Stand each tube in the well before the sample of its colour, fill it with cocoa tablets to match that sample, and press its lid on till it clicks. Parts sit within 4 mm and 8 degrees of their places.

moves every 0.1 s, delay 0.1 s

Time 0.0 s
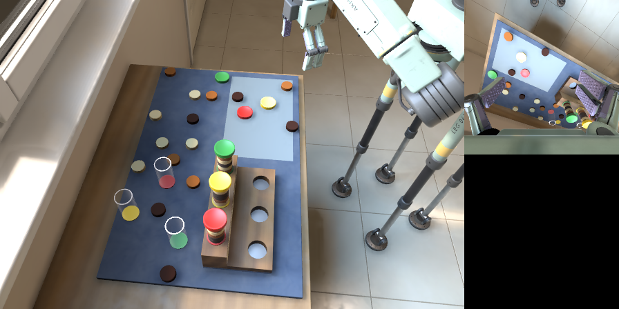C553 R543636432500600500536500407120e598618375

hold
R500497500
R500490500e500491500
R500482500e500482500
R500476500e500477500
R500476500e500477501
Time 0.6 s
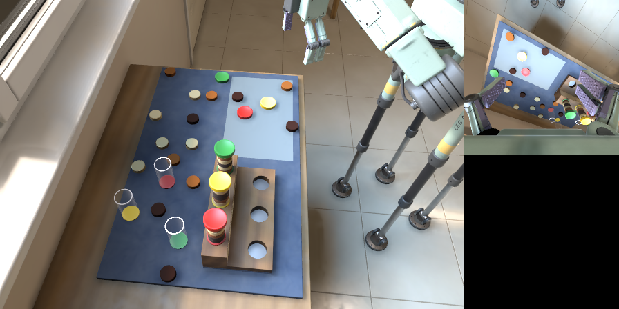C553 R543630432500600500536500407120e598614375

R500479500e500479500
R500486500e500483498
hold
hold
hold
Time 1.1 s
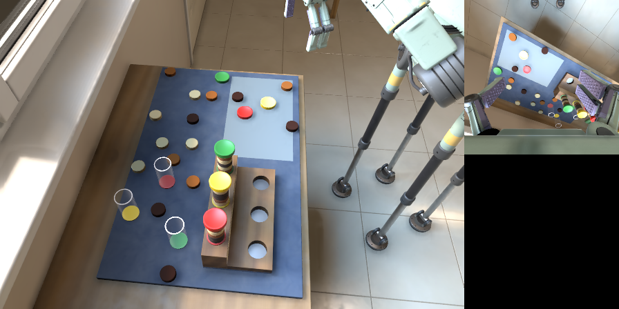C553 R543623432500600500536500407120e598604375

hold
hold
B500501499
B503504494
B507510487
B512517478
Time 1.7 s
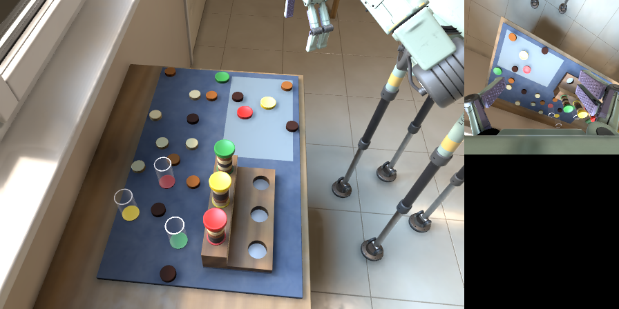C553 R543623432500600500535500406120e598605375

B516524470
B520528463
R500500500 B523533457
B525536452
B527538449
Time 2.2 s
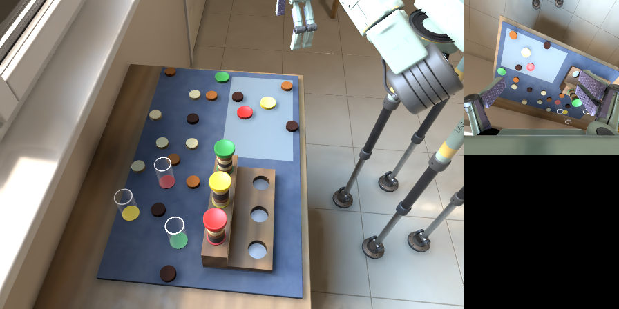C553 R535623434500600500524500403120e583605370

B529540446
B530540446
B528539447
B527538449
B524534454
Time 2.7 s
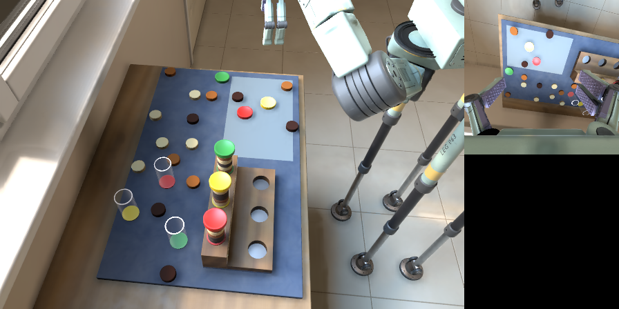C553 R524623438500600500505500400120e558605367

B522531459
B518526466
B514520473
B509514482
B505508490
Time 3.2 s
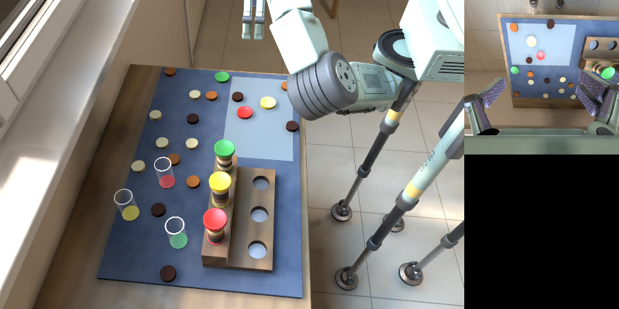C553 R516623443500600500491500400120e540605367

hold
hold
hold
hold
hold
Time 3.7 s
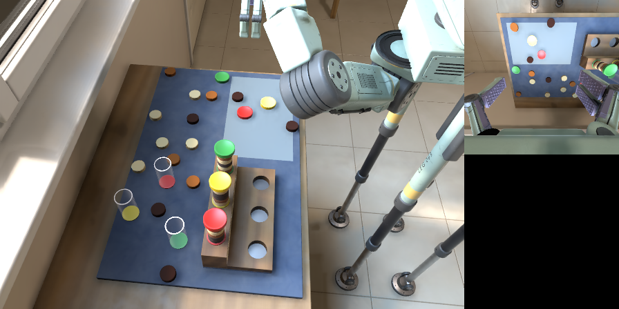C553 R515623443500600500489500401120e538605367

R497503497500500500460
R493506492500500500460
R487512484500498500460
R481518477500495500460e507511484
R475523471500492500460e517504479
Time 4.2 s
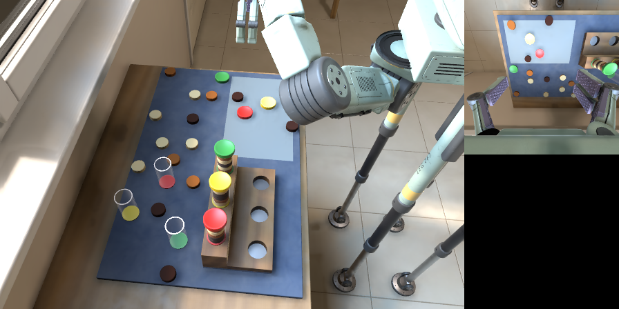C553 R512625440500600500490500401110e538607365

R472525467500491500460e517505480
R471526465500490501463e512512482
R470526465500488501500
R470526465499487501500
R471526467500487500500e506511489
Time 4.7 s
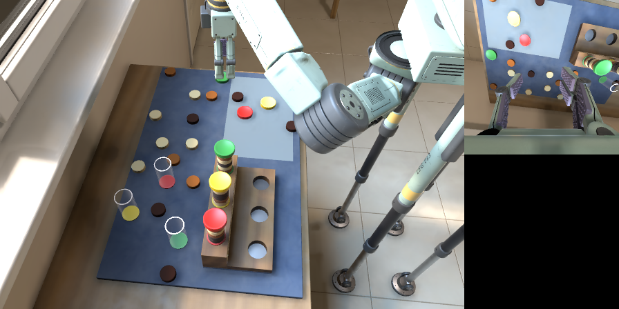C553 R497639423500600500508500400065e545613355

R470527466500487500500e511501491
R471526466500488501500e509500493
R471526465499488501500e504506494
R470526465500487501500
R470526466500488501500
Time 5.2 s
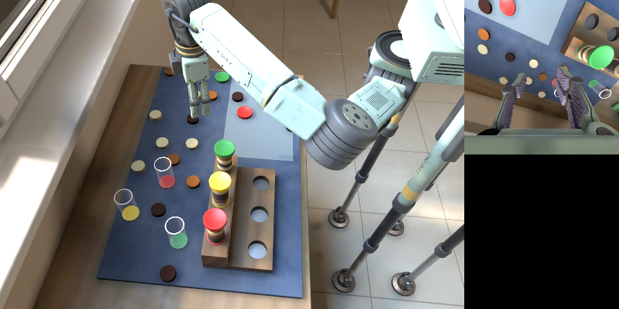C553 R481653405501600500530500405056e548617350

R470526466499489501500
R472526468499491501500
R473525469500492501500
R478523475
R484520482
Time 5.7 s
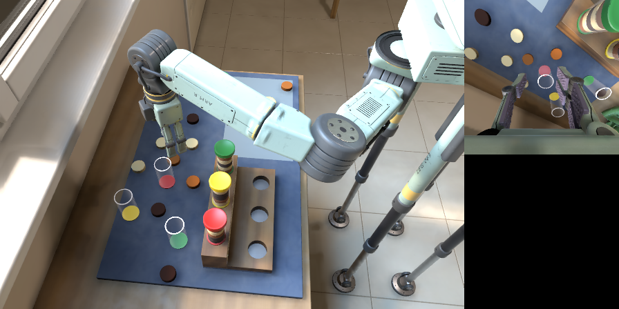C553 R465667387500600500548500412056e545625349

R491516491499500500500
R495511497
R498505500
hold
hold
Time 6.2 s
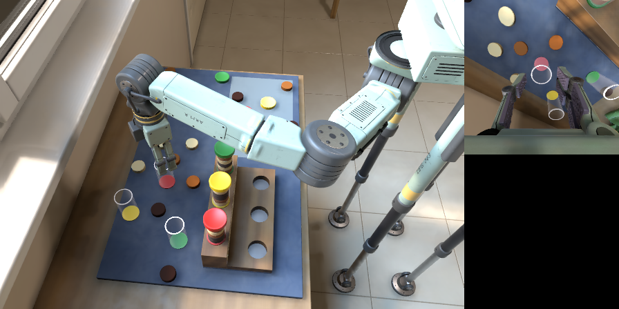C553 R461675382501600500549499413056e543629349

hold
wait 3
R500505500
R500511500
R499516500
R499517500
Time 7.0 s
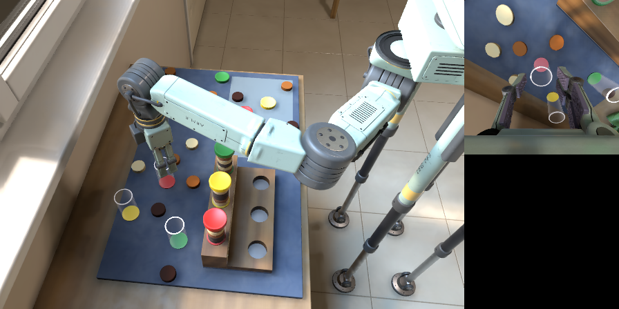C553 R461678382500600500549500413055e543630349

R500513500
R500508500500500500483
R500504500
R500503500
R500501500
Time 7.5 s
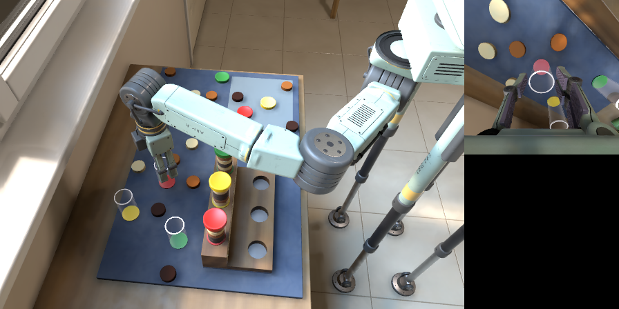C553 R460683382500600500549499413049e543632348

hold
hold
R500499500
R500494500500500501496
R500486500
R500472500
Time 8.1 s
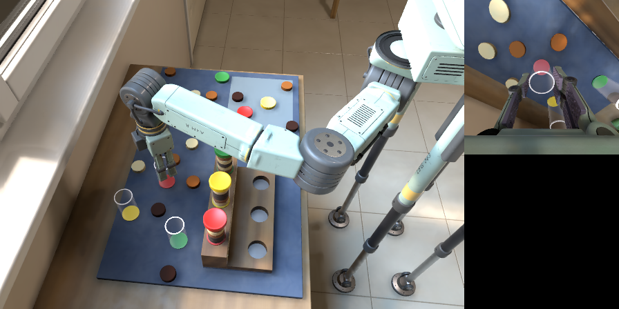C553 R460682382500600500549500413041e543632348

R500460501
R500452500
R501447499
R504444497
R508447494
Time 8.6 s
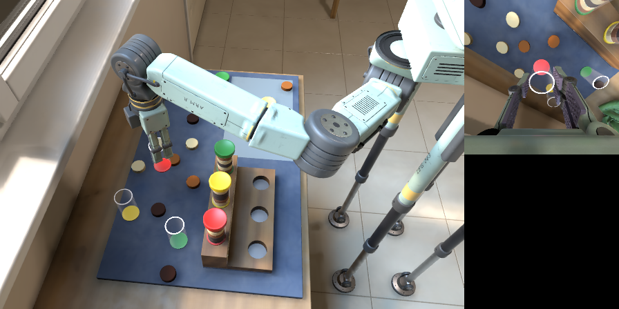C553 R460661382499600500549500413041e543622352

R517452486
R527460477
R535475471
R540487467
R542496464
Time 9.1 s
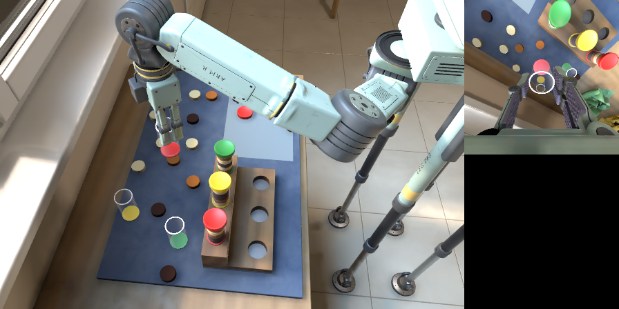C553 R471638373499600500549500413041e552611350

R544500463
R544501463
R544501463e545504483
R543503463e546500488
R542505464e547497492
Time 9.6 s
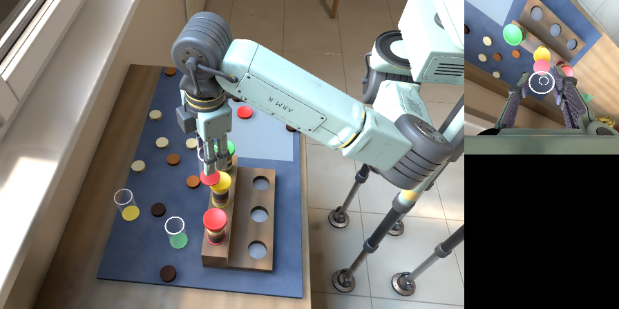C553 R494637353499600500549500413041e575613338

R540512466e545502493
R539521468500499499500
R531535474
R521545482e532512496
R511550490e523509498
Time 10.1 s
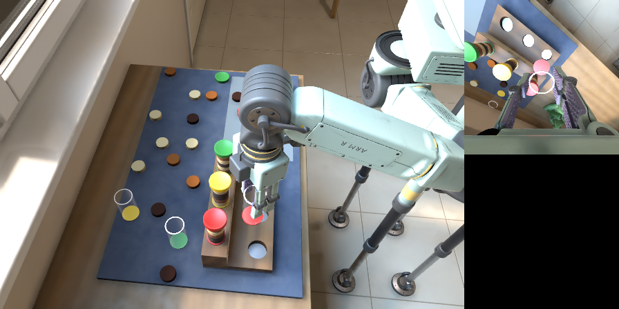C553 R514646335499600500550500413041e599618333

R505550496
R501545499
R500536499
R500524500
R500514500
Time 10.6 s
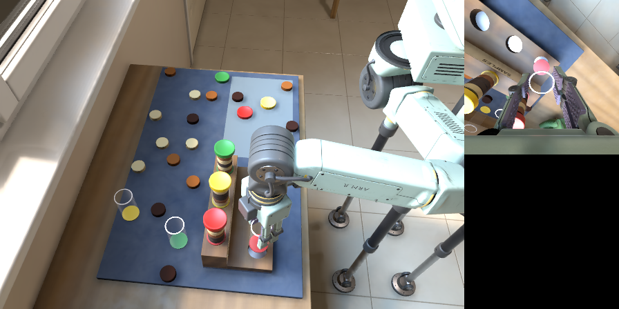C553 R517671333500600500550500413041e606627330

R500506500
hold
hold
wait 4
R500501500
R500503501
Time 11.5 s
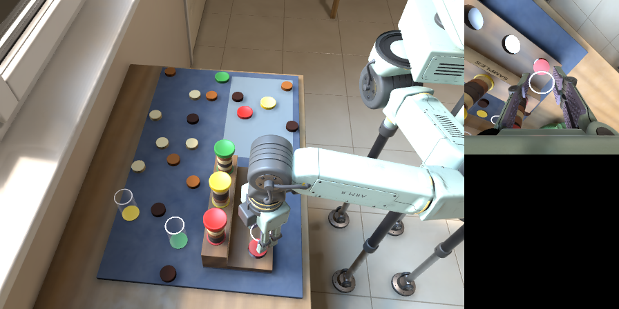C553 R517674333500600500550500413041e606628330

R500504501
R500505500
R500506500
R500506500
R500505500
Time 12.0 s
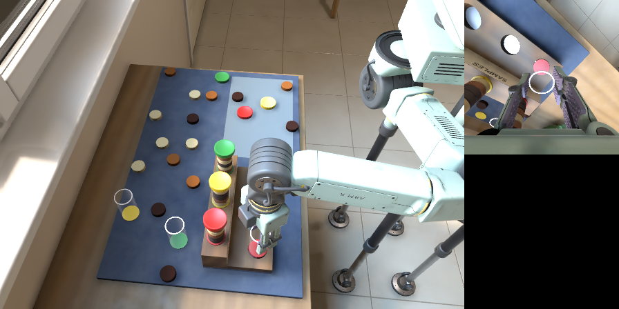C553 R517677333500600500550500413041e607630330

R500505500
R500505500
R500505500
R500505500
R500506500
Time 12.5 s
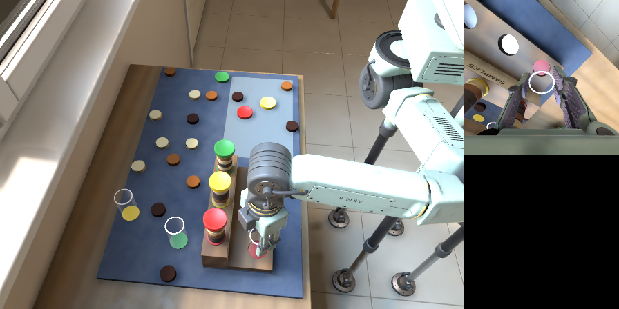C553 R517680333500600500550500413041e607631329

R500505500
hold
hold
R500500500500500500515
hold
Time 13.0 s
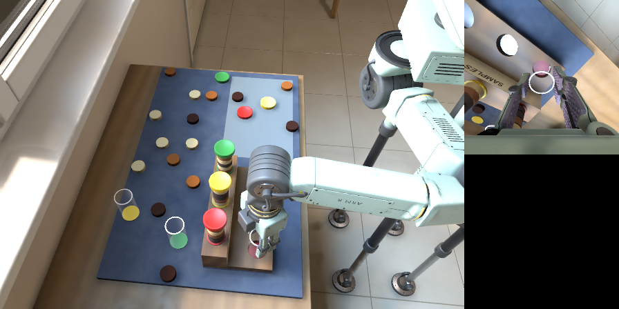C553 R517681333500600500550500413041e607632329

R500499500
R500497500
R500493500
R500487500
R499474500
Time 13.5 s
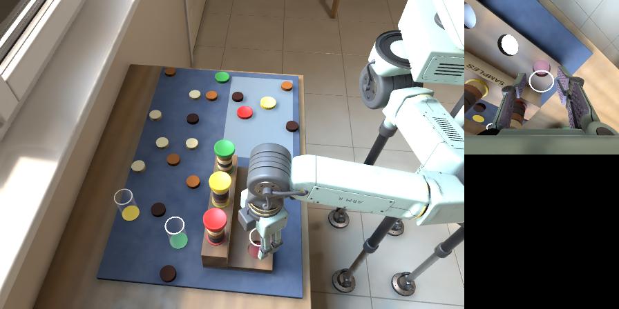C553 R517679333500600500550500413056e607631329

R497462500
R491455499
R483454499501499500500
R470461498501497500500
R458473497500495500500
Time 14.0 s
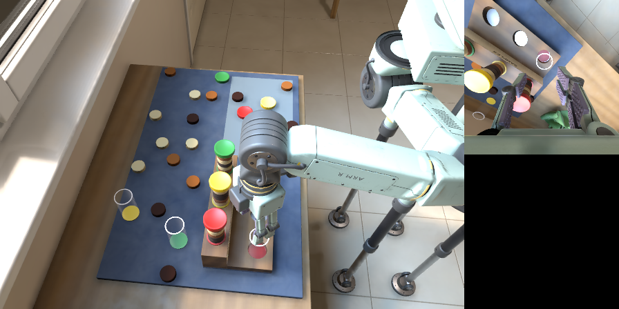C553 R512658332500600501551501414056e601622331

R449486497499493499500
R446495499499492500500
R446500504499491501500
R449502509499492501500
R457507514499494500500
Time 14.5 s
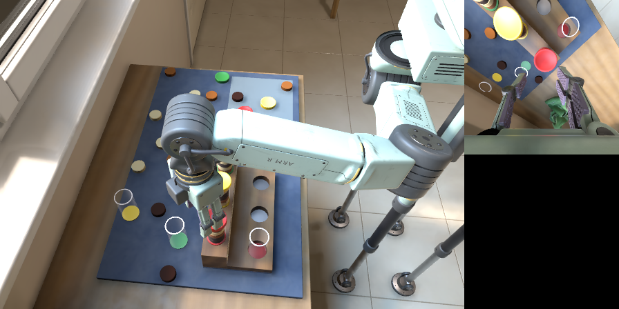C553 R485652333500600501562500422056e574617337

R467514517499495501500
R478528514500497501500
R486540509e494515497
R492541505
R497534503
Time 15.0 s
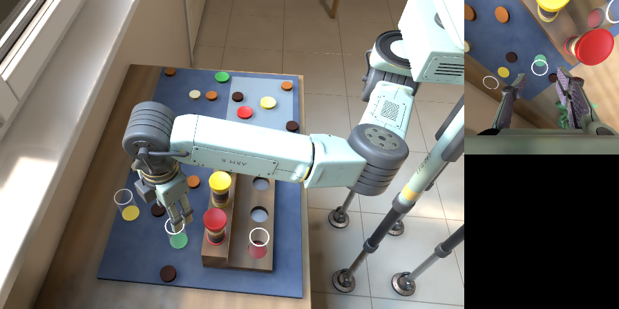C553 R472666340501600500566500425056e560621341

R500524501
R500514500
R500506500
R500502500
hold
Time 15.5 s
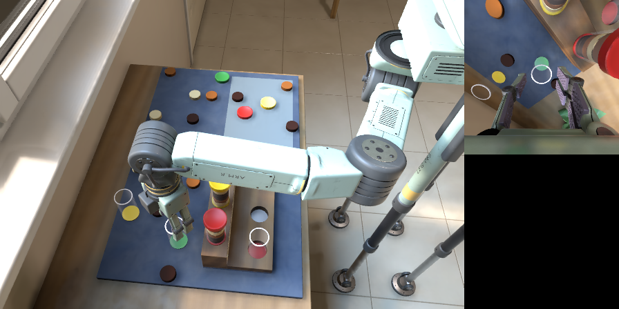C553 R471675341500600500566500425056e561626339

R500500500
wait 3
R500506500
R500512500
R500516500
R500516500
R500513500
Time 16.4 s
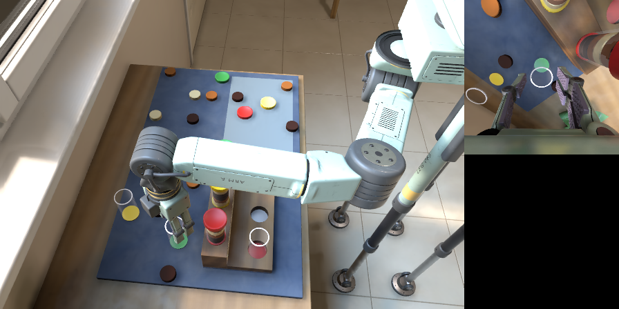C553 R471679341500600501566500425056e561628338

R500508500500500500483
R500504500
R500502500
hold
hold
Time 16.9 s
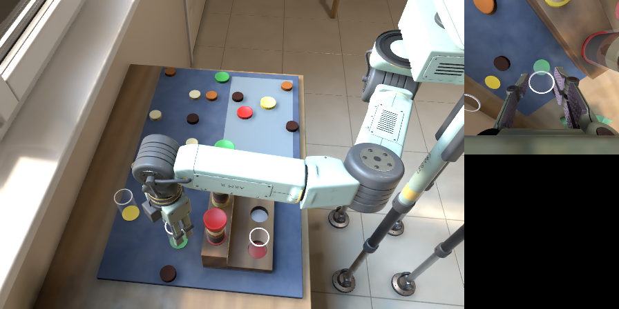C553 R471683341500600500566500425042e561630337

R500500500500500500496
R500499500
R500494500
R500486500
R500473500
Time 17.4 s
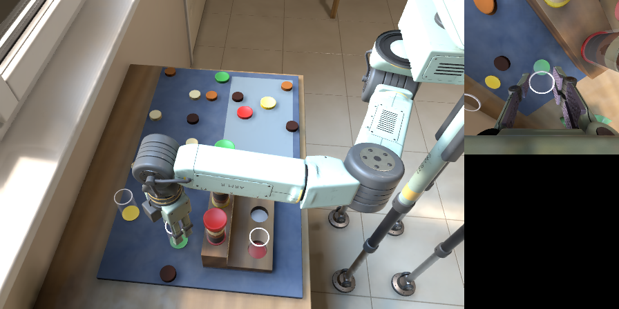C553 R471682341500600500566500425041e561630337

R500461500
R500452500
R500447501
R503445503
R508445506
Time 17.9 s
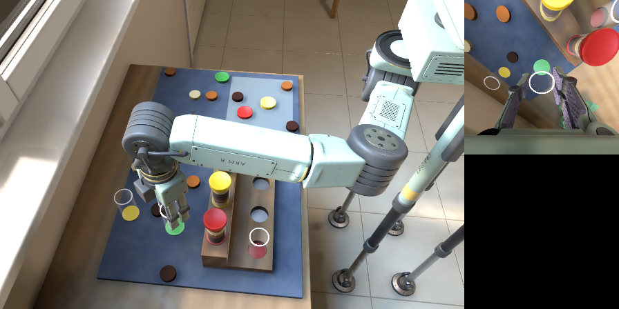C553 R471661341500600500566500425041e560620341

R518453513
R527462520
R536474527e527493492
R541485531e528506486
R544495532e530509485
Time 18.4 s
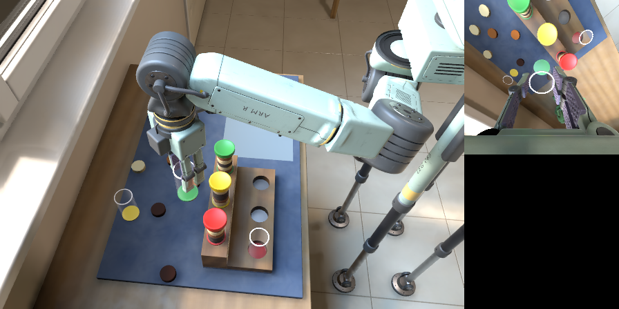C553 R483638349499600500566500425041e567609343

R546500534
R546503534
R545505534
R543513532
R539523530
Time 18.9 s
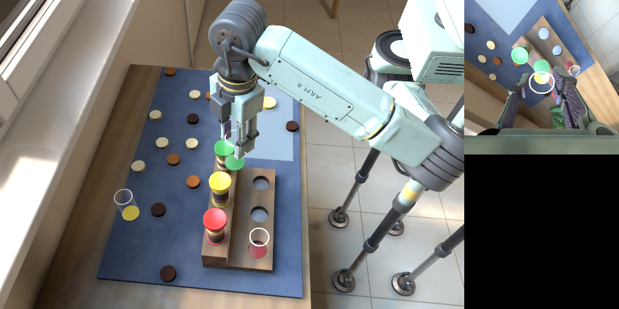C553 R507637367499600499566500425041e584612336

R531536523
R522546517e519519492
R513553510
R506553504
R502544501
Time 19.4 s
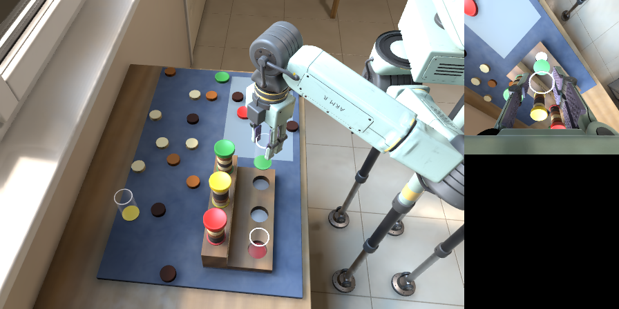C553 R521657377500600500566500425041e596620332

R500535501
R500524500
R500515500
R500506500
R500502500
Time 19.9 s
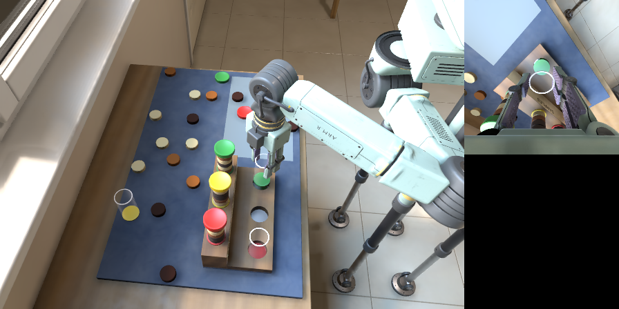C553 R522674377500600500566500425041e597629329

hold
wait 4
R500501500
R500502500
R500504500
R500505500
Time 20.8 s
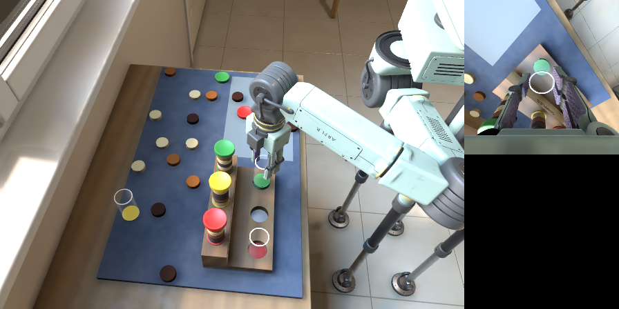C553 R522675377500600500566500425041e597630329

R500505500
R500505500
R500505500
R500505499
R500505499
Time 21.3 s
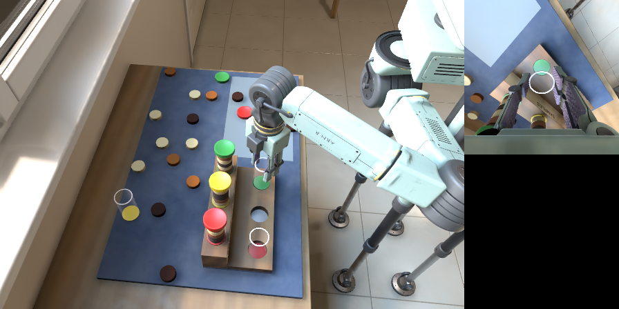C553 R522678378500600500566500425041e597631329

R500505500
R500506501
R500506500
R500504500
hold
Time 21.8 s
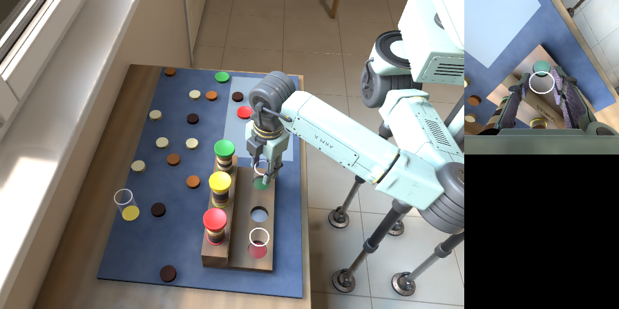C553 R522681377500600500566500425041e597633329

hold
R500500500500500500515
R500499500
hold
R500497500
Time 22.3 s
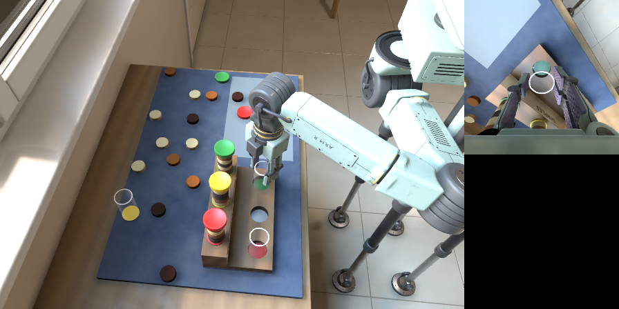C553 R522681377500600500566500425047e597633329

R500493500
R500486500
R500474500e500482504
R499461500e499477505
R496452500
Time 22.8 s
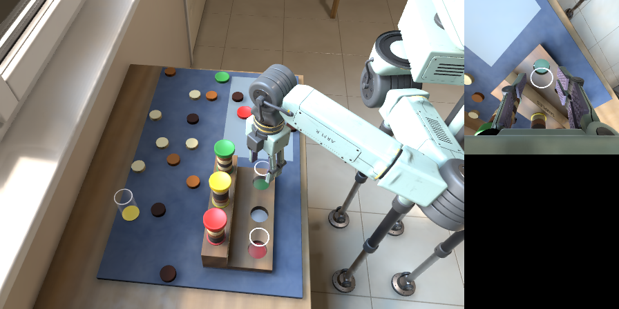C553 R522674377500600500566500425056e597629329

R491450499
R478455499
R465466498500499500500
R453484497
R448499497499499500500
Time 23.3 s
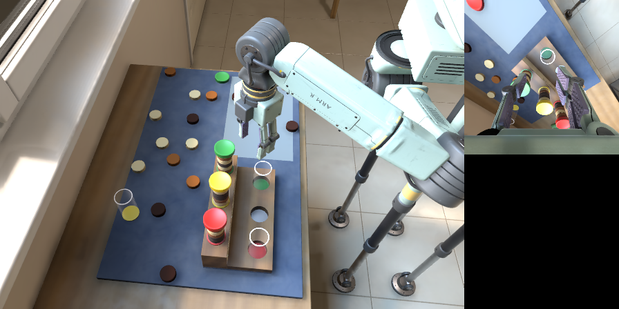C553 R513651377500600501567500425056e588617334

R445509496e457497512
R445513494500499501500
R444515491500498501500
R446515489
R446516486499499501500
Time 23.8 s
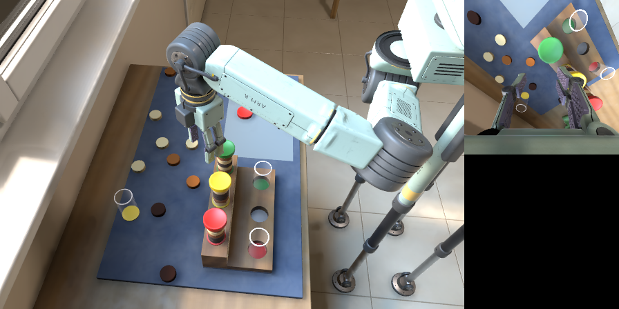C553 R485654375501600501568500427056e565616340

R447516483499499501500
R448516481
R448516479499499501500
R451519479
R454522479499499502500
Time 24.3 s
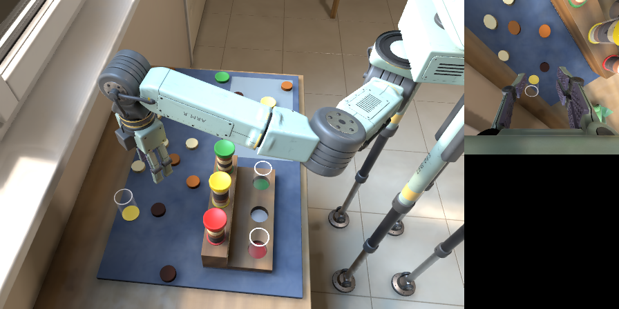C553 R457661366501600501569500428056e543622352

R464524484
R475525488
R486521493
R494515497
hold
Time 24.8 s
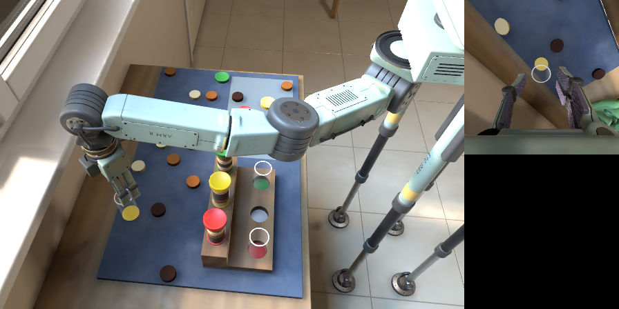C553 R440673359500600501570500429056e529629364

R500503500
hold
hold
hold
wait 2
R500506500
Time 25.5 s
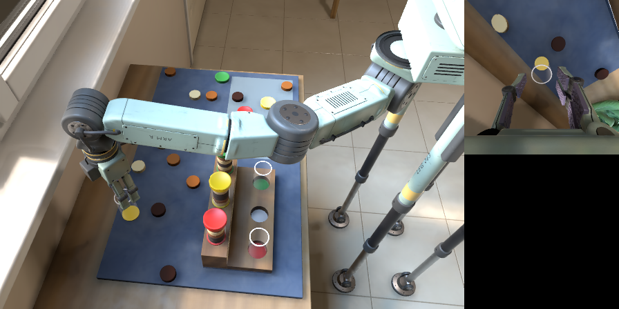C553 R440675359500600500570500429056e529630363

R500512500
R500516499
R500516500
R500513500
R500508500500500500483
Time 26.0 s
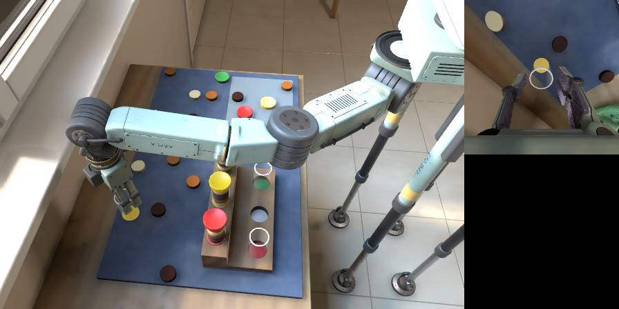C553 R440681359500600500570500429056e530632361

R500504500
R500502500
hold
hold
R500500500500500500496
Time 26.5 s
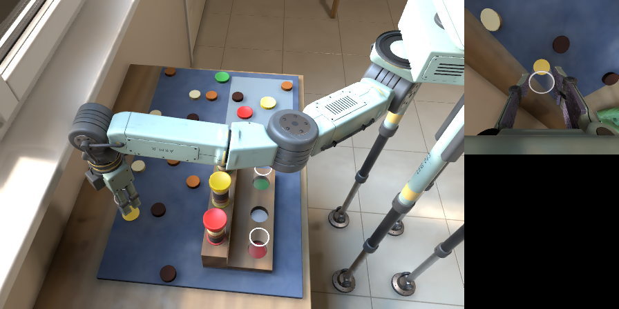C553 R440683359500600500570500429041e530634361

R500499500
R500494500
R500485500
R500472500
R501461500
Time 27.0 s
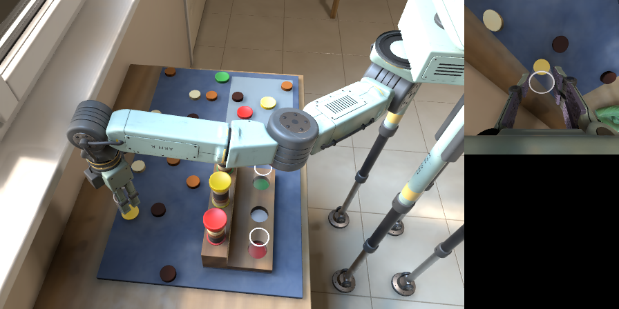C553 R440680359500600500570500429041e530632362

R507451500
R514448500
R524451499
R534457499
R544467498
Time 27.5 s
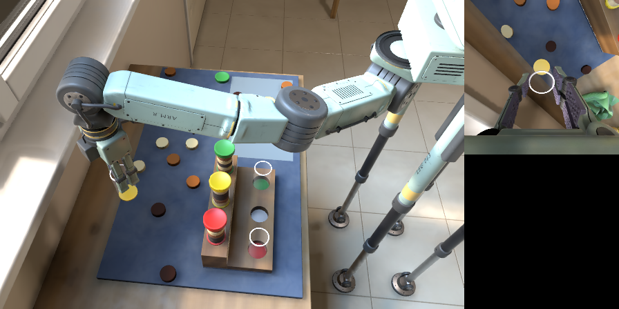C553 R446656359499600500570500429041e533620363

R551474498
R553480498
R554484499
R556485498
R556485498
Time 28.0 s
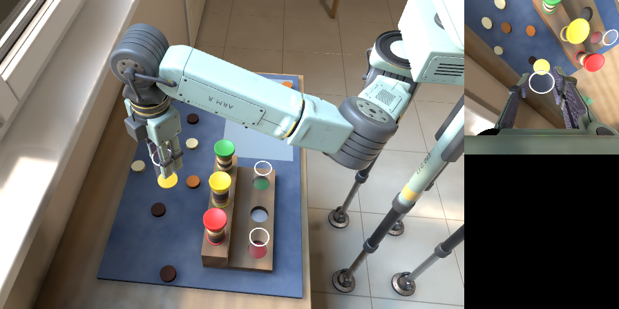C553 R472642358499600499570500429041e557612347

R555485498e544498483
R556486499e542506483
R556490498e541509485
R555496497e548503490
R548511498e550499495
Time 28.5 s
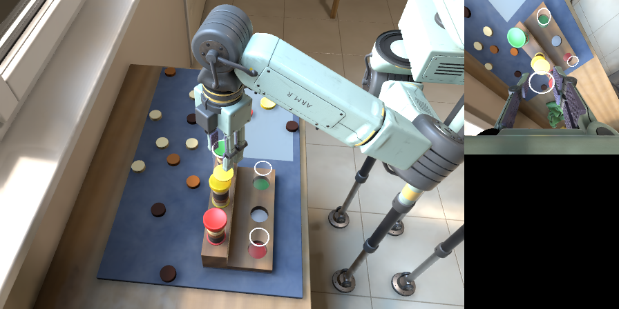C553 R501634356499600499570500429041e581612337

R539528499e545508494
R526543499e534518492
R514552499e526512496
R505556500e518511497
R502553500
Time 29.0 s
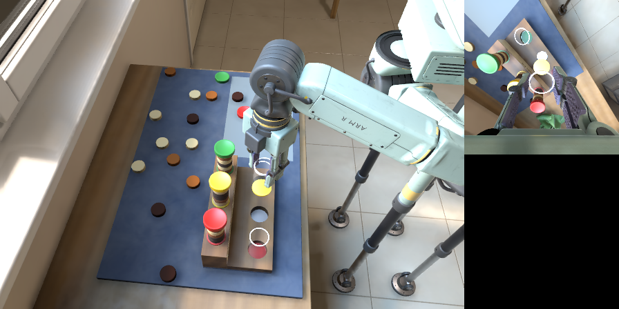C553 R519651355500600500570500429041e603617333

R500547500
R500536500
R500524500
R500515500
R500506500
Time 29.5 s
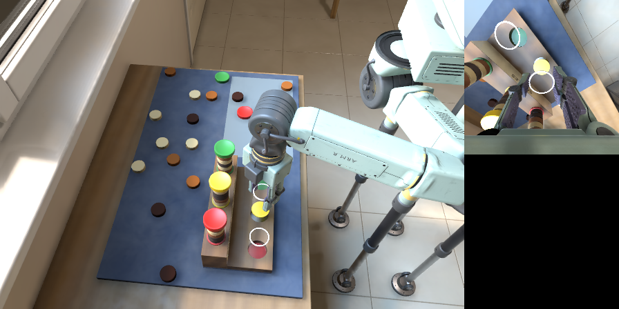C553 R520673355500600500570500429041e605626330

hold
R500500500
R500500500
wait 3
R500501500
R500502499
R499504499
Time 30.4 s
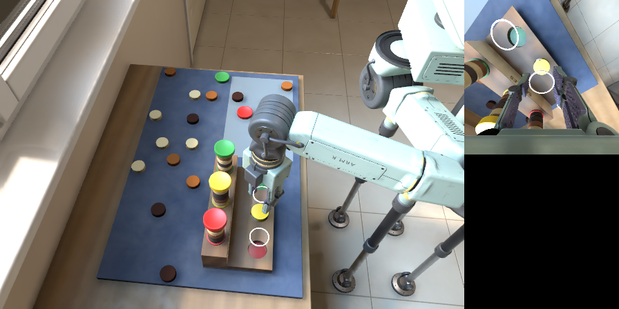C553 R520675355500600500570500429041e606627330

R499505500
R500505500
R500505500
R500505500
R500506500
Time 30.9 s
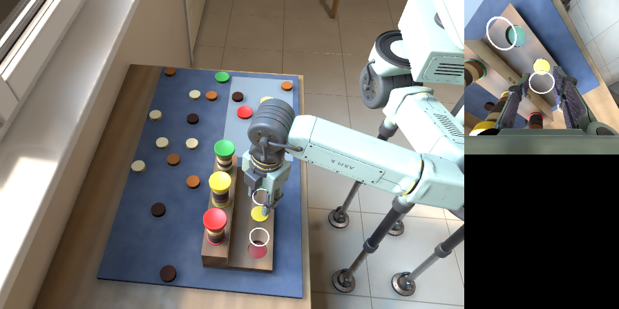C553 R519677355500600500570500429041e606628330

R500506500
R500505500
R500505500
R500505500
R500504500
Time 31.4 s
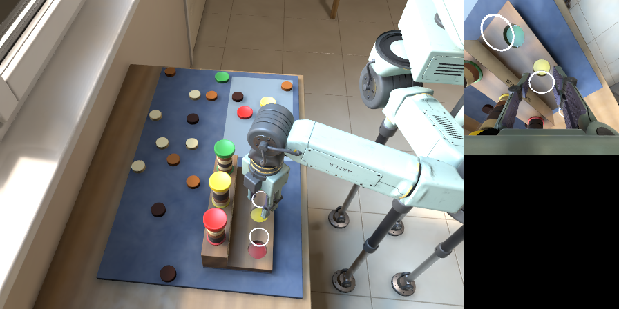C553 R519680355500600500570500429041e606629330

R500502500
hold
hold
R500500500500500500511
R500499500
hold
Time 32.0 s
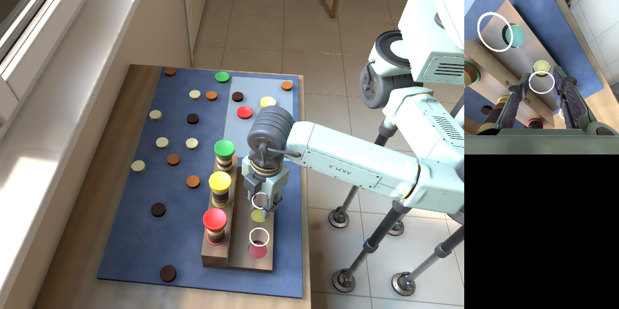C553 R519681355500600500570500429041e606630329

R500497500
R500493500
R500487500
R499475501
R495464503500500499496
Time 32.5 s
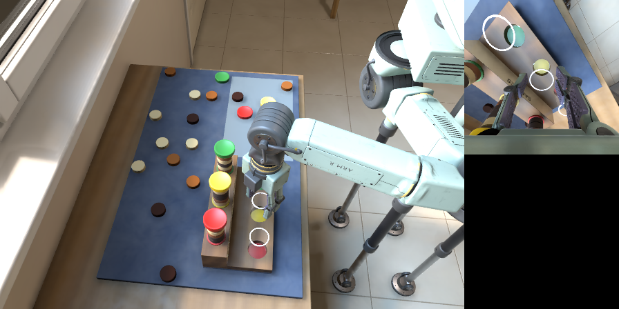C553 R519678355500600500570500429052e606628330

R486458508e482474506
R477458514500501500500
R467464520500502500500
R461473524500503500500
R456480527500504500500
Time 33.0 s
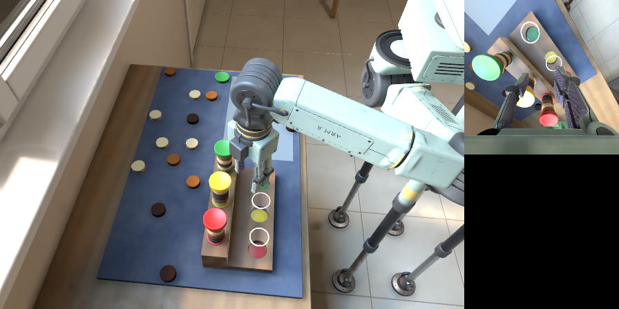C553 R510657361500600500569500428048e594616333

R455485527500504500500
R455492527500504501500e449499514
R455501527500504501500
R461517523
R469532519500502501500
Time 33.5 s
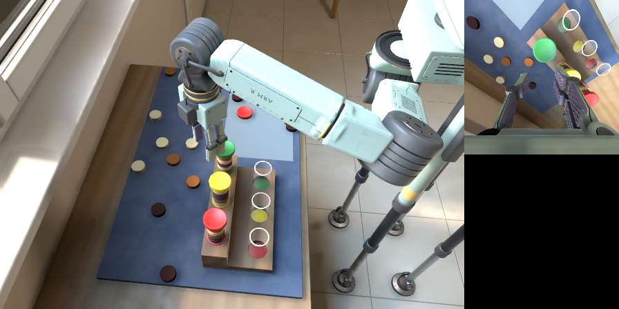C553 R487651375501600500564500423048e567613341

R482545511
R491553505
R497555501
R500551500
R500543500
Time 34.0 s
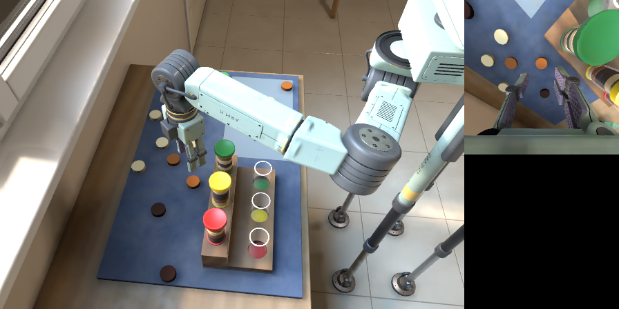C553 R478674381500600500562500422048e558623341

R500535500
R500524500
R501514500
R501507500
R500502500
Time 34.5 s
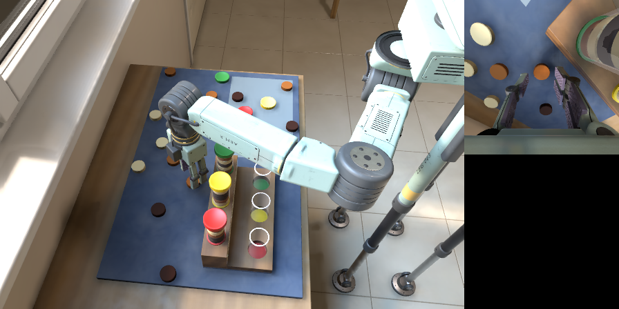C553 R478690381500600500562500422048e558631339

hold
hold
hold
R500504500
R500508500
R500511500
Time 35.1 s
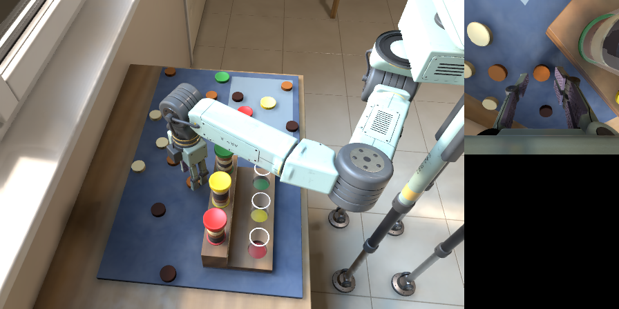C553 R478692381500600500562500422048e558632339

R499512499
R500510500
R500506500500500500485
R500503500
hold
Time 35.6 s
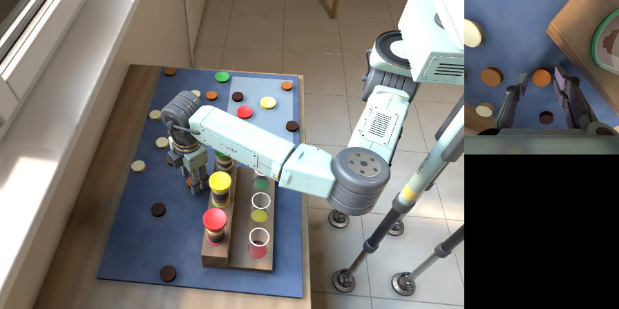C553 R478697381500600500562500422045e557634338

hold
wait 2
R500499500
R500494500
R500486500
R500473500
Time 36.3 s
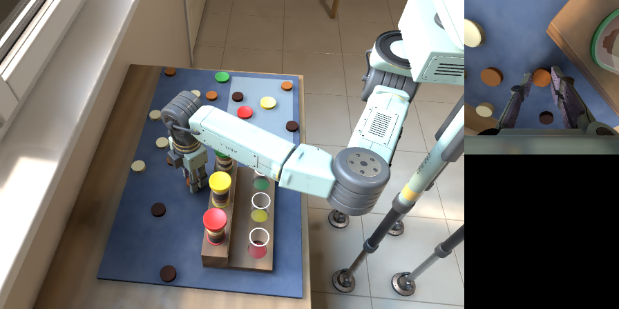C553 R478696381500600500562500422034e557634338

R500461500
R500451500
R500446500
R502443501
R506446502
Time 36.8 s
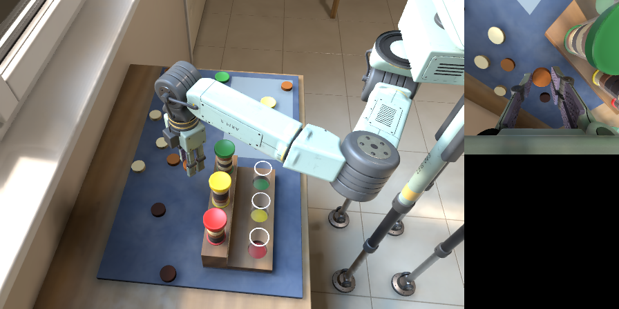C553 R478674381500600500562500422034e558624341

R515450504
R525457506e517476502
R537473508e527482496
R546487508
R553497503
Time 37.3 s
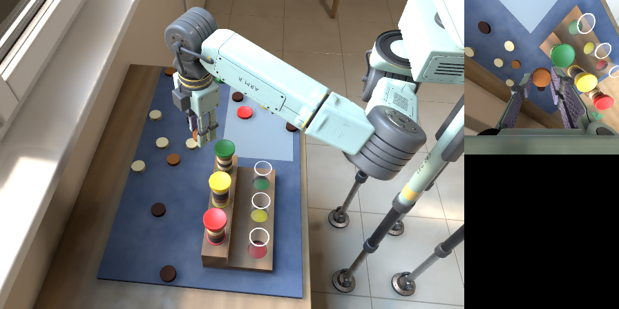C553 R488651384499600500562500422034e565612342

R554501496
R551505489
R546512485
R534527487e537518489
R524540490
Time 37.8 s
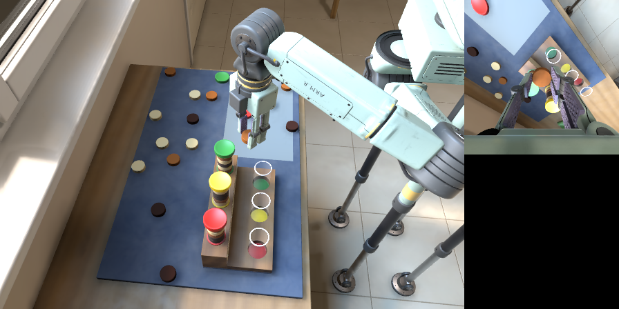C553 R515652380499600500562500422034e589615334

R513541494
R506536497
R502525499
R501516500
R500507500
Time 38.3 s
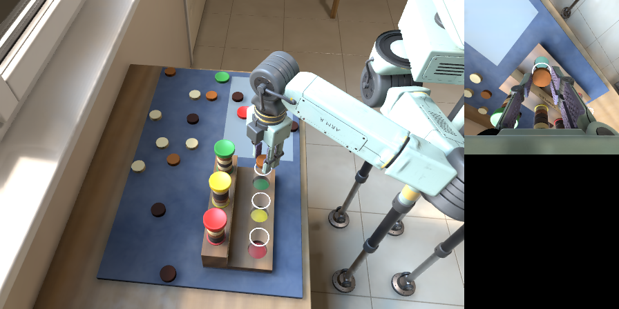C553 R522670377500600500562500422034e597625330

hold
hold
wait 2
R500502500
R500504500
R500506500
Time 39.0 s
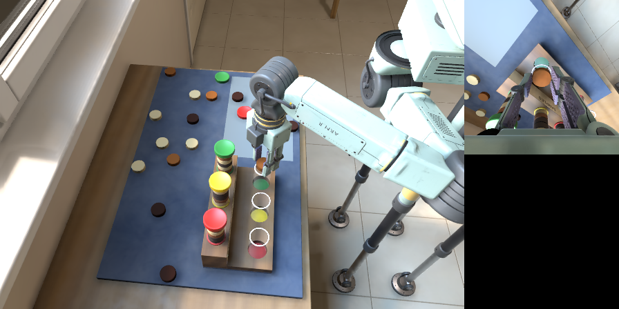C553 R522672377500600500562500422034e597626330

R500507500
R500505500
R500503500
hold
hold
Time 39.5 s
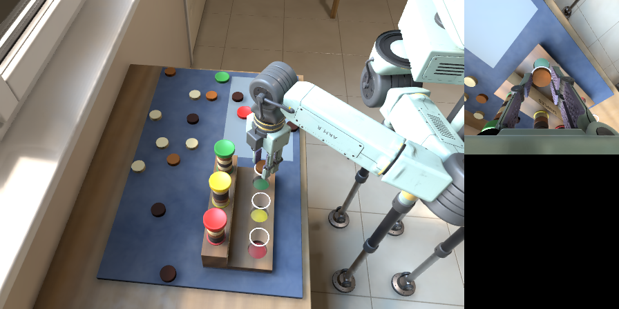C553 R522675377500600500562500422034e597627330

hold
R500499500500500500513
hold
R500499500
R499498500
R499493500
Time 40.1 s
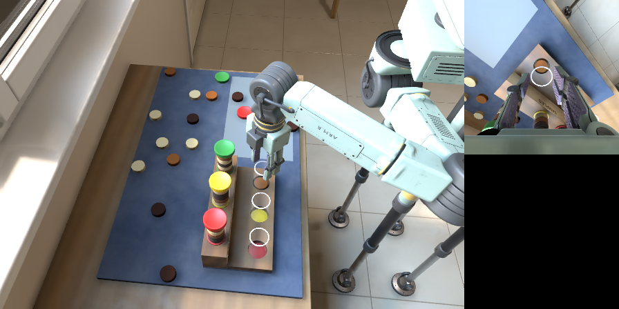C553 R522675377500600500562500422048e597627330

R499489502
R496484509
R491484519
R484493531e469484507
R479504540e460485509
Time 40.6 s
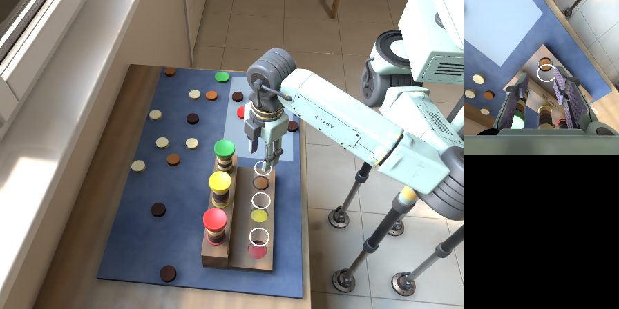C553 R520669381500600500562500422048e593623331

R475512543
R473517541
R467519536
R462519529
R458519522
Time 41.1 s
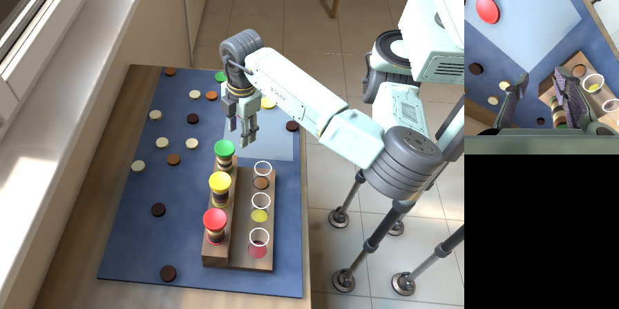C553 R506675403501600500562499422048e568619338

R454519517
R453518512
R454518508
R462518505
R473517503
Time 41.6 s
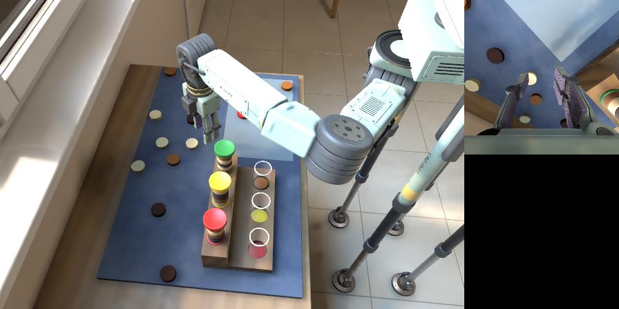C553 R483684412501600500562499422048e546623348

R485514501
R493511500
R498506499
hold
R500500500
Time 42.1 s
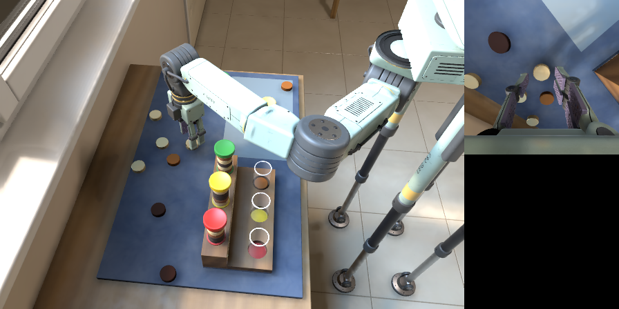C553 R475691413500600500562500422048e541627351

hold
hold
R500504500
R500508500
R500511500
R500512500
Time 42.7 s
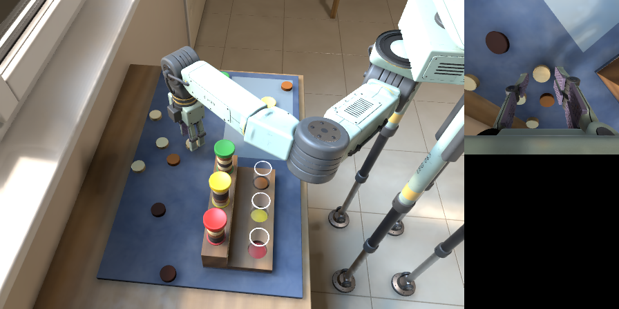C553 R475693413500600500562500422048e541628351

R501510500
R500506500500500500485
R500503500
R500502500
hold
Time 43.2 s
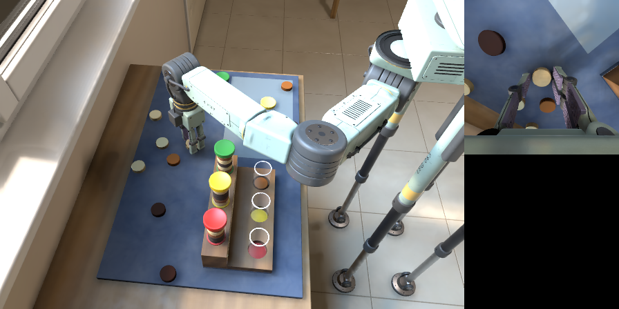C553 R475697413500600500562500422037e540630351

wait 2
R500499500
R500495500
R502488499
R512480498
R524476496
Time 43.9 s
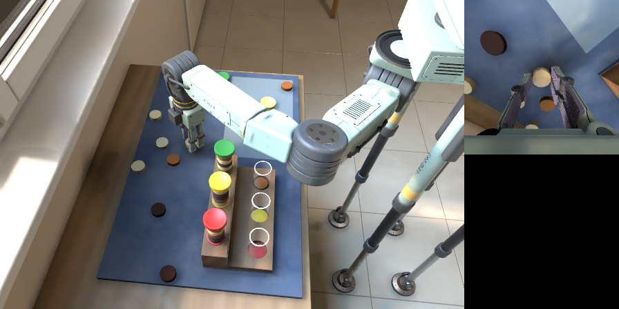C553 R475695413500600500562500422035e541629351

R536474494
R544476492
R548478489
R548479485
R543479479
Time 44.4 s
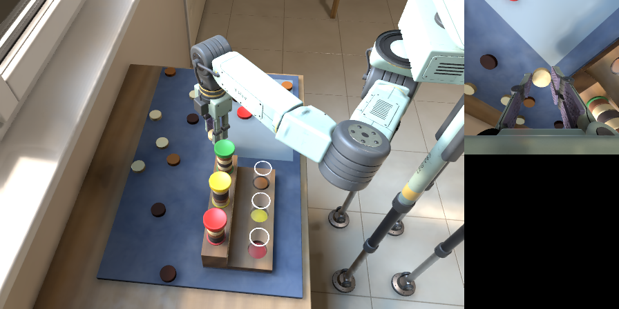C553 R495682409499600500562500422035e556621342

R540478473e549492485
R534479466
R529480461
R525483458
R522488459
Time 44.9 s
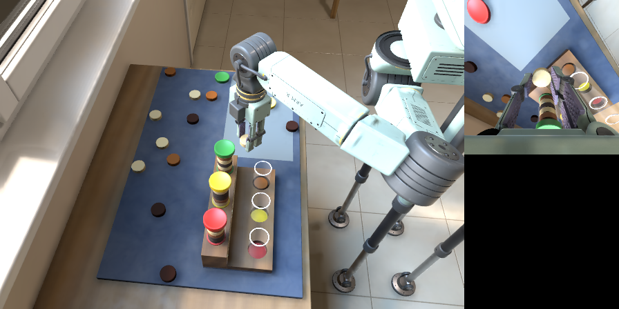C553 R514671393499600500562501422035e582619334

R517498466
R512507475
R506512486
R502511495
R500506500
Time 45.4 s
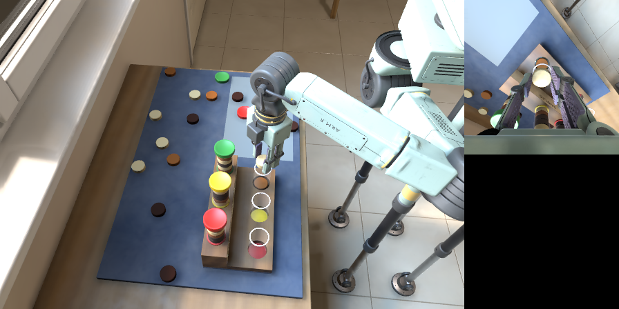C553 R522670377500600500562501422035e598625330

hold
hold
hold
hold
R500502500
R499505499
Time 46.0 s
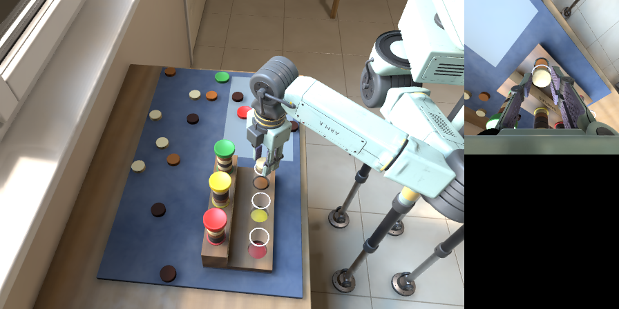C553 R522672377500600500562500422035e598626330

R499507500
R500506500
R501505500
R500503500
hold
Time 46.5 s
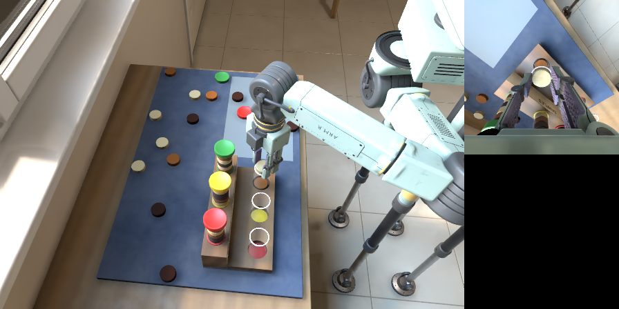C553 R522675377500600500562500422035e598627330

hold
hold
R500500500500500500513
R500499500
hold
R500497500
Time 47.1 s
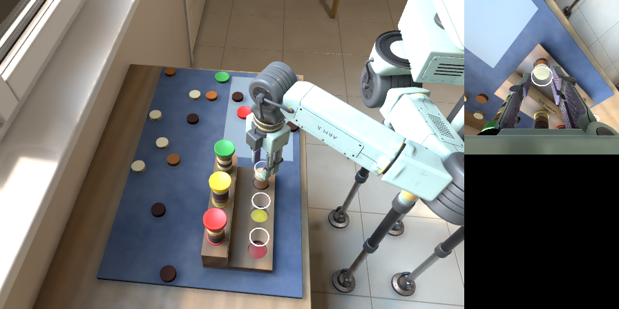C553 R522675377500600500562500422042e597627330

R500493500
R500487499
R498476499e499485504
R494465497
R485459493
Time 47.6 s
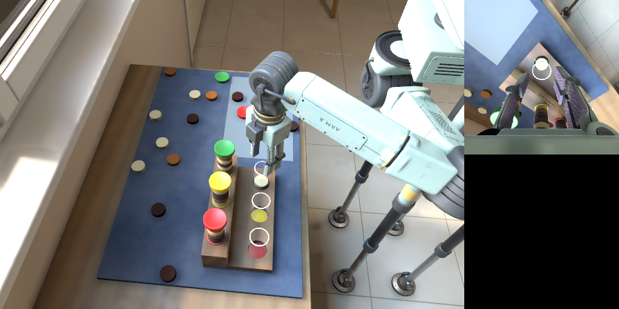C553 R521667377500600500562500422048e597624331

R476461487
R465473481
R457485478
R451496477
R449501478
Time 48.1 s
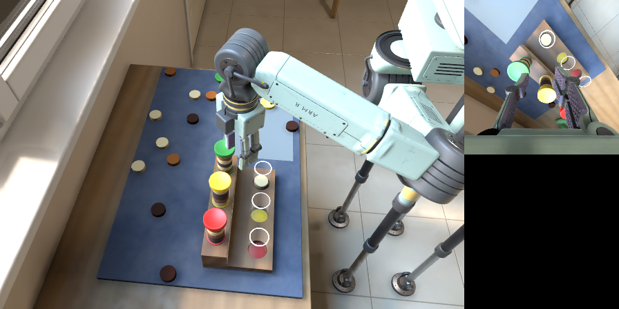C553 R504652369500600501562500422048e586617334

R448503483
R447503487
R445504491
R446507494
R450515496
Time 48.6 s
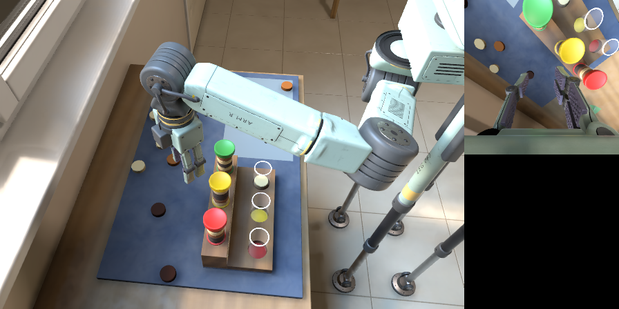C553 R476653362501600501562500422048e562618341

R455526497
R466539498
R478549499
R488553499
R495552499
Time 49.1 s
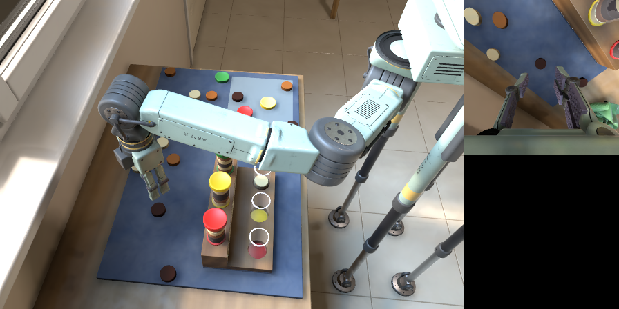C553 R458671361501600500562500422048e546625348

R499544500
R500535500
R500523500
R500515500
R500506500
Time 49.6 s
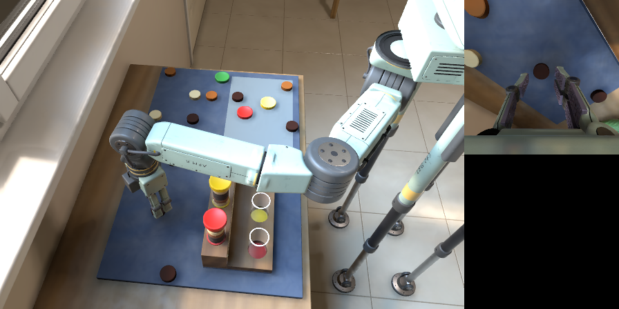C553 R457690361500600500562500422048e546636345

hold
hold
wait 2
R500504500
R500509500
R500512500
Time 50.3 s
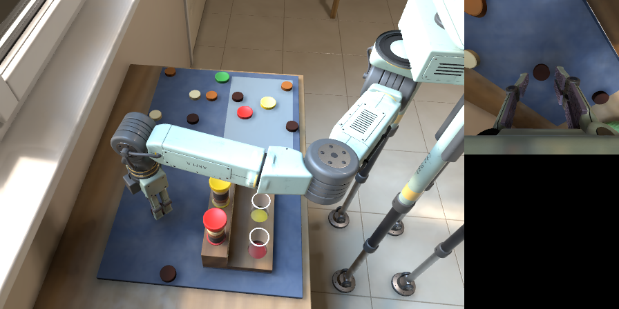C553 R457691361500600500562500422048e546637345

R500512500
R500509500
R500506500500500500485
R500503500
R500502500
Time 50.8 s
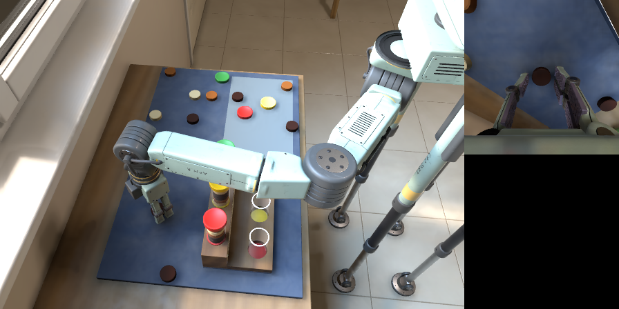C553 R457697361500600500562500422047e546639345

hold
hold
hold
R500499500
R500494501
R502488503
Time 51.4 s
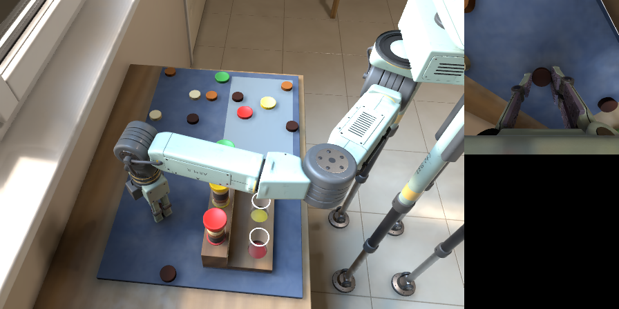C553 R457697361500600500562500422034e546639345

R507482513
R514478525
R520480536
R524483544e508484498
R526487546
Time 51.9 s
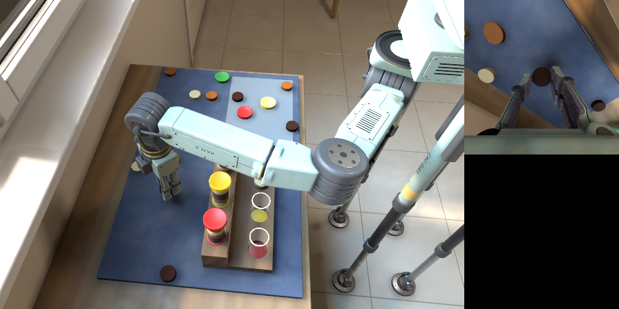C553 R464687373500600500562500422034e549634344

R527487547
R526487547
R527487548
R528487547
R531487543
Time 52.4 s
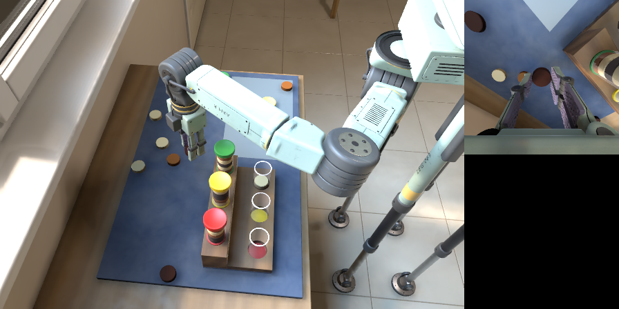C553 R479680397499600499562500422034e551627344

R536486532
R540486515
R543487493
R542489475
R539491463
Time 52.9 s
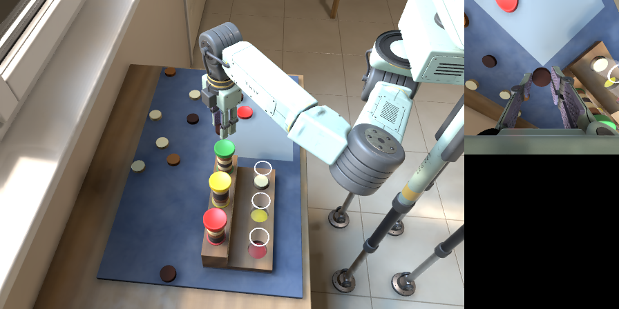C553 R499673405499600499562500422034e559622341

R536492459
R533493458
R531494459
R527498464e546503493
R522502471e542492499
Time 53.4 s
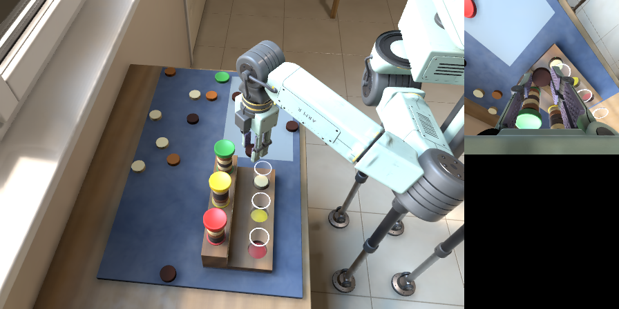C553 R517669384499600500562501422034e586626331

R513506483e526491502
R505508493
R501506498
hold
hold
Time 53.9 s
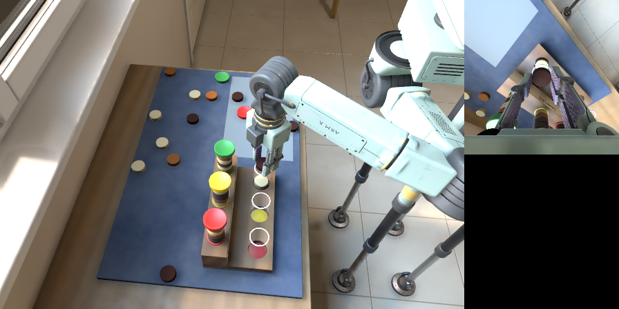C553 R522672377500600500562500422034e598625331

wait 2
R500502500
R500505499
R500506499
R500506500
R500505500
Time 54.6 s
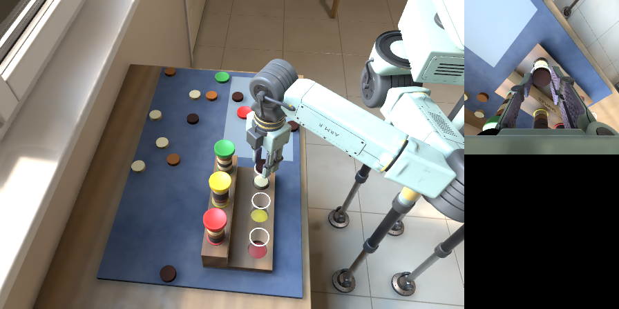C553 R522674377500600500562500422034e598625330

R500504500
hold
hold
hold
R500499500500500500513
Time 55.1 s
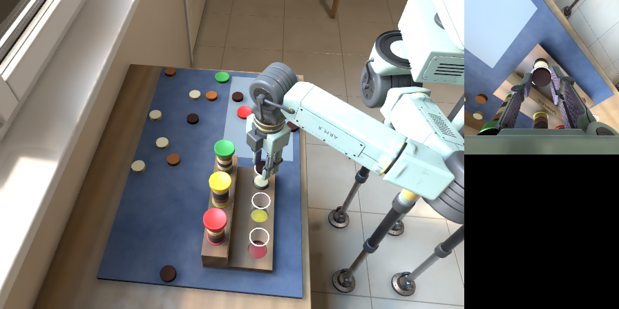C553 R522675377500600500562500422034e598626330

hold
R500498500
R499498500
R499494502
R498490505
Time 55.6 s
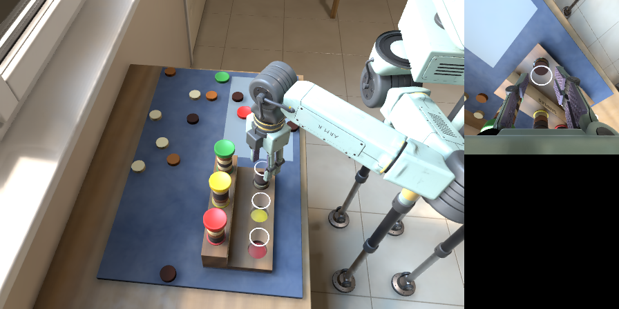C553 R522674377500600500562500422048e598626330

R491490516
R484493528
R476499538
R471505541
R464509538
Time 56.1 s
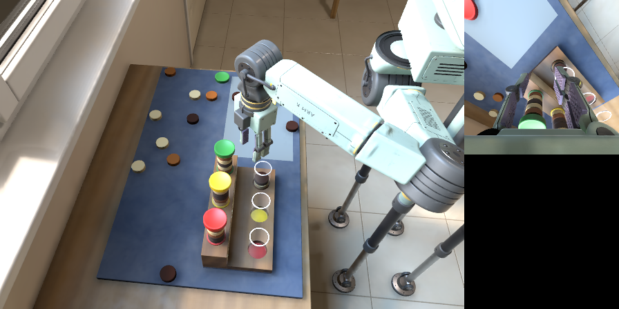C553 R514671390500600500562500422048e586621333

R458509532
R453509525e450498519
R451510519e455500520
R449510515
R447509512
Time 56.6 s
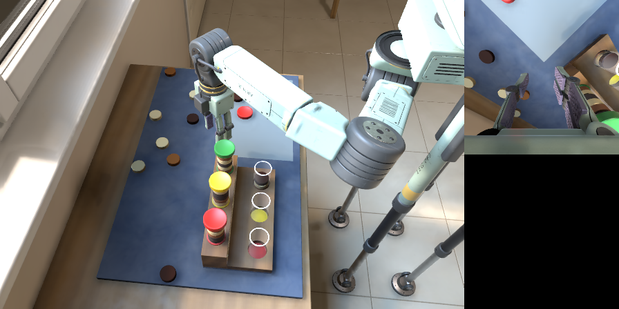C553 R491676405501600500562499422048e558619343

R447510511
R447511510
R449514510
R453516509
R464520506
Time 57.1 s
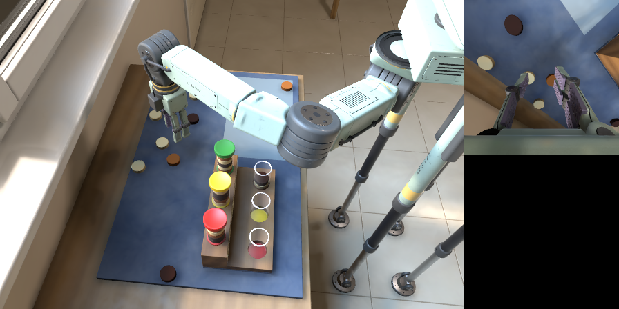C553 R463682412501600500562499422048e537624357

R474521503
R486518501
R495512500
R499506499
hold
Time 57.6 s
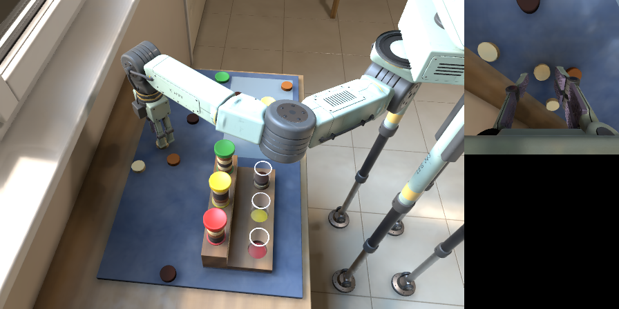C553 R454691414500600500562500422048e529630364

hold
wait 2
R500504500
R501509500
R501512500
R500512499
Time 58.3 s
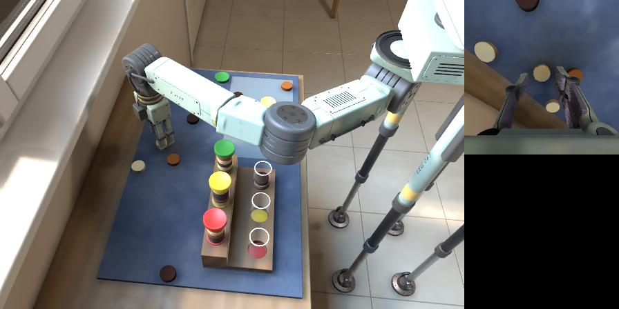C553 R454693414500600500562500422048e529631363

R500509499
R500506500500500500485
R500503500
R500502500
hold
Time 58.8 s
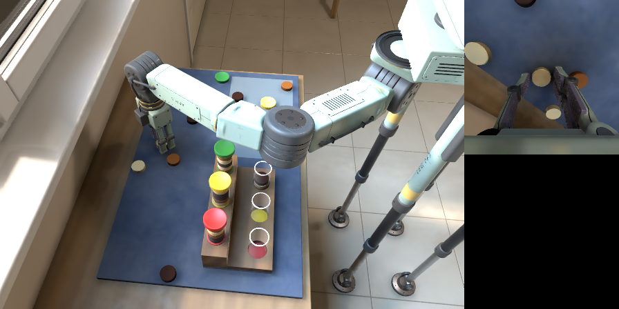C553 R454697414500600500562500422040e529633363

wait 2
R500500500
R500495500
R502487500
R510477498
R520470496
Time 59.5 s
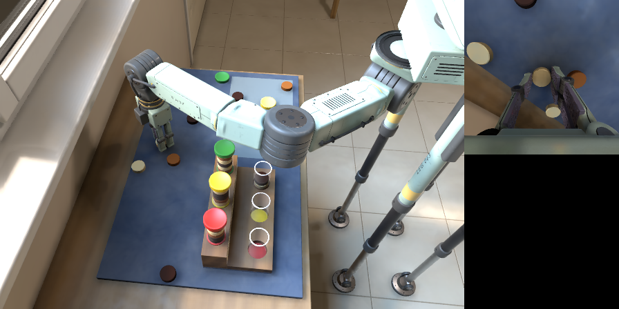C553 R454695414500600500562500422034e529632363

R534470493
R545475491
R551482489
R553486488
R554488488
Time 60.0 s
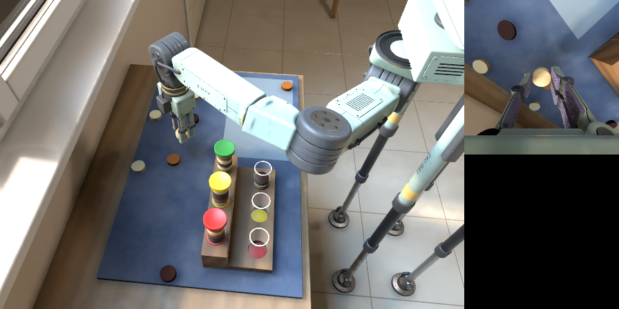C553 R473681410499600500562500422034e543623352

R553488488
R552489485
R551489482
R549488475e553495482
R543488469
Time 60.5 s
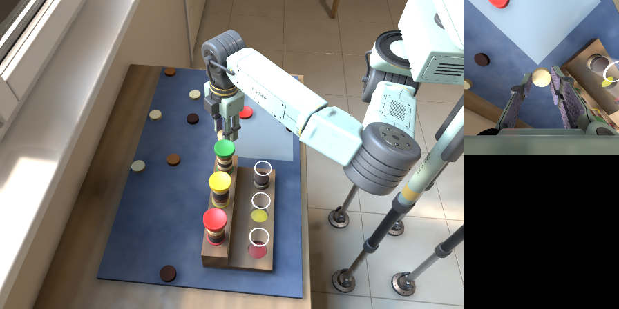C553 R501675401499600500562500422034e566619339

R537489463
R531491460
R524495462
R517500469
R510506482
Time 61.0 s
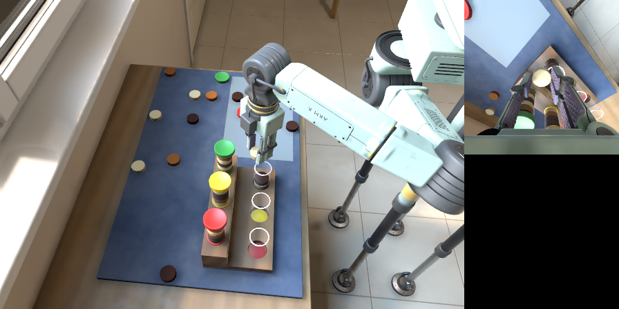C553 R519669382499600500562501422034e593622331

R504508492
R501506498
hold
hold
hold
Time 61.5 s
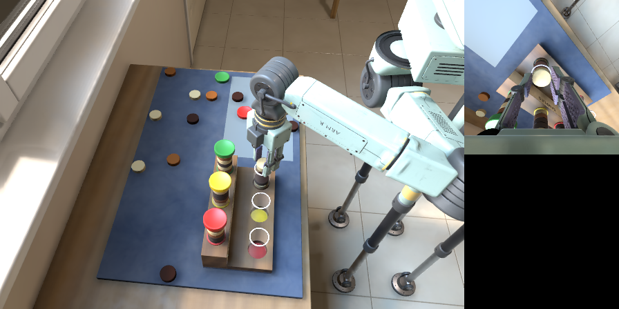C553 R522672377500600500562500422034e598625330

hold
R499502500
R499504500
R500506500
R500507500
R500505500
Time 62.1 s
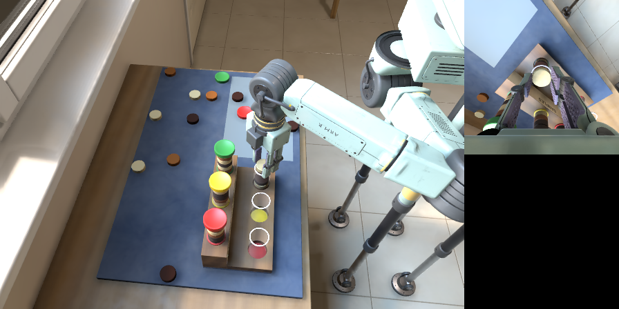C553 R522674377500600500562500422034e598625330

R500503500
hold
hold
hold
R500499500500500500513
hold
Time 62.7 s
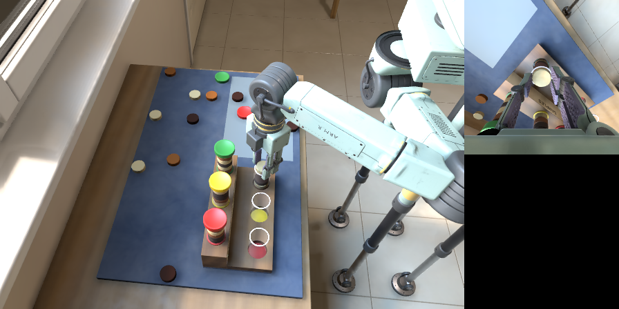C553 R522675377500600500562500422034e598626330

R500499500
R499498500
R499494502
R497490506
R489491518
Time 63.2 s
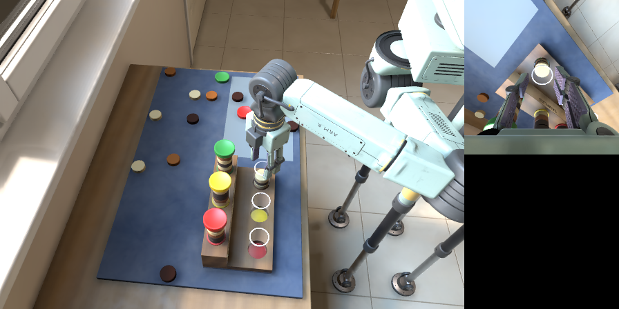C553 R521673378500600500562500422048e597625330

R481495531
R475501540e455485510
R471506544e450486513
R466509543
R461511538
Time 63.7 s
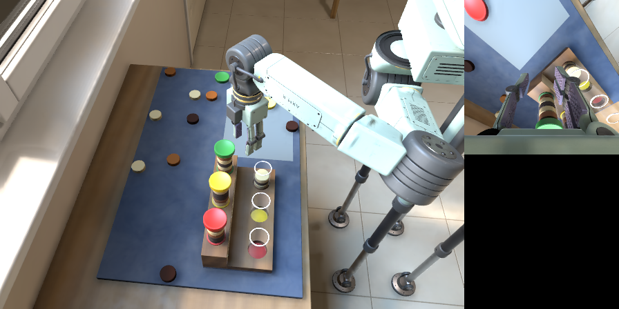C553 R510673396501600500562499422048e579619335

R454512527
R449512514
R446512501
R446512491
R448513485
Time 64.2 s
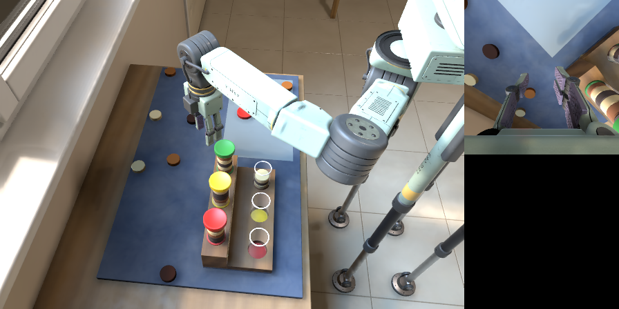C553 R484679406501600500562499422048e553620345

R451516483
R462520485
R473522488
R486518493
R494514496
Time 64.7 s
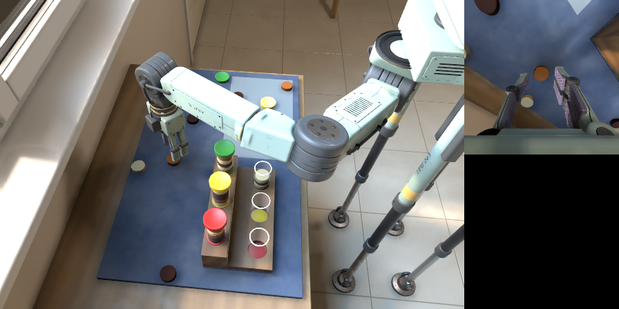C553 R464688400501600500562499422048e540627352

hold
R500502499
hold
hold
hold
R500504500
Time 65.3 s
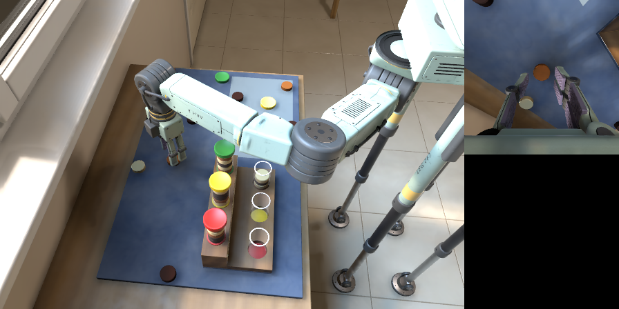C553 R463691399500600500562500422048e540629352

R500509499
R500512499
R500512500
R501509500
R501506500500500500485
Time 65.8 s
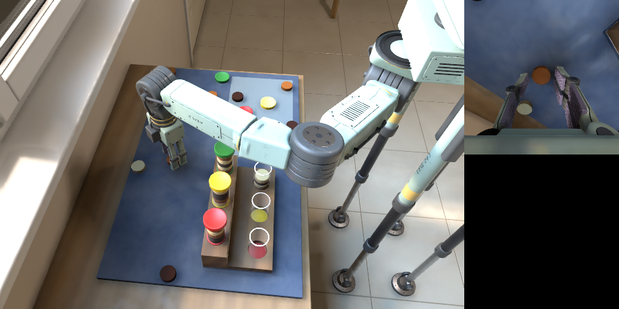C553 R463696399500600500562500422048e540632351

R500503500
R499502500
hold
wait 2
R500500500
R501495500
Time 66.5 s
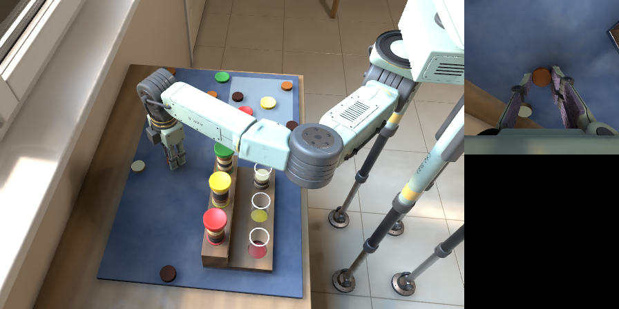C553 R463697399500600500562500422034e540632351

R502489501
R507478503
R515472505
R528471509
R540475513
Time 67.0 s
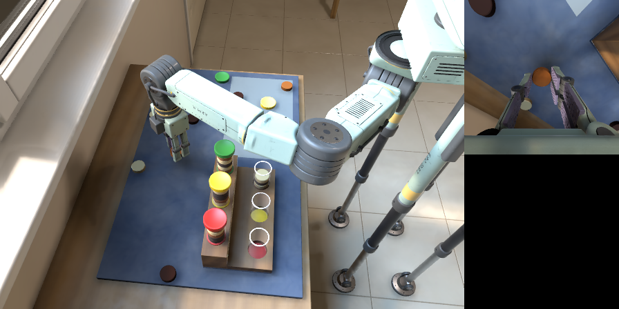C553 R468688401500600500562500422034e542628350

R546481515
R549485515
R550488509e529486488
R549488500
R547487489
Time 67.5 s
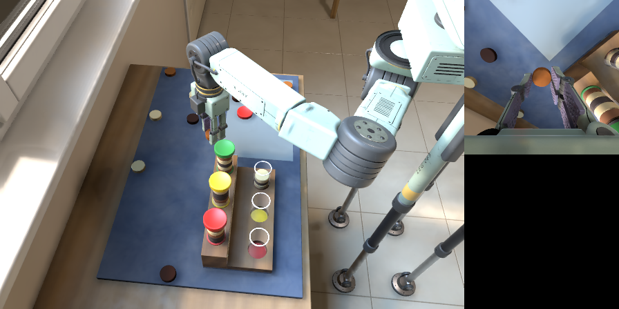C553 R493678406499600500562500422034e555620344

R544486478
R538487468
R534488462
R528490460
R525492460
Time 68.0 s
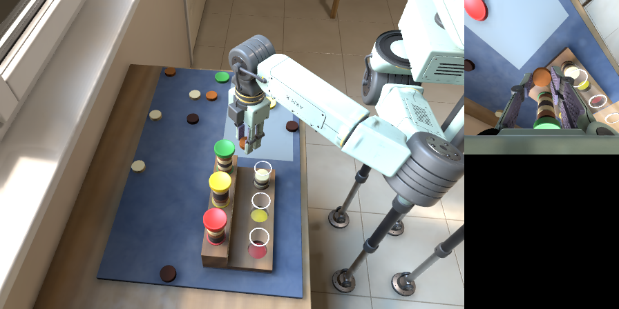C553 R513671392499600500562500422034e580619334

R522496465
R516500474
R509505484
R504507493
R501506498
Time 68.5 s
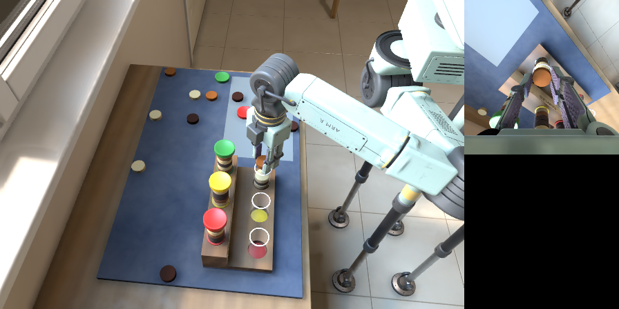C553 R522671378500600500562500422034e598624331

hold
hold
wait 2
R499502500
R499504500
R499506500
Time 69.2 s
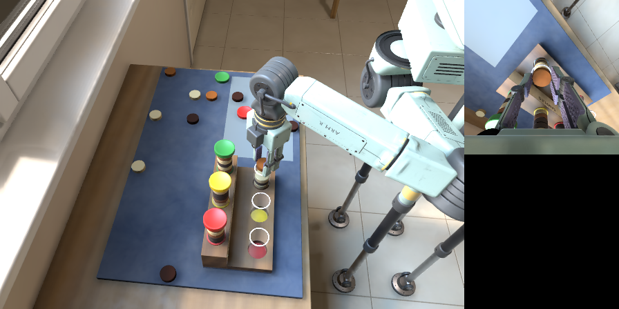C553 R522672377500600500562500422034e598625330

R500507500
R500505500
R500503500
hold
hold
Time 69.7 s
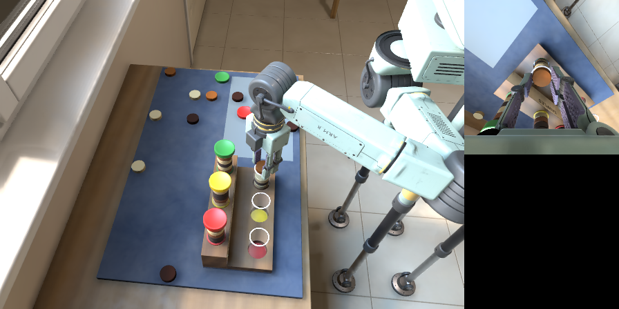C553 R522675377500600500562500422034e598626330

hold
R500499500500500500513
hold
R500499500
R499498500e501495501
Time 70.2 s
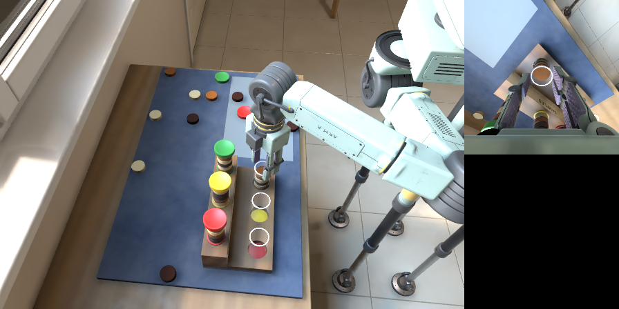C553 R522675377500600500562500422045e598626330

R498494502
R496490506
R487491517
R476494528
R468501537
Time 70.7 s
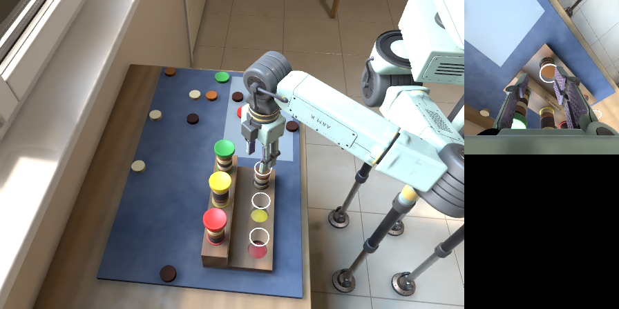C553 R518671382500600500562500422048e594623331

R466507541
R465509543
R463509543500500501500
R460510539
R457511532
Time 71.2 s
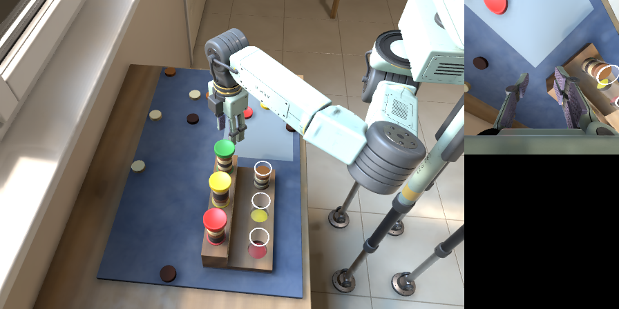C553 R499675404501600499562499422048e565618339

R451512522
R447512509
R446511495
R446511483
R448510475
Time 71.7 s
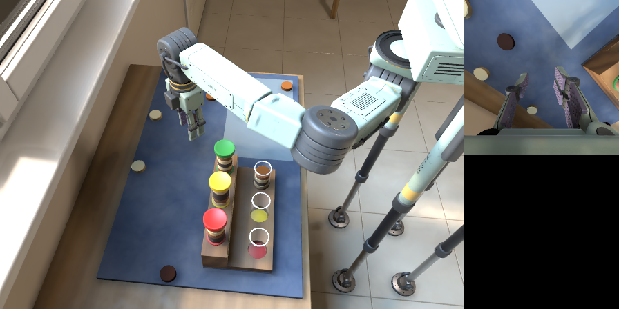C553 R473681411501600500562499422048e542622352

R449510472
R451510471
R455510472
R461512475
R470513480
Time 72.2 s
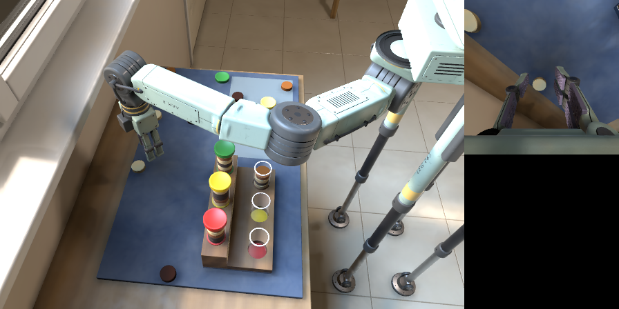C553 R447686398501600500562499422048e530629362

R482512487
R491510493
R498506498
R500503498
hold
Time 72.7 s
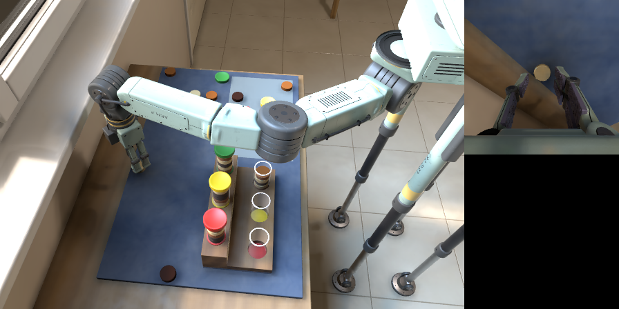C553 R440691394500600500562500422048e526633366

hold
hold
R500504500
R500508499
R500512499
R500512499
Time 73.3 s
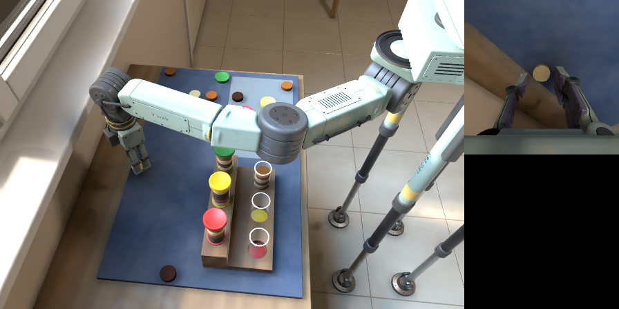C553 R440693394500600500562500422047e526634366

R500509500
R500506500500500500485
R500504500
hold
hold
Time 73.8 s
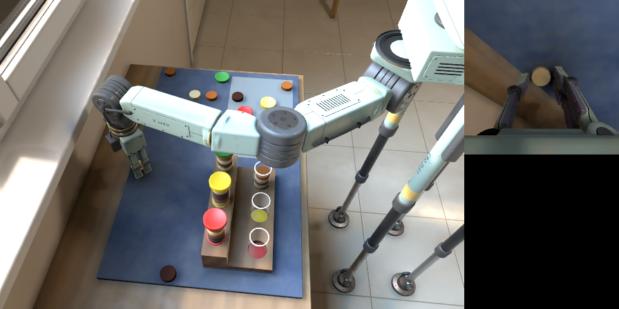C553 R440697393500600500562500422040e526636365

hold
hold
R500499500500500500497
R500494500
R501486500
R503473499
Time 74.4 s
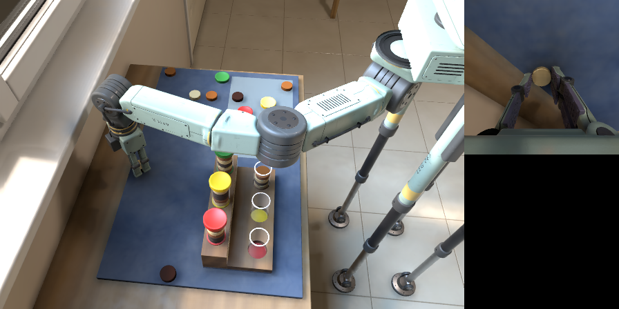C553 R440695393500600500562500422035e526636365

R506462497
R513454494
R522453490
R532457485
R539465482
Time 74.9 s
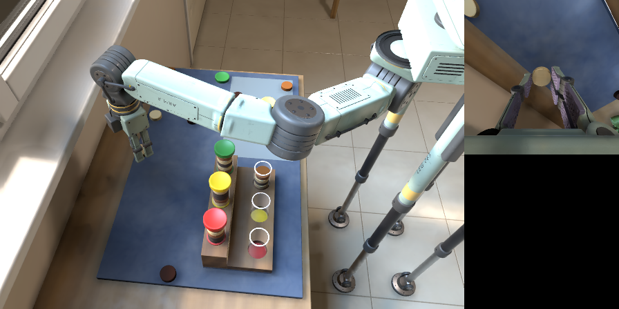C553 R447674390499600500562500422035e531625362

R544474479
R548478477e544482472
R550480477
R548482478
R548483477
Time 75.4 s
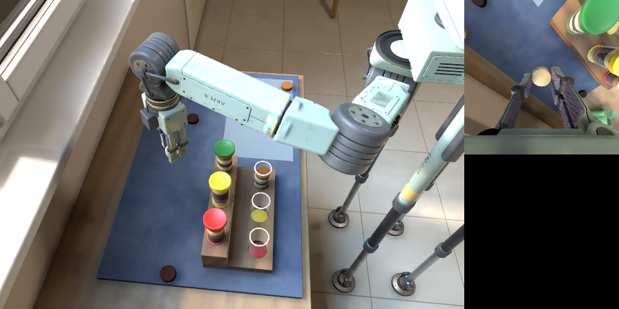C553 R471660378499600499562500422035e552615347

R549482477
R550481477
R550482477e547502485
R550484477
R550488476
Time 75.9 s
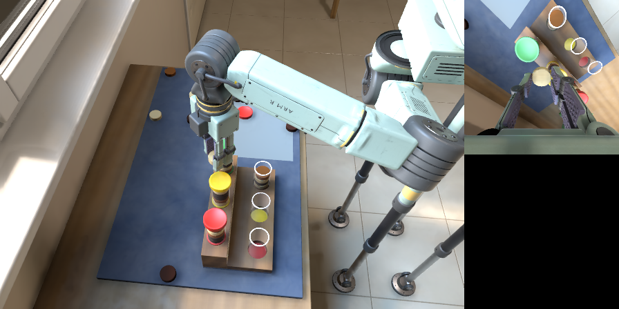C553 R497651366499600500562500422035e577613338

R547499478
R541513481
R531531485
R519542491
R509543496
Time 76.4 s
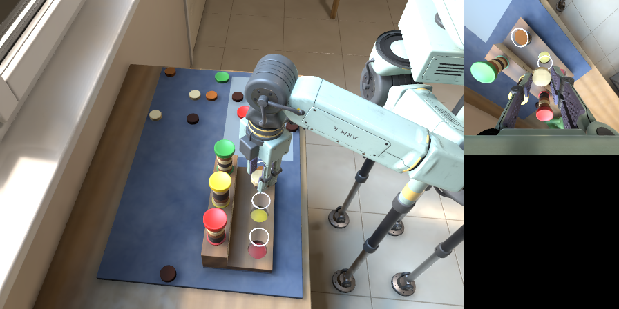C553 R518657356499600500562500422035e601619332

R503536498e506515496
R500526500
R500514500
R500507500
hold
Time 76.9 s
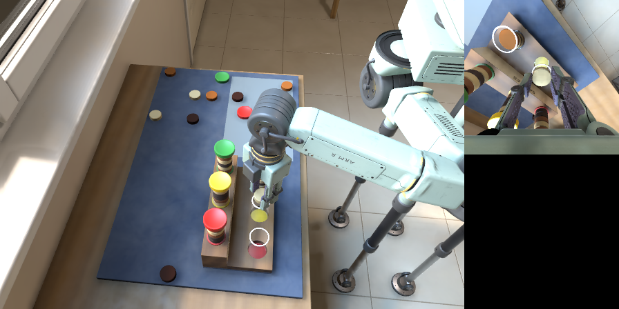C553 R519672355500600500562500422035e604627330

hold
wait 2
R499502499
R499504499
R499506499
R500506500
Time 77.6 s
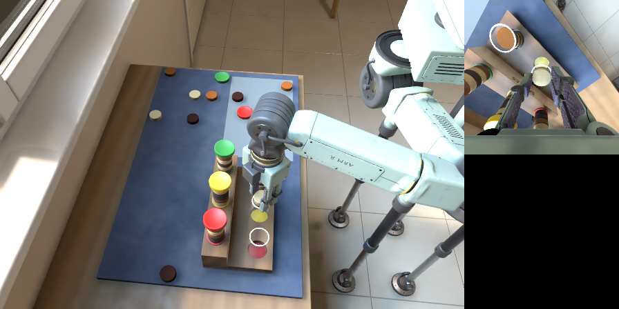C553 R519673355500600500562500422035e604628330

R500505500
R500503500
hold
hold
hold
R500499500500500500513
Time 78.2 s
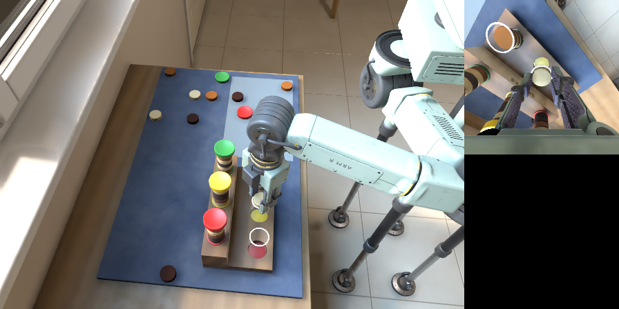C553 R519675355500600500562500422035e604629329

hold
R500499500
R500498500
R500493501
R500488503
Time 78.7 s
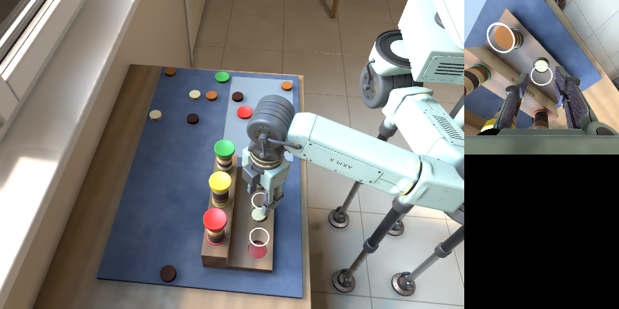C553 R519674355500600500562500422048e604629329

R499483511
R498481522
R497488536
R496498547
R494506552e475488504
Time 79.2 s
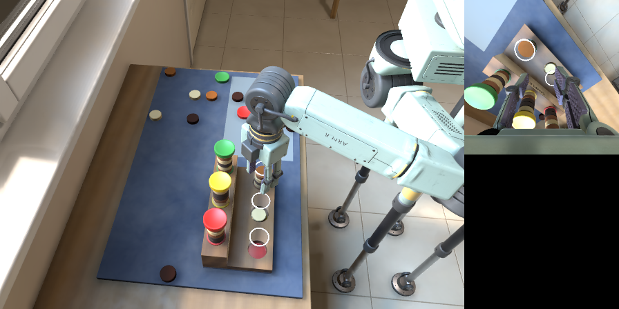C553 R518667367500600499562500422048e601624331

R493509551
R490511552
R488511552
R486511550
R484511549
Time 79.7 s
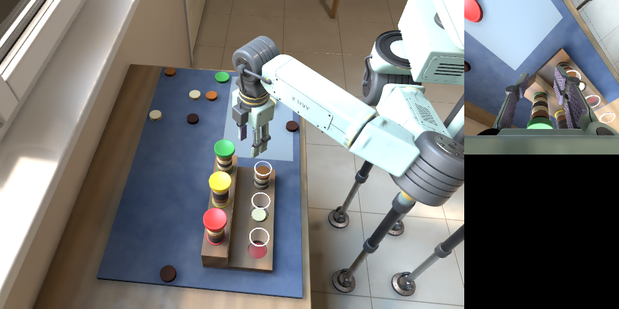C553 R514672394500600499562499422048e583618334

R481511549e448507513
R480511549e446511516
R479512549
R479511548
R480511547
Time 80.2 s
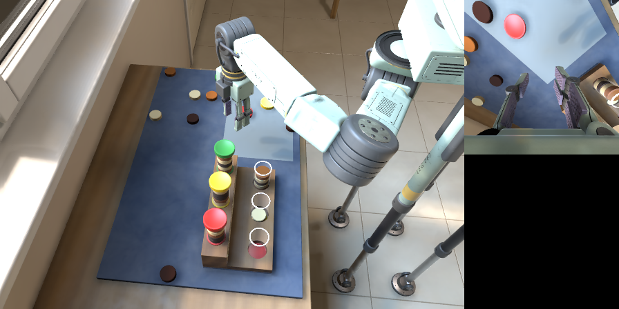C553 R504678421501600499562499422048e556619344

R480511547
R479511548
R479511548
R480510545
R481510544
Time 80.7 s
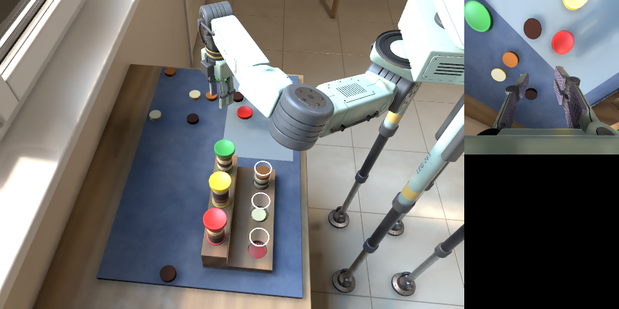C553 R494684446501600499562499422048e533619363

R485511536
R488513527
R493512514
R497509506
R499505501
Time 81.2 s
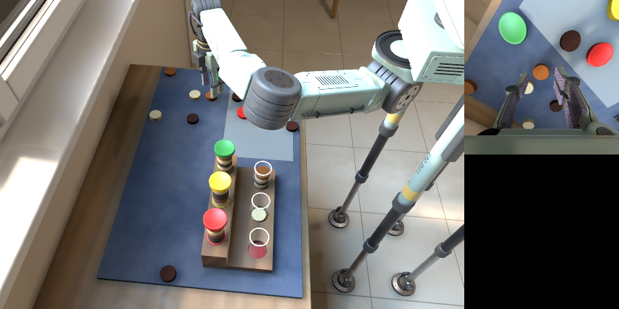C553 R488690461500600499562499422048e522622378

hold
hold
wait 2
R500504499
R500508499
R500511499
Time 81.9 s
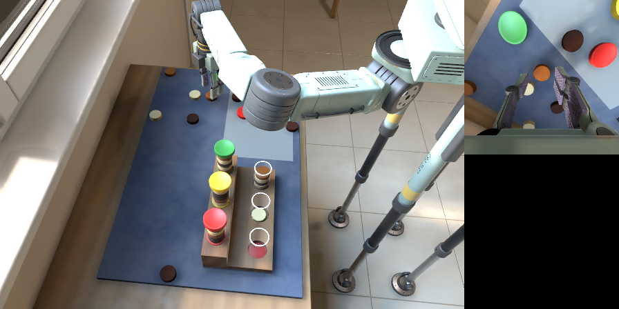C553 R488692461500600500562500422048e522623378

R500512500
R500509500
R500506500500500500485
R501503500
R501502500
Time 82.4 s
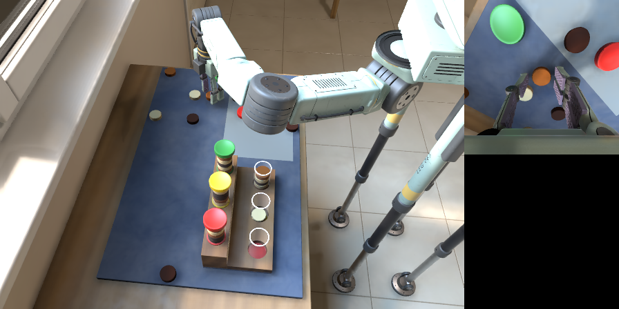C553 R488697461500600500562500422047e521626378

R500501500
hold
hold
R500499500
R500495500
R501488498
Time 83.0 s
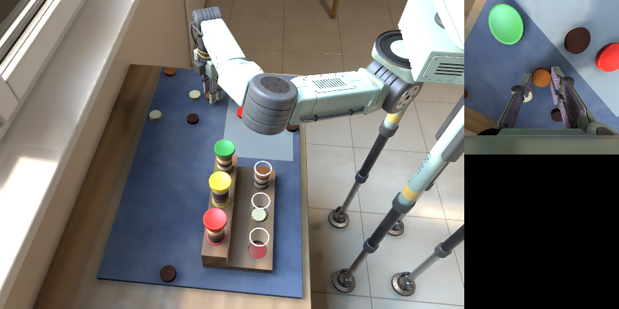C553 R488697461500600500562500422034e521626378

R504478491
R507471482
R513471470500499500500
R517476460500498500500
R520483454500498500500e530506459
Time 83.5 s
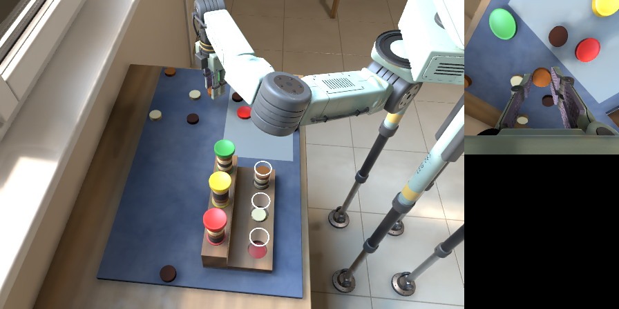C553 R491686454500600500563500422034e527620371

R521487452500498499500e532513458
R520490451500498499500
R521490450500497499500
R521490451500497499500
R521490450499497499500
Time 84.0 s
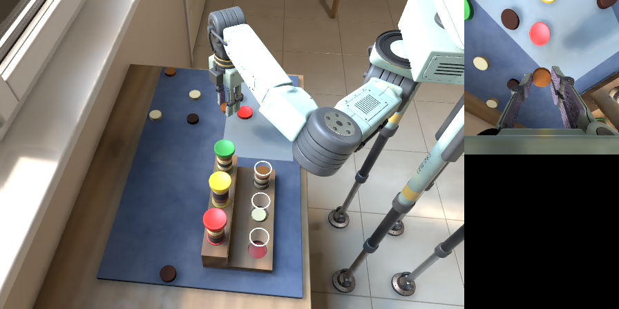C553 R501678428499600501566501425034e546622349

R521490450499497499500e551497474
R521490450e553496478
R520490449500497500500
R518490449500497499500
R515490449499497499500
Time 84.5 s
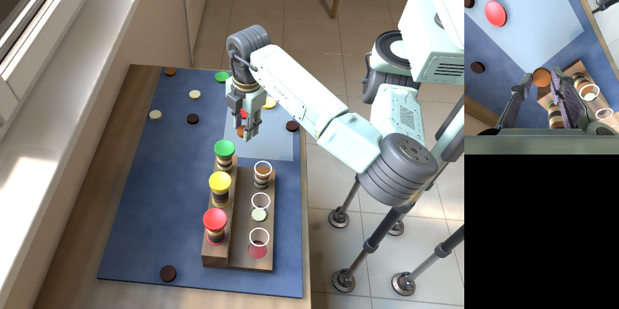C553 R512672401499600500570501428034e573623335

R513490448499497499500
R511490448e540501495
R508490448499498500500e536498498
R505493448499498500500e533491502
R504497450e529488504
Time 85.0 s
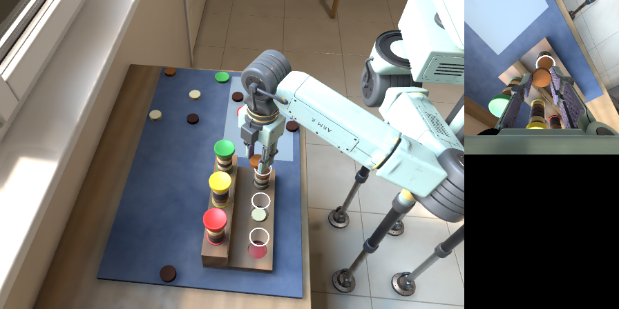C553 R518667374500600500573500431034e595625330

R503505460500499500500e520496502
R502513472
R501515486
R500512495
R500506500499500500500
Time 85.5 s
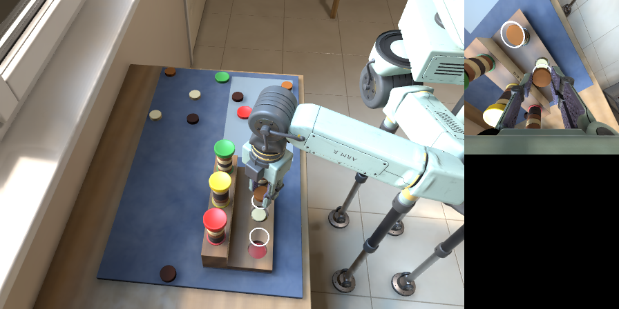C553 R519670355500600501574501433034e605625330

R500502500
hold
hold
hold
R499502500
R499504500
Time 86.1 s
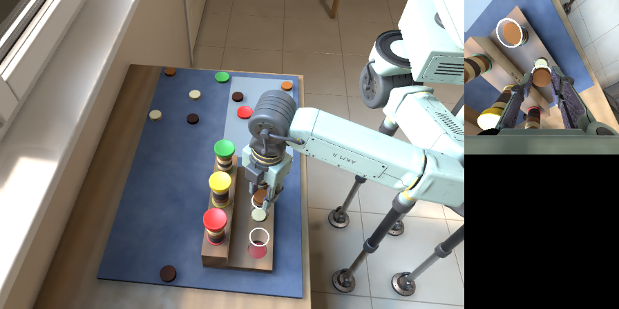C553 R519672355500600500574500433034e605626330

R499506500
R500507500
R500506500
hold
R500501500
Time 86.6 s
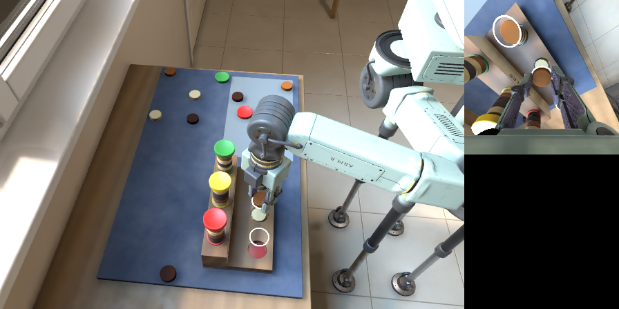C553 R519675355500600500574500433034e605627330

hold
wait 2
R500500500500500500513
R500499500
hold
R500497499
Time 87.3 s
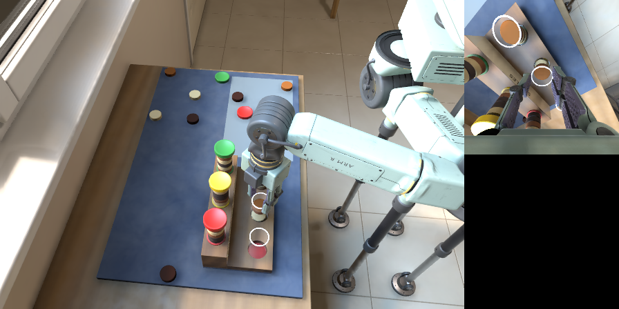C553 R519675355500600500574500433042e605628330

R500493497
R500489493
R498489479500499500500
R495491464
R493497452500498500500
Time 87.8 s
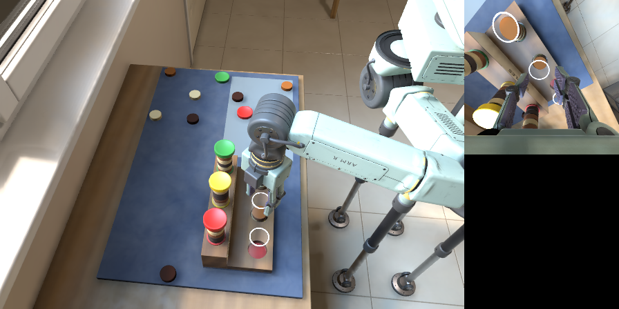C553 R519671351500600500574500433048e605626330

R492502447500497500500
R490504446499496500500
R486505446499496500500
R474506454499497500500
R462507463499496500500
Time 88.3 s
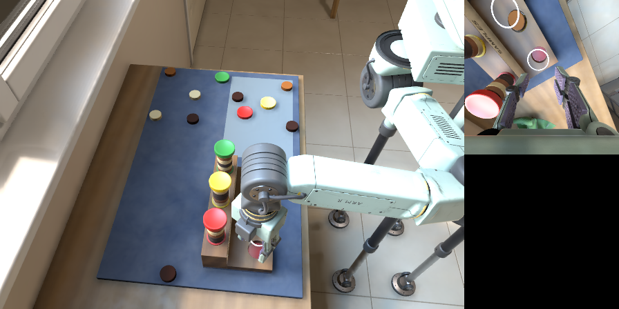C553 R513671324500600501578500437048e601629329

R451507479499496500500
R446506495499496500500
R444506507498497501500
R443509512498497501500
R447516513499497501500
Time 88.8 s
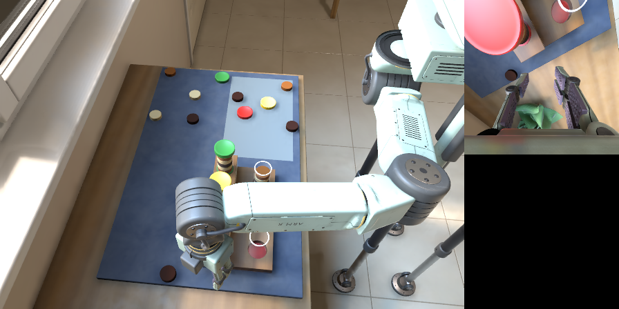C553 R488675315501600501582500442048e575630332

R453523513
R466528510499499501500
R479530506
R490524503
R496515501
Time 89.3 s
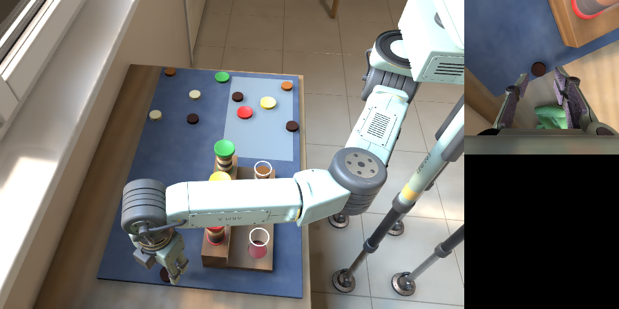C553 R468687320500600500584500445048e556636339

R499507501
hold
R500500500
hold
hold
hold
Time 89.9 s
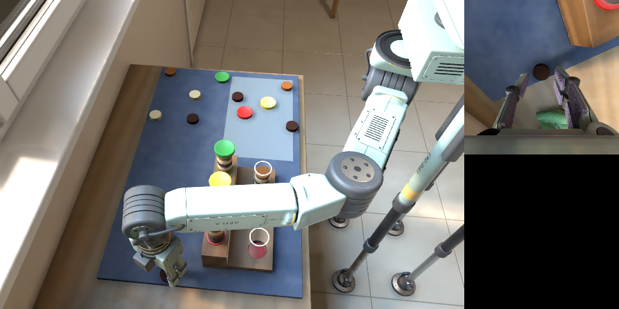C553 R467691321500600500584500445048e555638339

R500504500
R499508500
R499512500
R500512500
R500509500
R500506500500500500485
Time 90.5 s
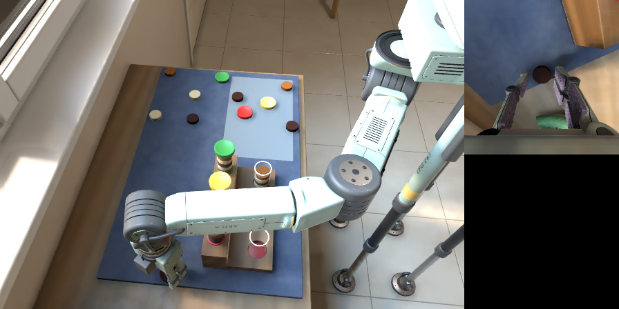C553 R467695321500600500584500445048e555640339

R500504500
hold
hold
R500500500
hold
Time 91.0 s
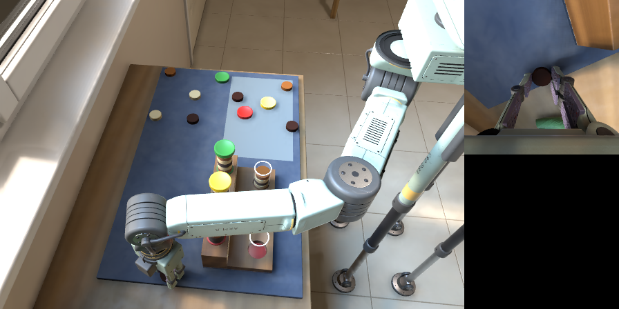C553 R467697321500600500584500445034e556641338

R500499500
R500494500
R501487500
R503475500
R507464499
R516457496
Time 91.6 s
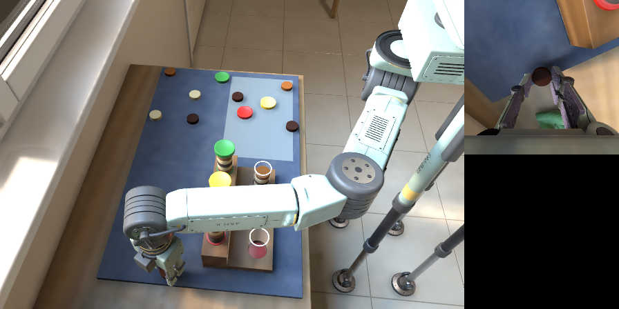C553 R468689320500600500584500445034e556638339

R527458493
R538467490
R546477488
R551487489
R553494491
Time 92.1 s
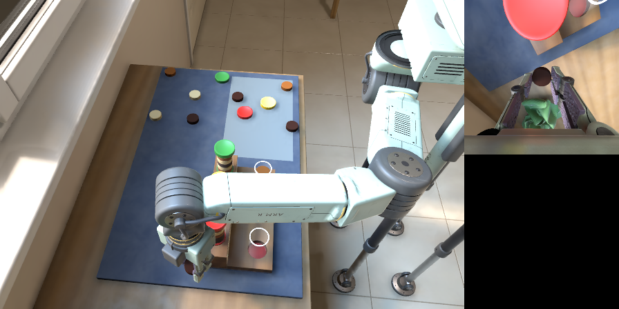C553 R486672316499600499584500445034e571629334

R552497499
R552498509
R544497526
R532497540
R521498549
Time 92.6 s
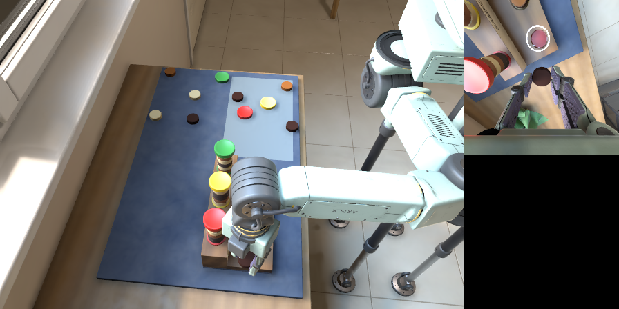C553 R512670321499600499584500445034e598627330

R513498552
R508498554
R506499552
R505502544
R504505533
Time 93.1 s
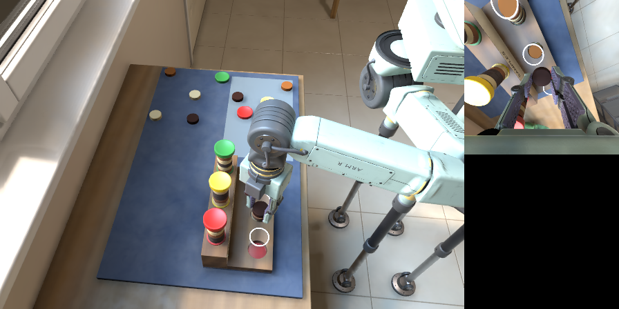C553 R518669348500600499583500445034e606625331

R502508520
R500510509
R500507503
hold
hold
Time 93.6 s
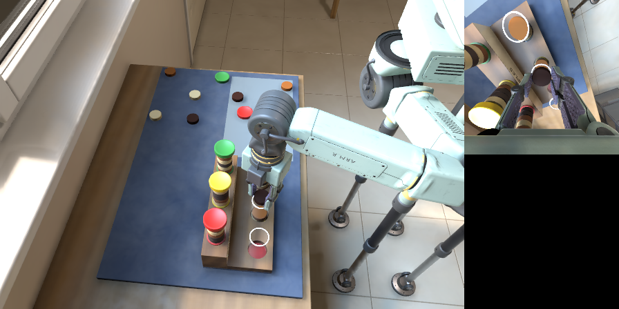C553 R519672355500600500584500445034e605626330

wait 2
R499502500
R499504500
R500506500
R500507500
R500506500
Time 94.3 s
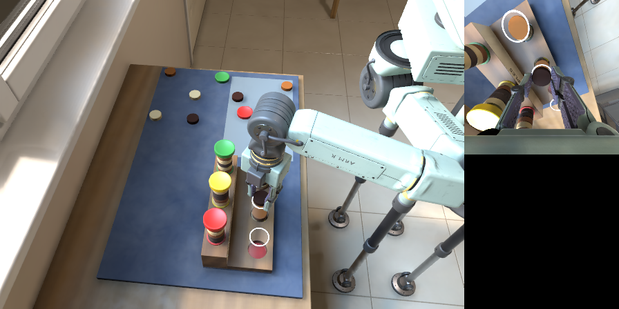C553 R519674355500600500583500445034e605626330

hold
R500501500
hold
hold
R500500500500500500513
R500499500
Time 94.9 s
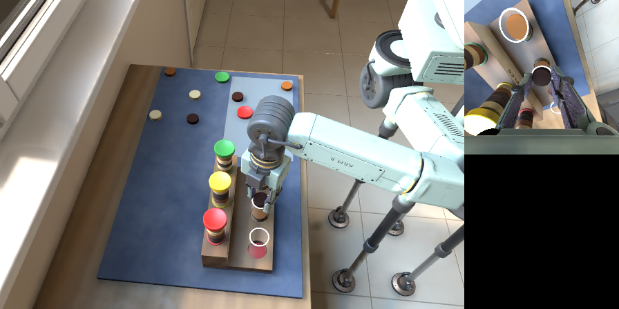C553 R519675355500600500584500445034e605627330

R500498500
R500497500
R500493500e500493502
R500487501
R500477506
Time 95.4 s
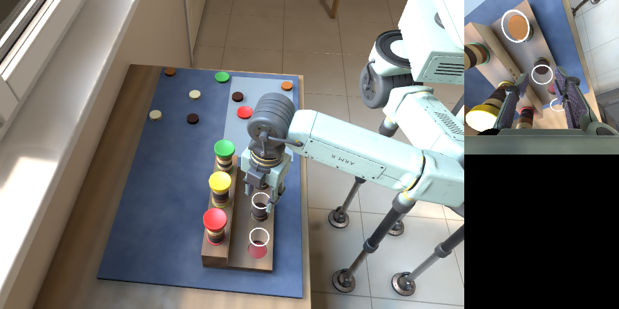C553 R519673355500600500584500445048e605626330

R500470513
R499474527
R499486539
R497500549
R494510552e476489504
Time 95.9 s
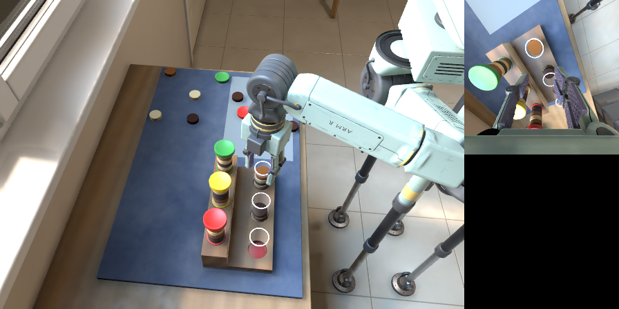C553 R519662368500600499584500445048e601618332

R488515551e468489505
R483517549e456501503
R477517547e447511503
R472517544e446508508
R469516542
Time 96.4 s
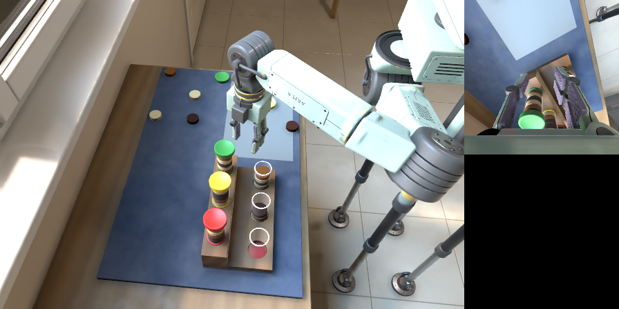C553 R511670395500600499584499445048e581617335

R467516539
R464516539
R463517539
R464516538
R464516538
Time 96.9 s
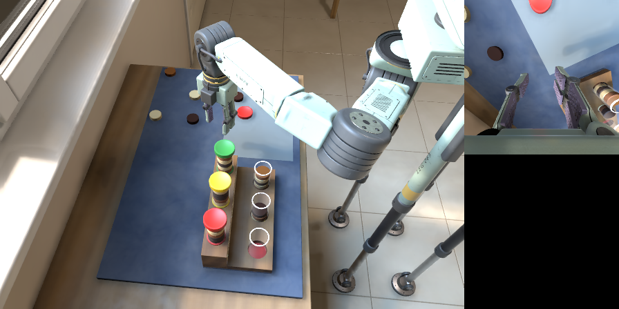C553 R493679416501600499584499445048e553617346

R464516538
R466516536
R473515529
R479515522
R487514512
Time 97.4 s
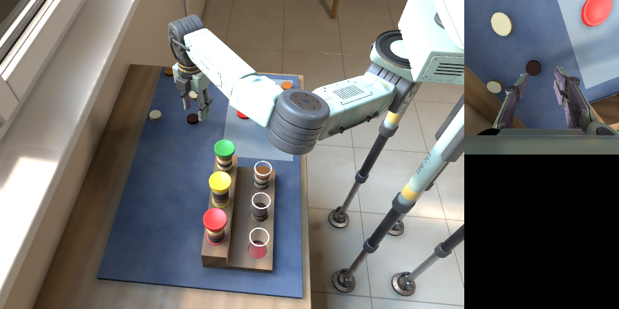C553 R477687435501600499584499445048e532622363

R494511505
R498506500
hold
hold
hold
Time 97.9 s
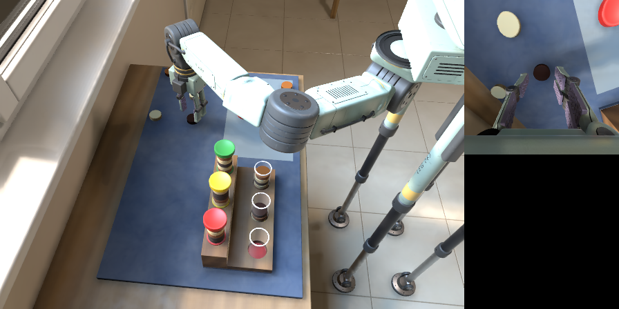C553 R474691437500600500584500445048e529624366

hold
R500504500
R500508500
R500511500
R500512499
R500510499
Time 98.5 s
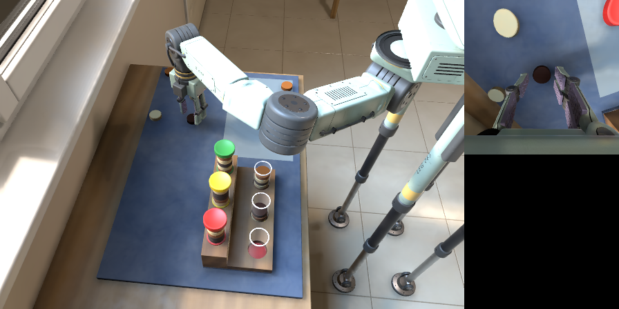C553 R474695437500600500584500445048e529626365

R500506500500500500485
hold
R500502500
hold
hold
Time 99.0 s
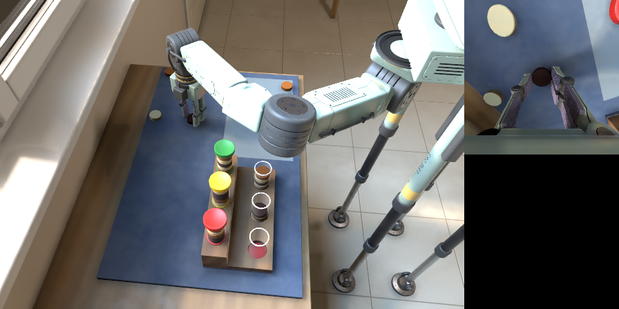C553 R474697437500600500584500445035e528627365

hold
R500499500
R500495500
R502488499
R506478494
R512471487
R521471476
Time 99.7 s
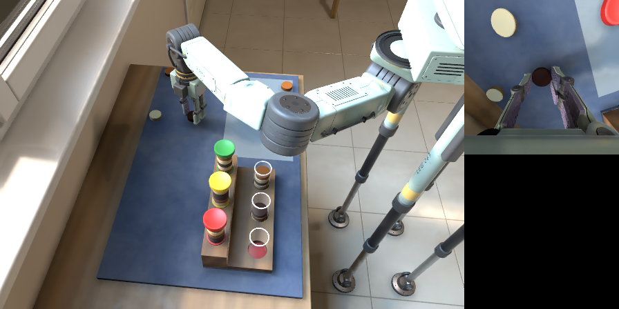C553 R475692436500600500584500445035e530625364

R529475468
R534481464
R535485463
R536487461
R535489462
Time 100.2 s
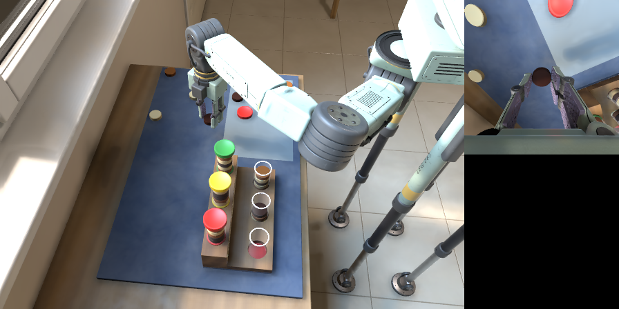C553 R490680419499600500584501445035e548618349

R535489462
R535489461
R534489460
R531489458
R527488456
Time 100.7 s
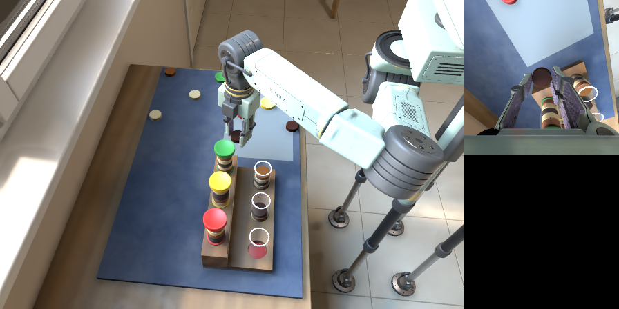C553 R508673398499600500584501445035e574618336

R523488453e547505492
R517489452
R511489450
R506492449
R503497451
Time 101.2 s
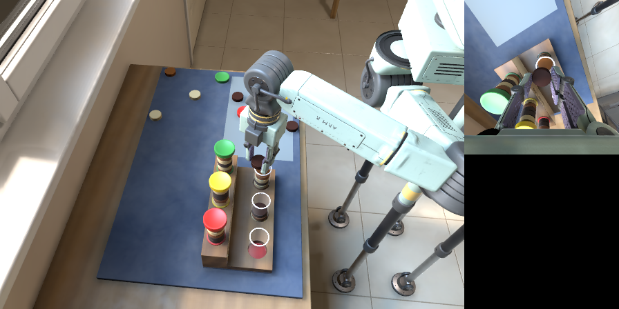C553 R519667373499600500583501445035e598622331

R501506460
R500514473
R500515485
R500512495
hold
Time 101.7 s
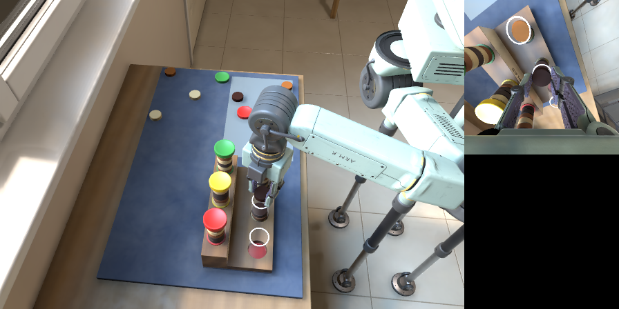C553 R520670355500600500583500445035e604628330

hold
hold
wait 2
R499503500
R499505499
R499506499
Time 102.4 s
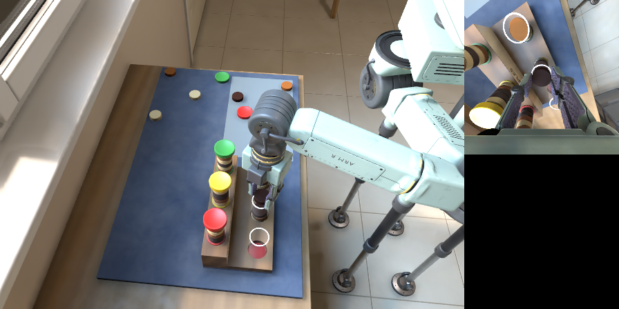C553 R519672355500600500584500445035e604629330

R499507499
R500506500
hold
R500501500
hold
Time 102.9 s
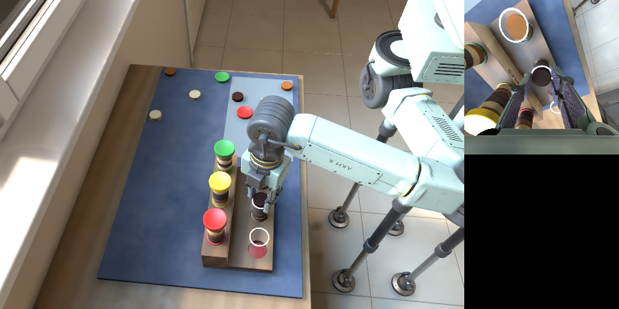C553 R519675355500600500584500445035e604630329

hold
hold
R500499500500500500513
hold
R500498500
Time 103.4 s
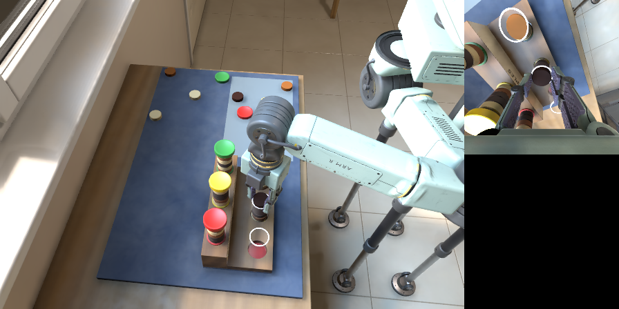C553 R519675355500600500584500445037e604630329

R500497500
R500493501
R500488504
R501483514
R502481527
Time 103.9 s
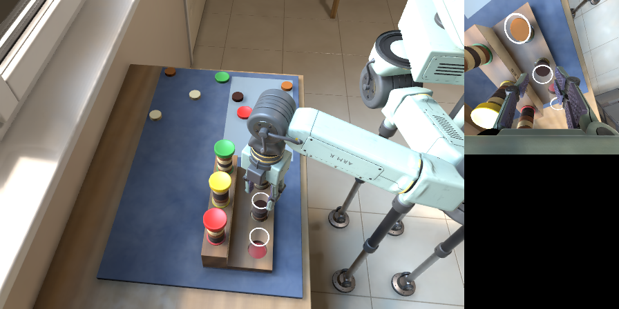C553 R519671356500600500584500445048e604629329

R503487541e490483504
R504496551e486484504
R504503554e482488503
R503507555e476489504
R498509555e469487506
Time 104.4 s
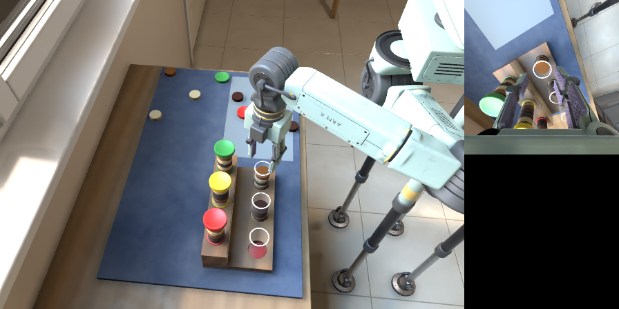C553 R521667380500600499584500445048e597621332

R491510554
R481510550
R473511544e441507510
R463511539e438513513
R457512532
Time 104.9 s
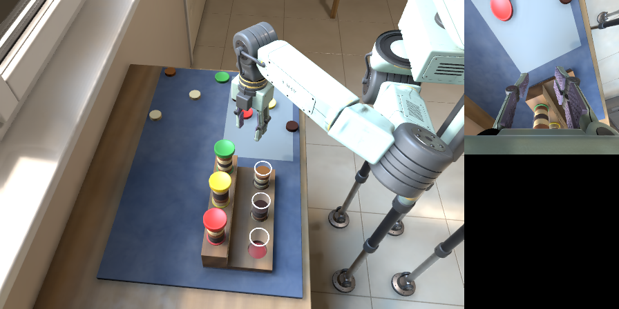C553 R513673406500600499583499445048e574616337

R453511528
R452510524
R450510522
R449510522
R449510523
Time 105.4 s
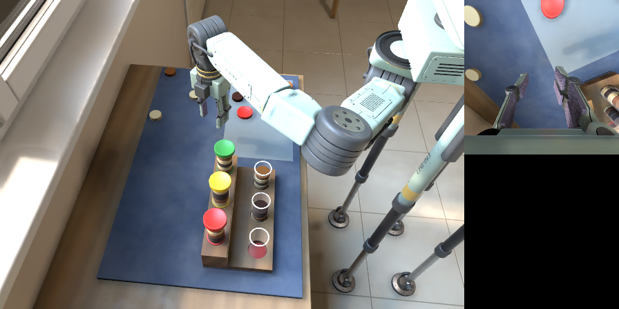C553 R488678421501600499584499445048e547619350

R449511522
R451511521
R450510522
R450510522
R454511520
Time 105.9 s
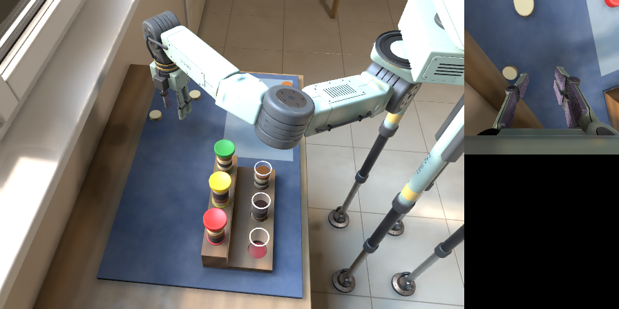C553 R462684434501600500584499445048e527625368

R461512516
R470512512
R481512506
R492510502
R497506499
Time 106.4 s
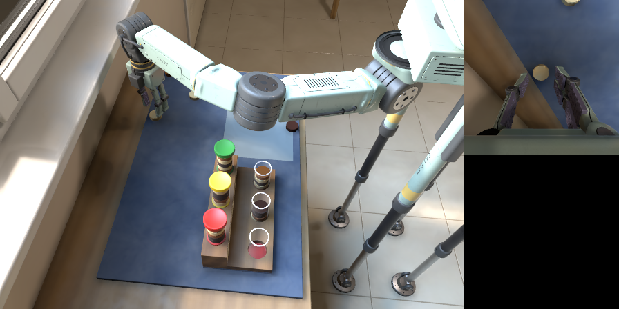C553 R446690441501600500584499445048e517631385

R499502499
hold
hold
hold
R500504499
R500508499
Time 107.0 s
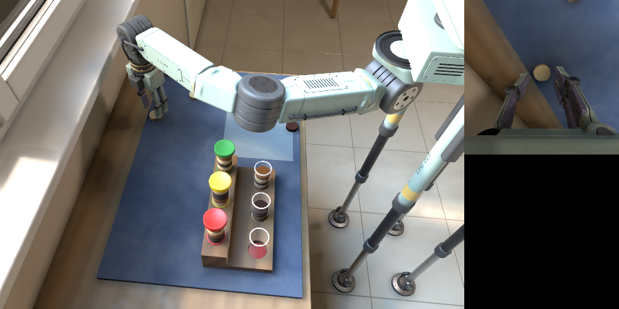C553 R446691441500600500584500445048e516631384

R500511499
R500512500
R500509500
R500506500500500500485
R500503500
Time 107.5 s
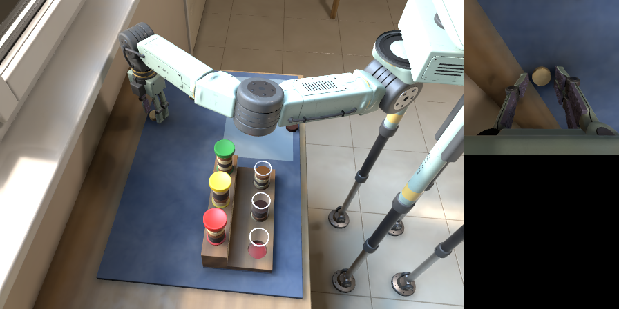C553 R446696441500600500584500445048e516634384

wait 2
R500500500
hold
R500499500
R500495500
R501488499
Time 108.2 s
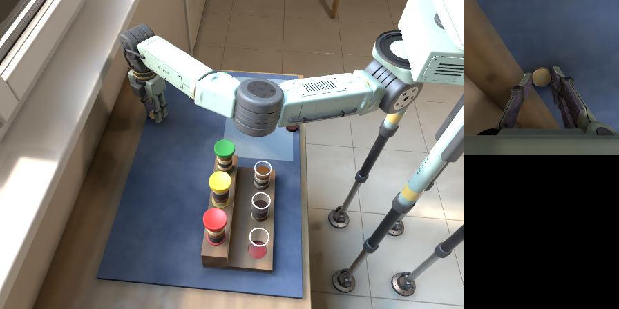C553 R446697441500600500584500445034e516634384

R508478495
R516472491
R528472484
R538477477
R543483474
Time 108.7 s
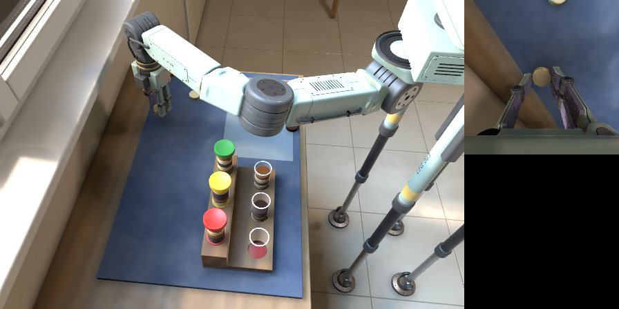C553 R453686437500600499584500445034e521627377

R545487473
R545490474
R545491473
R546490472
R546490472
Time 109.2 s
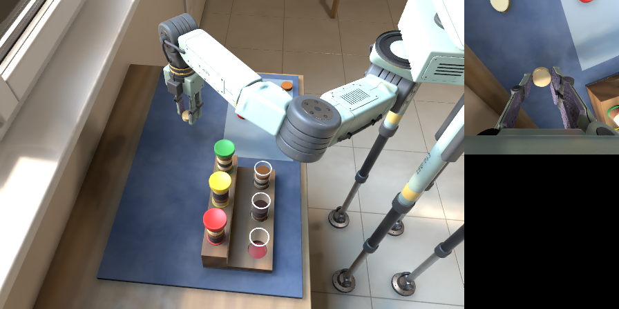C553 R476679422499600499584501445034e538621356

R546491473
R545491473
R544491471
R542490469
R538490464
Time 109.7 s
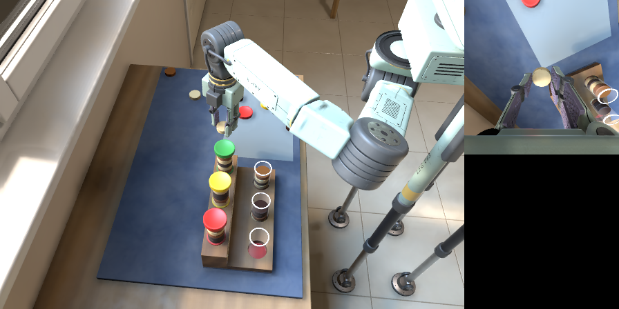C553 R500673407499600500584501445034e562619341

R534490459
R528490454e551506486
R521491453e546507490
R514492450e538510493
R509493447e532511495
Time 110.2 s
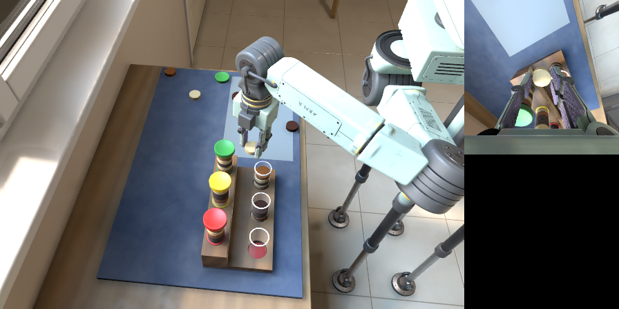C553 R516668385499600500583501445034e588622332

R505495448e529499500
R504500452e527492503
R503507461e518497502
R502513472
R501514485
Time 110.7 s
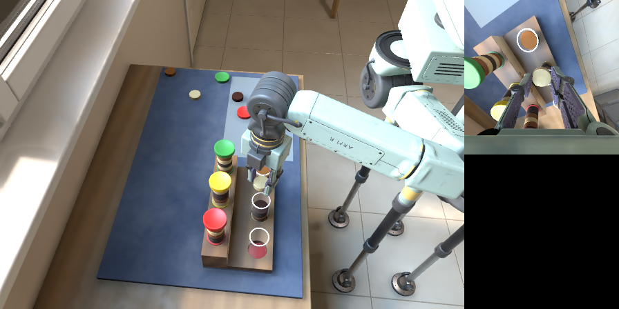C553 R519667359500600500583500445034e603623331

R500511495
R500506499
hold
R500500500
hold
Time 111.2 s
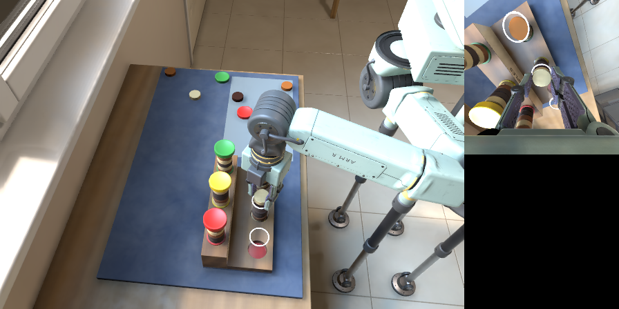C553 R519672355500600500584500445034e605626330

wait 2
R500502500
R500504500
R500506500
R500507500
R500505500
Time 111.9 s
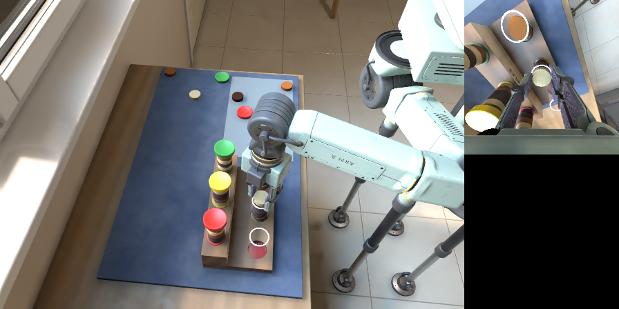C553 R519674355500600500584500445034e605627330

R500503500
hold
R500501500
hold
hold
R500499500500500500513
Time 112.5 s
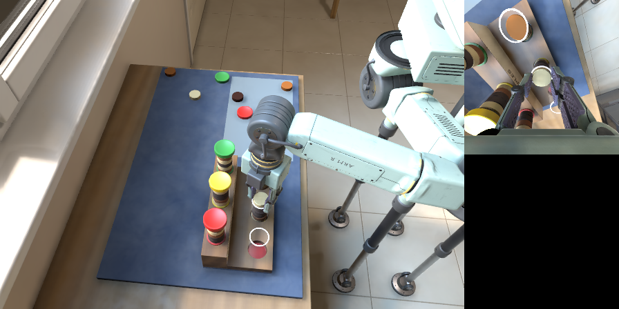C553 R519675355500600500584500445034e605628330

hold
R500499500
R500498500
R500493501
R500488504
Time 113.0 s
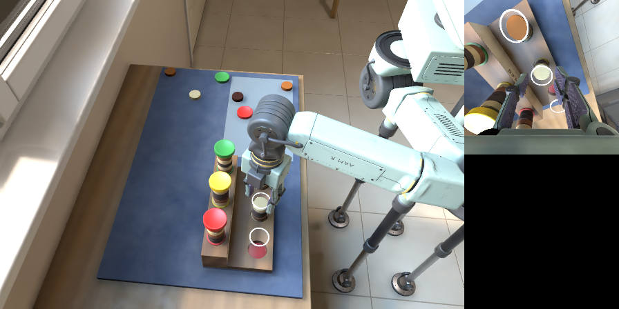C553 R519674355500600500584500445048e605627330

R500483515
R500482527500499500500
R501490541500498500500
R501500551500497500500
R501507555501496500500e480487504
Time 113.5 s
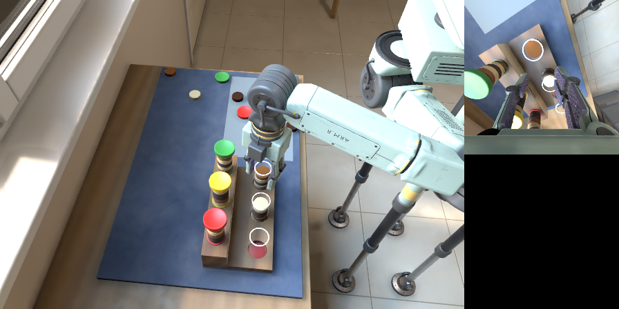C553 R520668369500600499585500447048e602622331

R501510555501496500500e475487505
R500512554501496500500e471486507
R499513555501495500500e462496505
R497512555501495500500e454504505
R495512554501495500500e450503509
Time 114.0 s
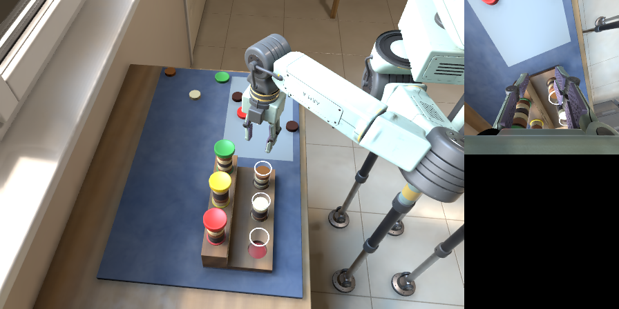C553 R520673398500600499589500454048e587616334

R493512555501495500500e443508513
R492512554501496500500e444505518
R490512553501496500500e443507523
R488512553500495501500e442510527
R487512553501495501500
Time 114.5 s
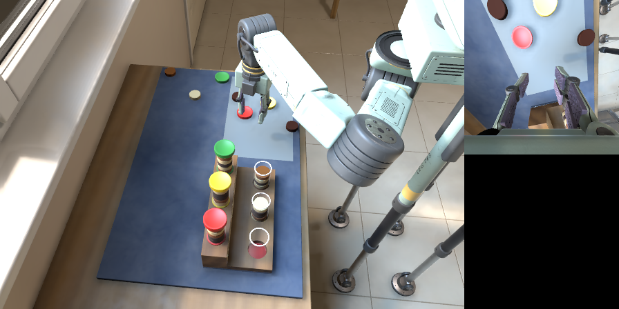C553 R517679427501600499592499462048e557618343

R486512552501496500500
R486511550501497500500
R486512549501497501500
R488512541
R491512530
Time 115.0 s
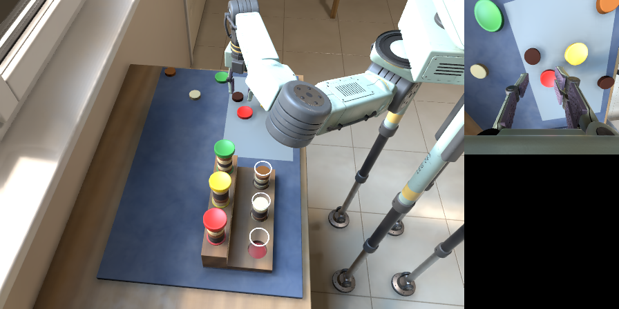C553 R510686454500600500595499468048e532619364

R495512517
R497511508
hold
R500501500500500500500
hold
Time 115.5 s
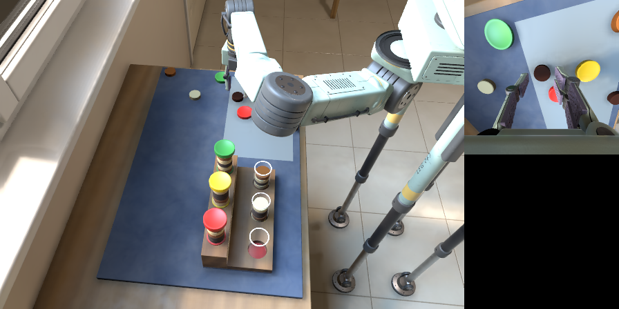C553 R508691461500600500595500468048e526620372

hold
hold
R500505499
R500509498
R500511499
R500512500
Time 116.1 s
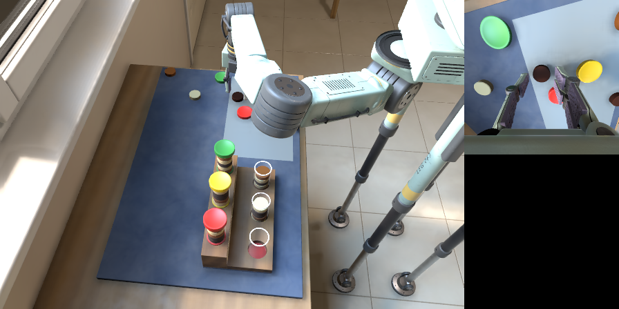C553 R508693460500600500595500468048e526621372

R501510500
R500506500500500500485
R499503500
hold
hold
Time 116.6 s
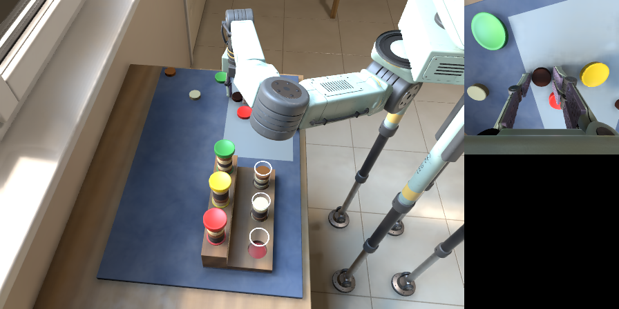C553 R508697460500600500595500468037e525623372

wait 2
R500499500
R501494499
R501487496
R503481485
R506477471
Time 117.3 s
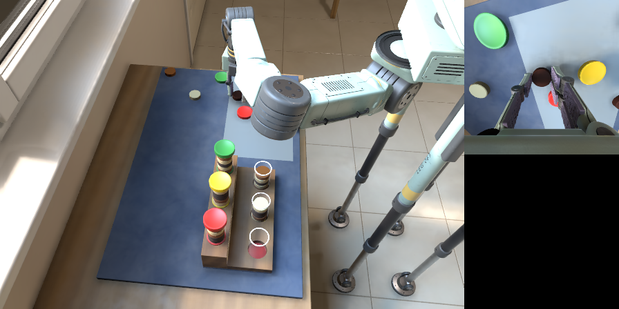C553 R508694459500600500595500468034e526622371

R509478458
R510482451
R511484447
R511485446
R511485445
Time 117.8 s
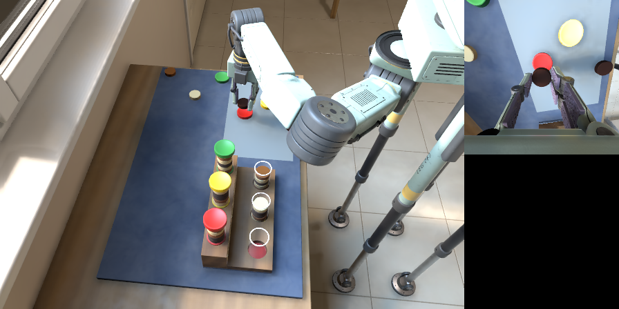C553 R513684438500600500595501468034e543619353

R511486447
R511485445
R509485446
R507485446
R506486445
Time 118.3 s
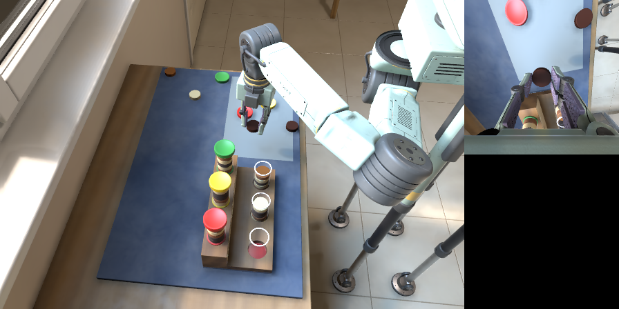C553 R518675408499600501595501468034e571623335

R504485445e541506491
R502485445e542492497
R500485446e536490500
R499485445e528496500
R498485444e524493502
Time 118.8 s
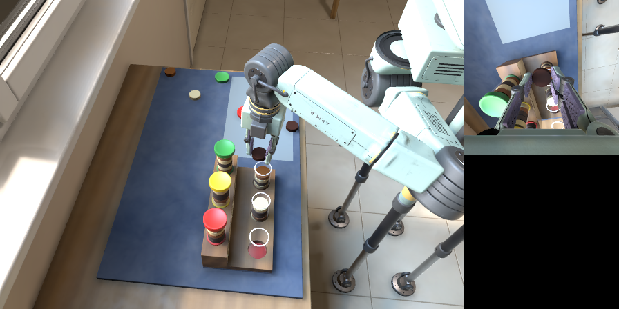C553 R519667379500600501595500468034e594624331

R498486444e522486505
R498486446e515490504
R498488445
R498496447
R498505450
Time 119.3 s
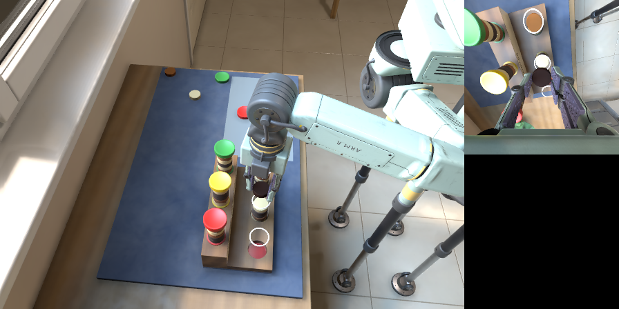C553 R518660350500600501595500468034e604621332

R498517463e504499501
R498525478e505496502
R499522490
R499514497
R499508500
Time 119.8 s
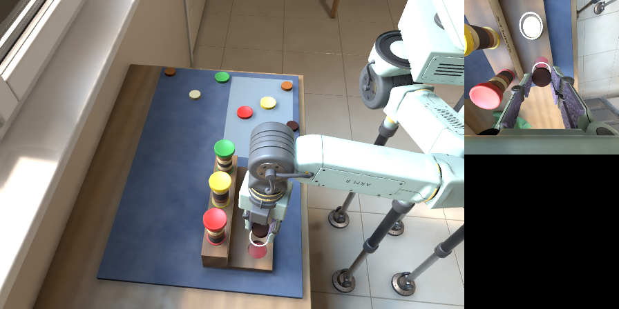C553 R517668333500600501595500468034e606623331

hold
hold
hold
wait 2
R499500498 B499498500
R499500497 B499497500
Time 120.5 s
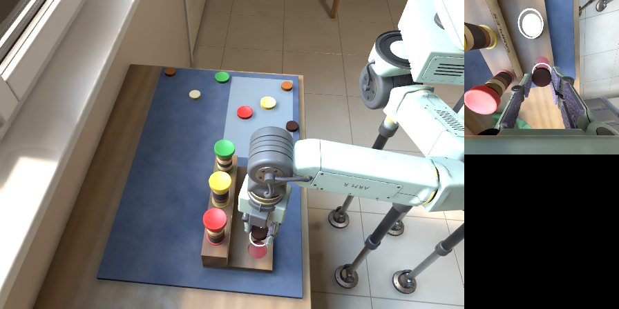C553 R517670333500600500595500468034e606624331

R498500496 B498496500
R497500495 B497495500
R496500493 B496493500
R496499492 B496492500
R495500491 B496491500
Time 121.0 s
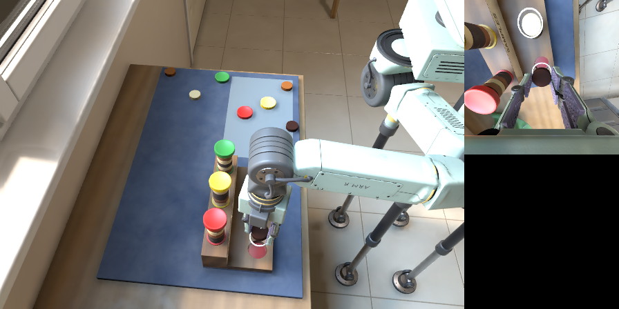C553 R517670333500600500595500468034e606624333

R494501490 B495490500
R493500490 B495488500
R493499489 B494487500
R493499488 B494487500
R492500486 B493487500
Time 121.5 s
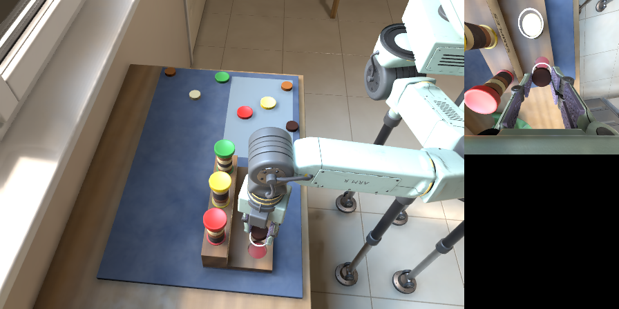C553 R517670333500600500595500468034e606624338

R492500486 B493486500
R492501486 B493485500
R492500487 B493485501
R491500486 B493485501
R491500485 B493485500
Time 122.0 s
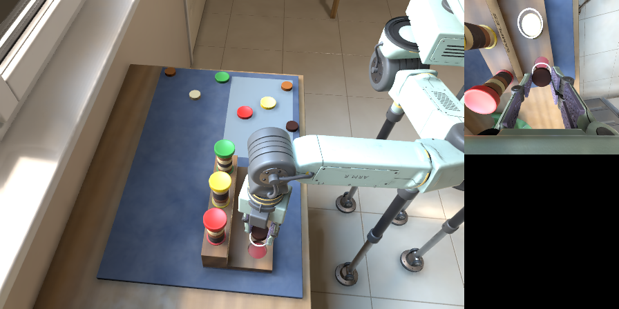C553 R517670333500600500595500468034e605625345

R491500486 B493485500
R492500486 B493485500
R492500486 B493485500
R492500486 B493486500
R492500487 B493487500
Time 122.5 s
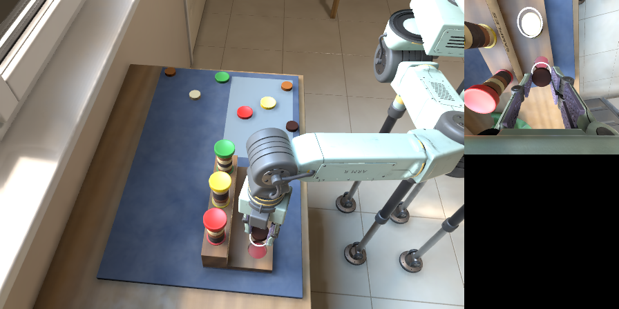C553 R517670332500600500595500469034e603626353

R493500488 B494487500
R493500488 B494488500
R494500490 B495489500
R495500490 B495490500
R495500491 B496491500
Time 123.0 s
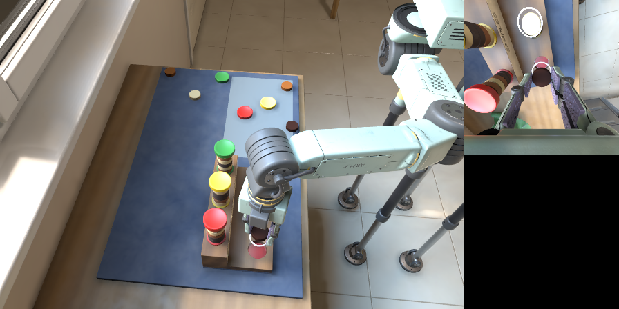C553 R517670332500600500595500468034e601626360

R496500493 B496492500
R496500494 B497493500
R497500495 B498495500
R498500497 B498497500
R499500498 B499498500
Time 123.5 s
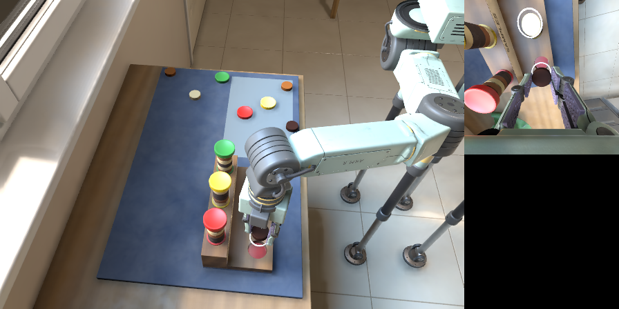C553 R517669332500600500595500468034e600626365

R500500499
hold
hold
hold
hold
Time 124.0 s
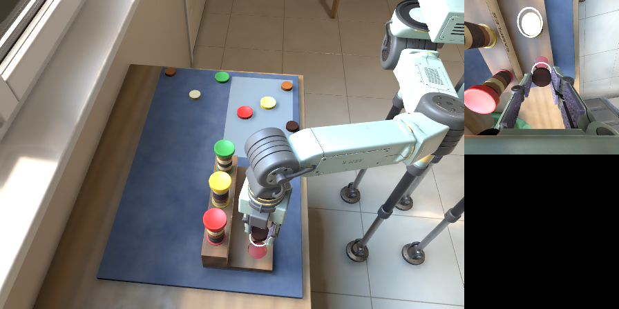C553 R517670332500600500595500468034e600627365

hold
R500504500
R500508501
R500511501
R500511500
R500509499
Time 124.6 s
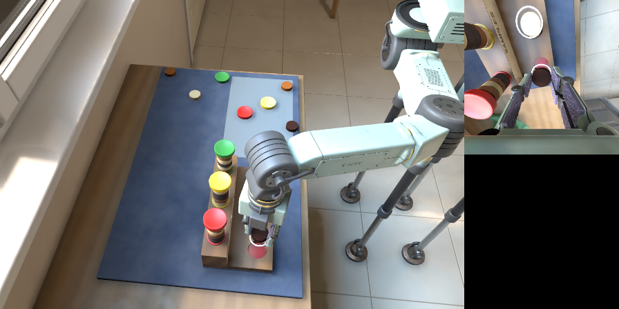C553 R517673333500600500595500468034e600628365

R500506500
hold
hold
hold
R500499500500500500513
hold
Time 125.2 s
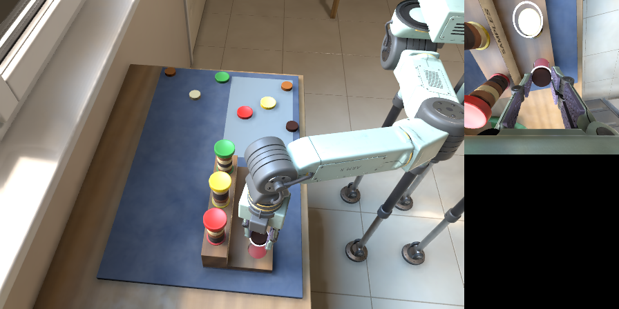C553 R517675333500600500595500468034e601629364

R500498500
R500498500
R500493501
R502488503
R508483511
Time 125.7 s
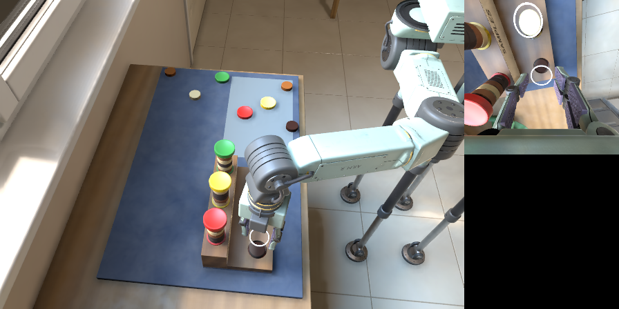C553 R517674333500600500595500468048e600629365

R514483521
R522490533
R528499542
R530506545
R529510546
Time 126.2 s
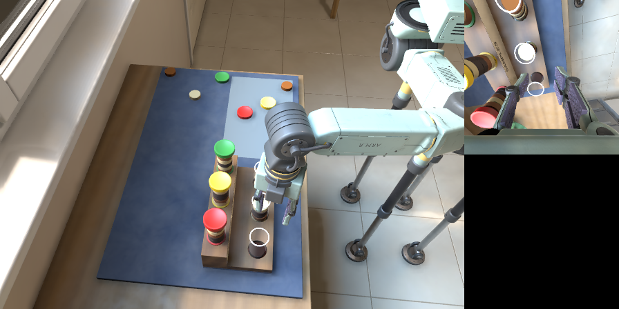C553 R526668346500600499595500468048e613625364

R528512546
R527513547
R524513549
R520513551
R515512551
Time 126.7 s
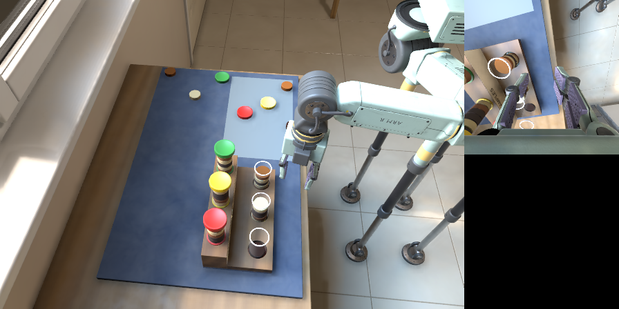C553 R541674371499600499595500468048e631626364

R511512552
R507512552
R504512553e488494500
R501512554
R500512555
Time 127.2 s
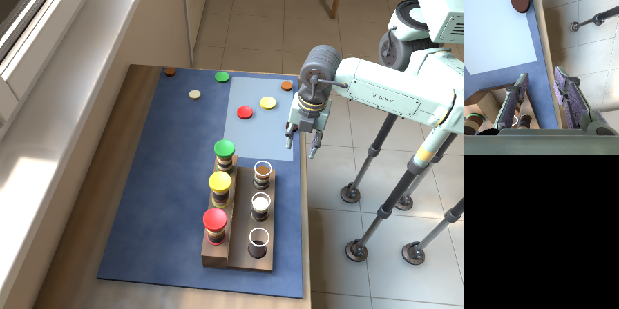C553 R547680398500600499595500469048e631625364

R500512552
R500512549
R499513541
R499513532
R500512518
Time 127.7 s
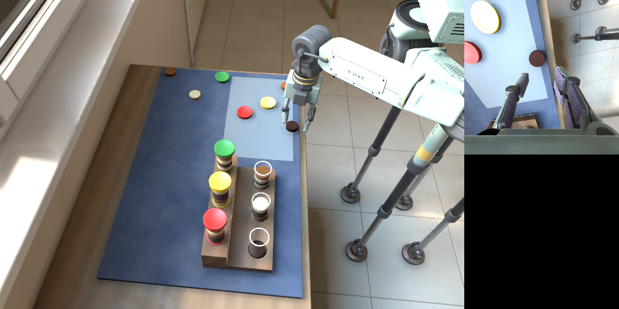C553 R548687424500600499595500469048e615621365

R500510508
hold
hold
R500500500
hold
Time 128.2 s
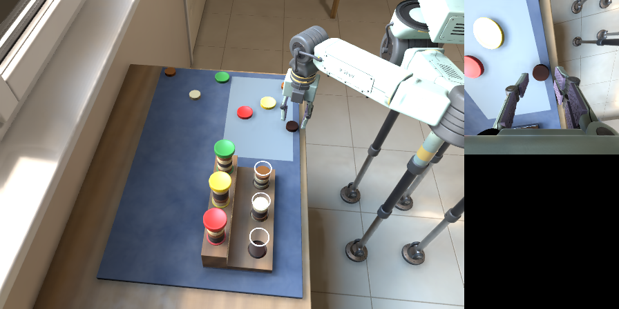C553 R548691429500600500595500469048e611622365

hold
R499504500
R498508500
R498511500
R500511500
R501509500
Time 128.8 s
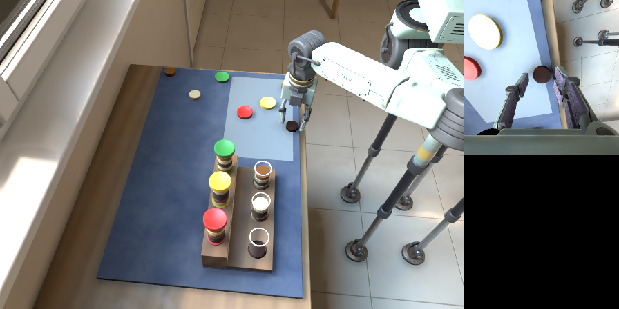C553 R548694429500600500595500469048e610623365

R500506500500500500485
R499504500
hold
hold
R500500500
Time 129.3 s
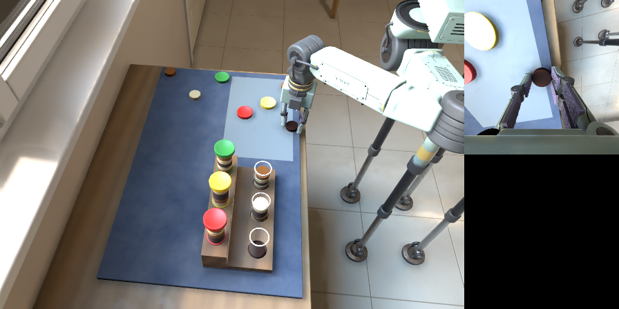C553 R548697429500600500595500468035e609624364

hold
R500499500
R500494500
R500488497
R500482485
R500479472
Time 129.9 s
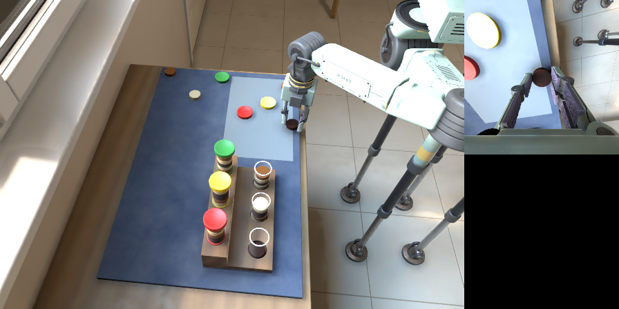C553 R548693428500600500595500468034e610623365

R501480459
R500483452
R500485448
R500486447e526500503
R498487447
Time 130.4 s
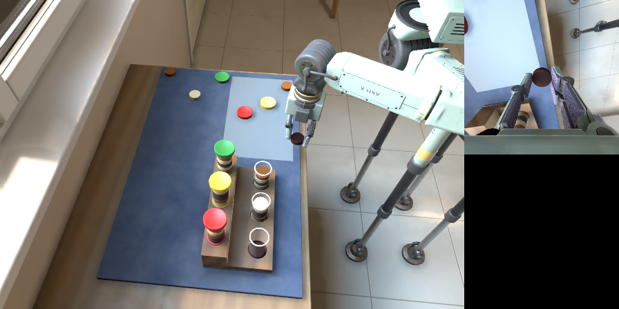C553 R547684404500600501595500468034e627625364

R496487447
R493487447
R489487449
R485487450
R481486450
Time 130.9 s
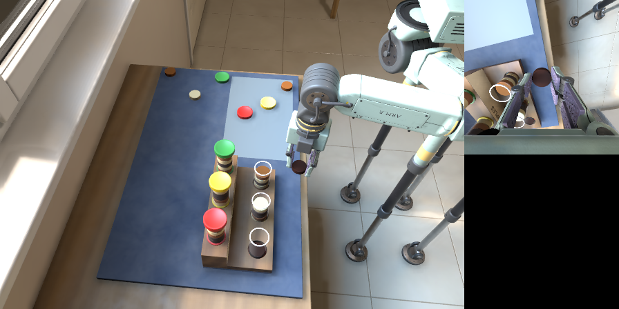C553 R543676376500600501595500469034e633626364

R476486452
R473487453
R471488455
R470488456
R469490456
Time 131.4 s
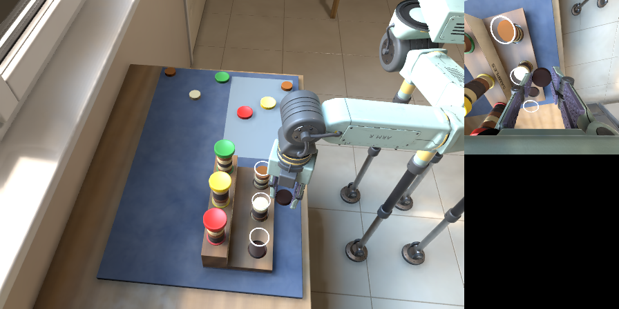C553 R530669351500600501595500468034e620625363

R470494458
R475502465
R481509475
R489513486
R495511495
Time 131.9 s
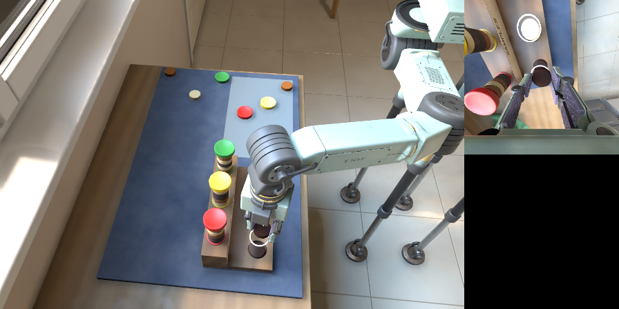C553 R518670333500600501595500468034e600626365

R498507500
hold
hold
hold
hold
R499502501
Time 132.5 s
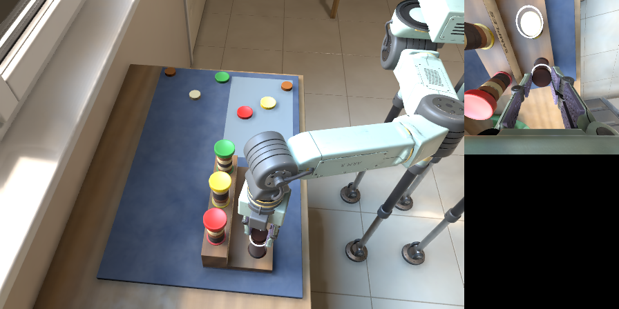C553 R517672333500600500595500468034e600628365

R499504501
R500506501
R500507500
R500505500
R500503500
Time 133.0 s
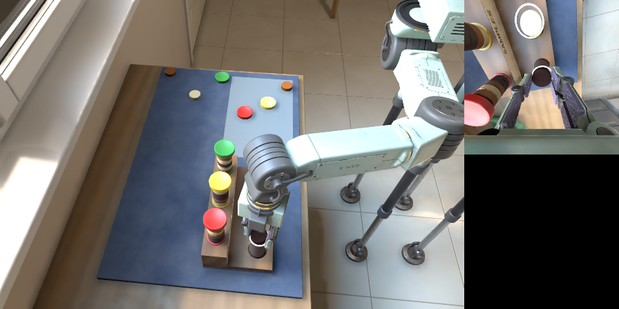C553 R517675333500600500595500469034e600629365

hold
hold
hold
R500500501500500500513
R500499500
R500498500
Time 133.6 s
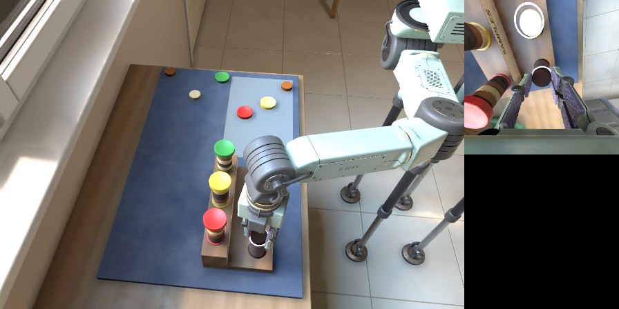C553 R517675333500600500595500468036e600629364

R500497500
R500493501
R501488504
R503482515
R506480527
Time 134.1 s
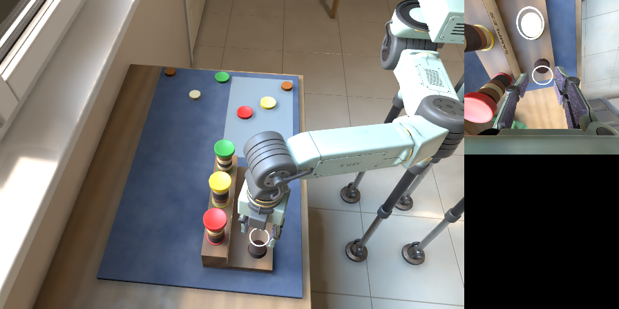C553 R517672334500600500595500468048e600627365

R508487540
R510495550
R511502554
R512506555
R511508554
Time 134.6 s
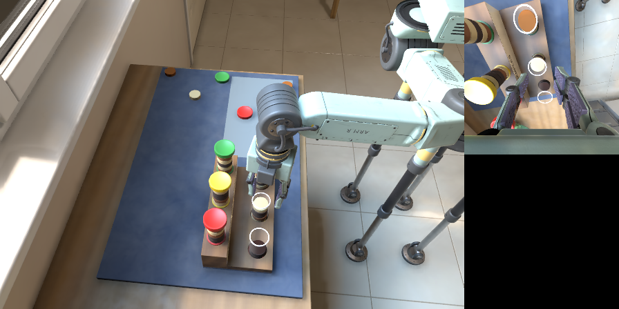C553 R522667355500600499595500468047e610623364

R511508555
R511508556e508496501
R511508556e505494502
R511507555
R511507555
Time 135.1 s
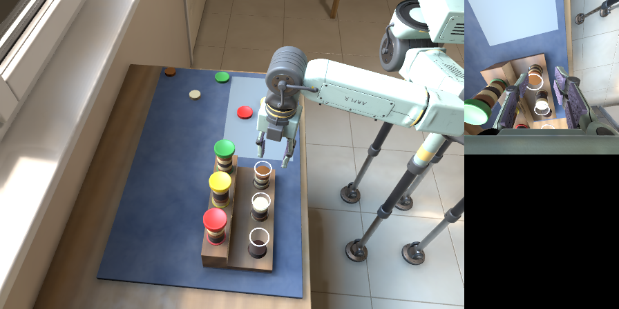C553 R528671384500600499595500469048e616621365

R511507554
R510508555
R510508556
R511507555
R511507554e474505501
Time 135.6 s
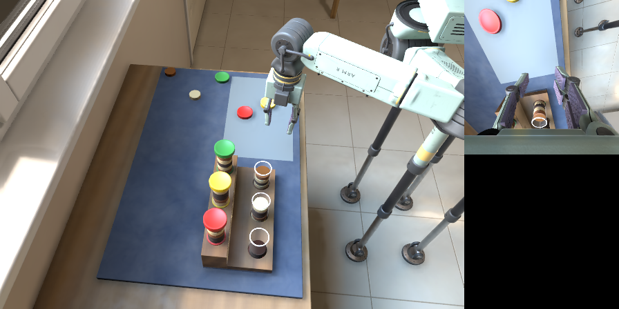C553 R535675413500600499595500469048e611618366

R511508555e468507502
R510508555
R511507554e460501509
R511507556e453507511
R510509555
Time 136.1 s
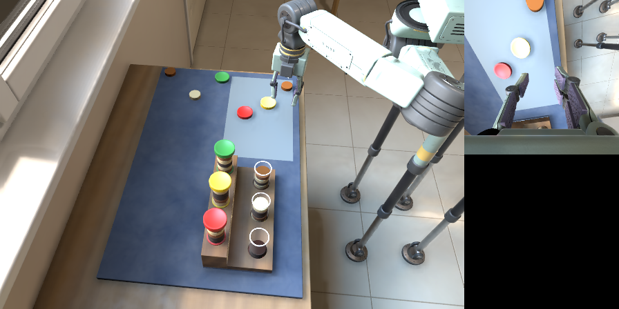C553 R542679442500600499595500469047e594618370

R510511553e451503521
R510514549e450510522
R507517539e459510520
R505519527
R503517515
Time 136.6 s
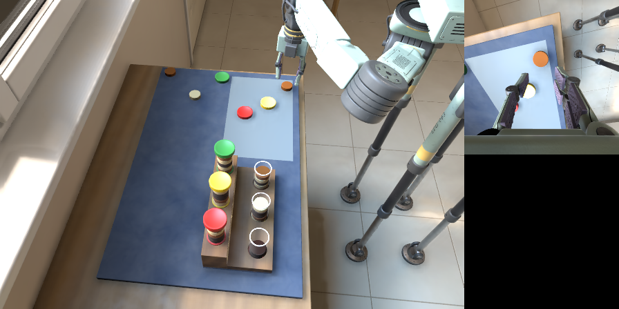C553 R547685468500600499595499469047e569620381

R501512506
R500506501
hold
hold
hold
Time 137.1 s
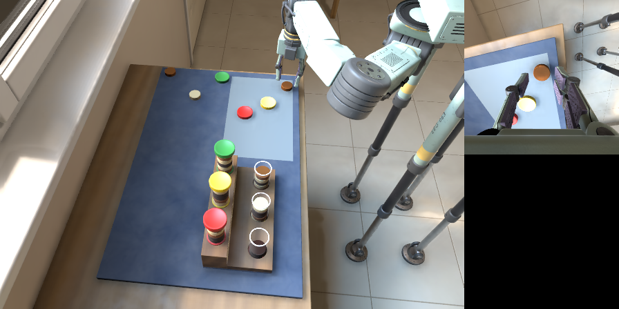C553 R548691472500600500595500469048e565622384

hold
R500504500
R500509500
R500512500
R501511500
R501509499
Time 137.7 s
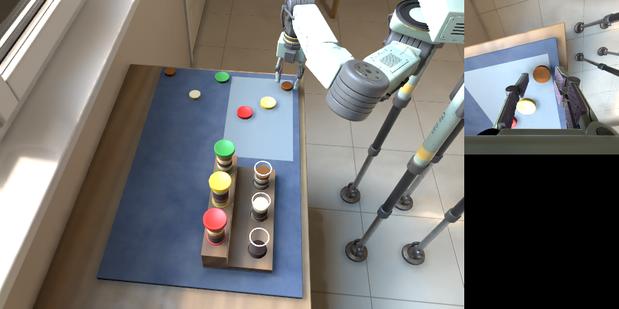C553 R548694472500600500595500469048e564623384

R500505500500500500485
R499503500
R499502500
hold
hold
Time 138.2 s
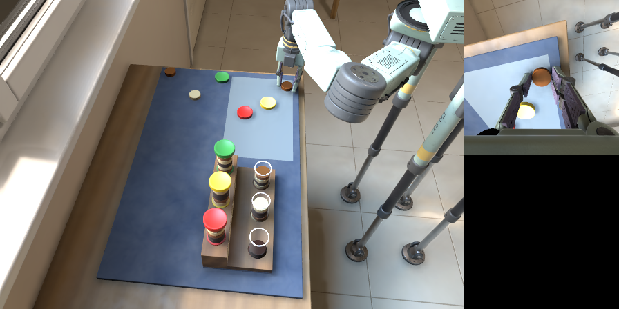C553 R548697472500600500595499469035e563624384

hold
R500499500500500500497
R500494500
R500488497
R499482484
R498480469
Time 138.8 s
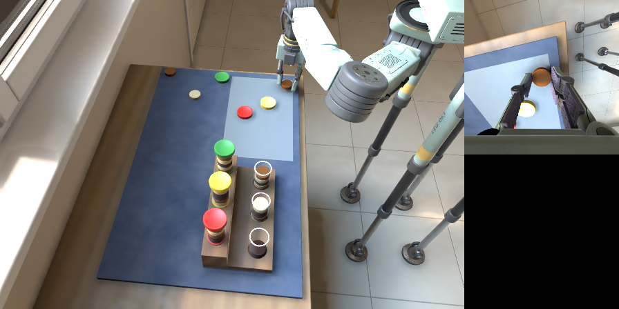C553 R548695472500600500595500469034e564623383

R498482456
R498486449
R497489446
R497490444
R497490443
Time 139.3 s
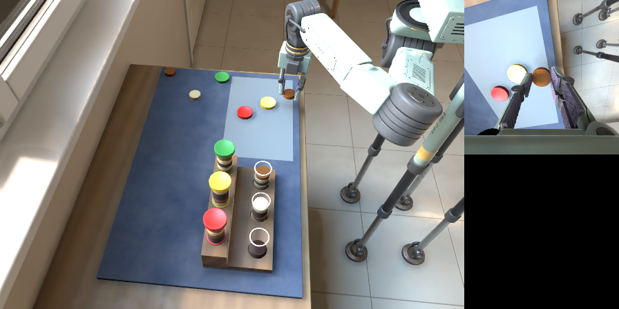C553 R546686449500600500595500469034e588626369

R497490443
R497490444
R497490444
R497490443e534504498
R497490445e534489502
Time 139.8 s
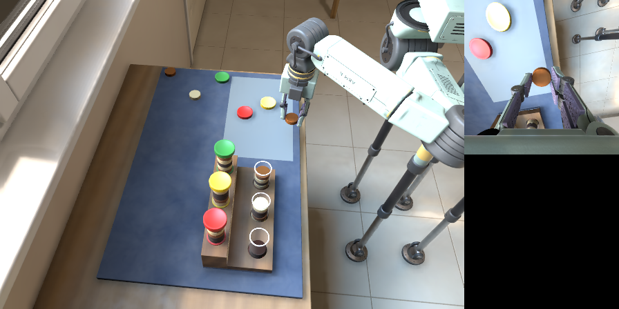C553 R544680419500600501595500469034e613633362

R497490444e529486504
R496490445e521492503
R495490445e516486505
R493490446e510487504
R489489445e501492502
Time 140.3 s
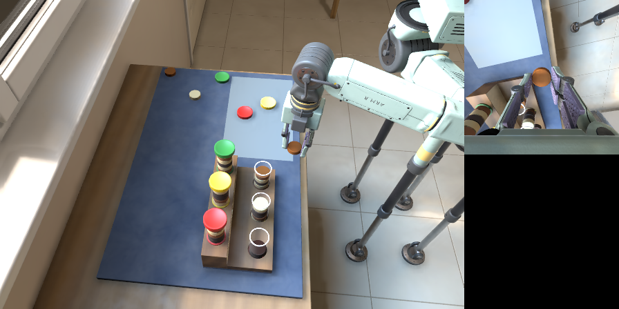C553 R542675389501600501595500468034e627628363

R486491446
R482490448
R479490449
R475491452
R472491452
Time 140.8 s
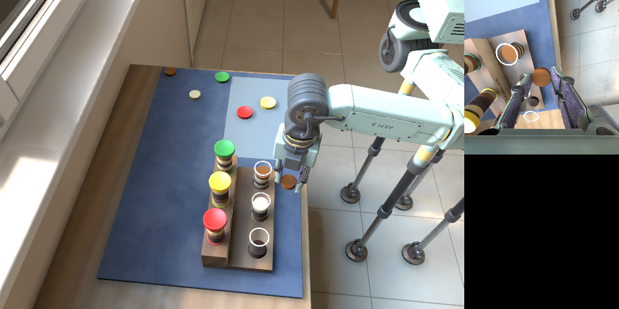C553 R534669360500600501595500469034e622626363

R471494454
R472498455
R476506463
R481512473
R489514486
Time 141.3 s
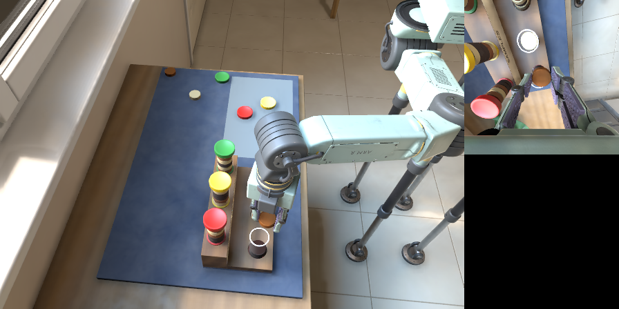C553 R520667337501600501595500469034e603627365

R495512495
R498507500
hold
hold
hold
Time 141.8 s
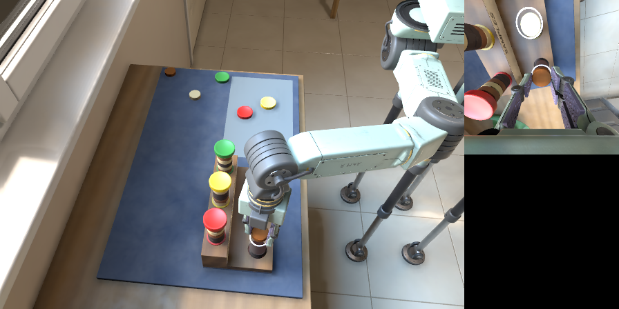C553 R517672333500600500595500469034e600629365

hold
R499502500
R499505499
R499507499
R500507500
R500505500
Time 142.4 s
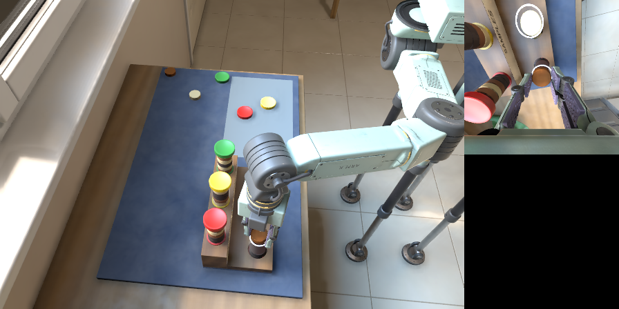C553 R517674333500600500595500469034e600630364

R500503500
hold
hold
hold
R500499500500500500513
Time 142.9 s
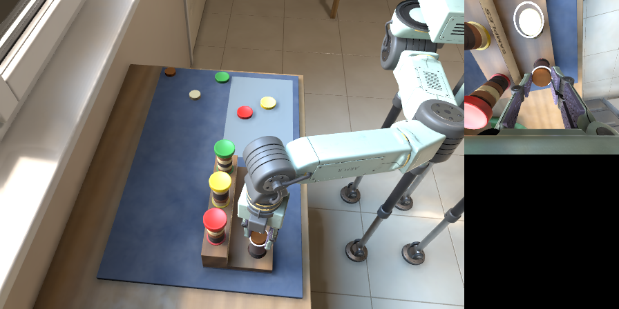C553 R517675333500600500595500469034e600631364

hold
R500499500
R500498500
R500493501
R501487504
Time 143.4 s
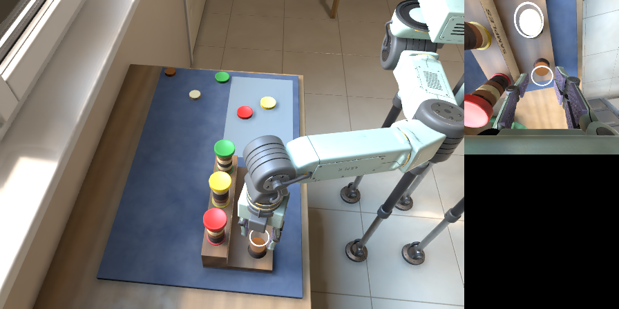C553 R517675333500600500595500469048e600630364

R503481515
R506480528
R509486541
R511495550
R512502555
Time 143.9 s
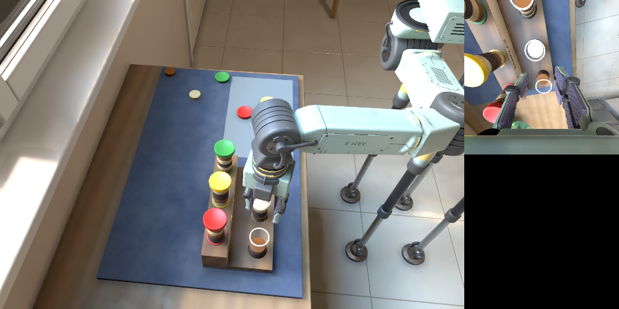C553 R520666347500600499595500469048e605626364

R510505555501500500500
R506507556
R501508555
R494509556
R487508555
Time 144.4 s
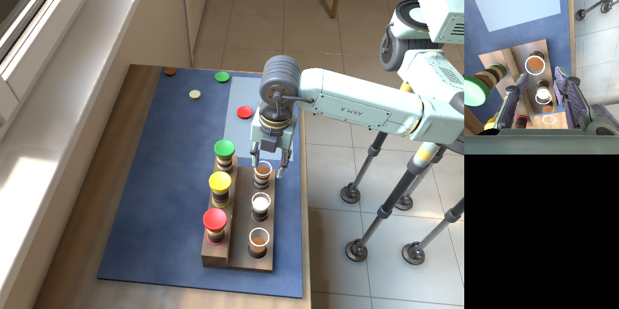C553 R524669376500600499595500469048e612625364

R481508554
R476508550
R472508548
R470507546
R469507546
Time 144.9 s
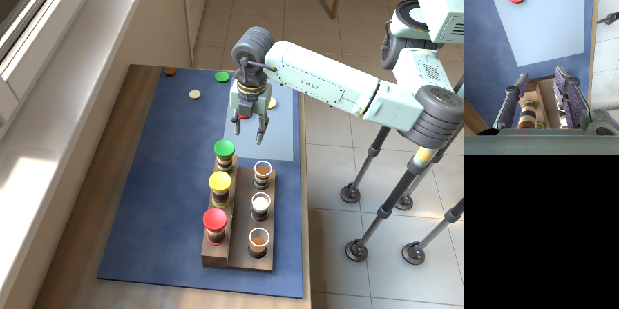C553 R512674404501600499595499469048e596624367

R469507546
R469507547
R469507546
R469507546
R469508547
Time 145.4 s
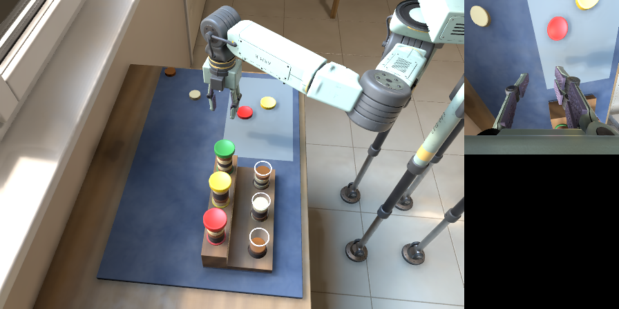C553 R496677429501600500595499469048e573623377

R469508546
R469509546
R470511544
R471514542
R477517532
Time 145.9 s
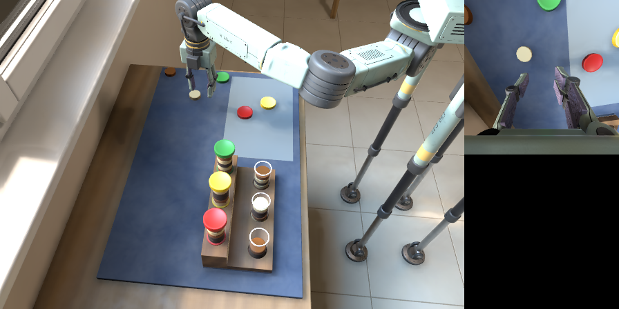C553 R480683453501600500595499469048e552626395

R484519523
R491518512
R497513504
hold
R500502500
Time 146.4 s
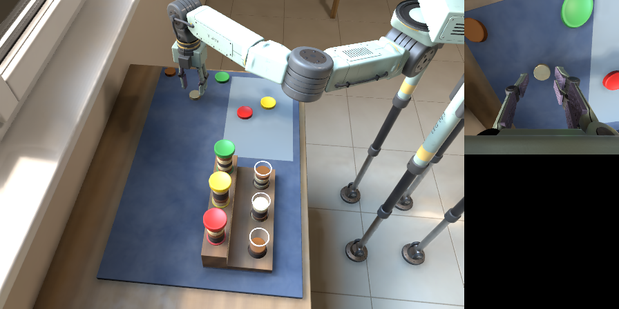C553 R475691462501600500595499469048e544630405

hold
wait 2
R501504499
R501508500
R501511500
R500512501
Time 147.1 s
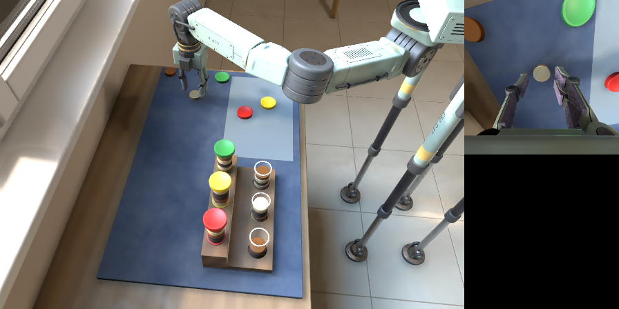C553 R475693462500600500595500469048e544632404

R500509500
R500506500500500500485
R500503500
R500502500
hold
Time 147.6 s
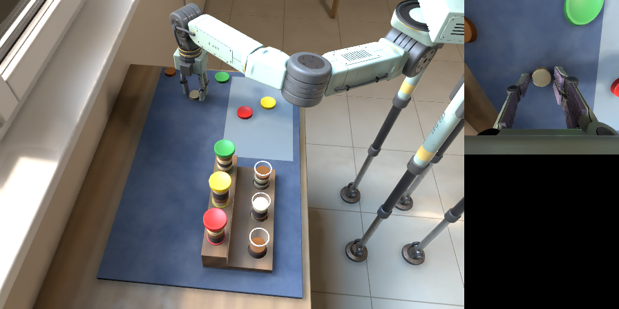C553 R475697462500600500595500469041e543633404

hold
hold
R500499500
R500495500
R501489498
R508482489
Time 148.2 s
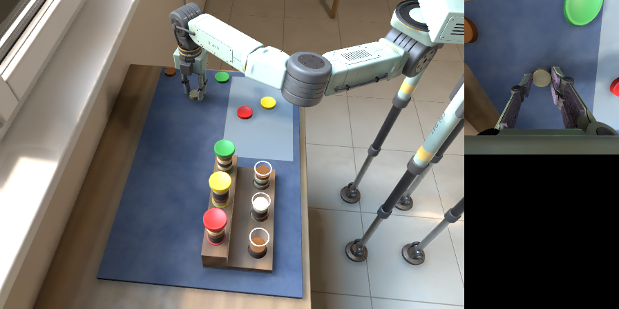C553 R475696462500600500595500469034e544633404

R517478479
R526480469
R531484463
R533487459
R534487459
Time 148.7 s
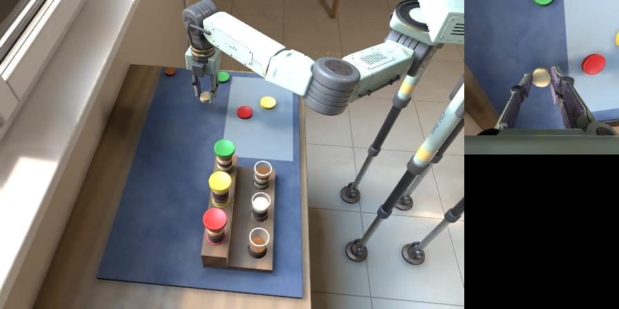C553 R486686448500600500595500469034e554627392

R533488459
R534488458e543491472
R533489460e543492476
R533489459
R531488458
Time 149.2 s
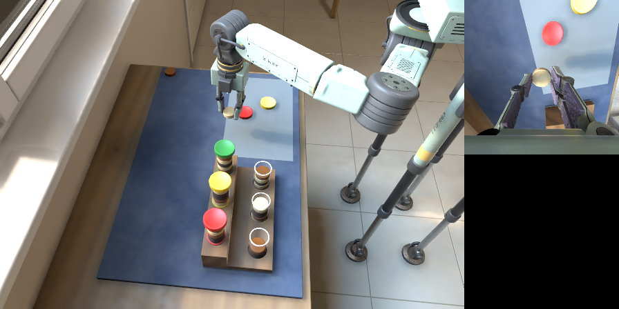C553 R504679425499600500595501469034e576623376

R528488457
R525488454
R521488452
R516488451
R510488450
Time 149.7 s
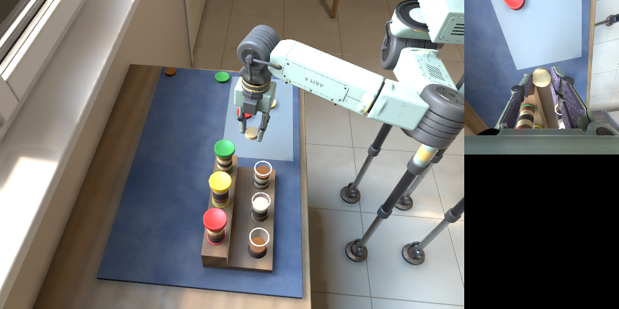C553 R517673401500600500595500469034e598623367

R506488448
R503489449
R500488448
R499488448
R498488447
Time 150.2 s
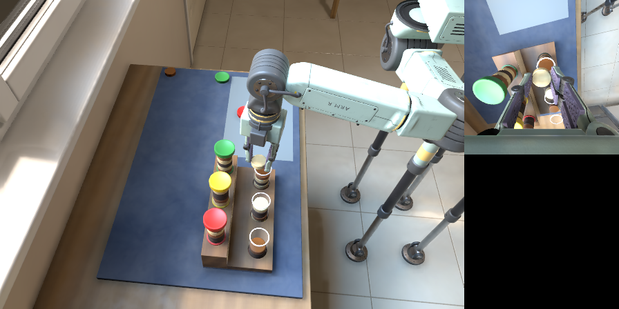C553 R519666373500600501595500469034e607624365

R499489447
R499490447
R499493449
R498501451
R498510455
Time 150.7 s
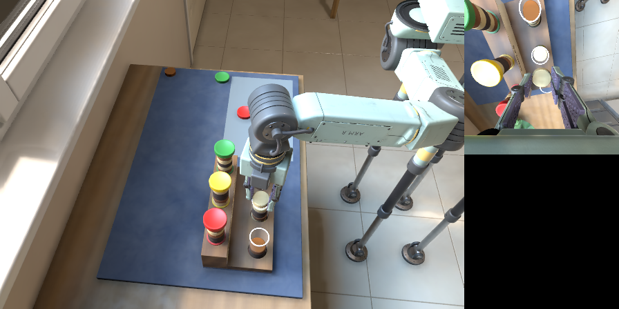C553 R518661345500600501595500469034e603623365

R498520469
R498524482
R498520493
R499514498
R500507500
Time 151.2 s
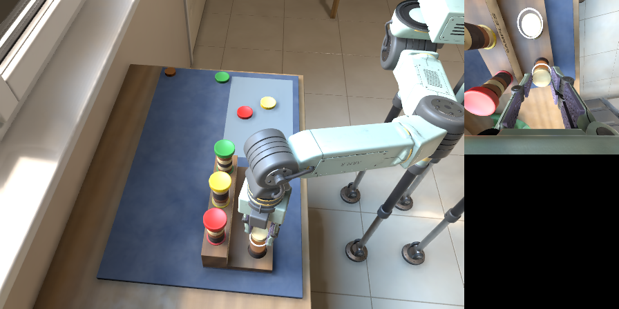C553 R517671333500600501595500469034e599628365

hold
hold
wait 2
R500502500
R500504501
R500506500
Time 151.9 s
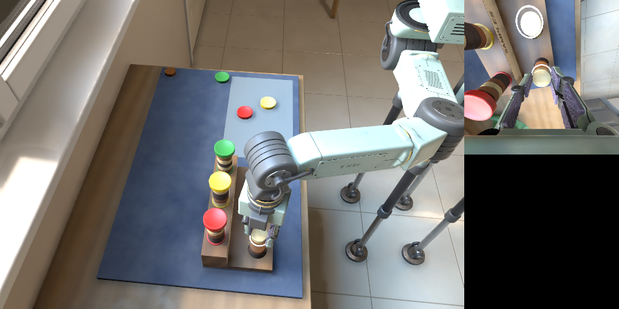C553 R517673333500600500595500469034e600629365

R500507500
R500505500
R500503500
hold
hold
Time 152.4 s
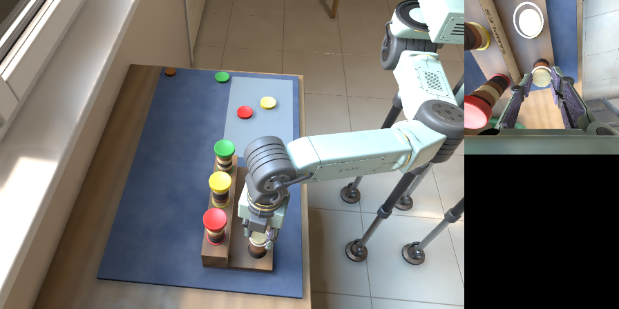C553 R517675333500600500595500469034e600631364

hold
R500499500500500500513
R500498500
hold
R500498501
R500493501
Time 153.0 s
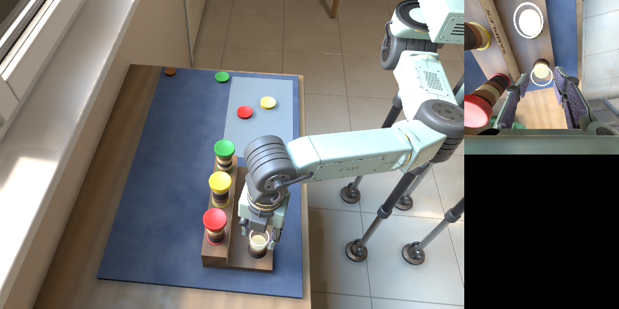C553 R517675333500600500595500469048e600630364

R500486502
R501476508
R501470517
R501473532
R502482545
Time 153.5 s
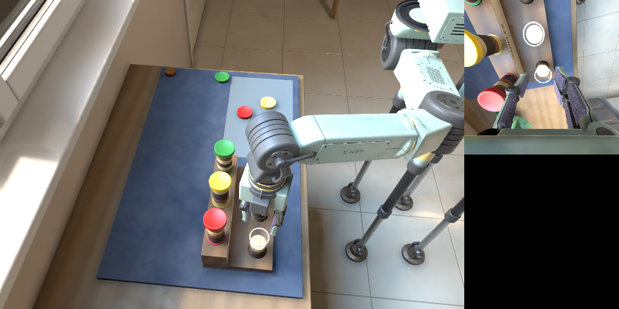C553 R517664338500600500595500469048e600626365

R503494552
R503503555
R502508557
R501509557
R499510556e499497501
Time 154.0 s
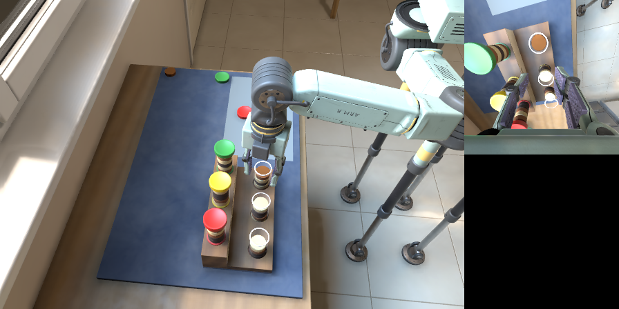C553 R519663367500600499595500469048e607623365

R495510555
R489510554
R484509553
R480510552
R476510550
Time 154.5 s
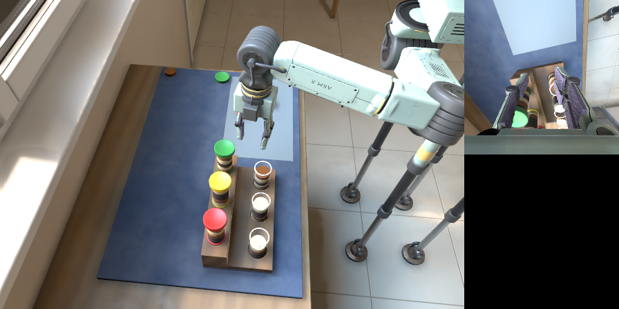C553 R515668396500600499595499469048e601621367

R471510548
R468509547
R468509545
R469509544
R469510544
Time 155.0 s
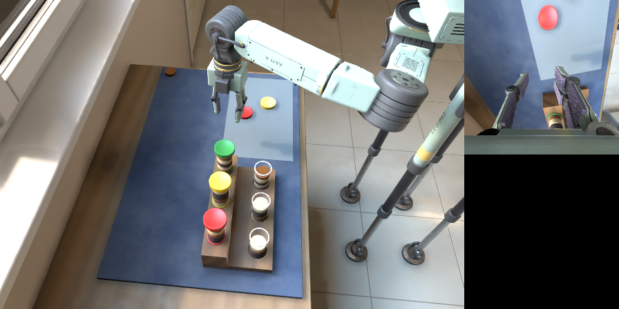C553 R499673421501600500595499469048e579621375

R468509545
R467509546
R468509544
R468510545
R468510545
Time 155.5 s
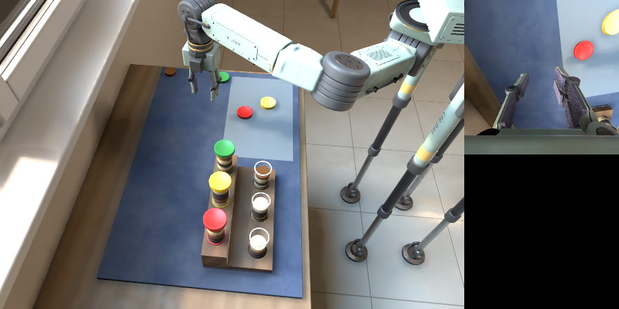C553 R483678446501600500595499469048e557623391

R469509544
R468509546
R468509544
R467509545
R468509544
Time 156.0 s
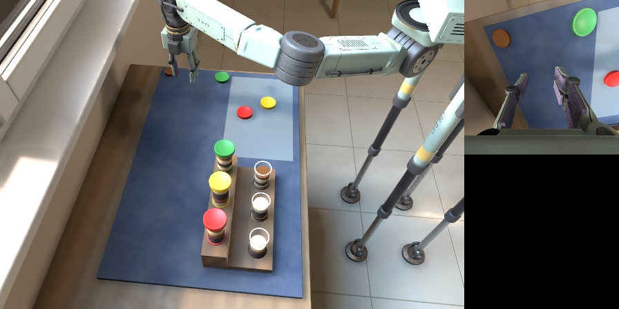C553 R466683470501600500595499469048e540627414

R470510542
R474510536
R480512527
R488511514500500502500
R494510506
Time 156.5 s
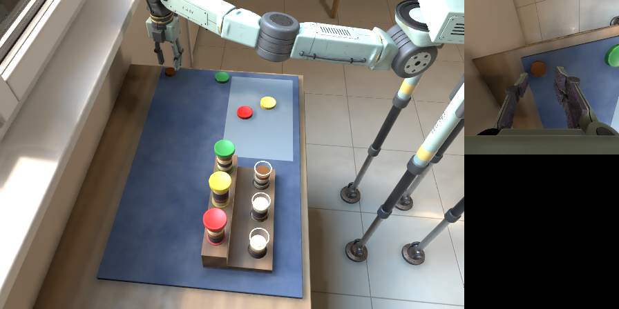C553 R454689489501600500595499469048e531633442

R498506500
hold
hold
hold
hold
R500504500
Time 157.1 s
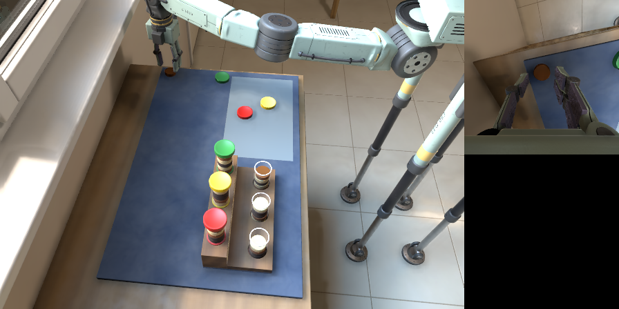C553 R453691490500600500595500469048e530635444

R500508500
R500512499
R500512499
R500509500
R500506501500500500485
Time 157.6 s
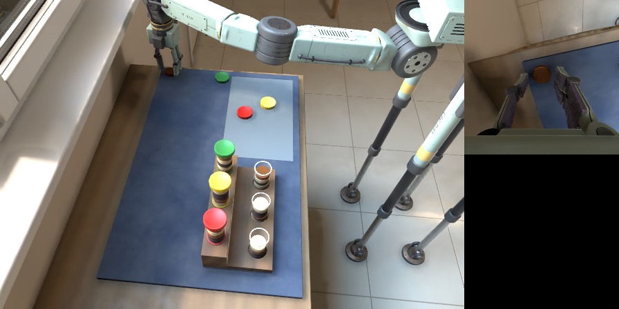C553 R453695489500600500595500469048e530637443

R500504500
R500502500
hold
hold
hold
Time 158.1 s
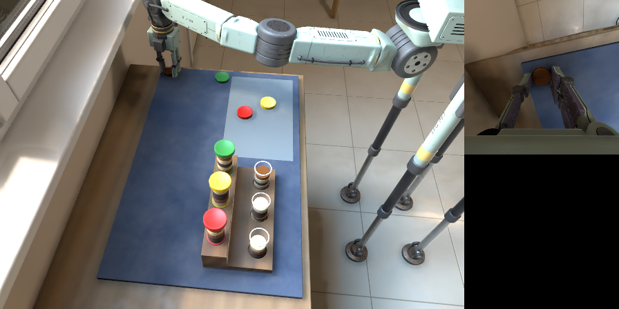C553 R453697490500600500595500469035e530638443

R500499500500500500497
R500494500
R501487498
R506478491
R513472482
R521473470
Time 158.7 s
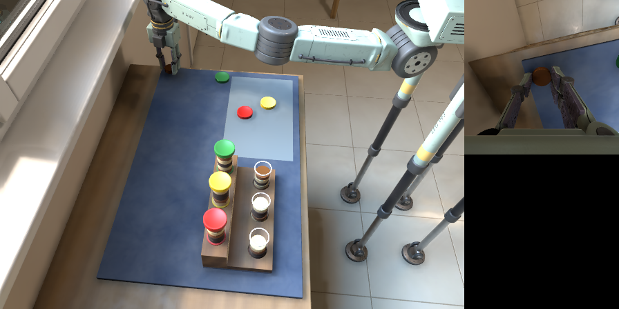C553 R454692488500600500595500469034e531635441

R528479461
R531486455
R532491454
R532493455
R533494454
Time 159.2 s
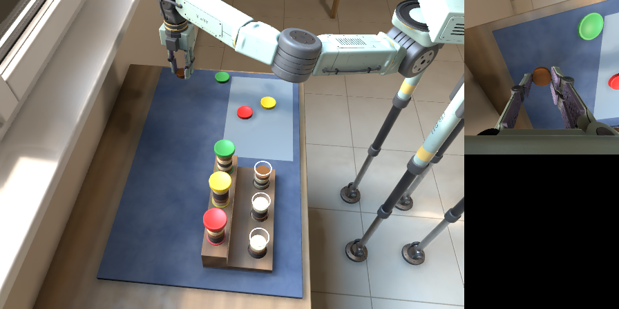C553 R467682468499600500595501469034e540627414

R533493454
R533493454
R532494455
R532494453
R532493454
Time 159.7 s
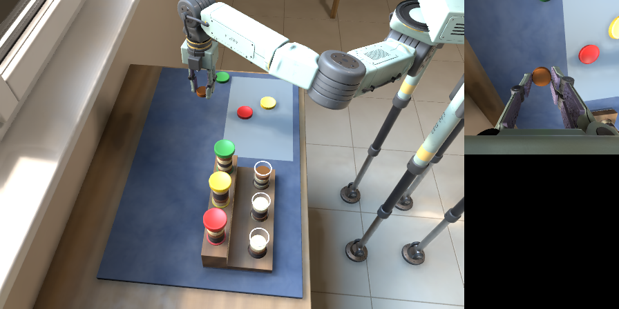C553 R484678444499600500595501469034e557623390

R532493454
R532494454e542495474
R532494455
R532493454
R531493455
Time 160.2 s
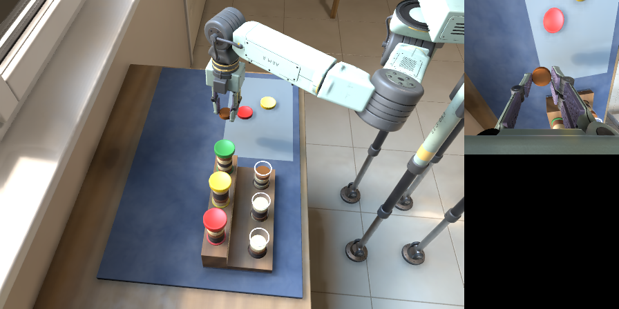C553 R501674419499600500595501469034e580621374

R530494454
R528493451
R523493451
R519493448
R513494447
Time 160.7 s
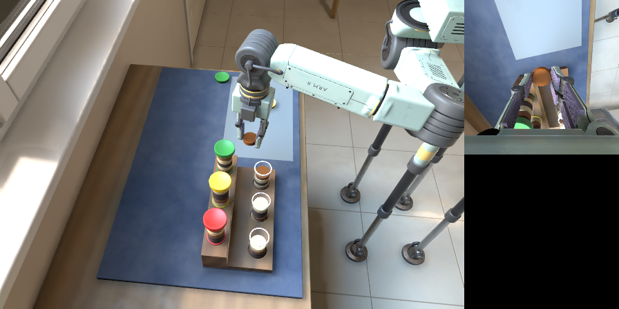C553 R516671393499600500595501469034e601622366

R509494446
R504494445
R500493445
R498494446
R497495445
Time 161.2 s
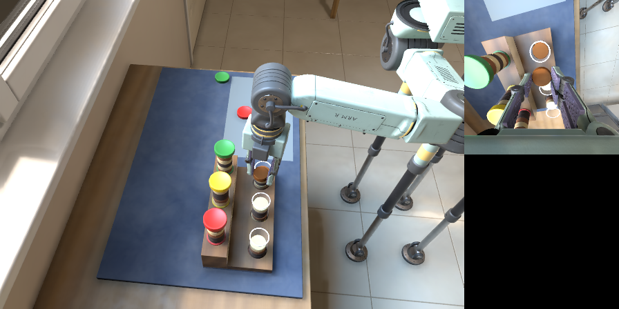C553 R519667364500600501595501469034e608624364

R497498447
R497501448
R497508459
R497514471
R498515484
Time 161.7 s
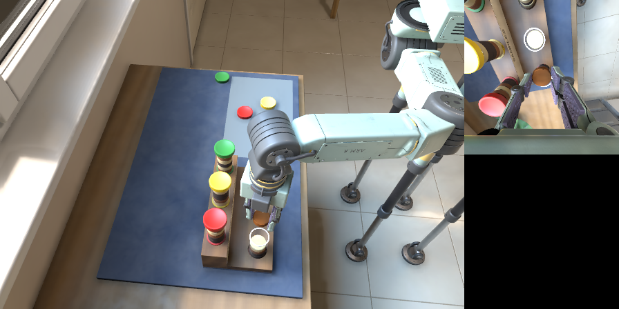C553 R518667337500600501595500469034e601626365

R498512494499500500500
R499506499
hold
hold
R500500501
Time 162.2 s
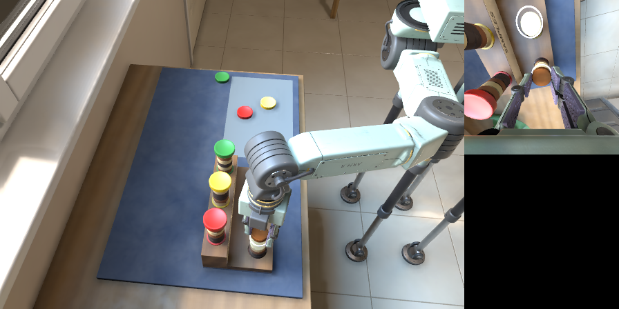C553 R517672333500600500595500469034e600629365

hold
hold
hold
R500502499
R500505499
R500507499
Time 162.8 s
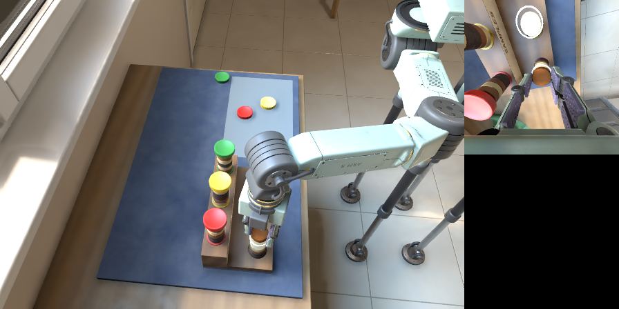C553 R517673333500600500595500469034e600629365

R500506500
R500505500
hold
R500501500
hold
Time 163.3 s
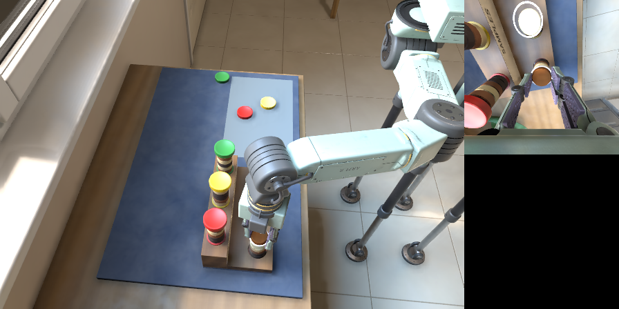C553 R517675333500600500595500469034e600630364

hold
R500499500500500500510
hold
R499498500
R499498500
R500493501
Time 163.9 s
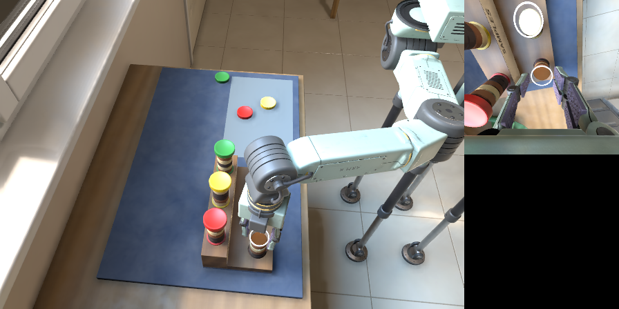C553 R517675333500600500595500469045e600630364

R501488503500500500515
R502481512
R504479524
R507485538
R508495548
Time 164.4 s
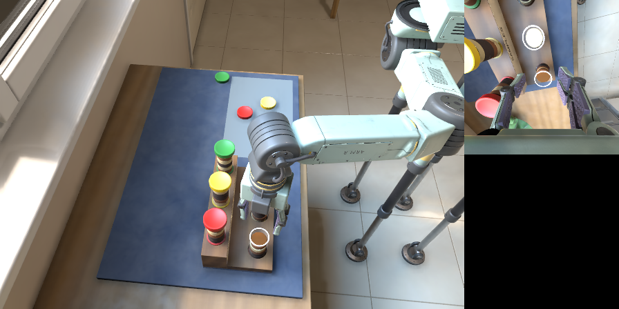C553 R518667340500600500595500469059e602626365

R508502554
R506505555
R503507555
R500507556
R497507556e494495502
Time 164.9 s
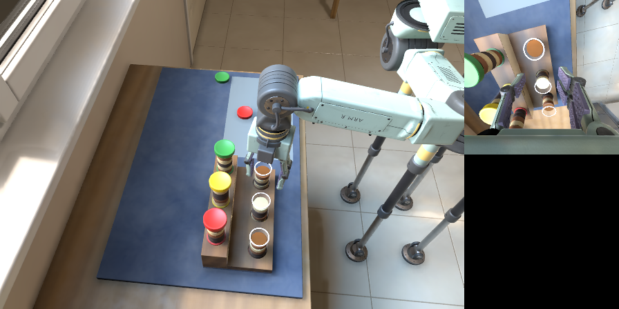C553 R522668368500600499595500469060e611624364

R494507555
R493507555
R492507556
R492507556
R491507555
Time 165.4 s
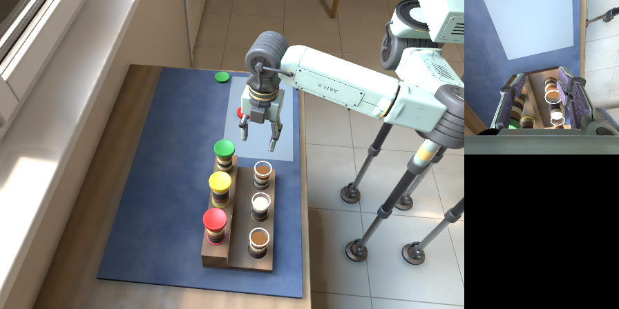C553 R519672398500600499595500469060e604622366

R491506554
R492506554
R492508555
R492512553
R493519549
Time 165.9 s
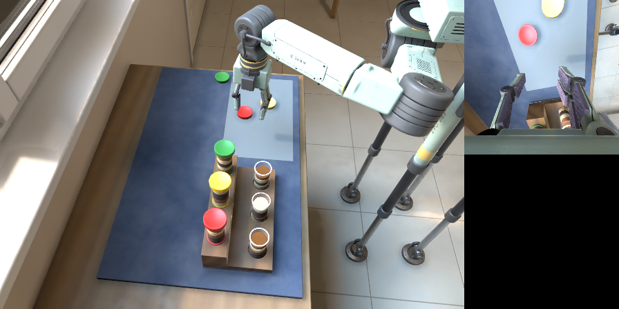C553 R515676427500600499595500469060e588619371

R494524541
R495528529
R497528516
R499522507e494507501
R500513502
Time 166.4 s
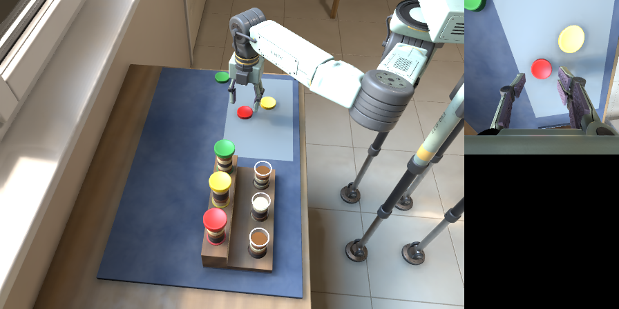C553 R513689443500600500595499469060e574623377

R500506500
hold
hold
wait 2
R500504500
R501508500
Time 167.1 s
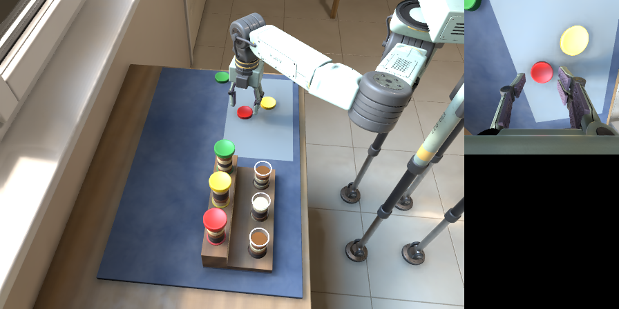C553 R513692444500600500595500469060e574624377

R501512500
R500512500
R500509500
R500506500500500500485
hold
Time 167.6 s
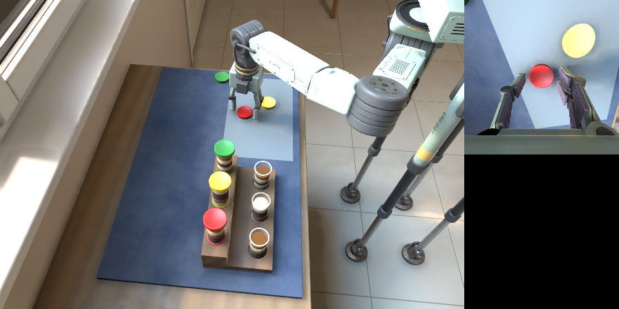C553 R513697444500600500595500469060e573626376

R500502500
hold
hold
hold
R500500500500500500497
R500495500
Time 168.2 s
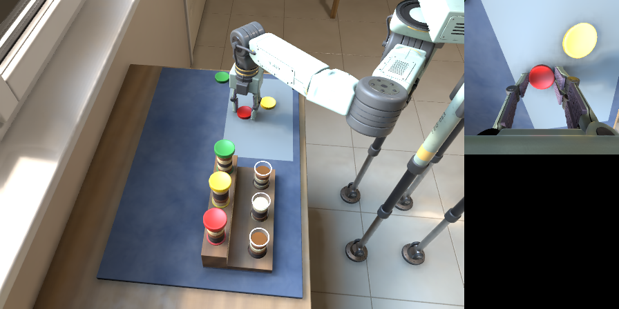C553 R513697444500600500595500469046e573626376

R500487499
R501474494
R502465488
R505463475
R507466463
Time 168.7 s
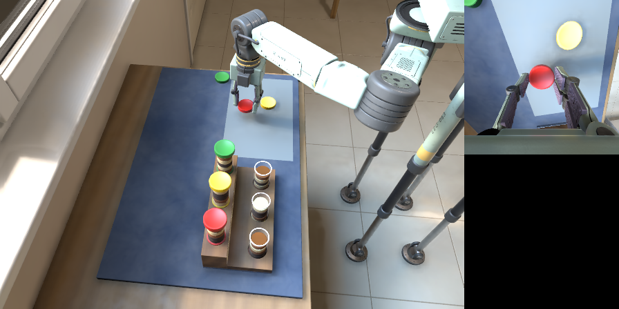C553 R514685440500600500595500469046e576622376

R509475455
R509481449
R510487446
R510491446
R509491445
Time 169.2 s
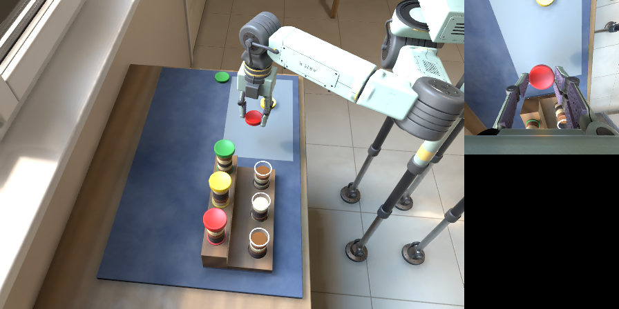C553 R519674414500600500595500469046e594620369

R508491446
R506491446
R504491445
R502491446
R500491446
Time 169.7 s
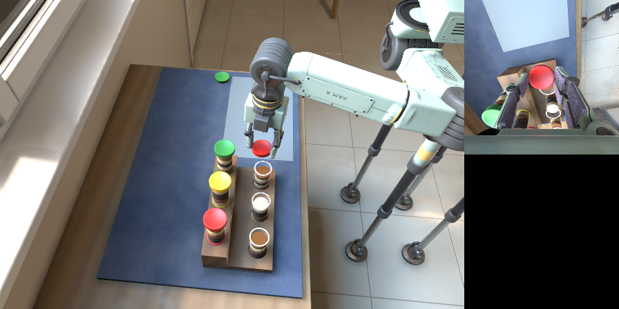C553 R521669385500600501595500469046e608623365

R498491445
R497491446
R496491447
R495492445
R494494446
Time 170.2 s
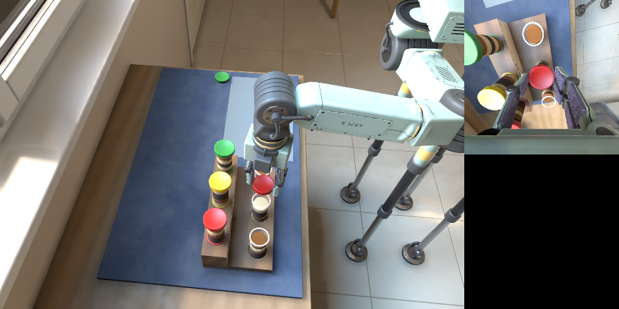C553 R520664355500600501595500469046e608624365

R495498450
R495506458
R496512470
R497514483
R498512494
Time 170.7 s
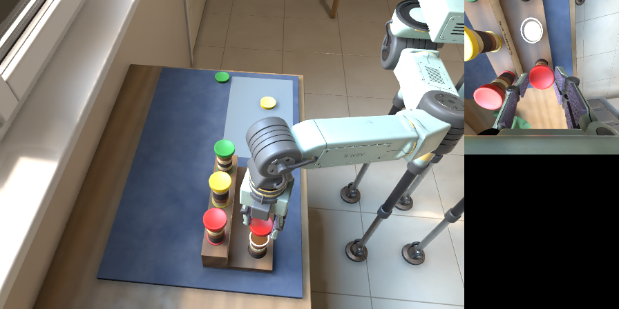C553 R518666333500600501595500469046e600626366

hold
R499502500
hold
hold
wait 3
R500505500
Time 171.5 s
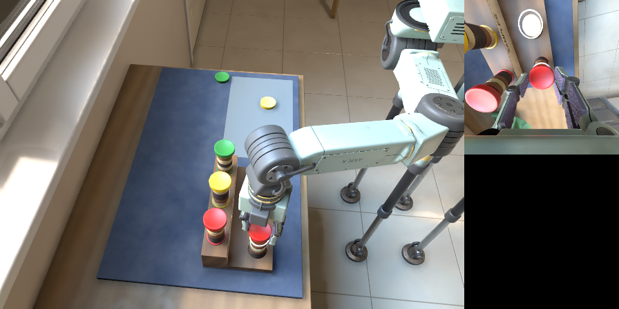C553 R517669333500600500595500469046e599627365

R500509500
R500512500
R500512500
R500511500
R500509500
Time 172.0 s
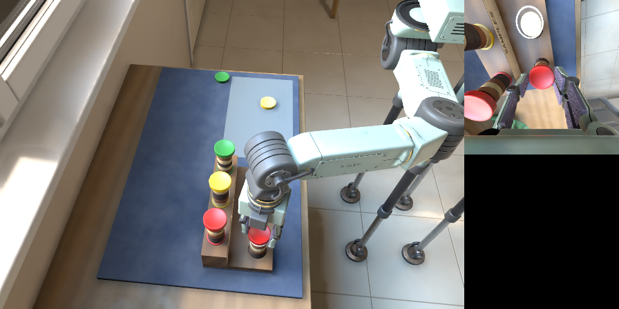C553 R517673333500600500595500469046e600629364

R500506500
R500503500
hold
hold
R500500500500500500507
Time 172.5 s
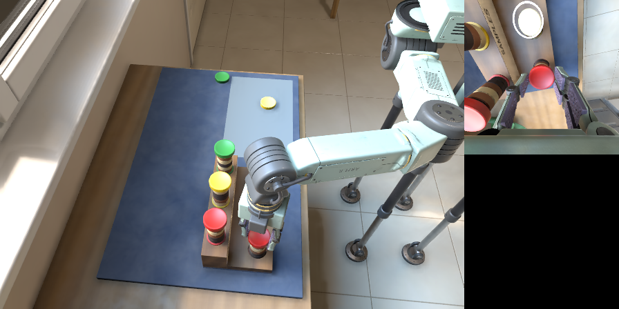C553 R517676333500600500595500469046e601631364

R500499500
hold
R500498500
R500496500
R500493500
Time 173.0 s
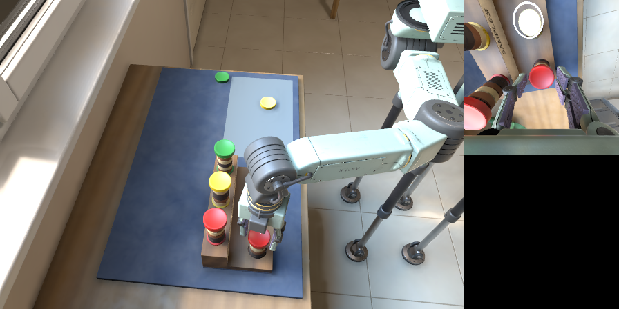C553 R517676333500600500595500469054e600630364

R500493500
R500496500500500500466
R500498500
hold
hold
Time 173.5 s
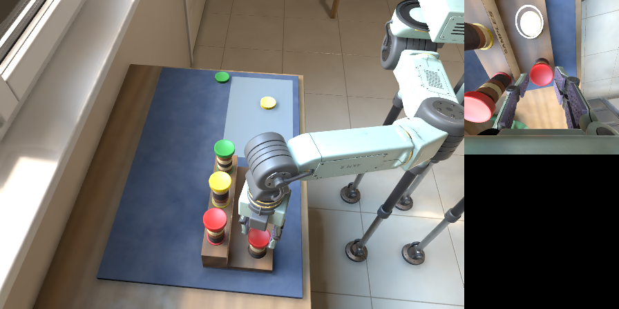C553 R517673333500600500595500469043e600629364

R500502500
R500503500
R500505500
R500506500
R500507500
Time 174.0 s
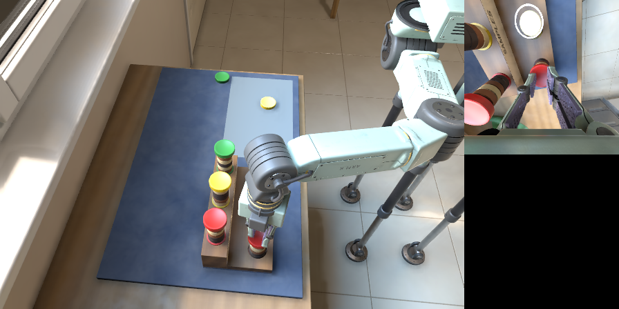C553 R517675333500600500595500469020e600630364

R500508500
R500511500
R500513499
R499515499
hold
hold
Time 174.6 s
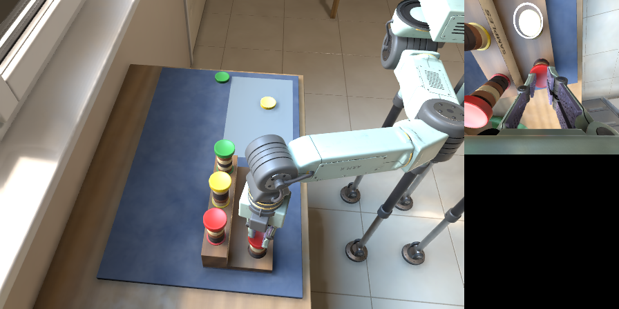C553 R517675333500600499595500469019e600630364

R500507500
R500499500
R500493500
R500486501500500500540
R500476507
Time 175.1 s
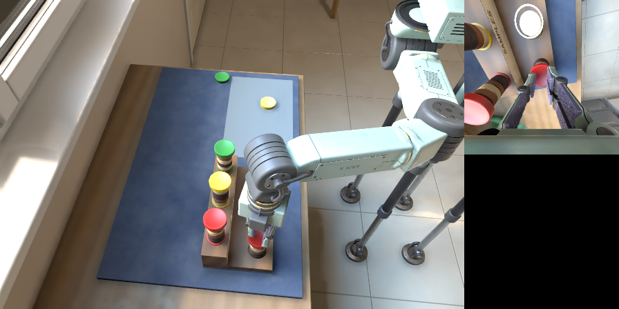C553 R517673333500600500595500469020e600630364

R501470515
R503474529
R505484542
R505497549
R505506552
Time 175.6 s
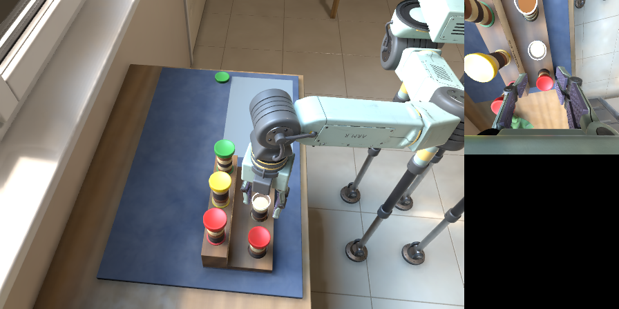C553 R519662347500600499595500469057e604623365

R505512553e514499499
R505514553
R505514553
R506514554
R506514553
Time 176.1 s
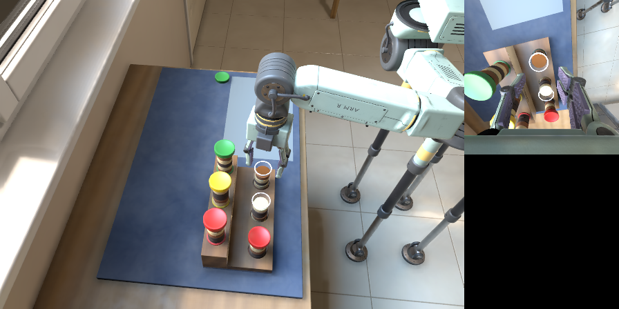C553 R522668375500600499595500469060e610622365

R505514553
R504515554
R505514552
R505513553
R505513553
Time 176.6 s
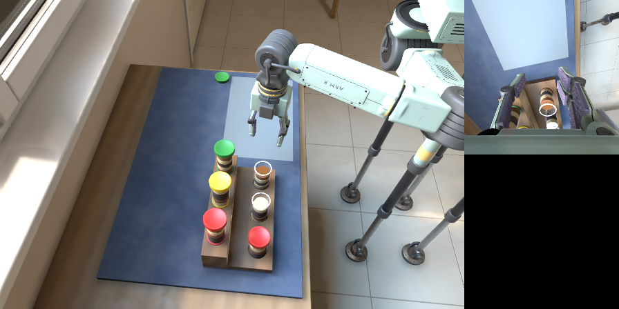C553 R526675403500600499595499469059e608622365

R505514553
R505514552e478493506
R506514553e473494508
R505512551e470495510
R505513552
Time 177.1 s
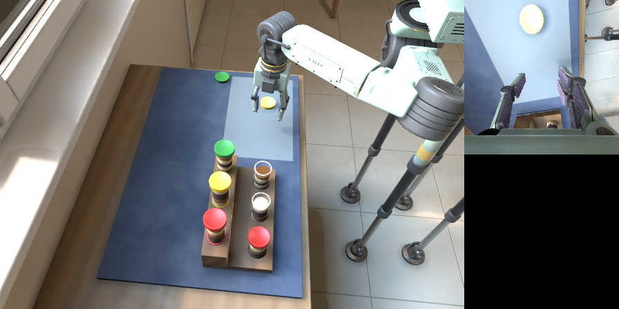C553 R529682432500600499595500469059e595620368

R505513548
R504514541
R502514530
R501512517501500501500
R501510508
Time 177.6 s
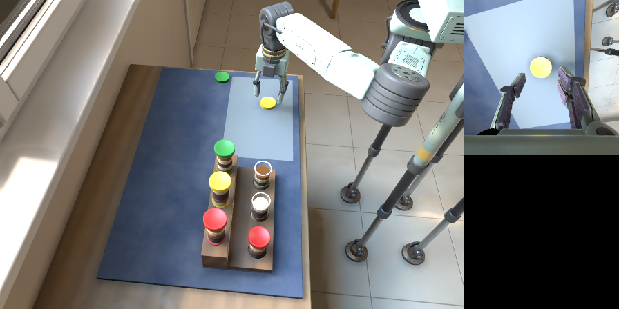C553 R531690453500600499595500469059e579618376

hold
R500502500
hold
hold
hold
R500503500
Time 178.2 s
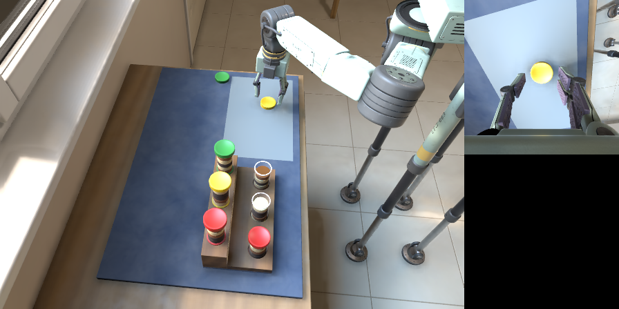C553 R532692454500600500595500469059e577619376

R500508500
R500511500
R500511500
R500509500
R500506500500500500485
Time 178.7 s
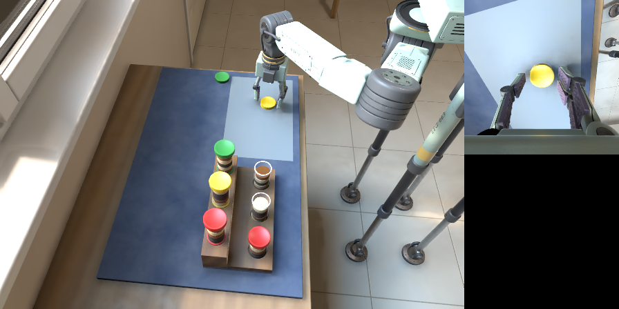C553 R532696454500600500595500469060e576621376

R500503500
R500502500
hold
hold
hold
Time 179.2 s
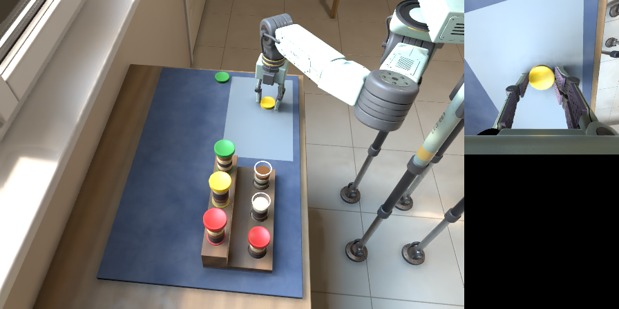C553 R532698454500600500595500469047e576622376

R500499500
R500494499500500500497
R500488497
R498482487
R497478475
R496477462
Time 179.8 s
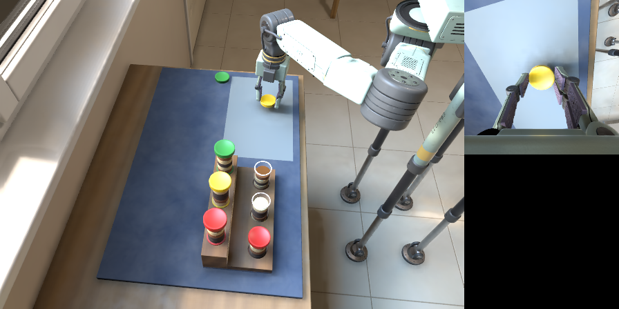C553 R531692450499600500595500469046e579620375

R495481455
R494483450
R495484449
R495484448
R494485448
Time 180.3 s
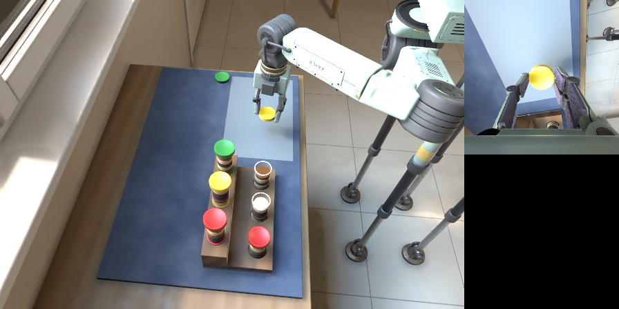C553 R528682425499600500595501469046e597621368

R494485449
R495485450
R495484449
R494485450
R494485450
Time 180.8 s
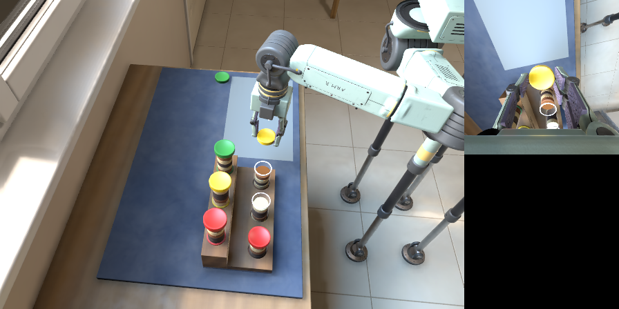C553 R525673398500600501595501468046e608622365

R494484448
R494484449
R494486450
R494489450
R494492452
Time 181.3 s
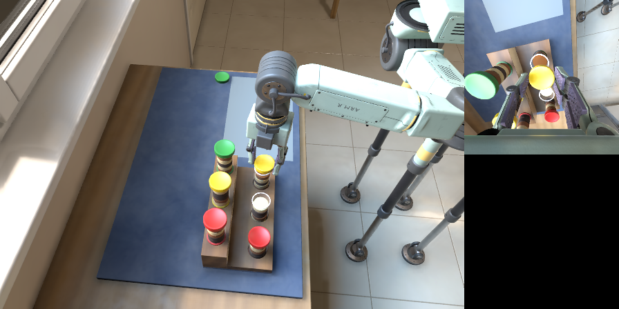C553 R521665370500600501595501469046e610623365

R495501463
R496509472
R498512485499500500500
R499510495
R499506500
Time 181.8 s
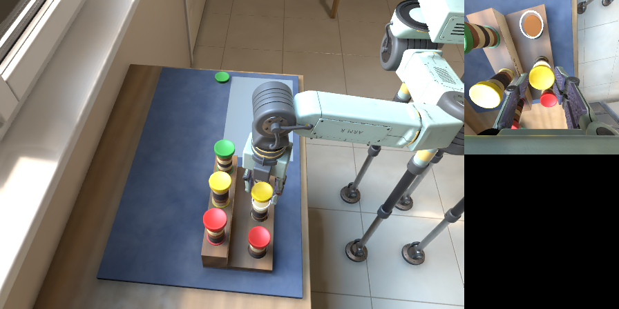C553 R519667355500600501595500468046e607625364

hold
hold
R500500500
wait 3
R501505501
R501510501
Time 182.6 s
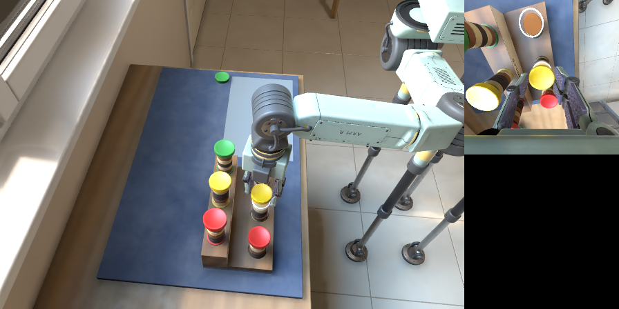C553 R519669355500600500595500469046e607626364

R501513500
R500512500
R500511500
R500509500
R500506500
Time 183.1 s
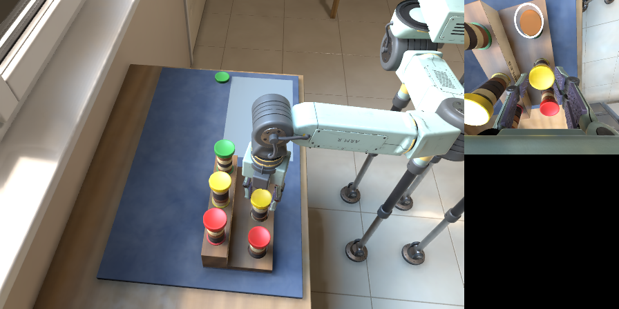C553 R519675355500600500595500468046e608628363

R500504500
hold
hold
hold
R500499500500500500507
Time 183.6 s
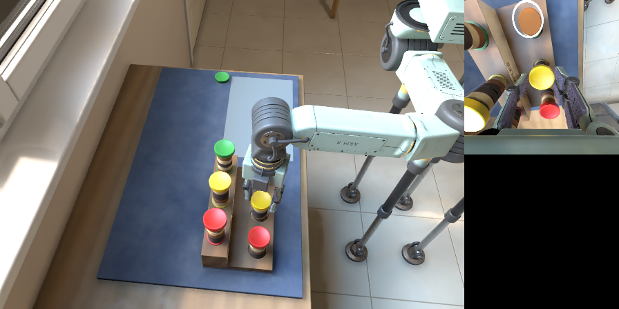C553 R520676355500600500595500469046e608629363

hold
R500499500
R500498500
R500495500
R500492500
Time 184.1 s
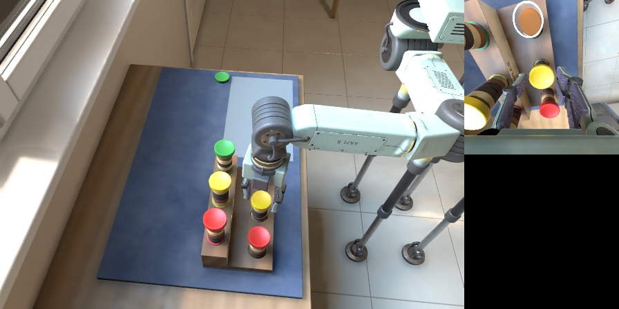C553 R520675355500600500595500469054e608629363

R500493500
R500496500500500500466
R500498500
hold
hold
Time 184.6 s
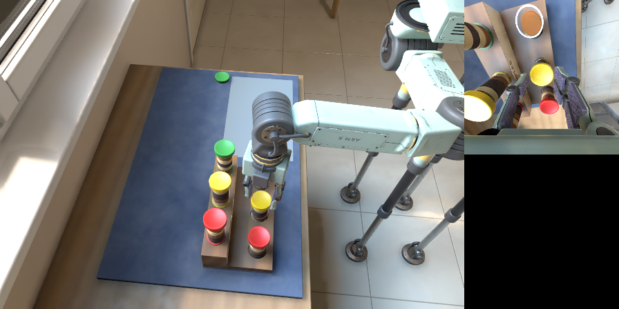C553 R519673355500600500595500469043e608628363

R500501500
R500503500
R500505500
R500506500
R500507500
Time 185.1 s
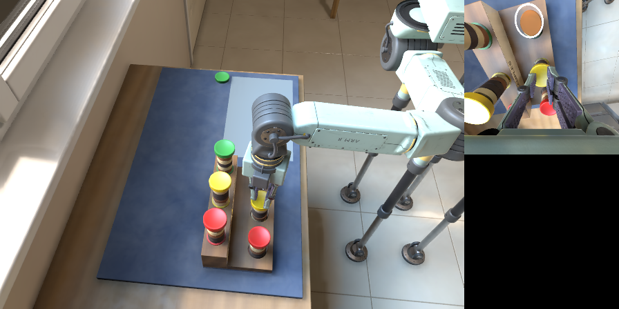C553 R519674355500600500595500469020e608628363

R500508500
R500510499
R500513499
R500515499
R500515500
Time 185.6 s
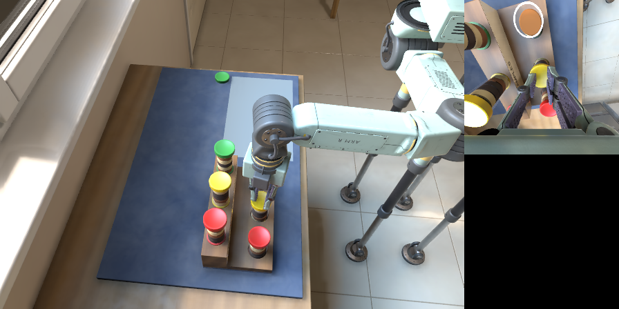C553 R520675355499600500595501468019e608629363

hold
hold
R500506499
R500499499
R500492500
R501486504500500500540
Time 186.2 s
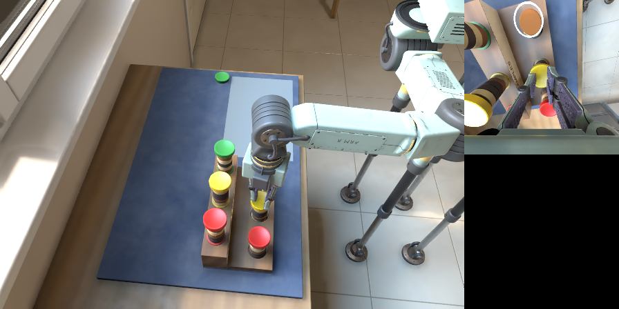C553 R519675355500600500595500469020e608629363

R502481515e502484504
R504480527e505484504
R507487541
R509497551
R507505554
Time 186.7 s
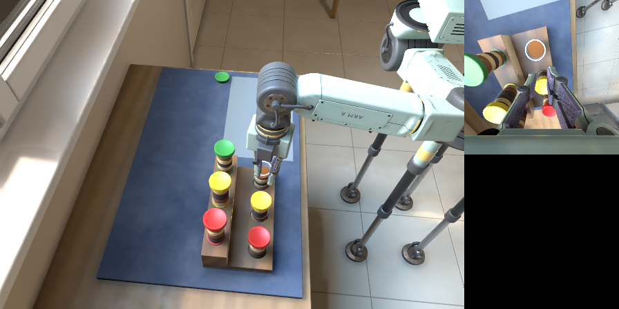C553 R522667369500600499595500469021e610623365

R506509556
R502510556
R498510555
R494511556
R490511555
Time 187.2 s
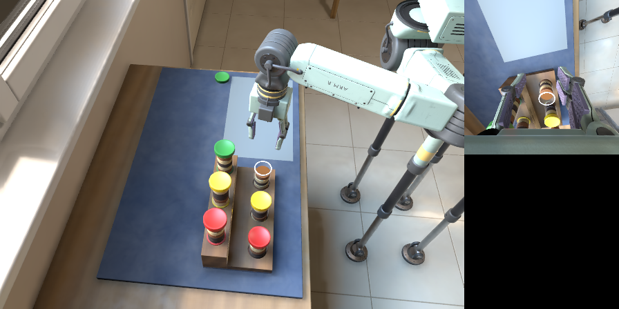C553 R524671398500600499595500469060e609621365

R486510553
R483510553
R481511552e459494514
R480511553
R480510553
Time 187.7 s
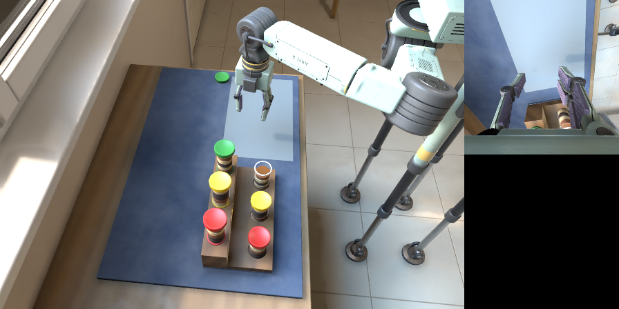C553 R516677427500600499595500469060e590619371

R481510550
R480510550e455515521
R480510551e454519524
R480510551
R481510551
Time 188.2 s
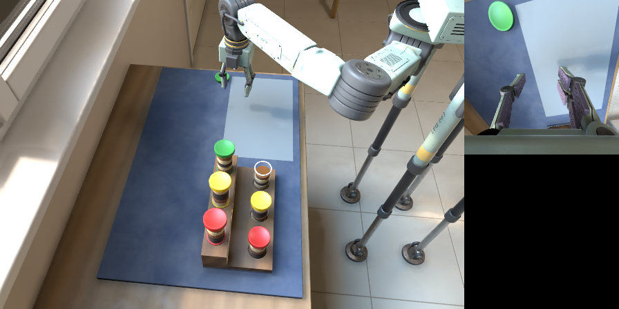C553 R506682455501600500595499469060e565622384

R481510550
R481510549
R484511542
R488512531
R493512518
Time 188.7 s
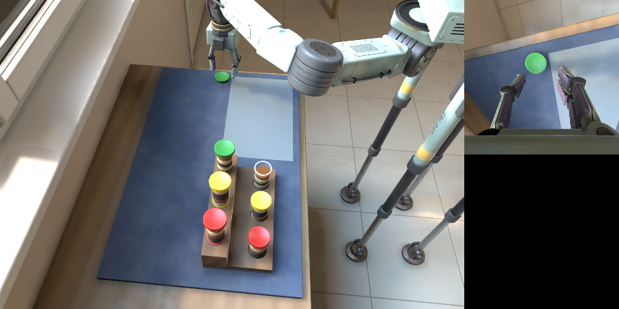C553 R497688480501600499595499469059e547624403

R497510508
R499506501
hold
hold
hold
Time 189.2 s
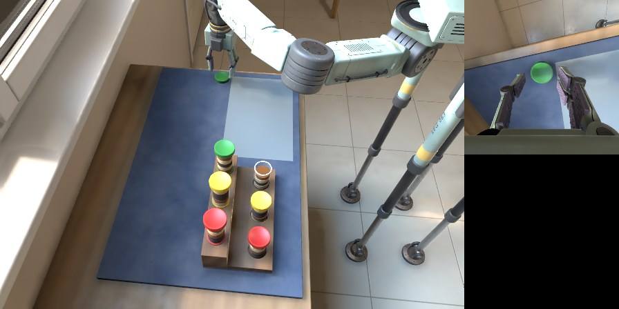C553 R496692483500600500595500469060e543627407

hold
R500504500
R501508500
R501511500
R500512500
R500510500
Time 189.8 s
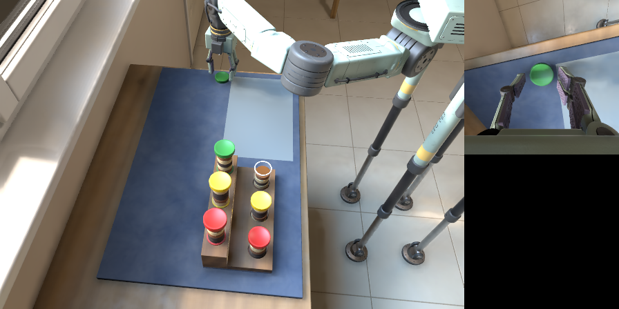C553 R496695483500600500595500469060e543628406

R500506500500500500485
R500503500
hold
hold
hold
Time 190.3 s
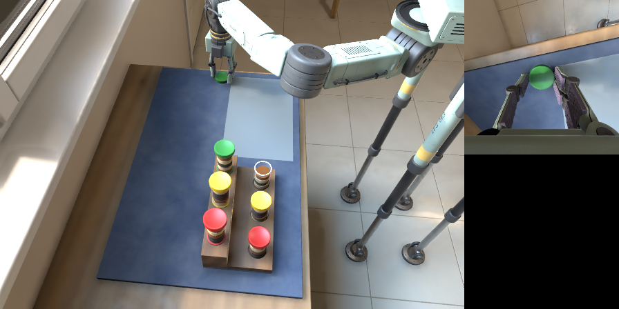C553 R496698483500600500595500469046e543629406

hold
R500499499500500500497
R500494499
R501488497
R504482485
R508478471
R511479458
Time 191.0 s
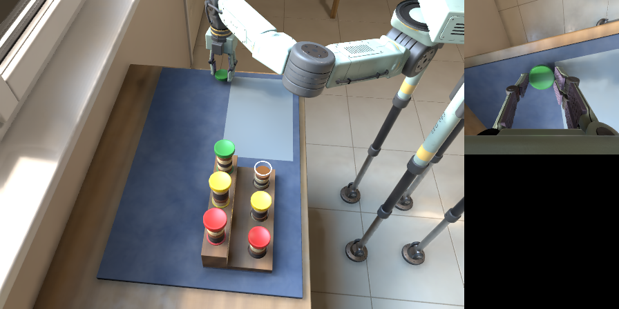C553 R497693481500600500595500468046e545627404

R512483451
R513486448
R514487447
R514487446
R514487447
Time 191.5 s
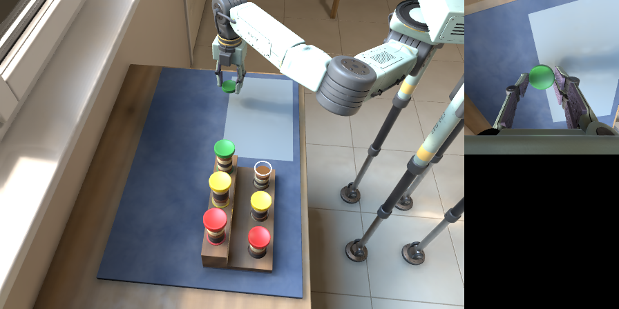C553 R503684455500600500595500469046e562623386

R514488447
R514488448
R513487448
R514487446
R513487447
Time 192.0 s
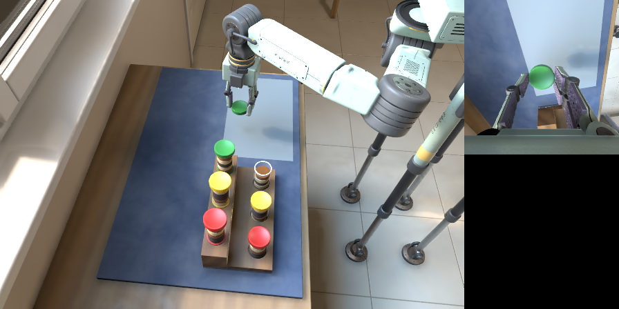C553 R510677426500600500595500469046e582623372

R514487446
R513487448
R514488448
R513488449
R512489452
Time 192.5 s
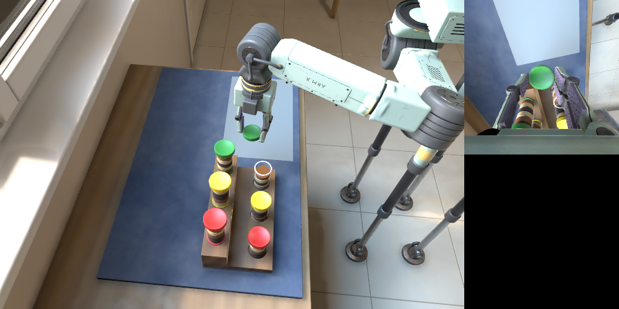C553 R517670398500600501595500469046e600624366

R511493458
R509498466
R505504479
R502508491
hold
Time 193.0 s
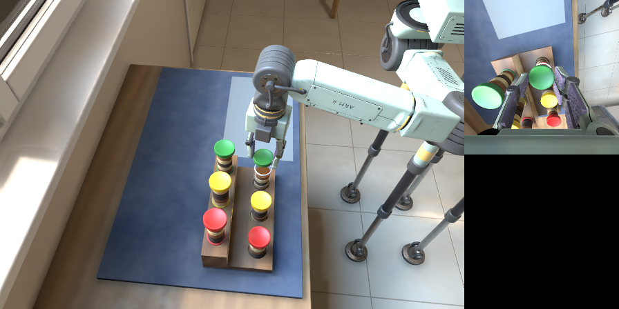C553 R522667378500600500595500468046e609625364

R500502500
hold
hold
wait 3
R500505501
R501510501
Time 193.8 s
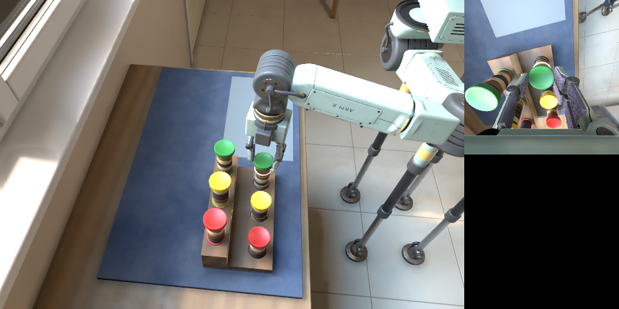C553 R522669377500600500595500469046e609626364

R501513500
R500512500
R500510501
R500509500
R500506499
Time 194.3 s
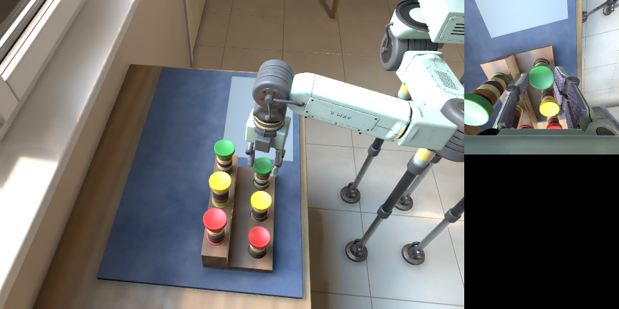C553 R522675377500600500595500469046e610629363

R500504500
hold
hold
hold
R500499500500500500507
hold
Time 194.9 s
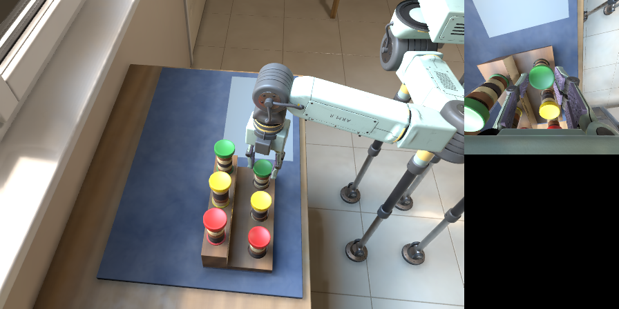C553 R522676377500600500595500469046e610630363

R500499500
R500498500
R500495500
R500493500
R500494500
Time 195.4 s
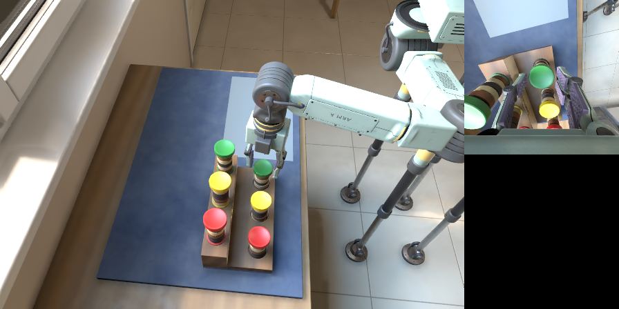C553 R522675377500600500595500469053e610629363

R500496500500500500466
R500497500
hold
R500500500
R500502500
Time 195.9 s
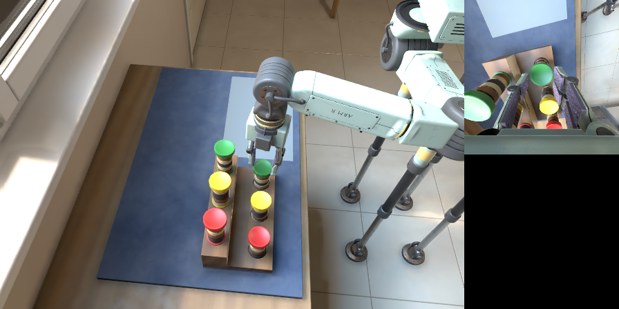C553 R522673377500600500595500469040e610628363

R500504500
R500505500
R500506500
R500507500
R500508500
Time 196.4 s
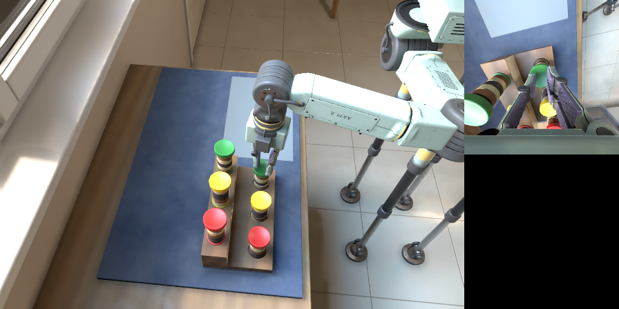C553 R522675377500600500595500469019e610629363

R500511500
R500513500
R500515500
R500515500
hold
hold
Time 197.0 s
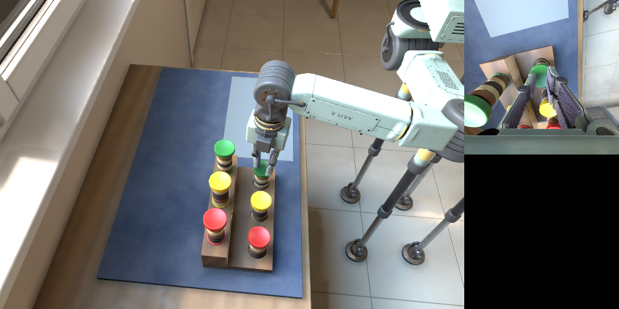C553 R522675377499600500595501469019e610629363

R500507500
R500499500
R500493500
R500485500500500500540
R503472500500500500540
R507462500500500500540
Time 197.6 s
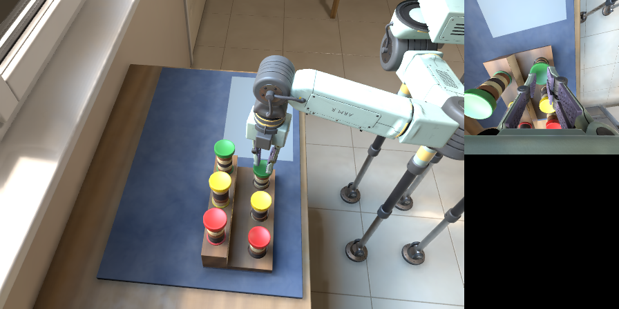C553 R522671377500600500595500469021e610628363

R513455499500500500540
R518453498500500500540
R519459498500500500540
R517469499500500500540
R513480499500500499540
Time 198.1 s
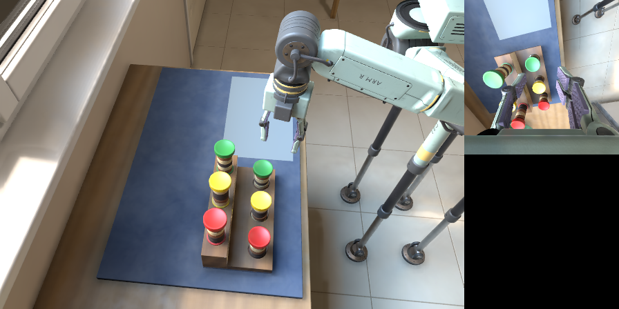C553 R530648377499600500595501469061e614617366

R508488499500500499540
R504495500500500500540
R501499500500500500537
hold
hold
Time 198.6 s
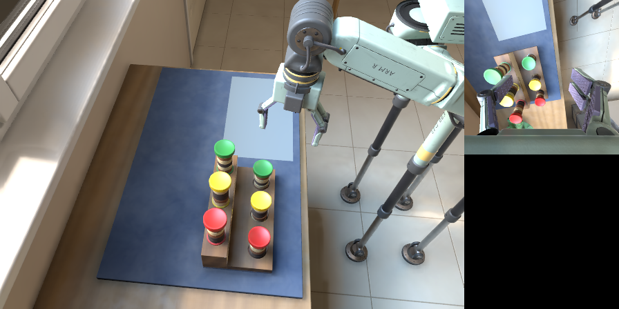C553 R533643376500600500595500469105e617615367

hold
hold
hold
hold
hold
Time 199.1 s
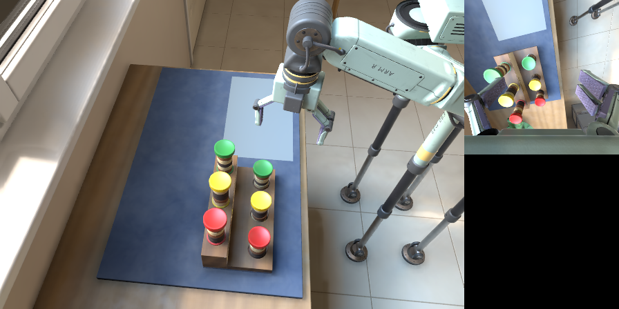C553 R533643376500600500595500469120e617615367

hold
hold
hold
hold
hold
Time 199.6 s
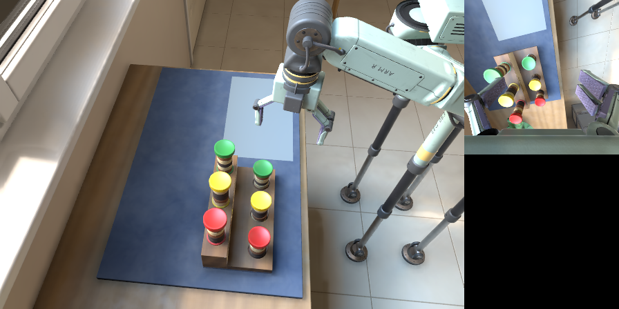C553 R533643376500600500595500469120e617615367

done
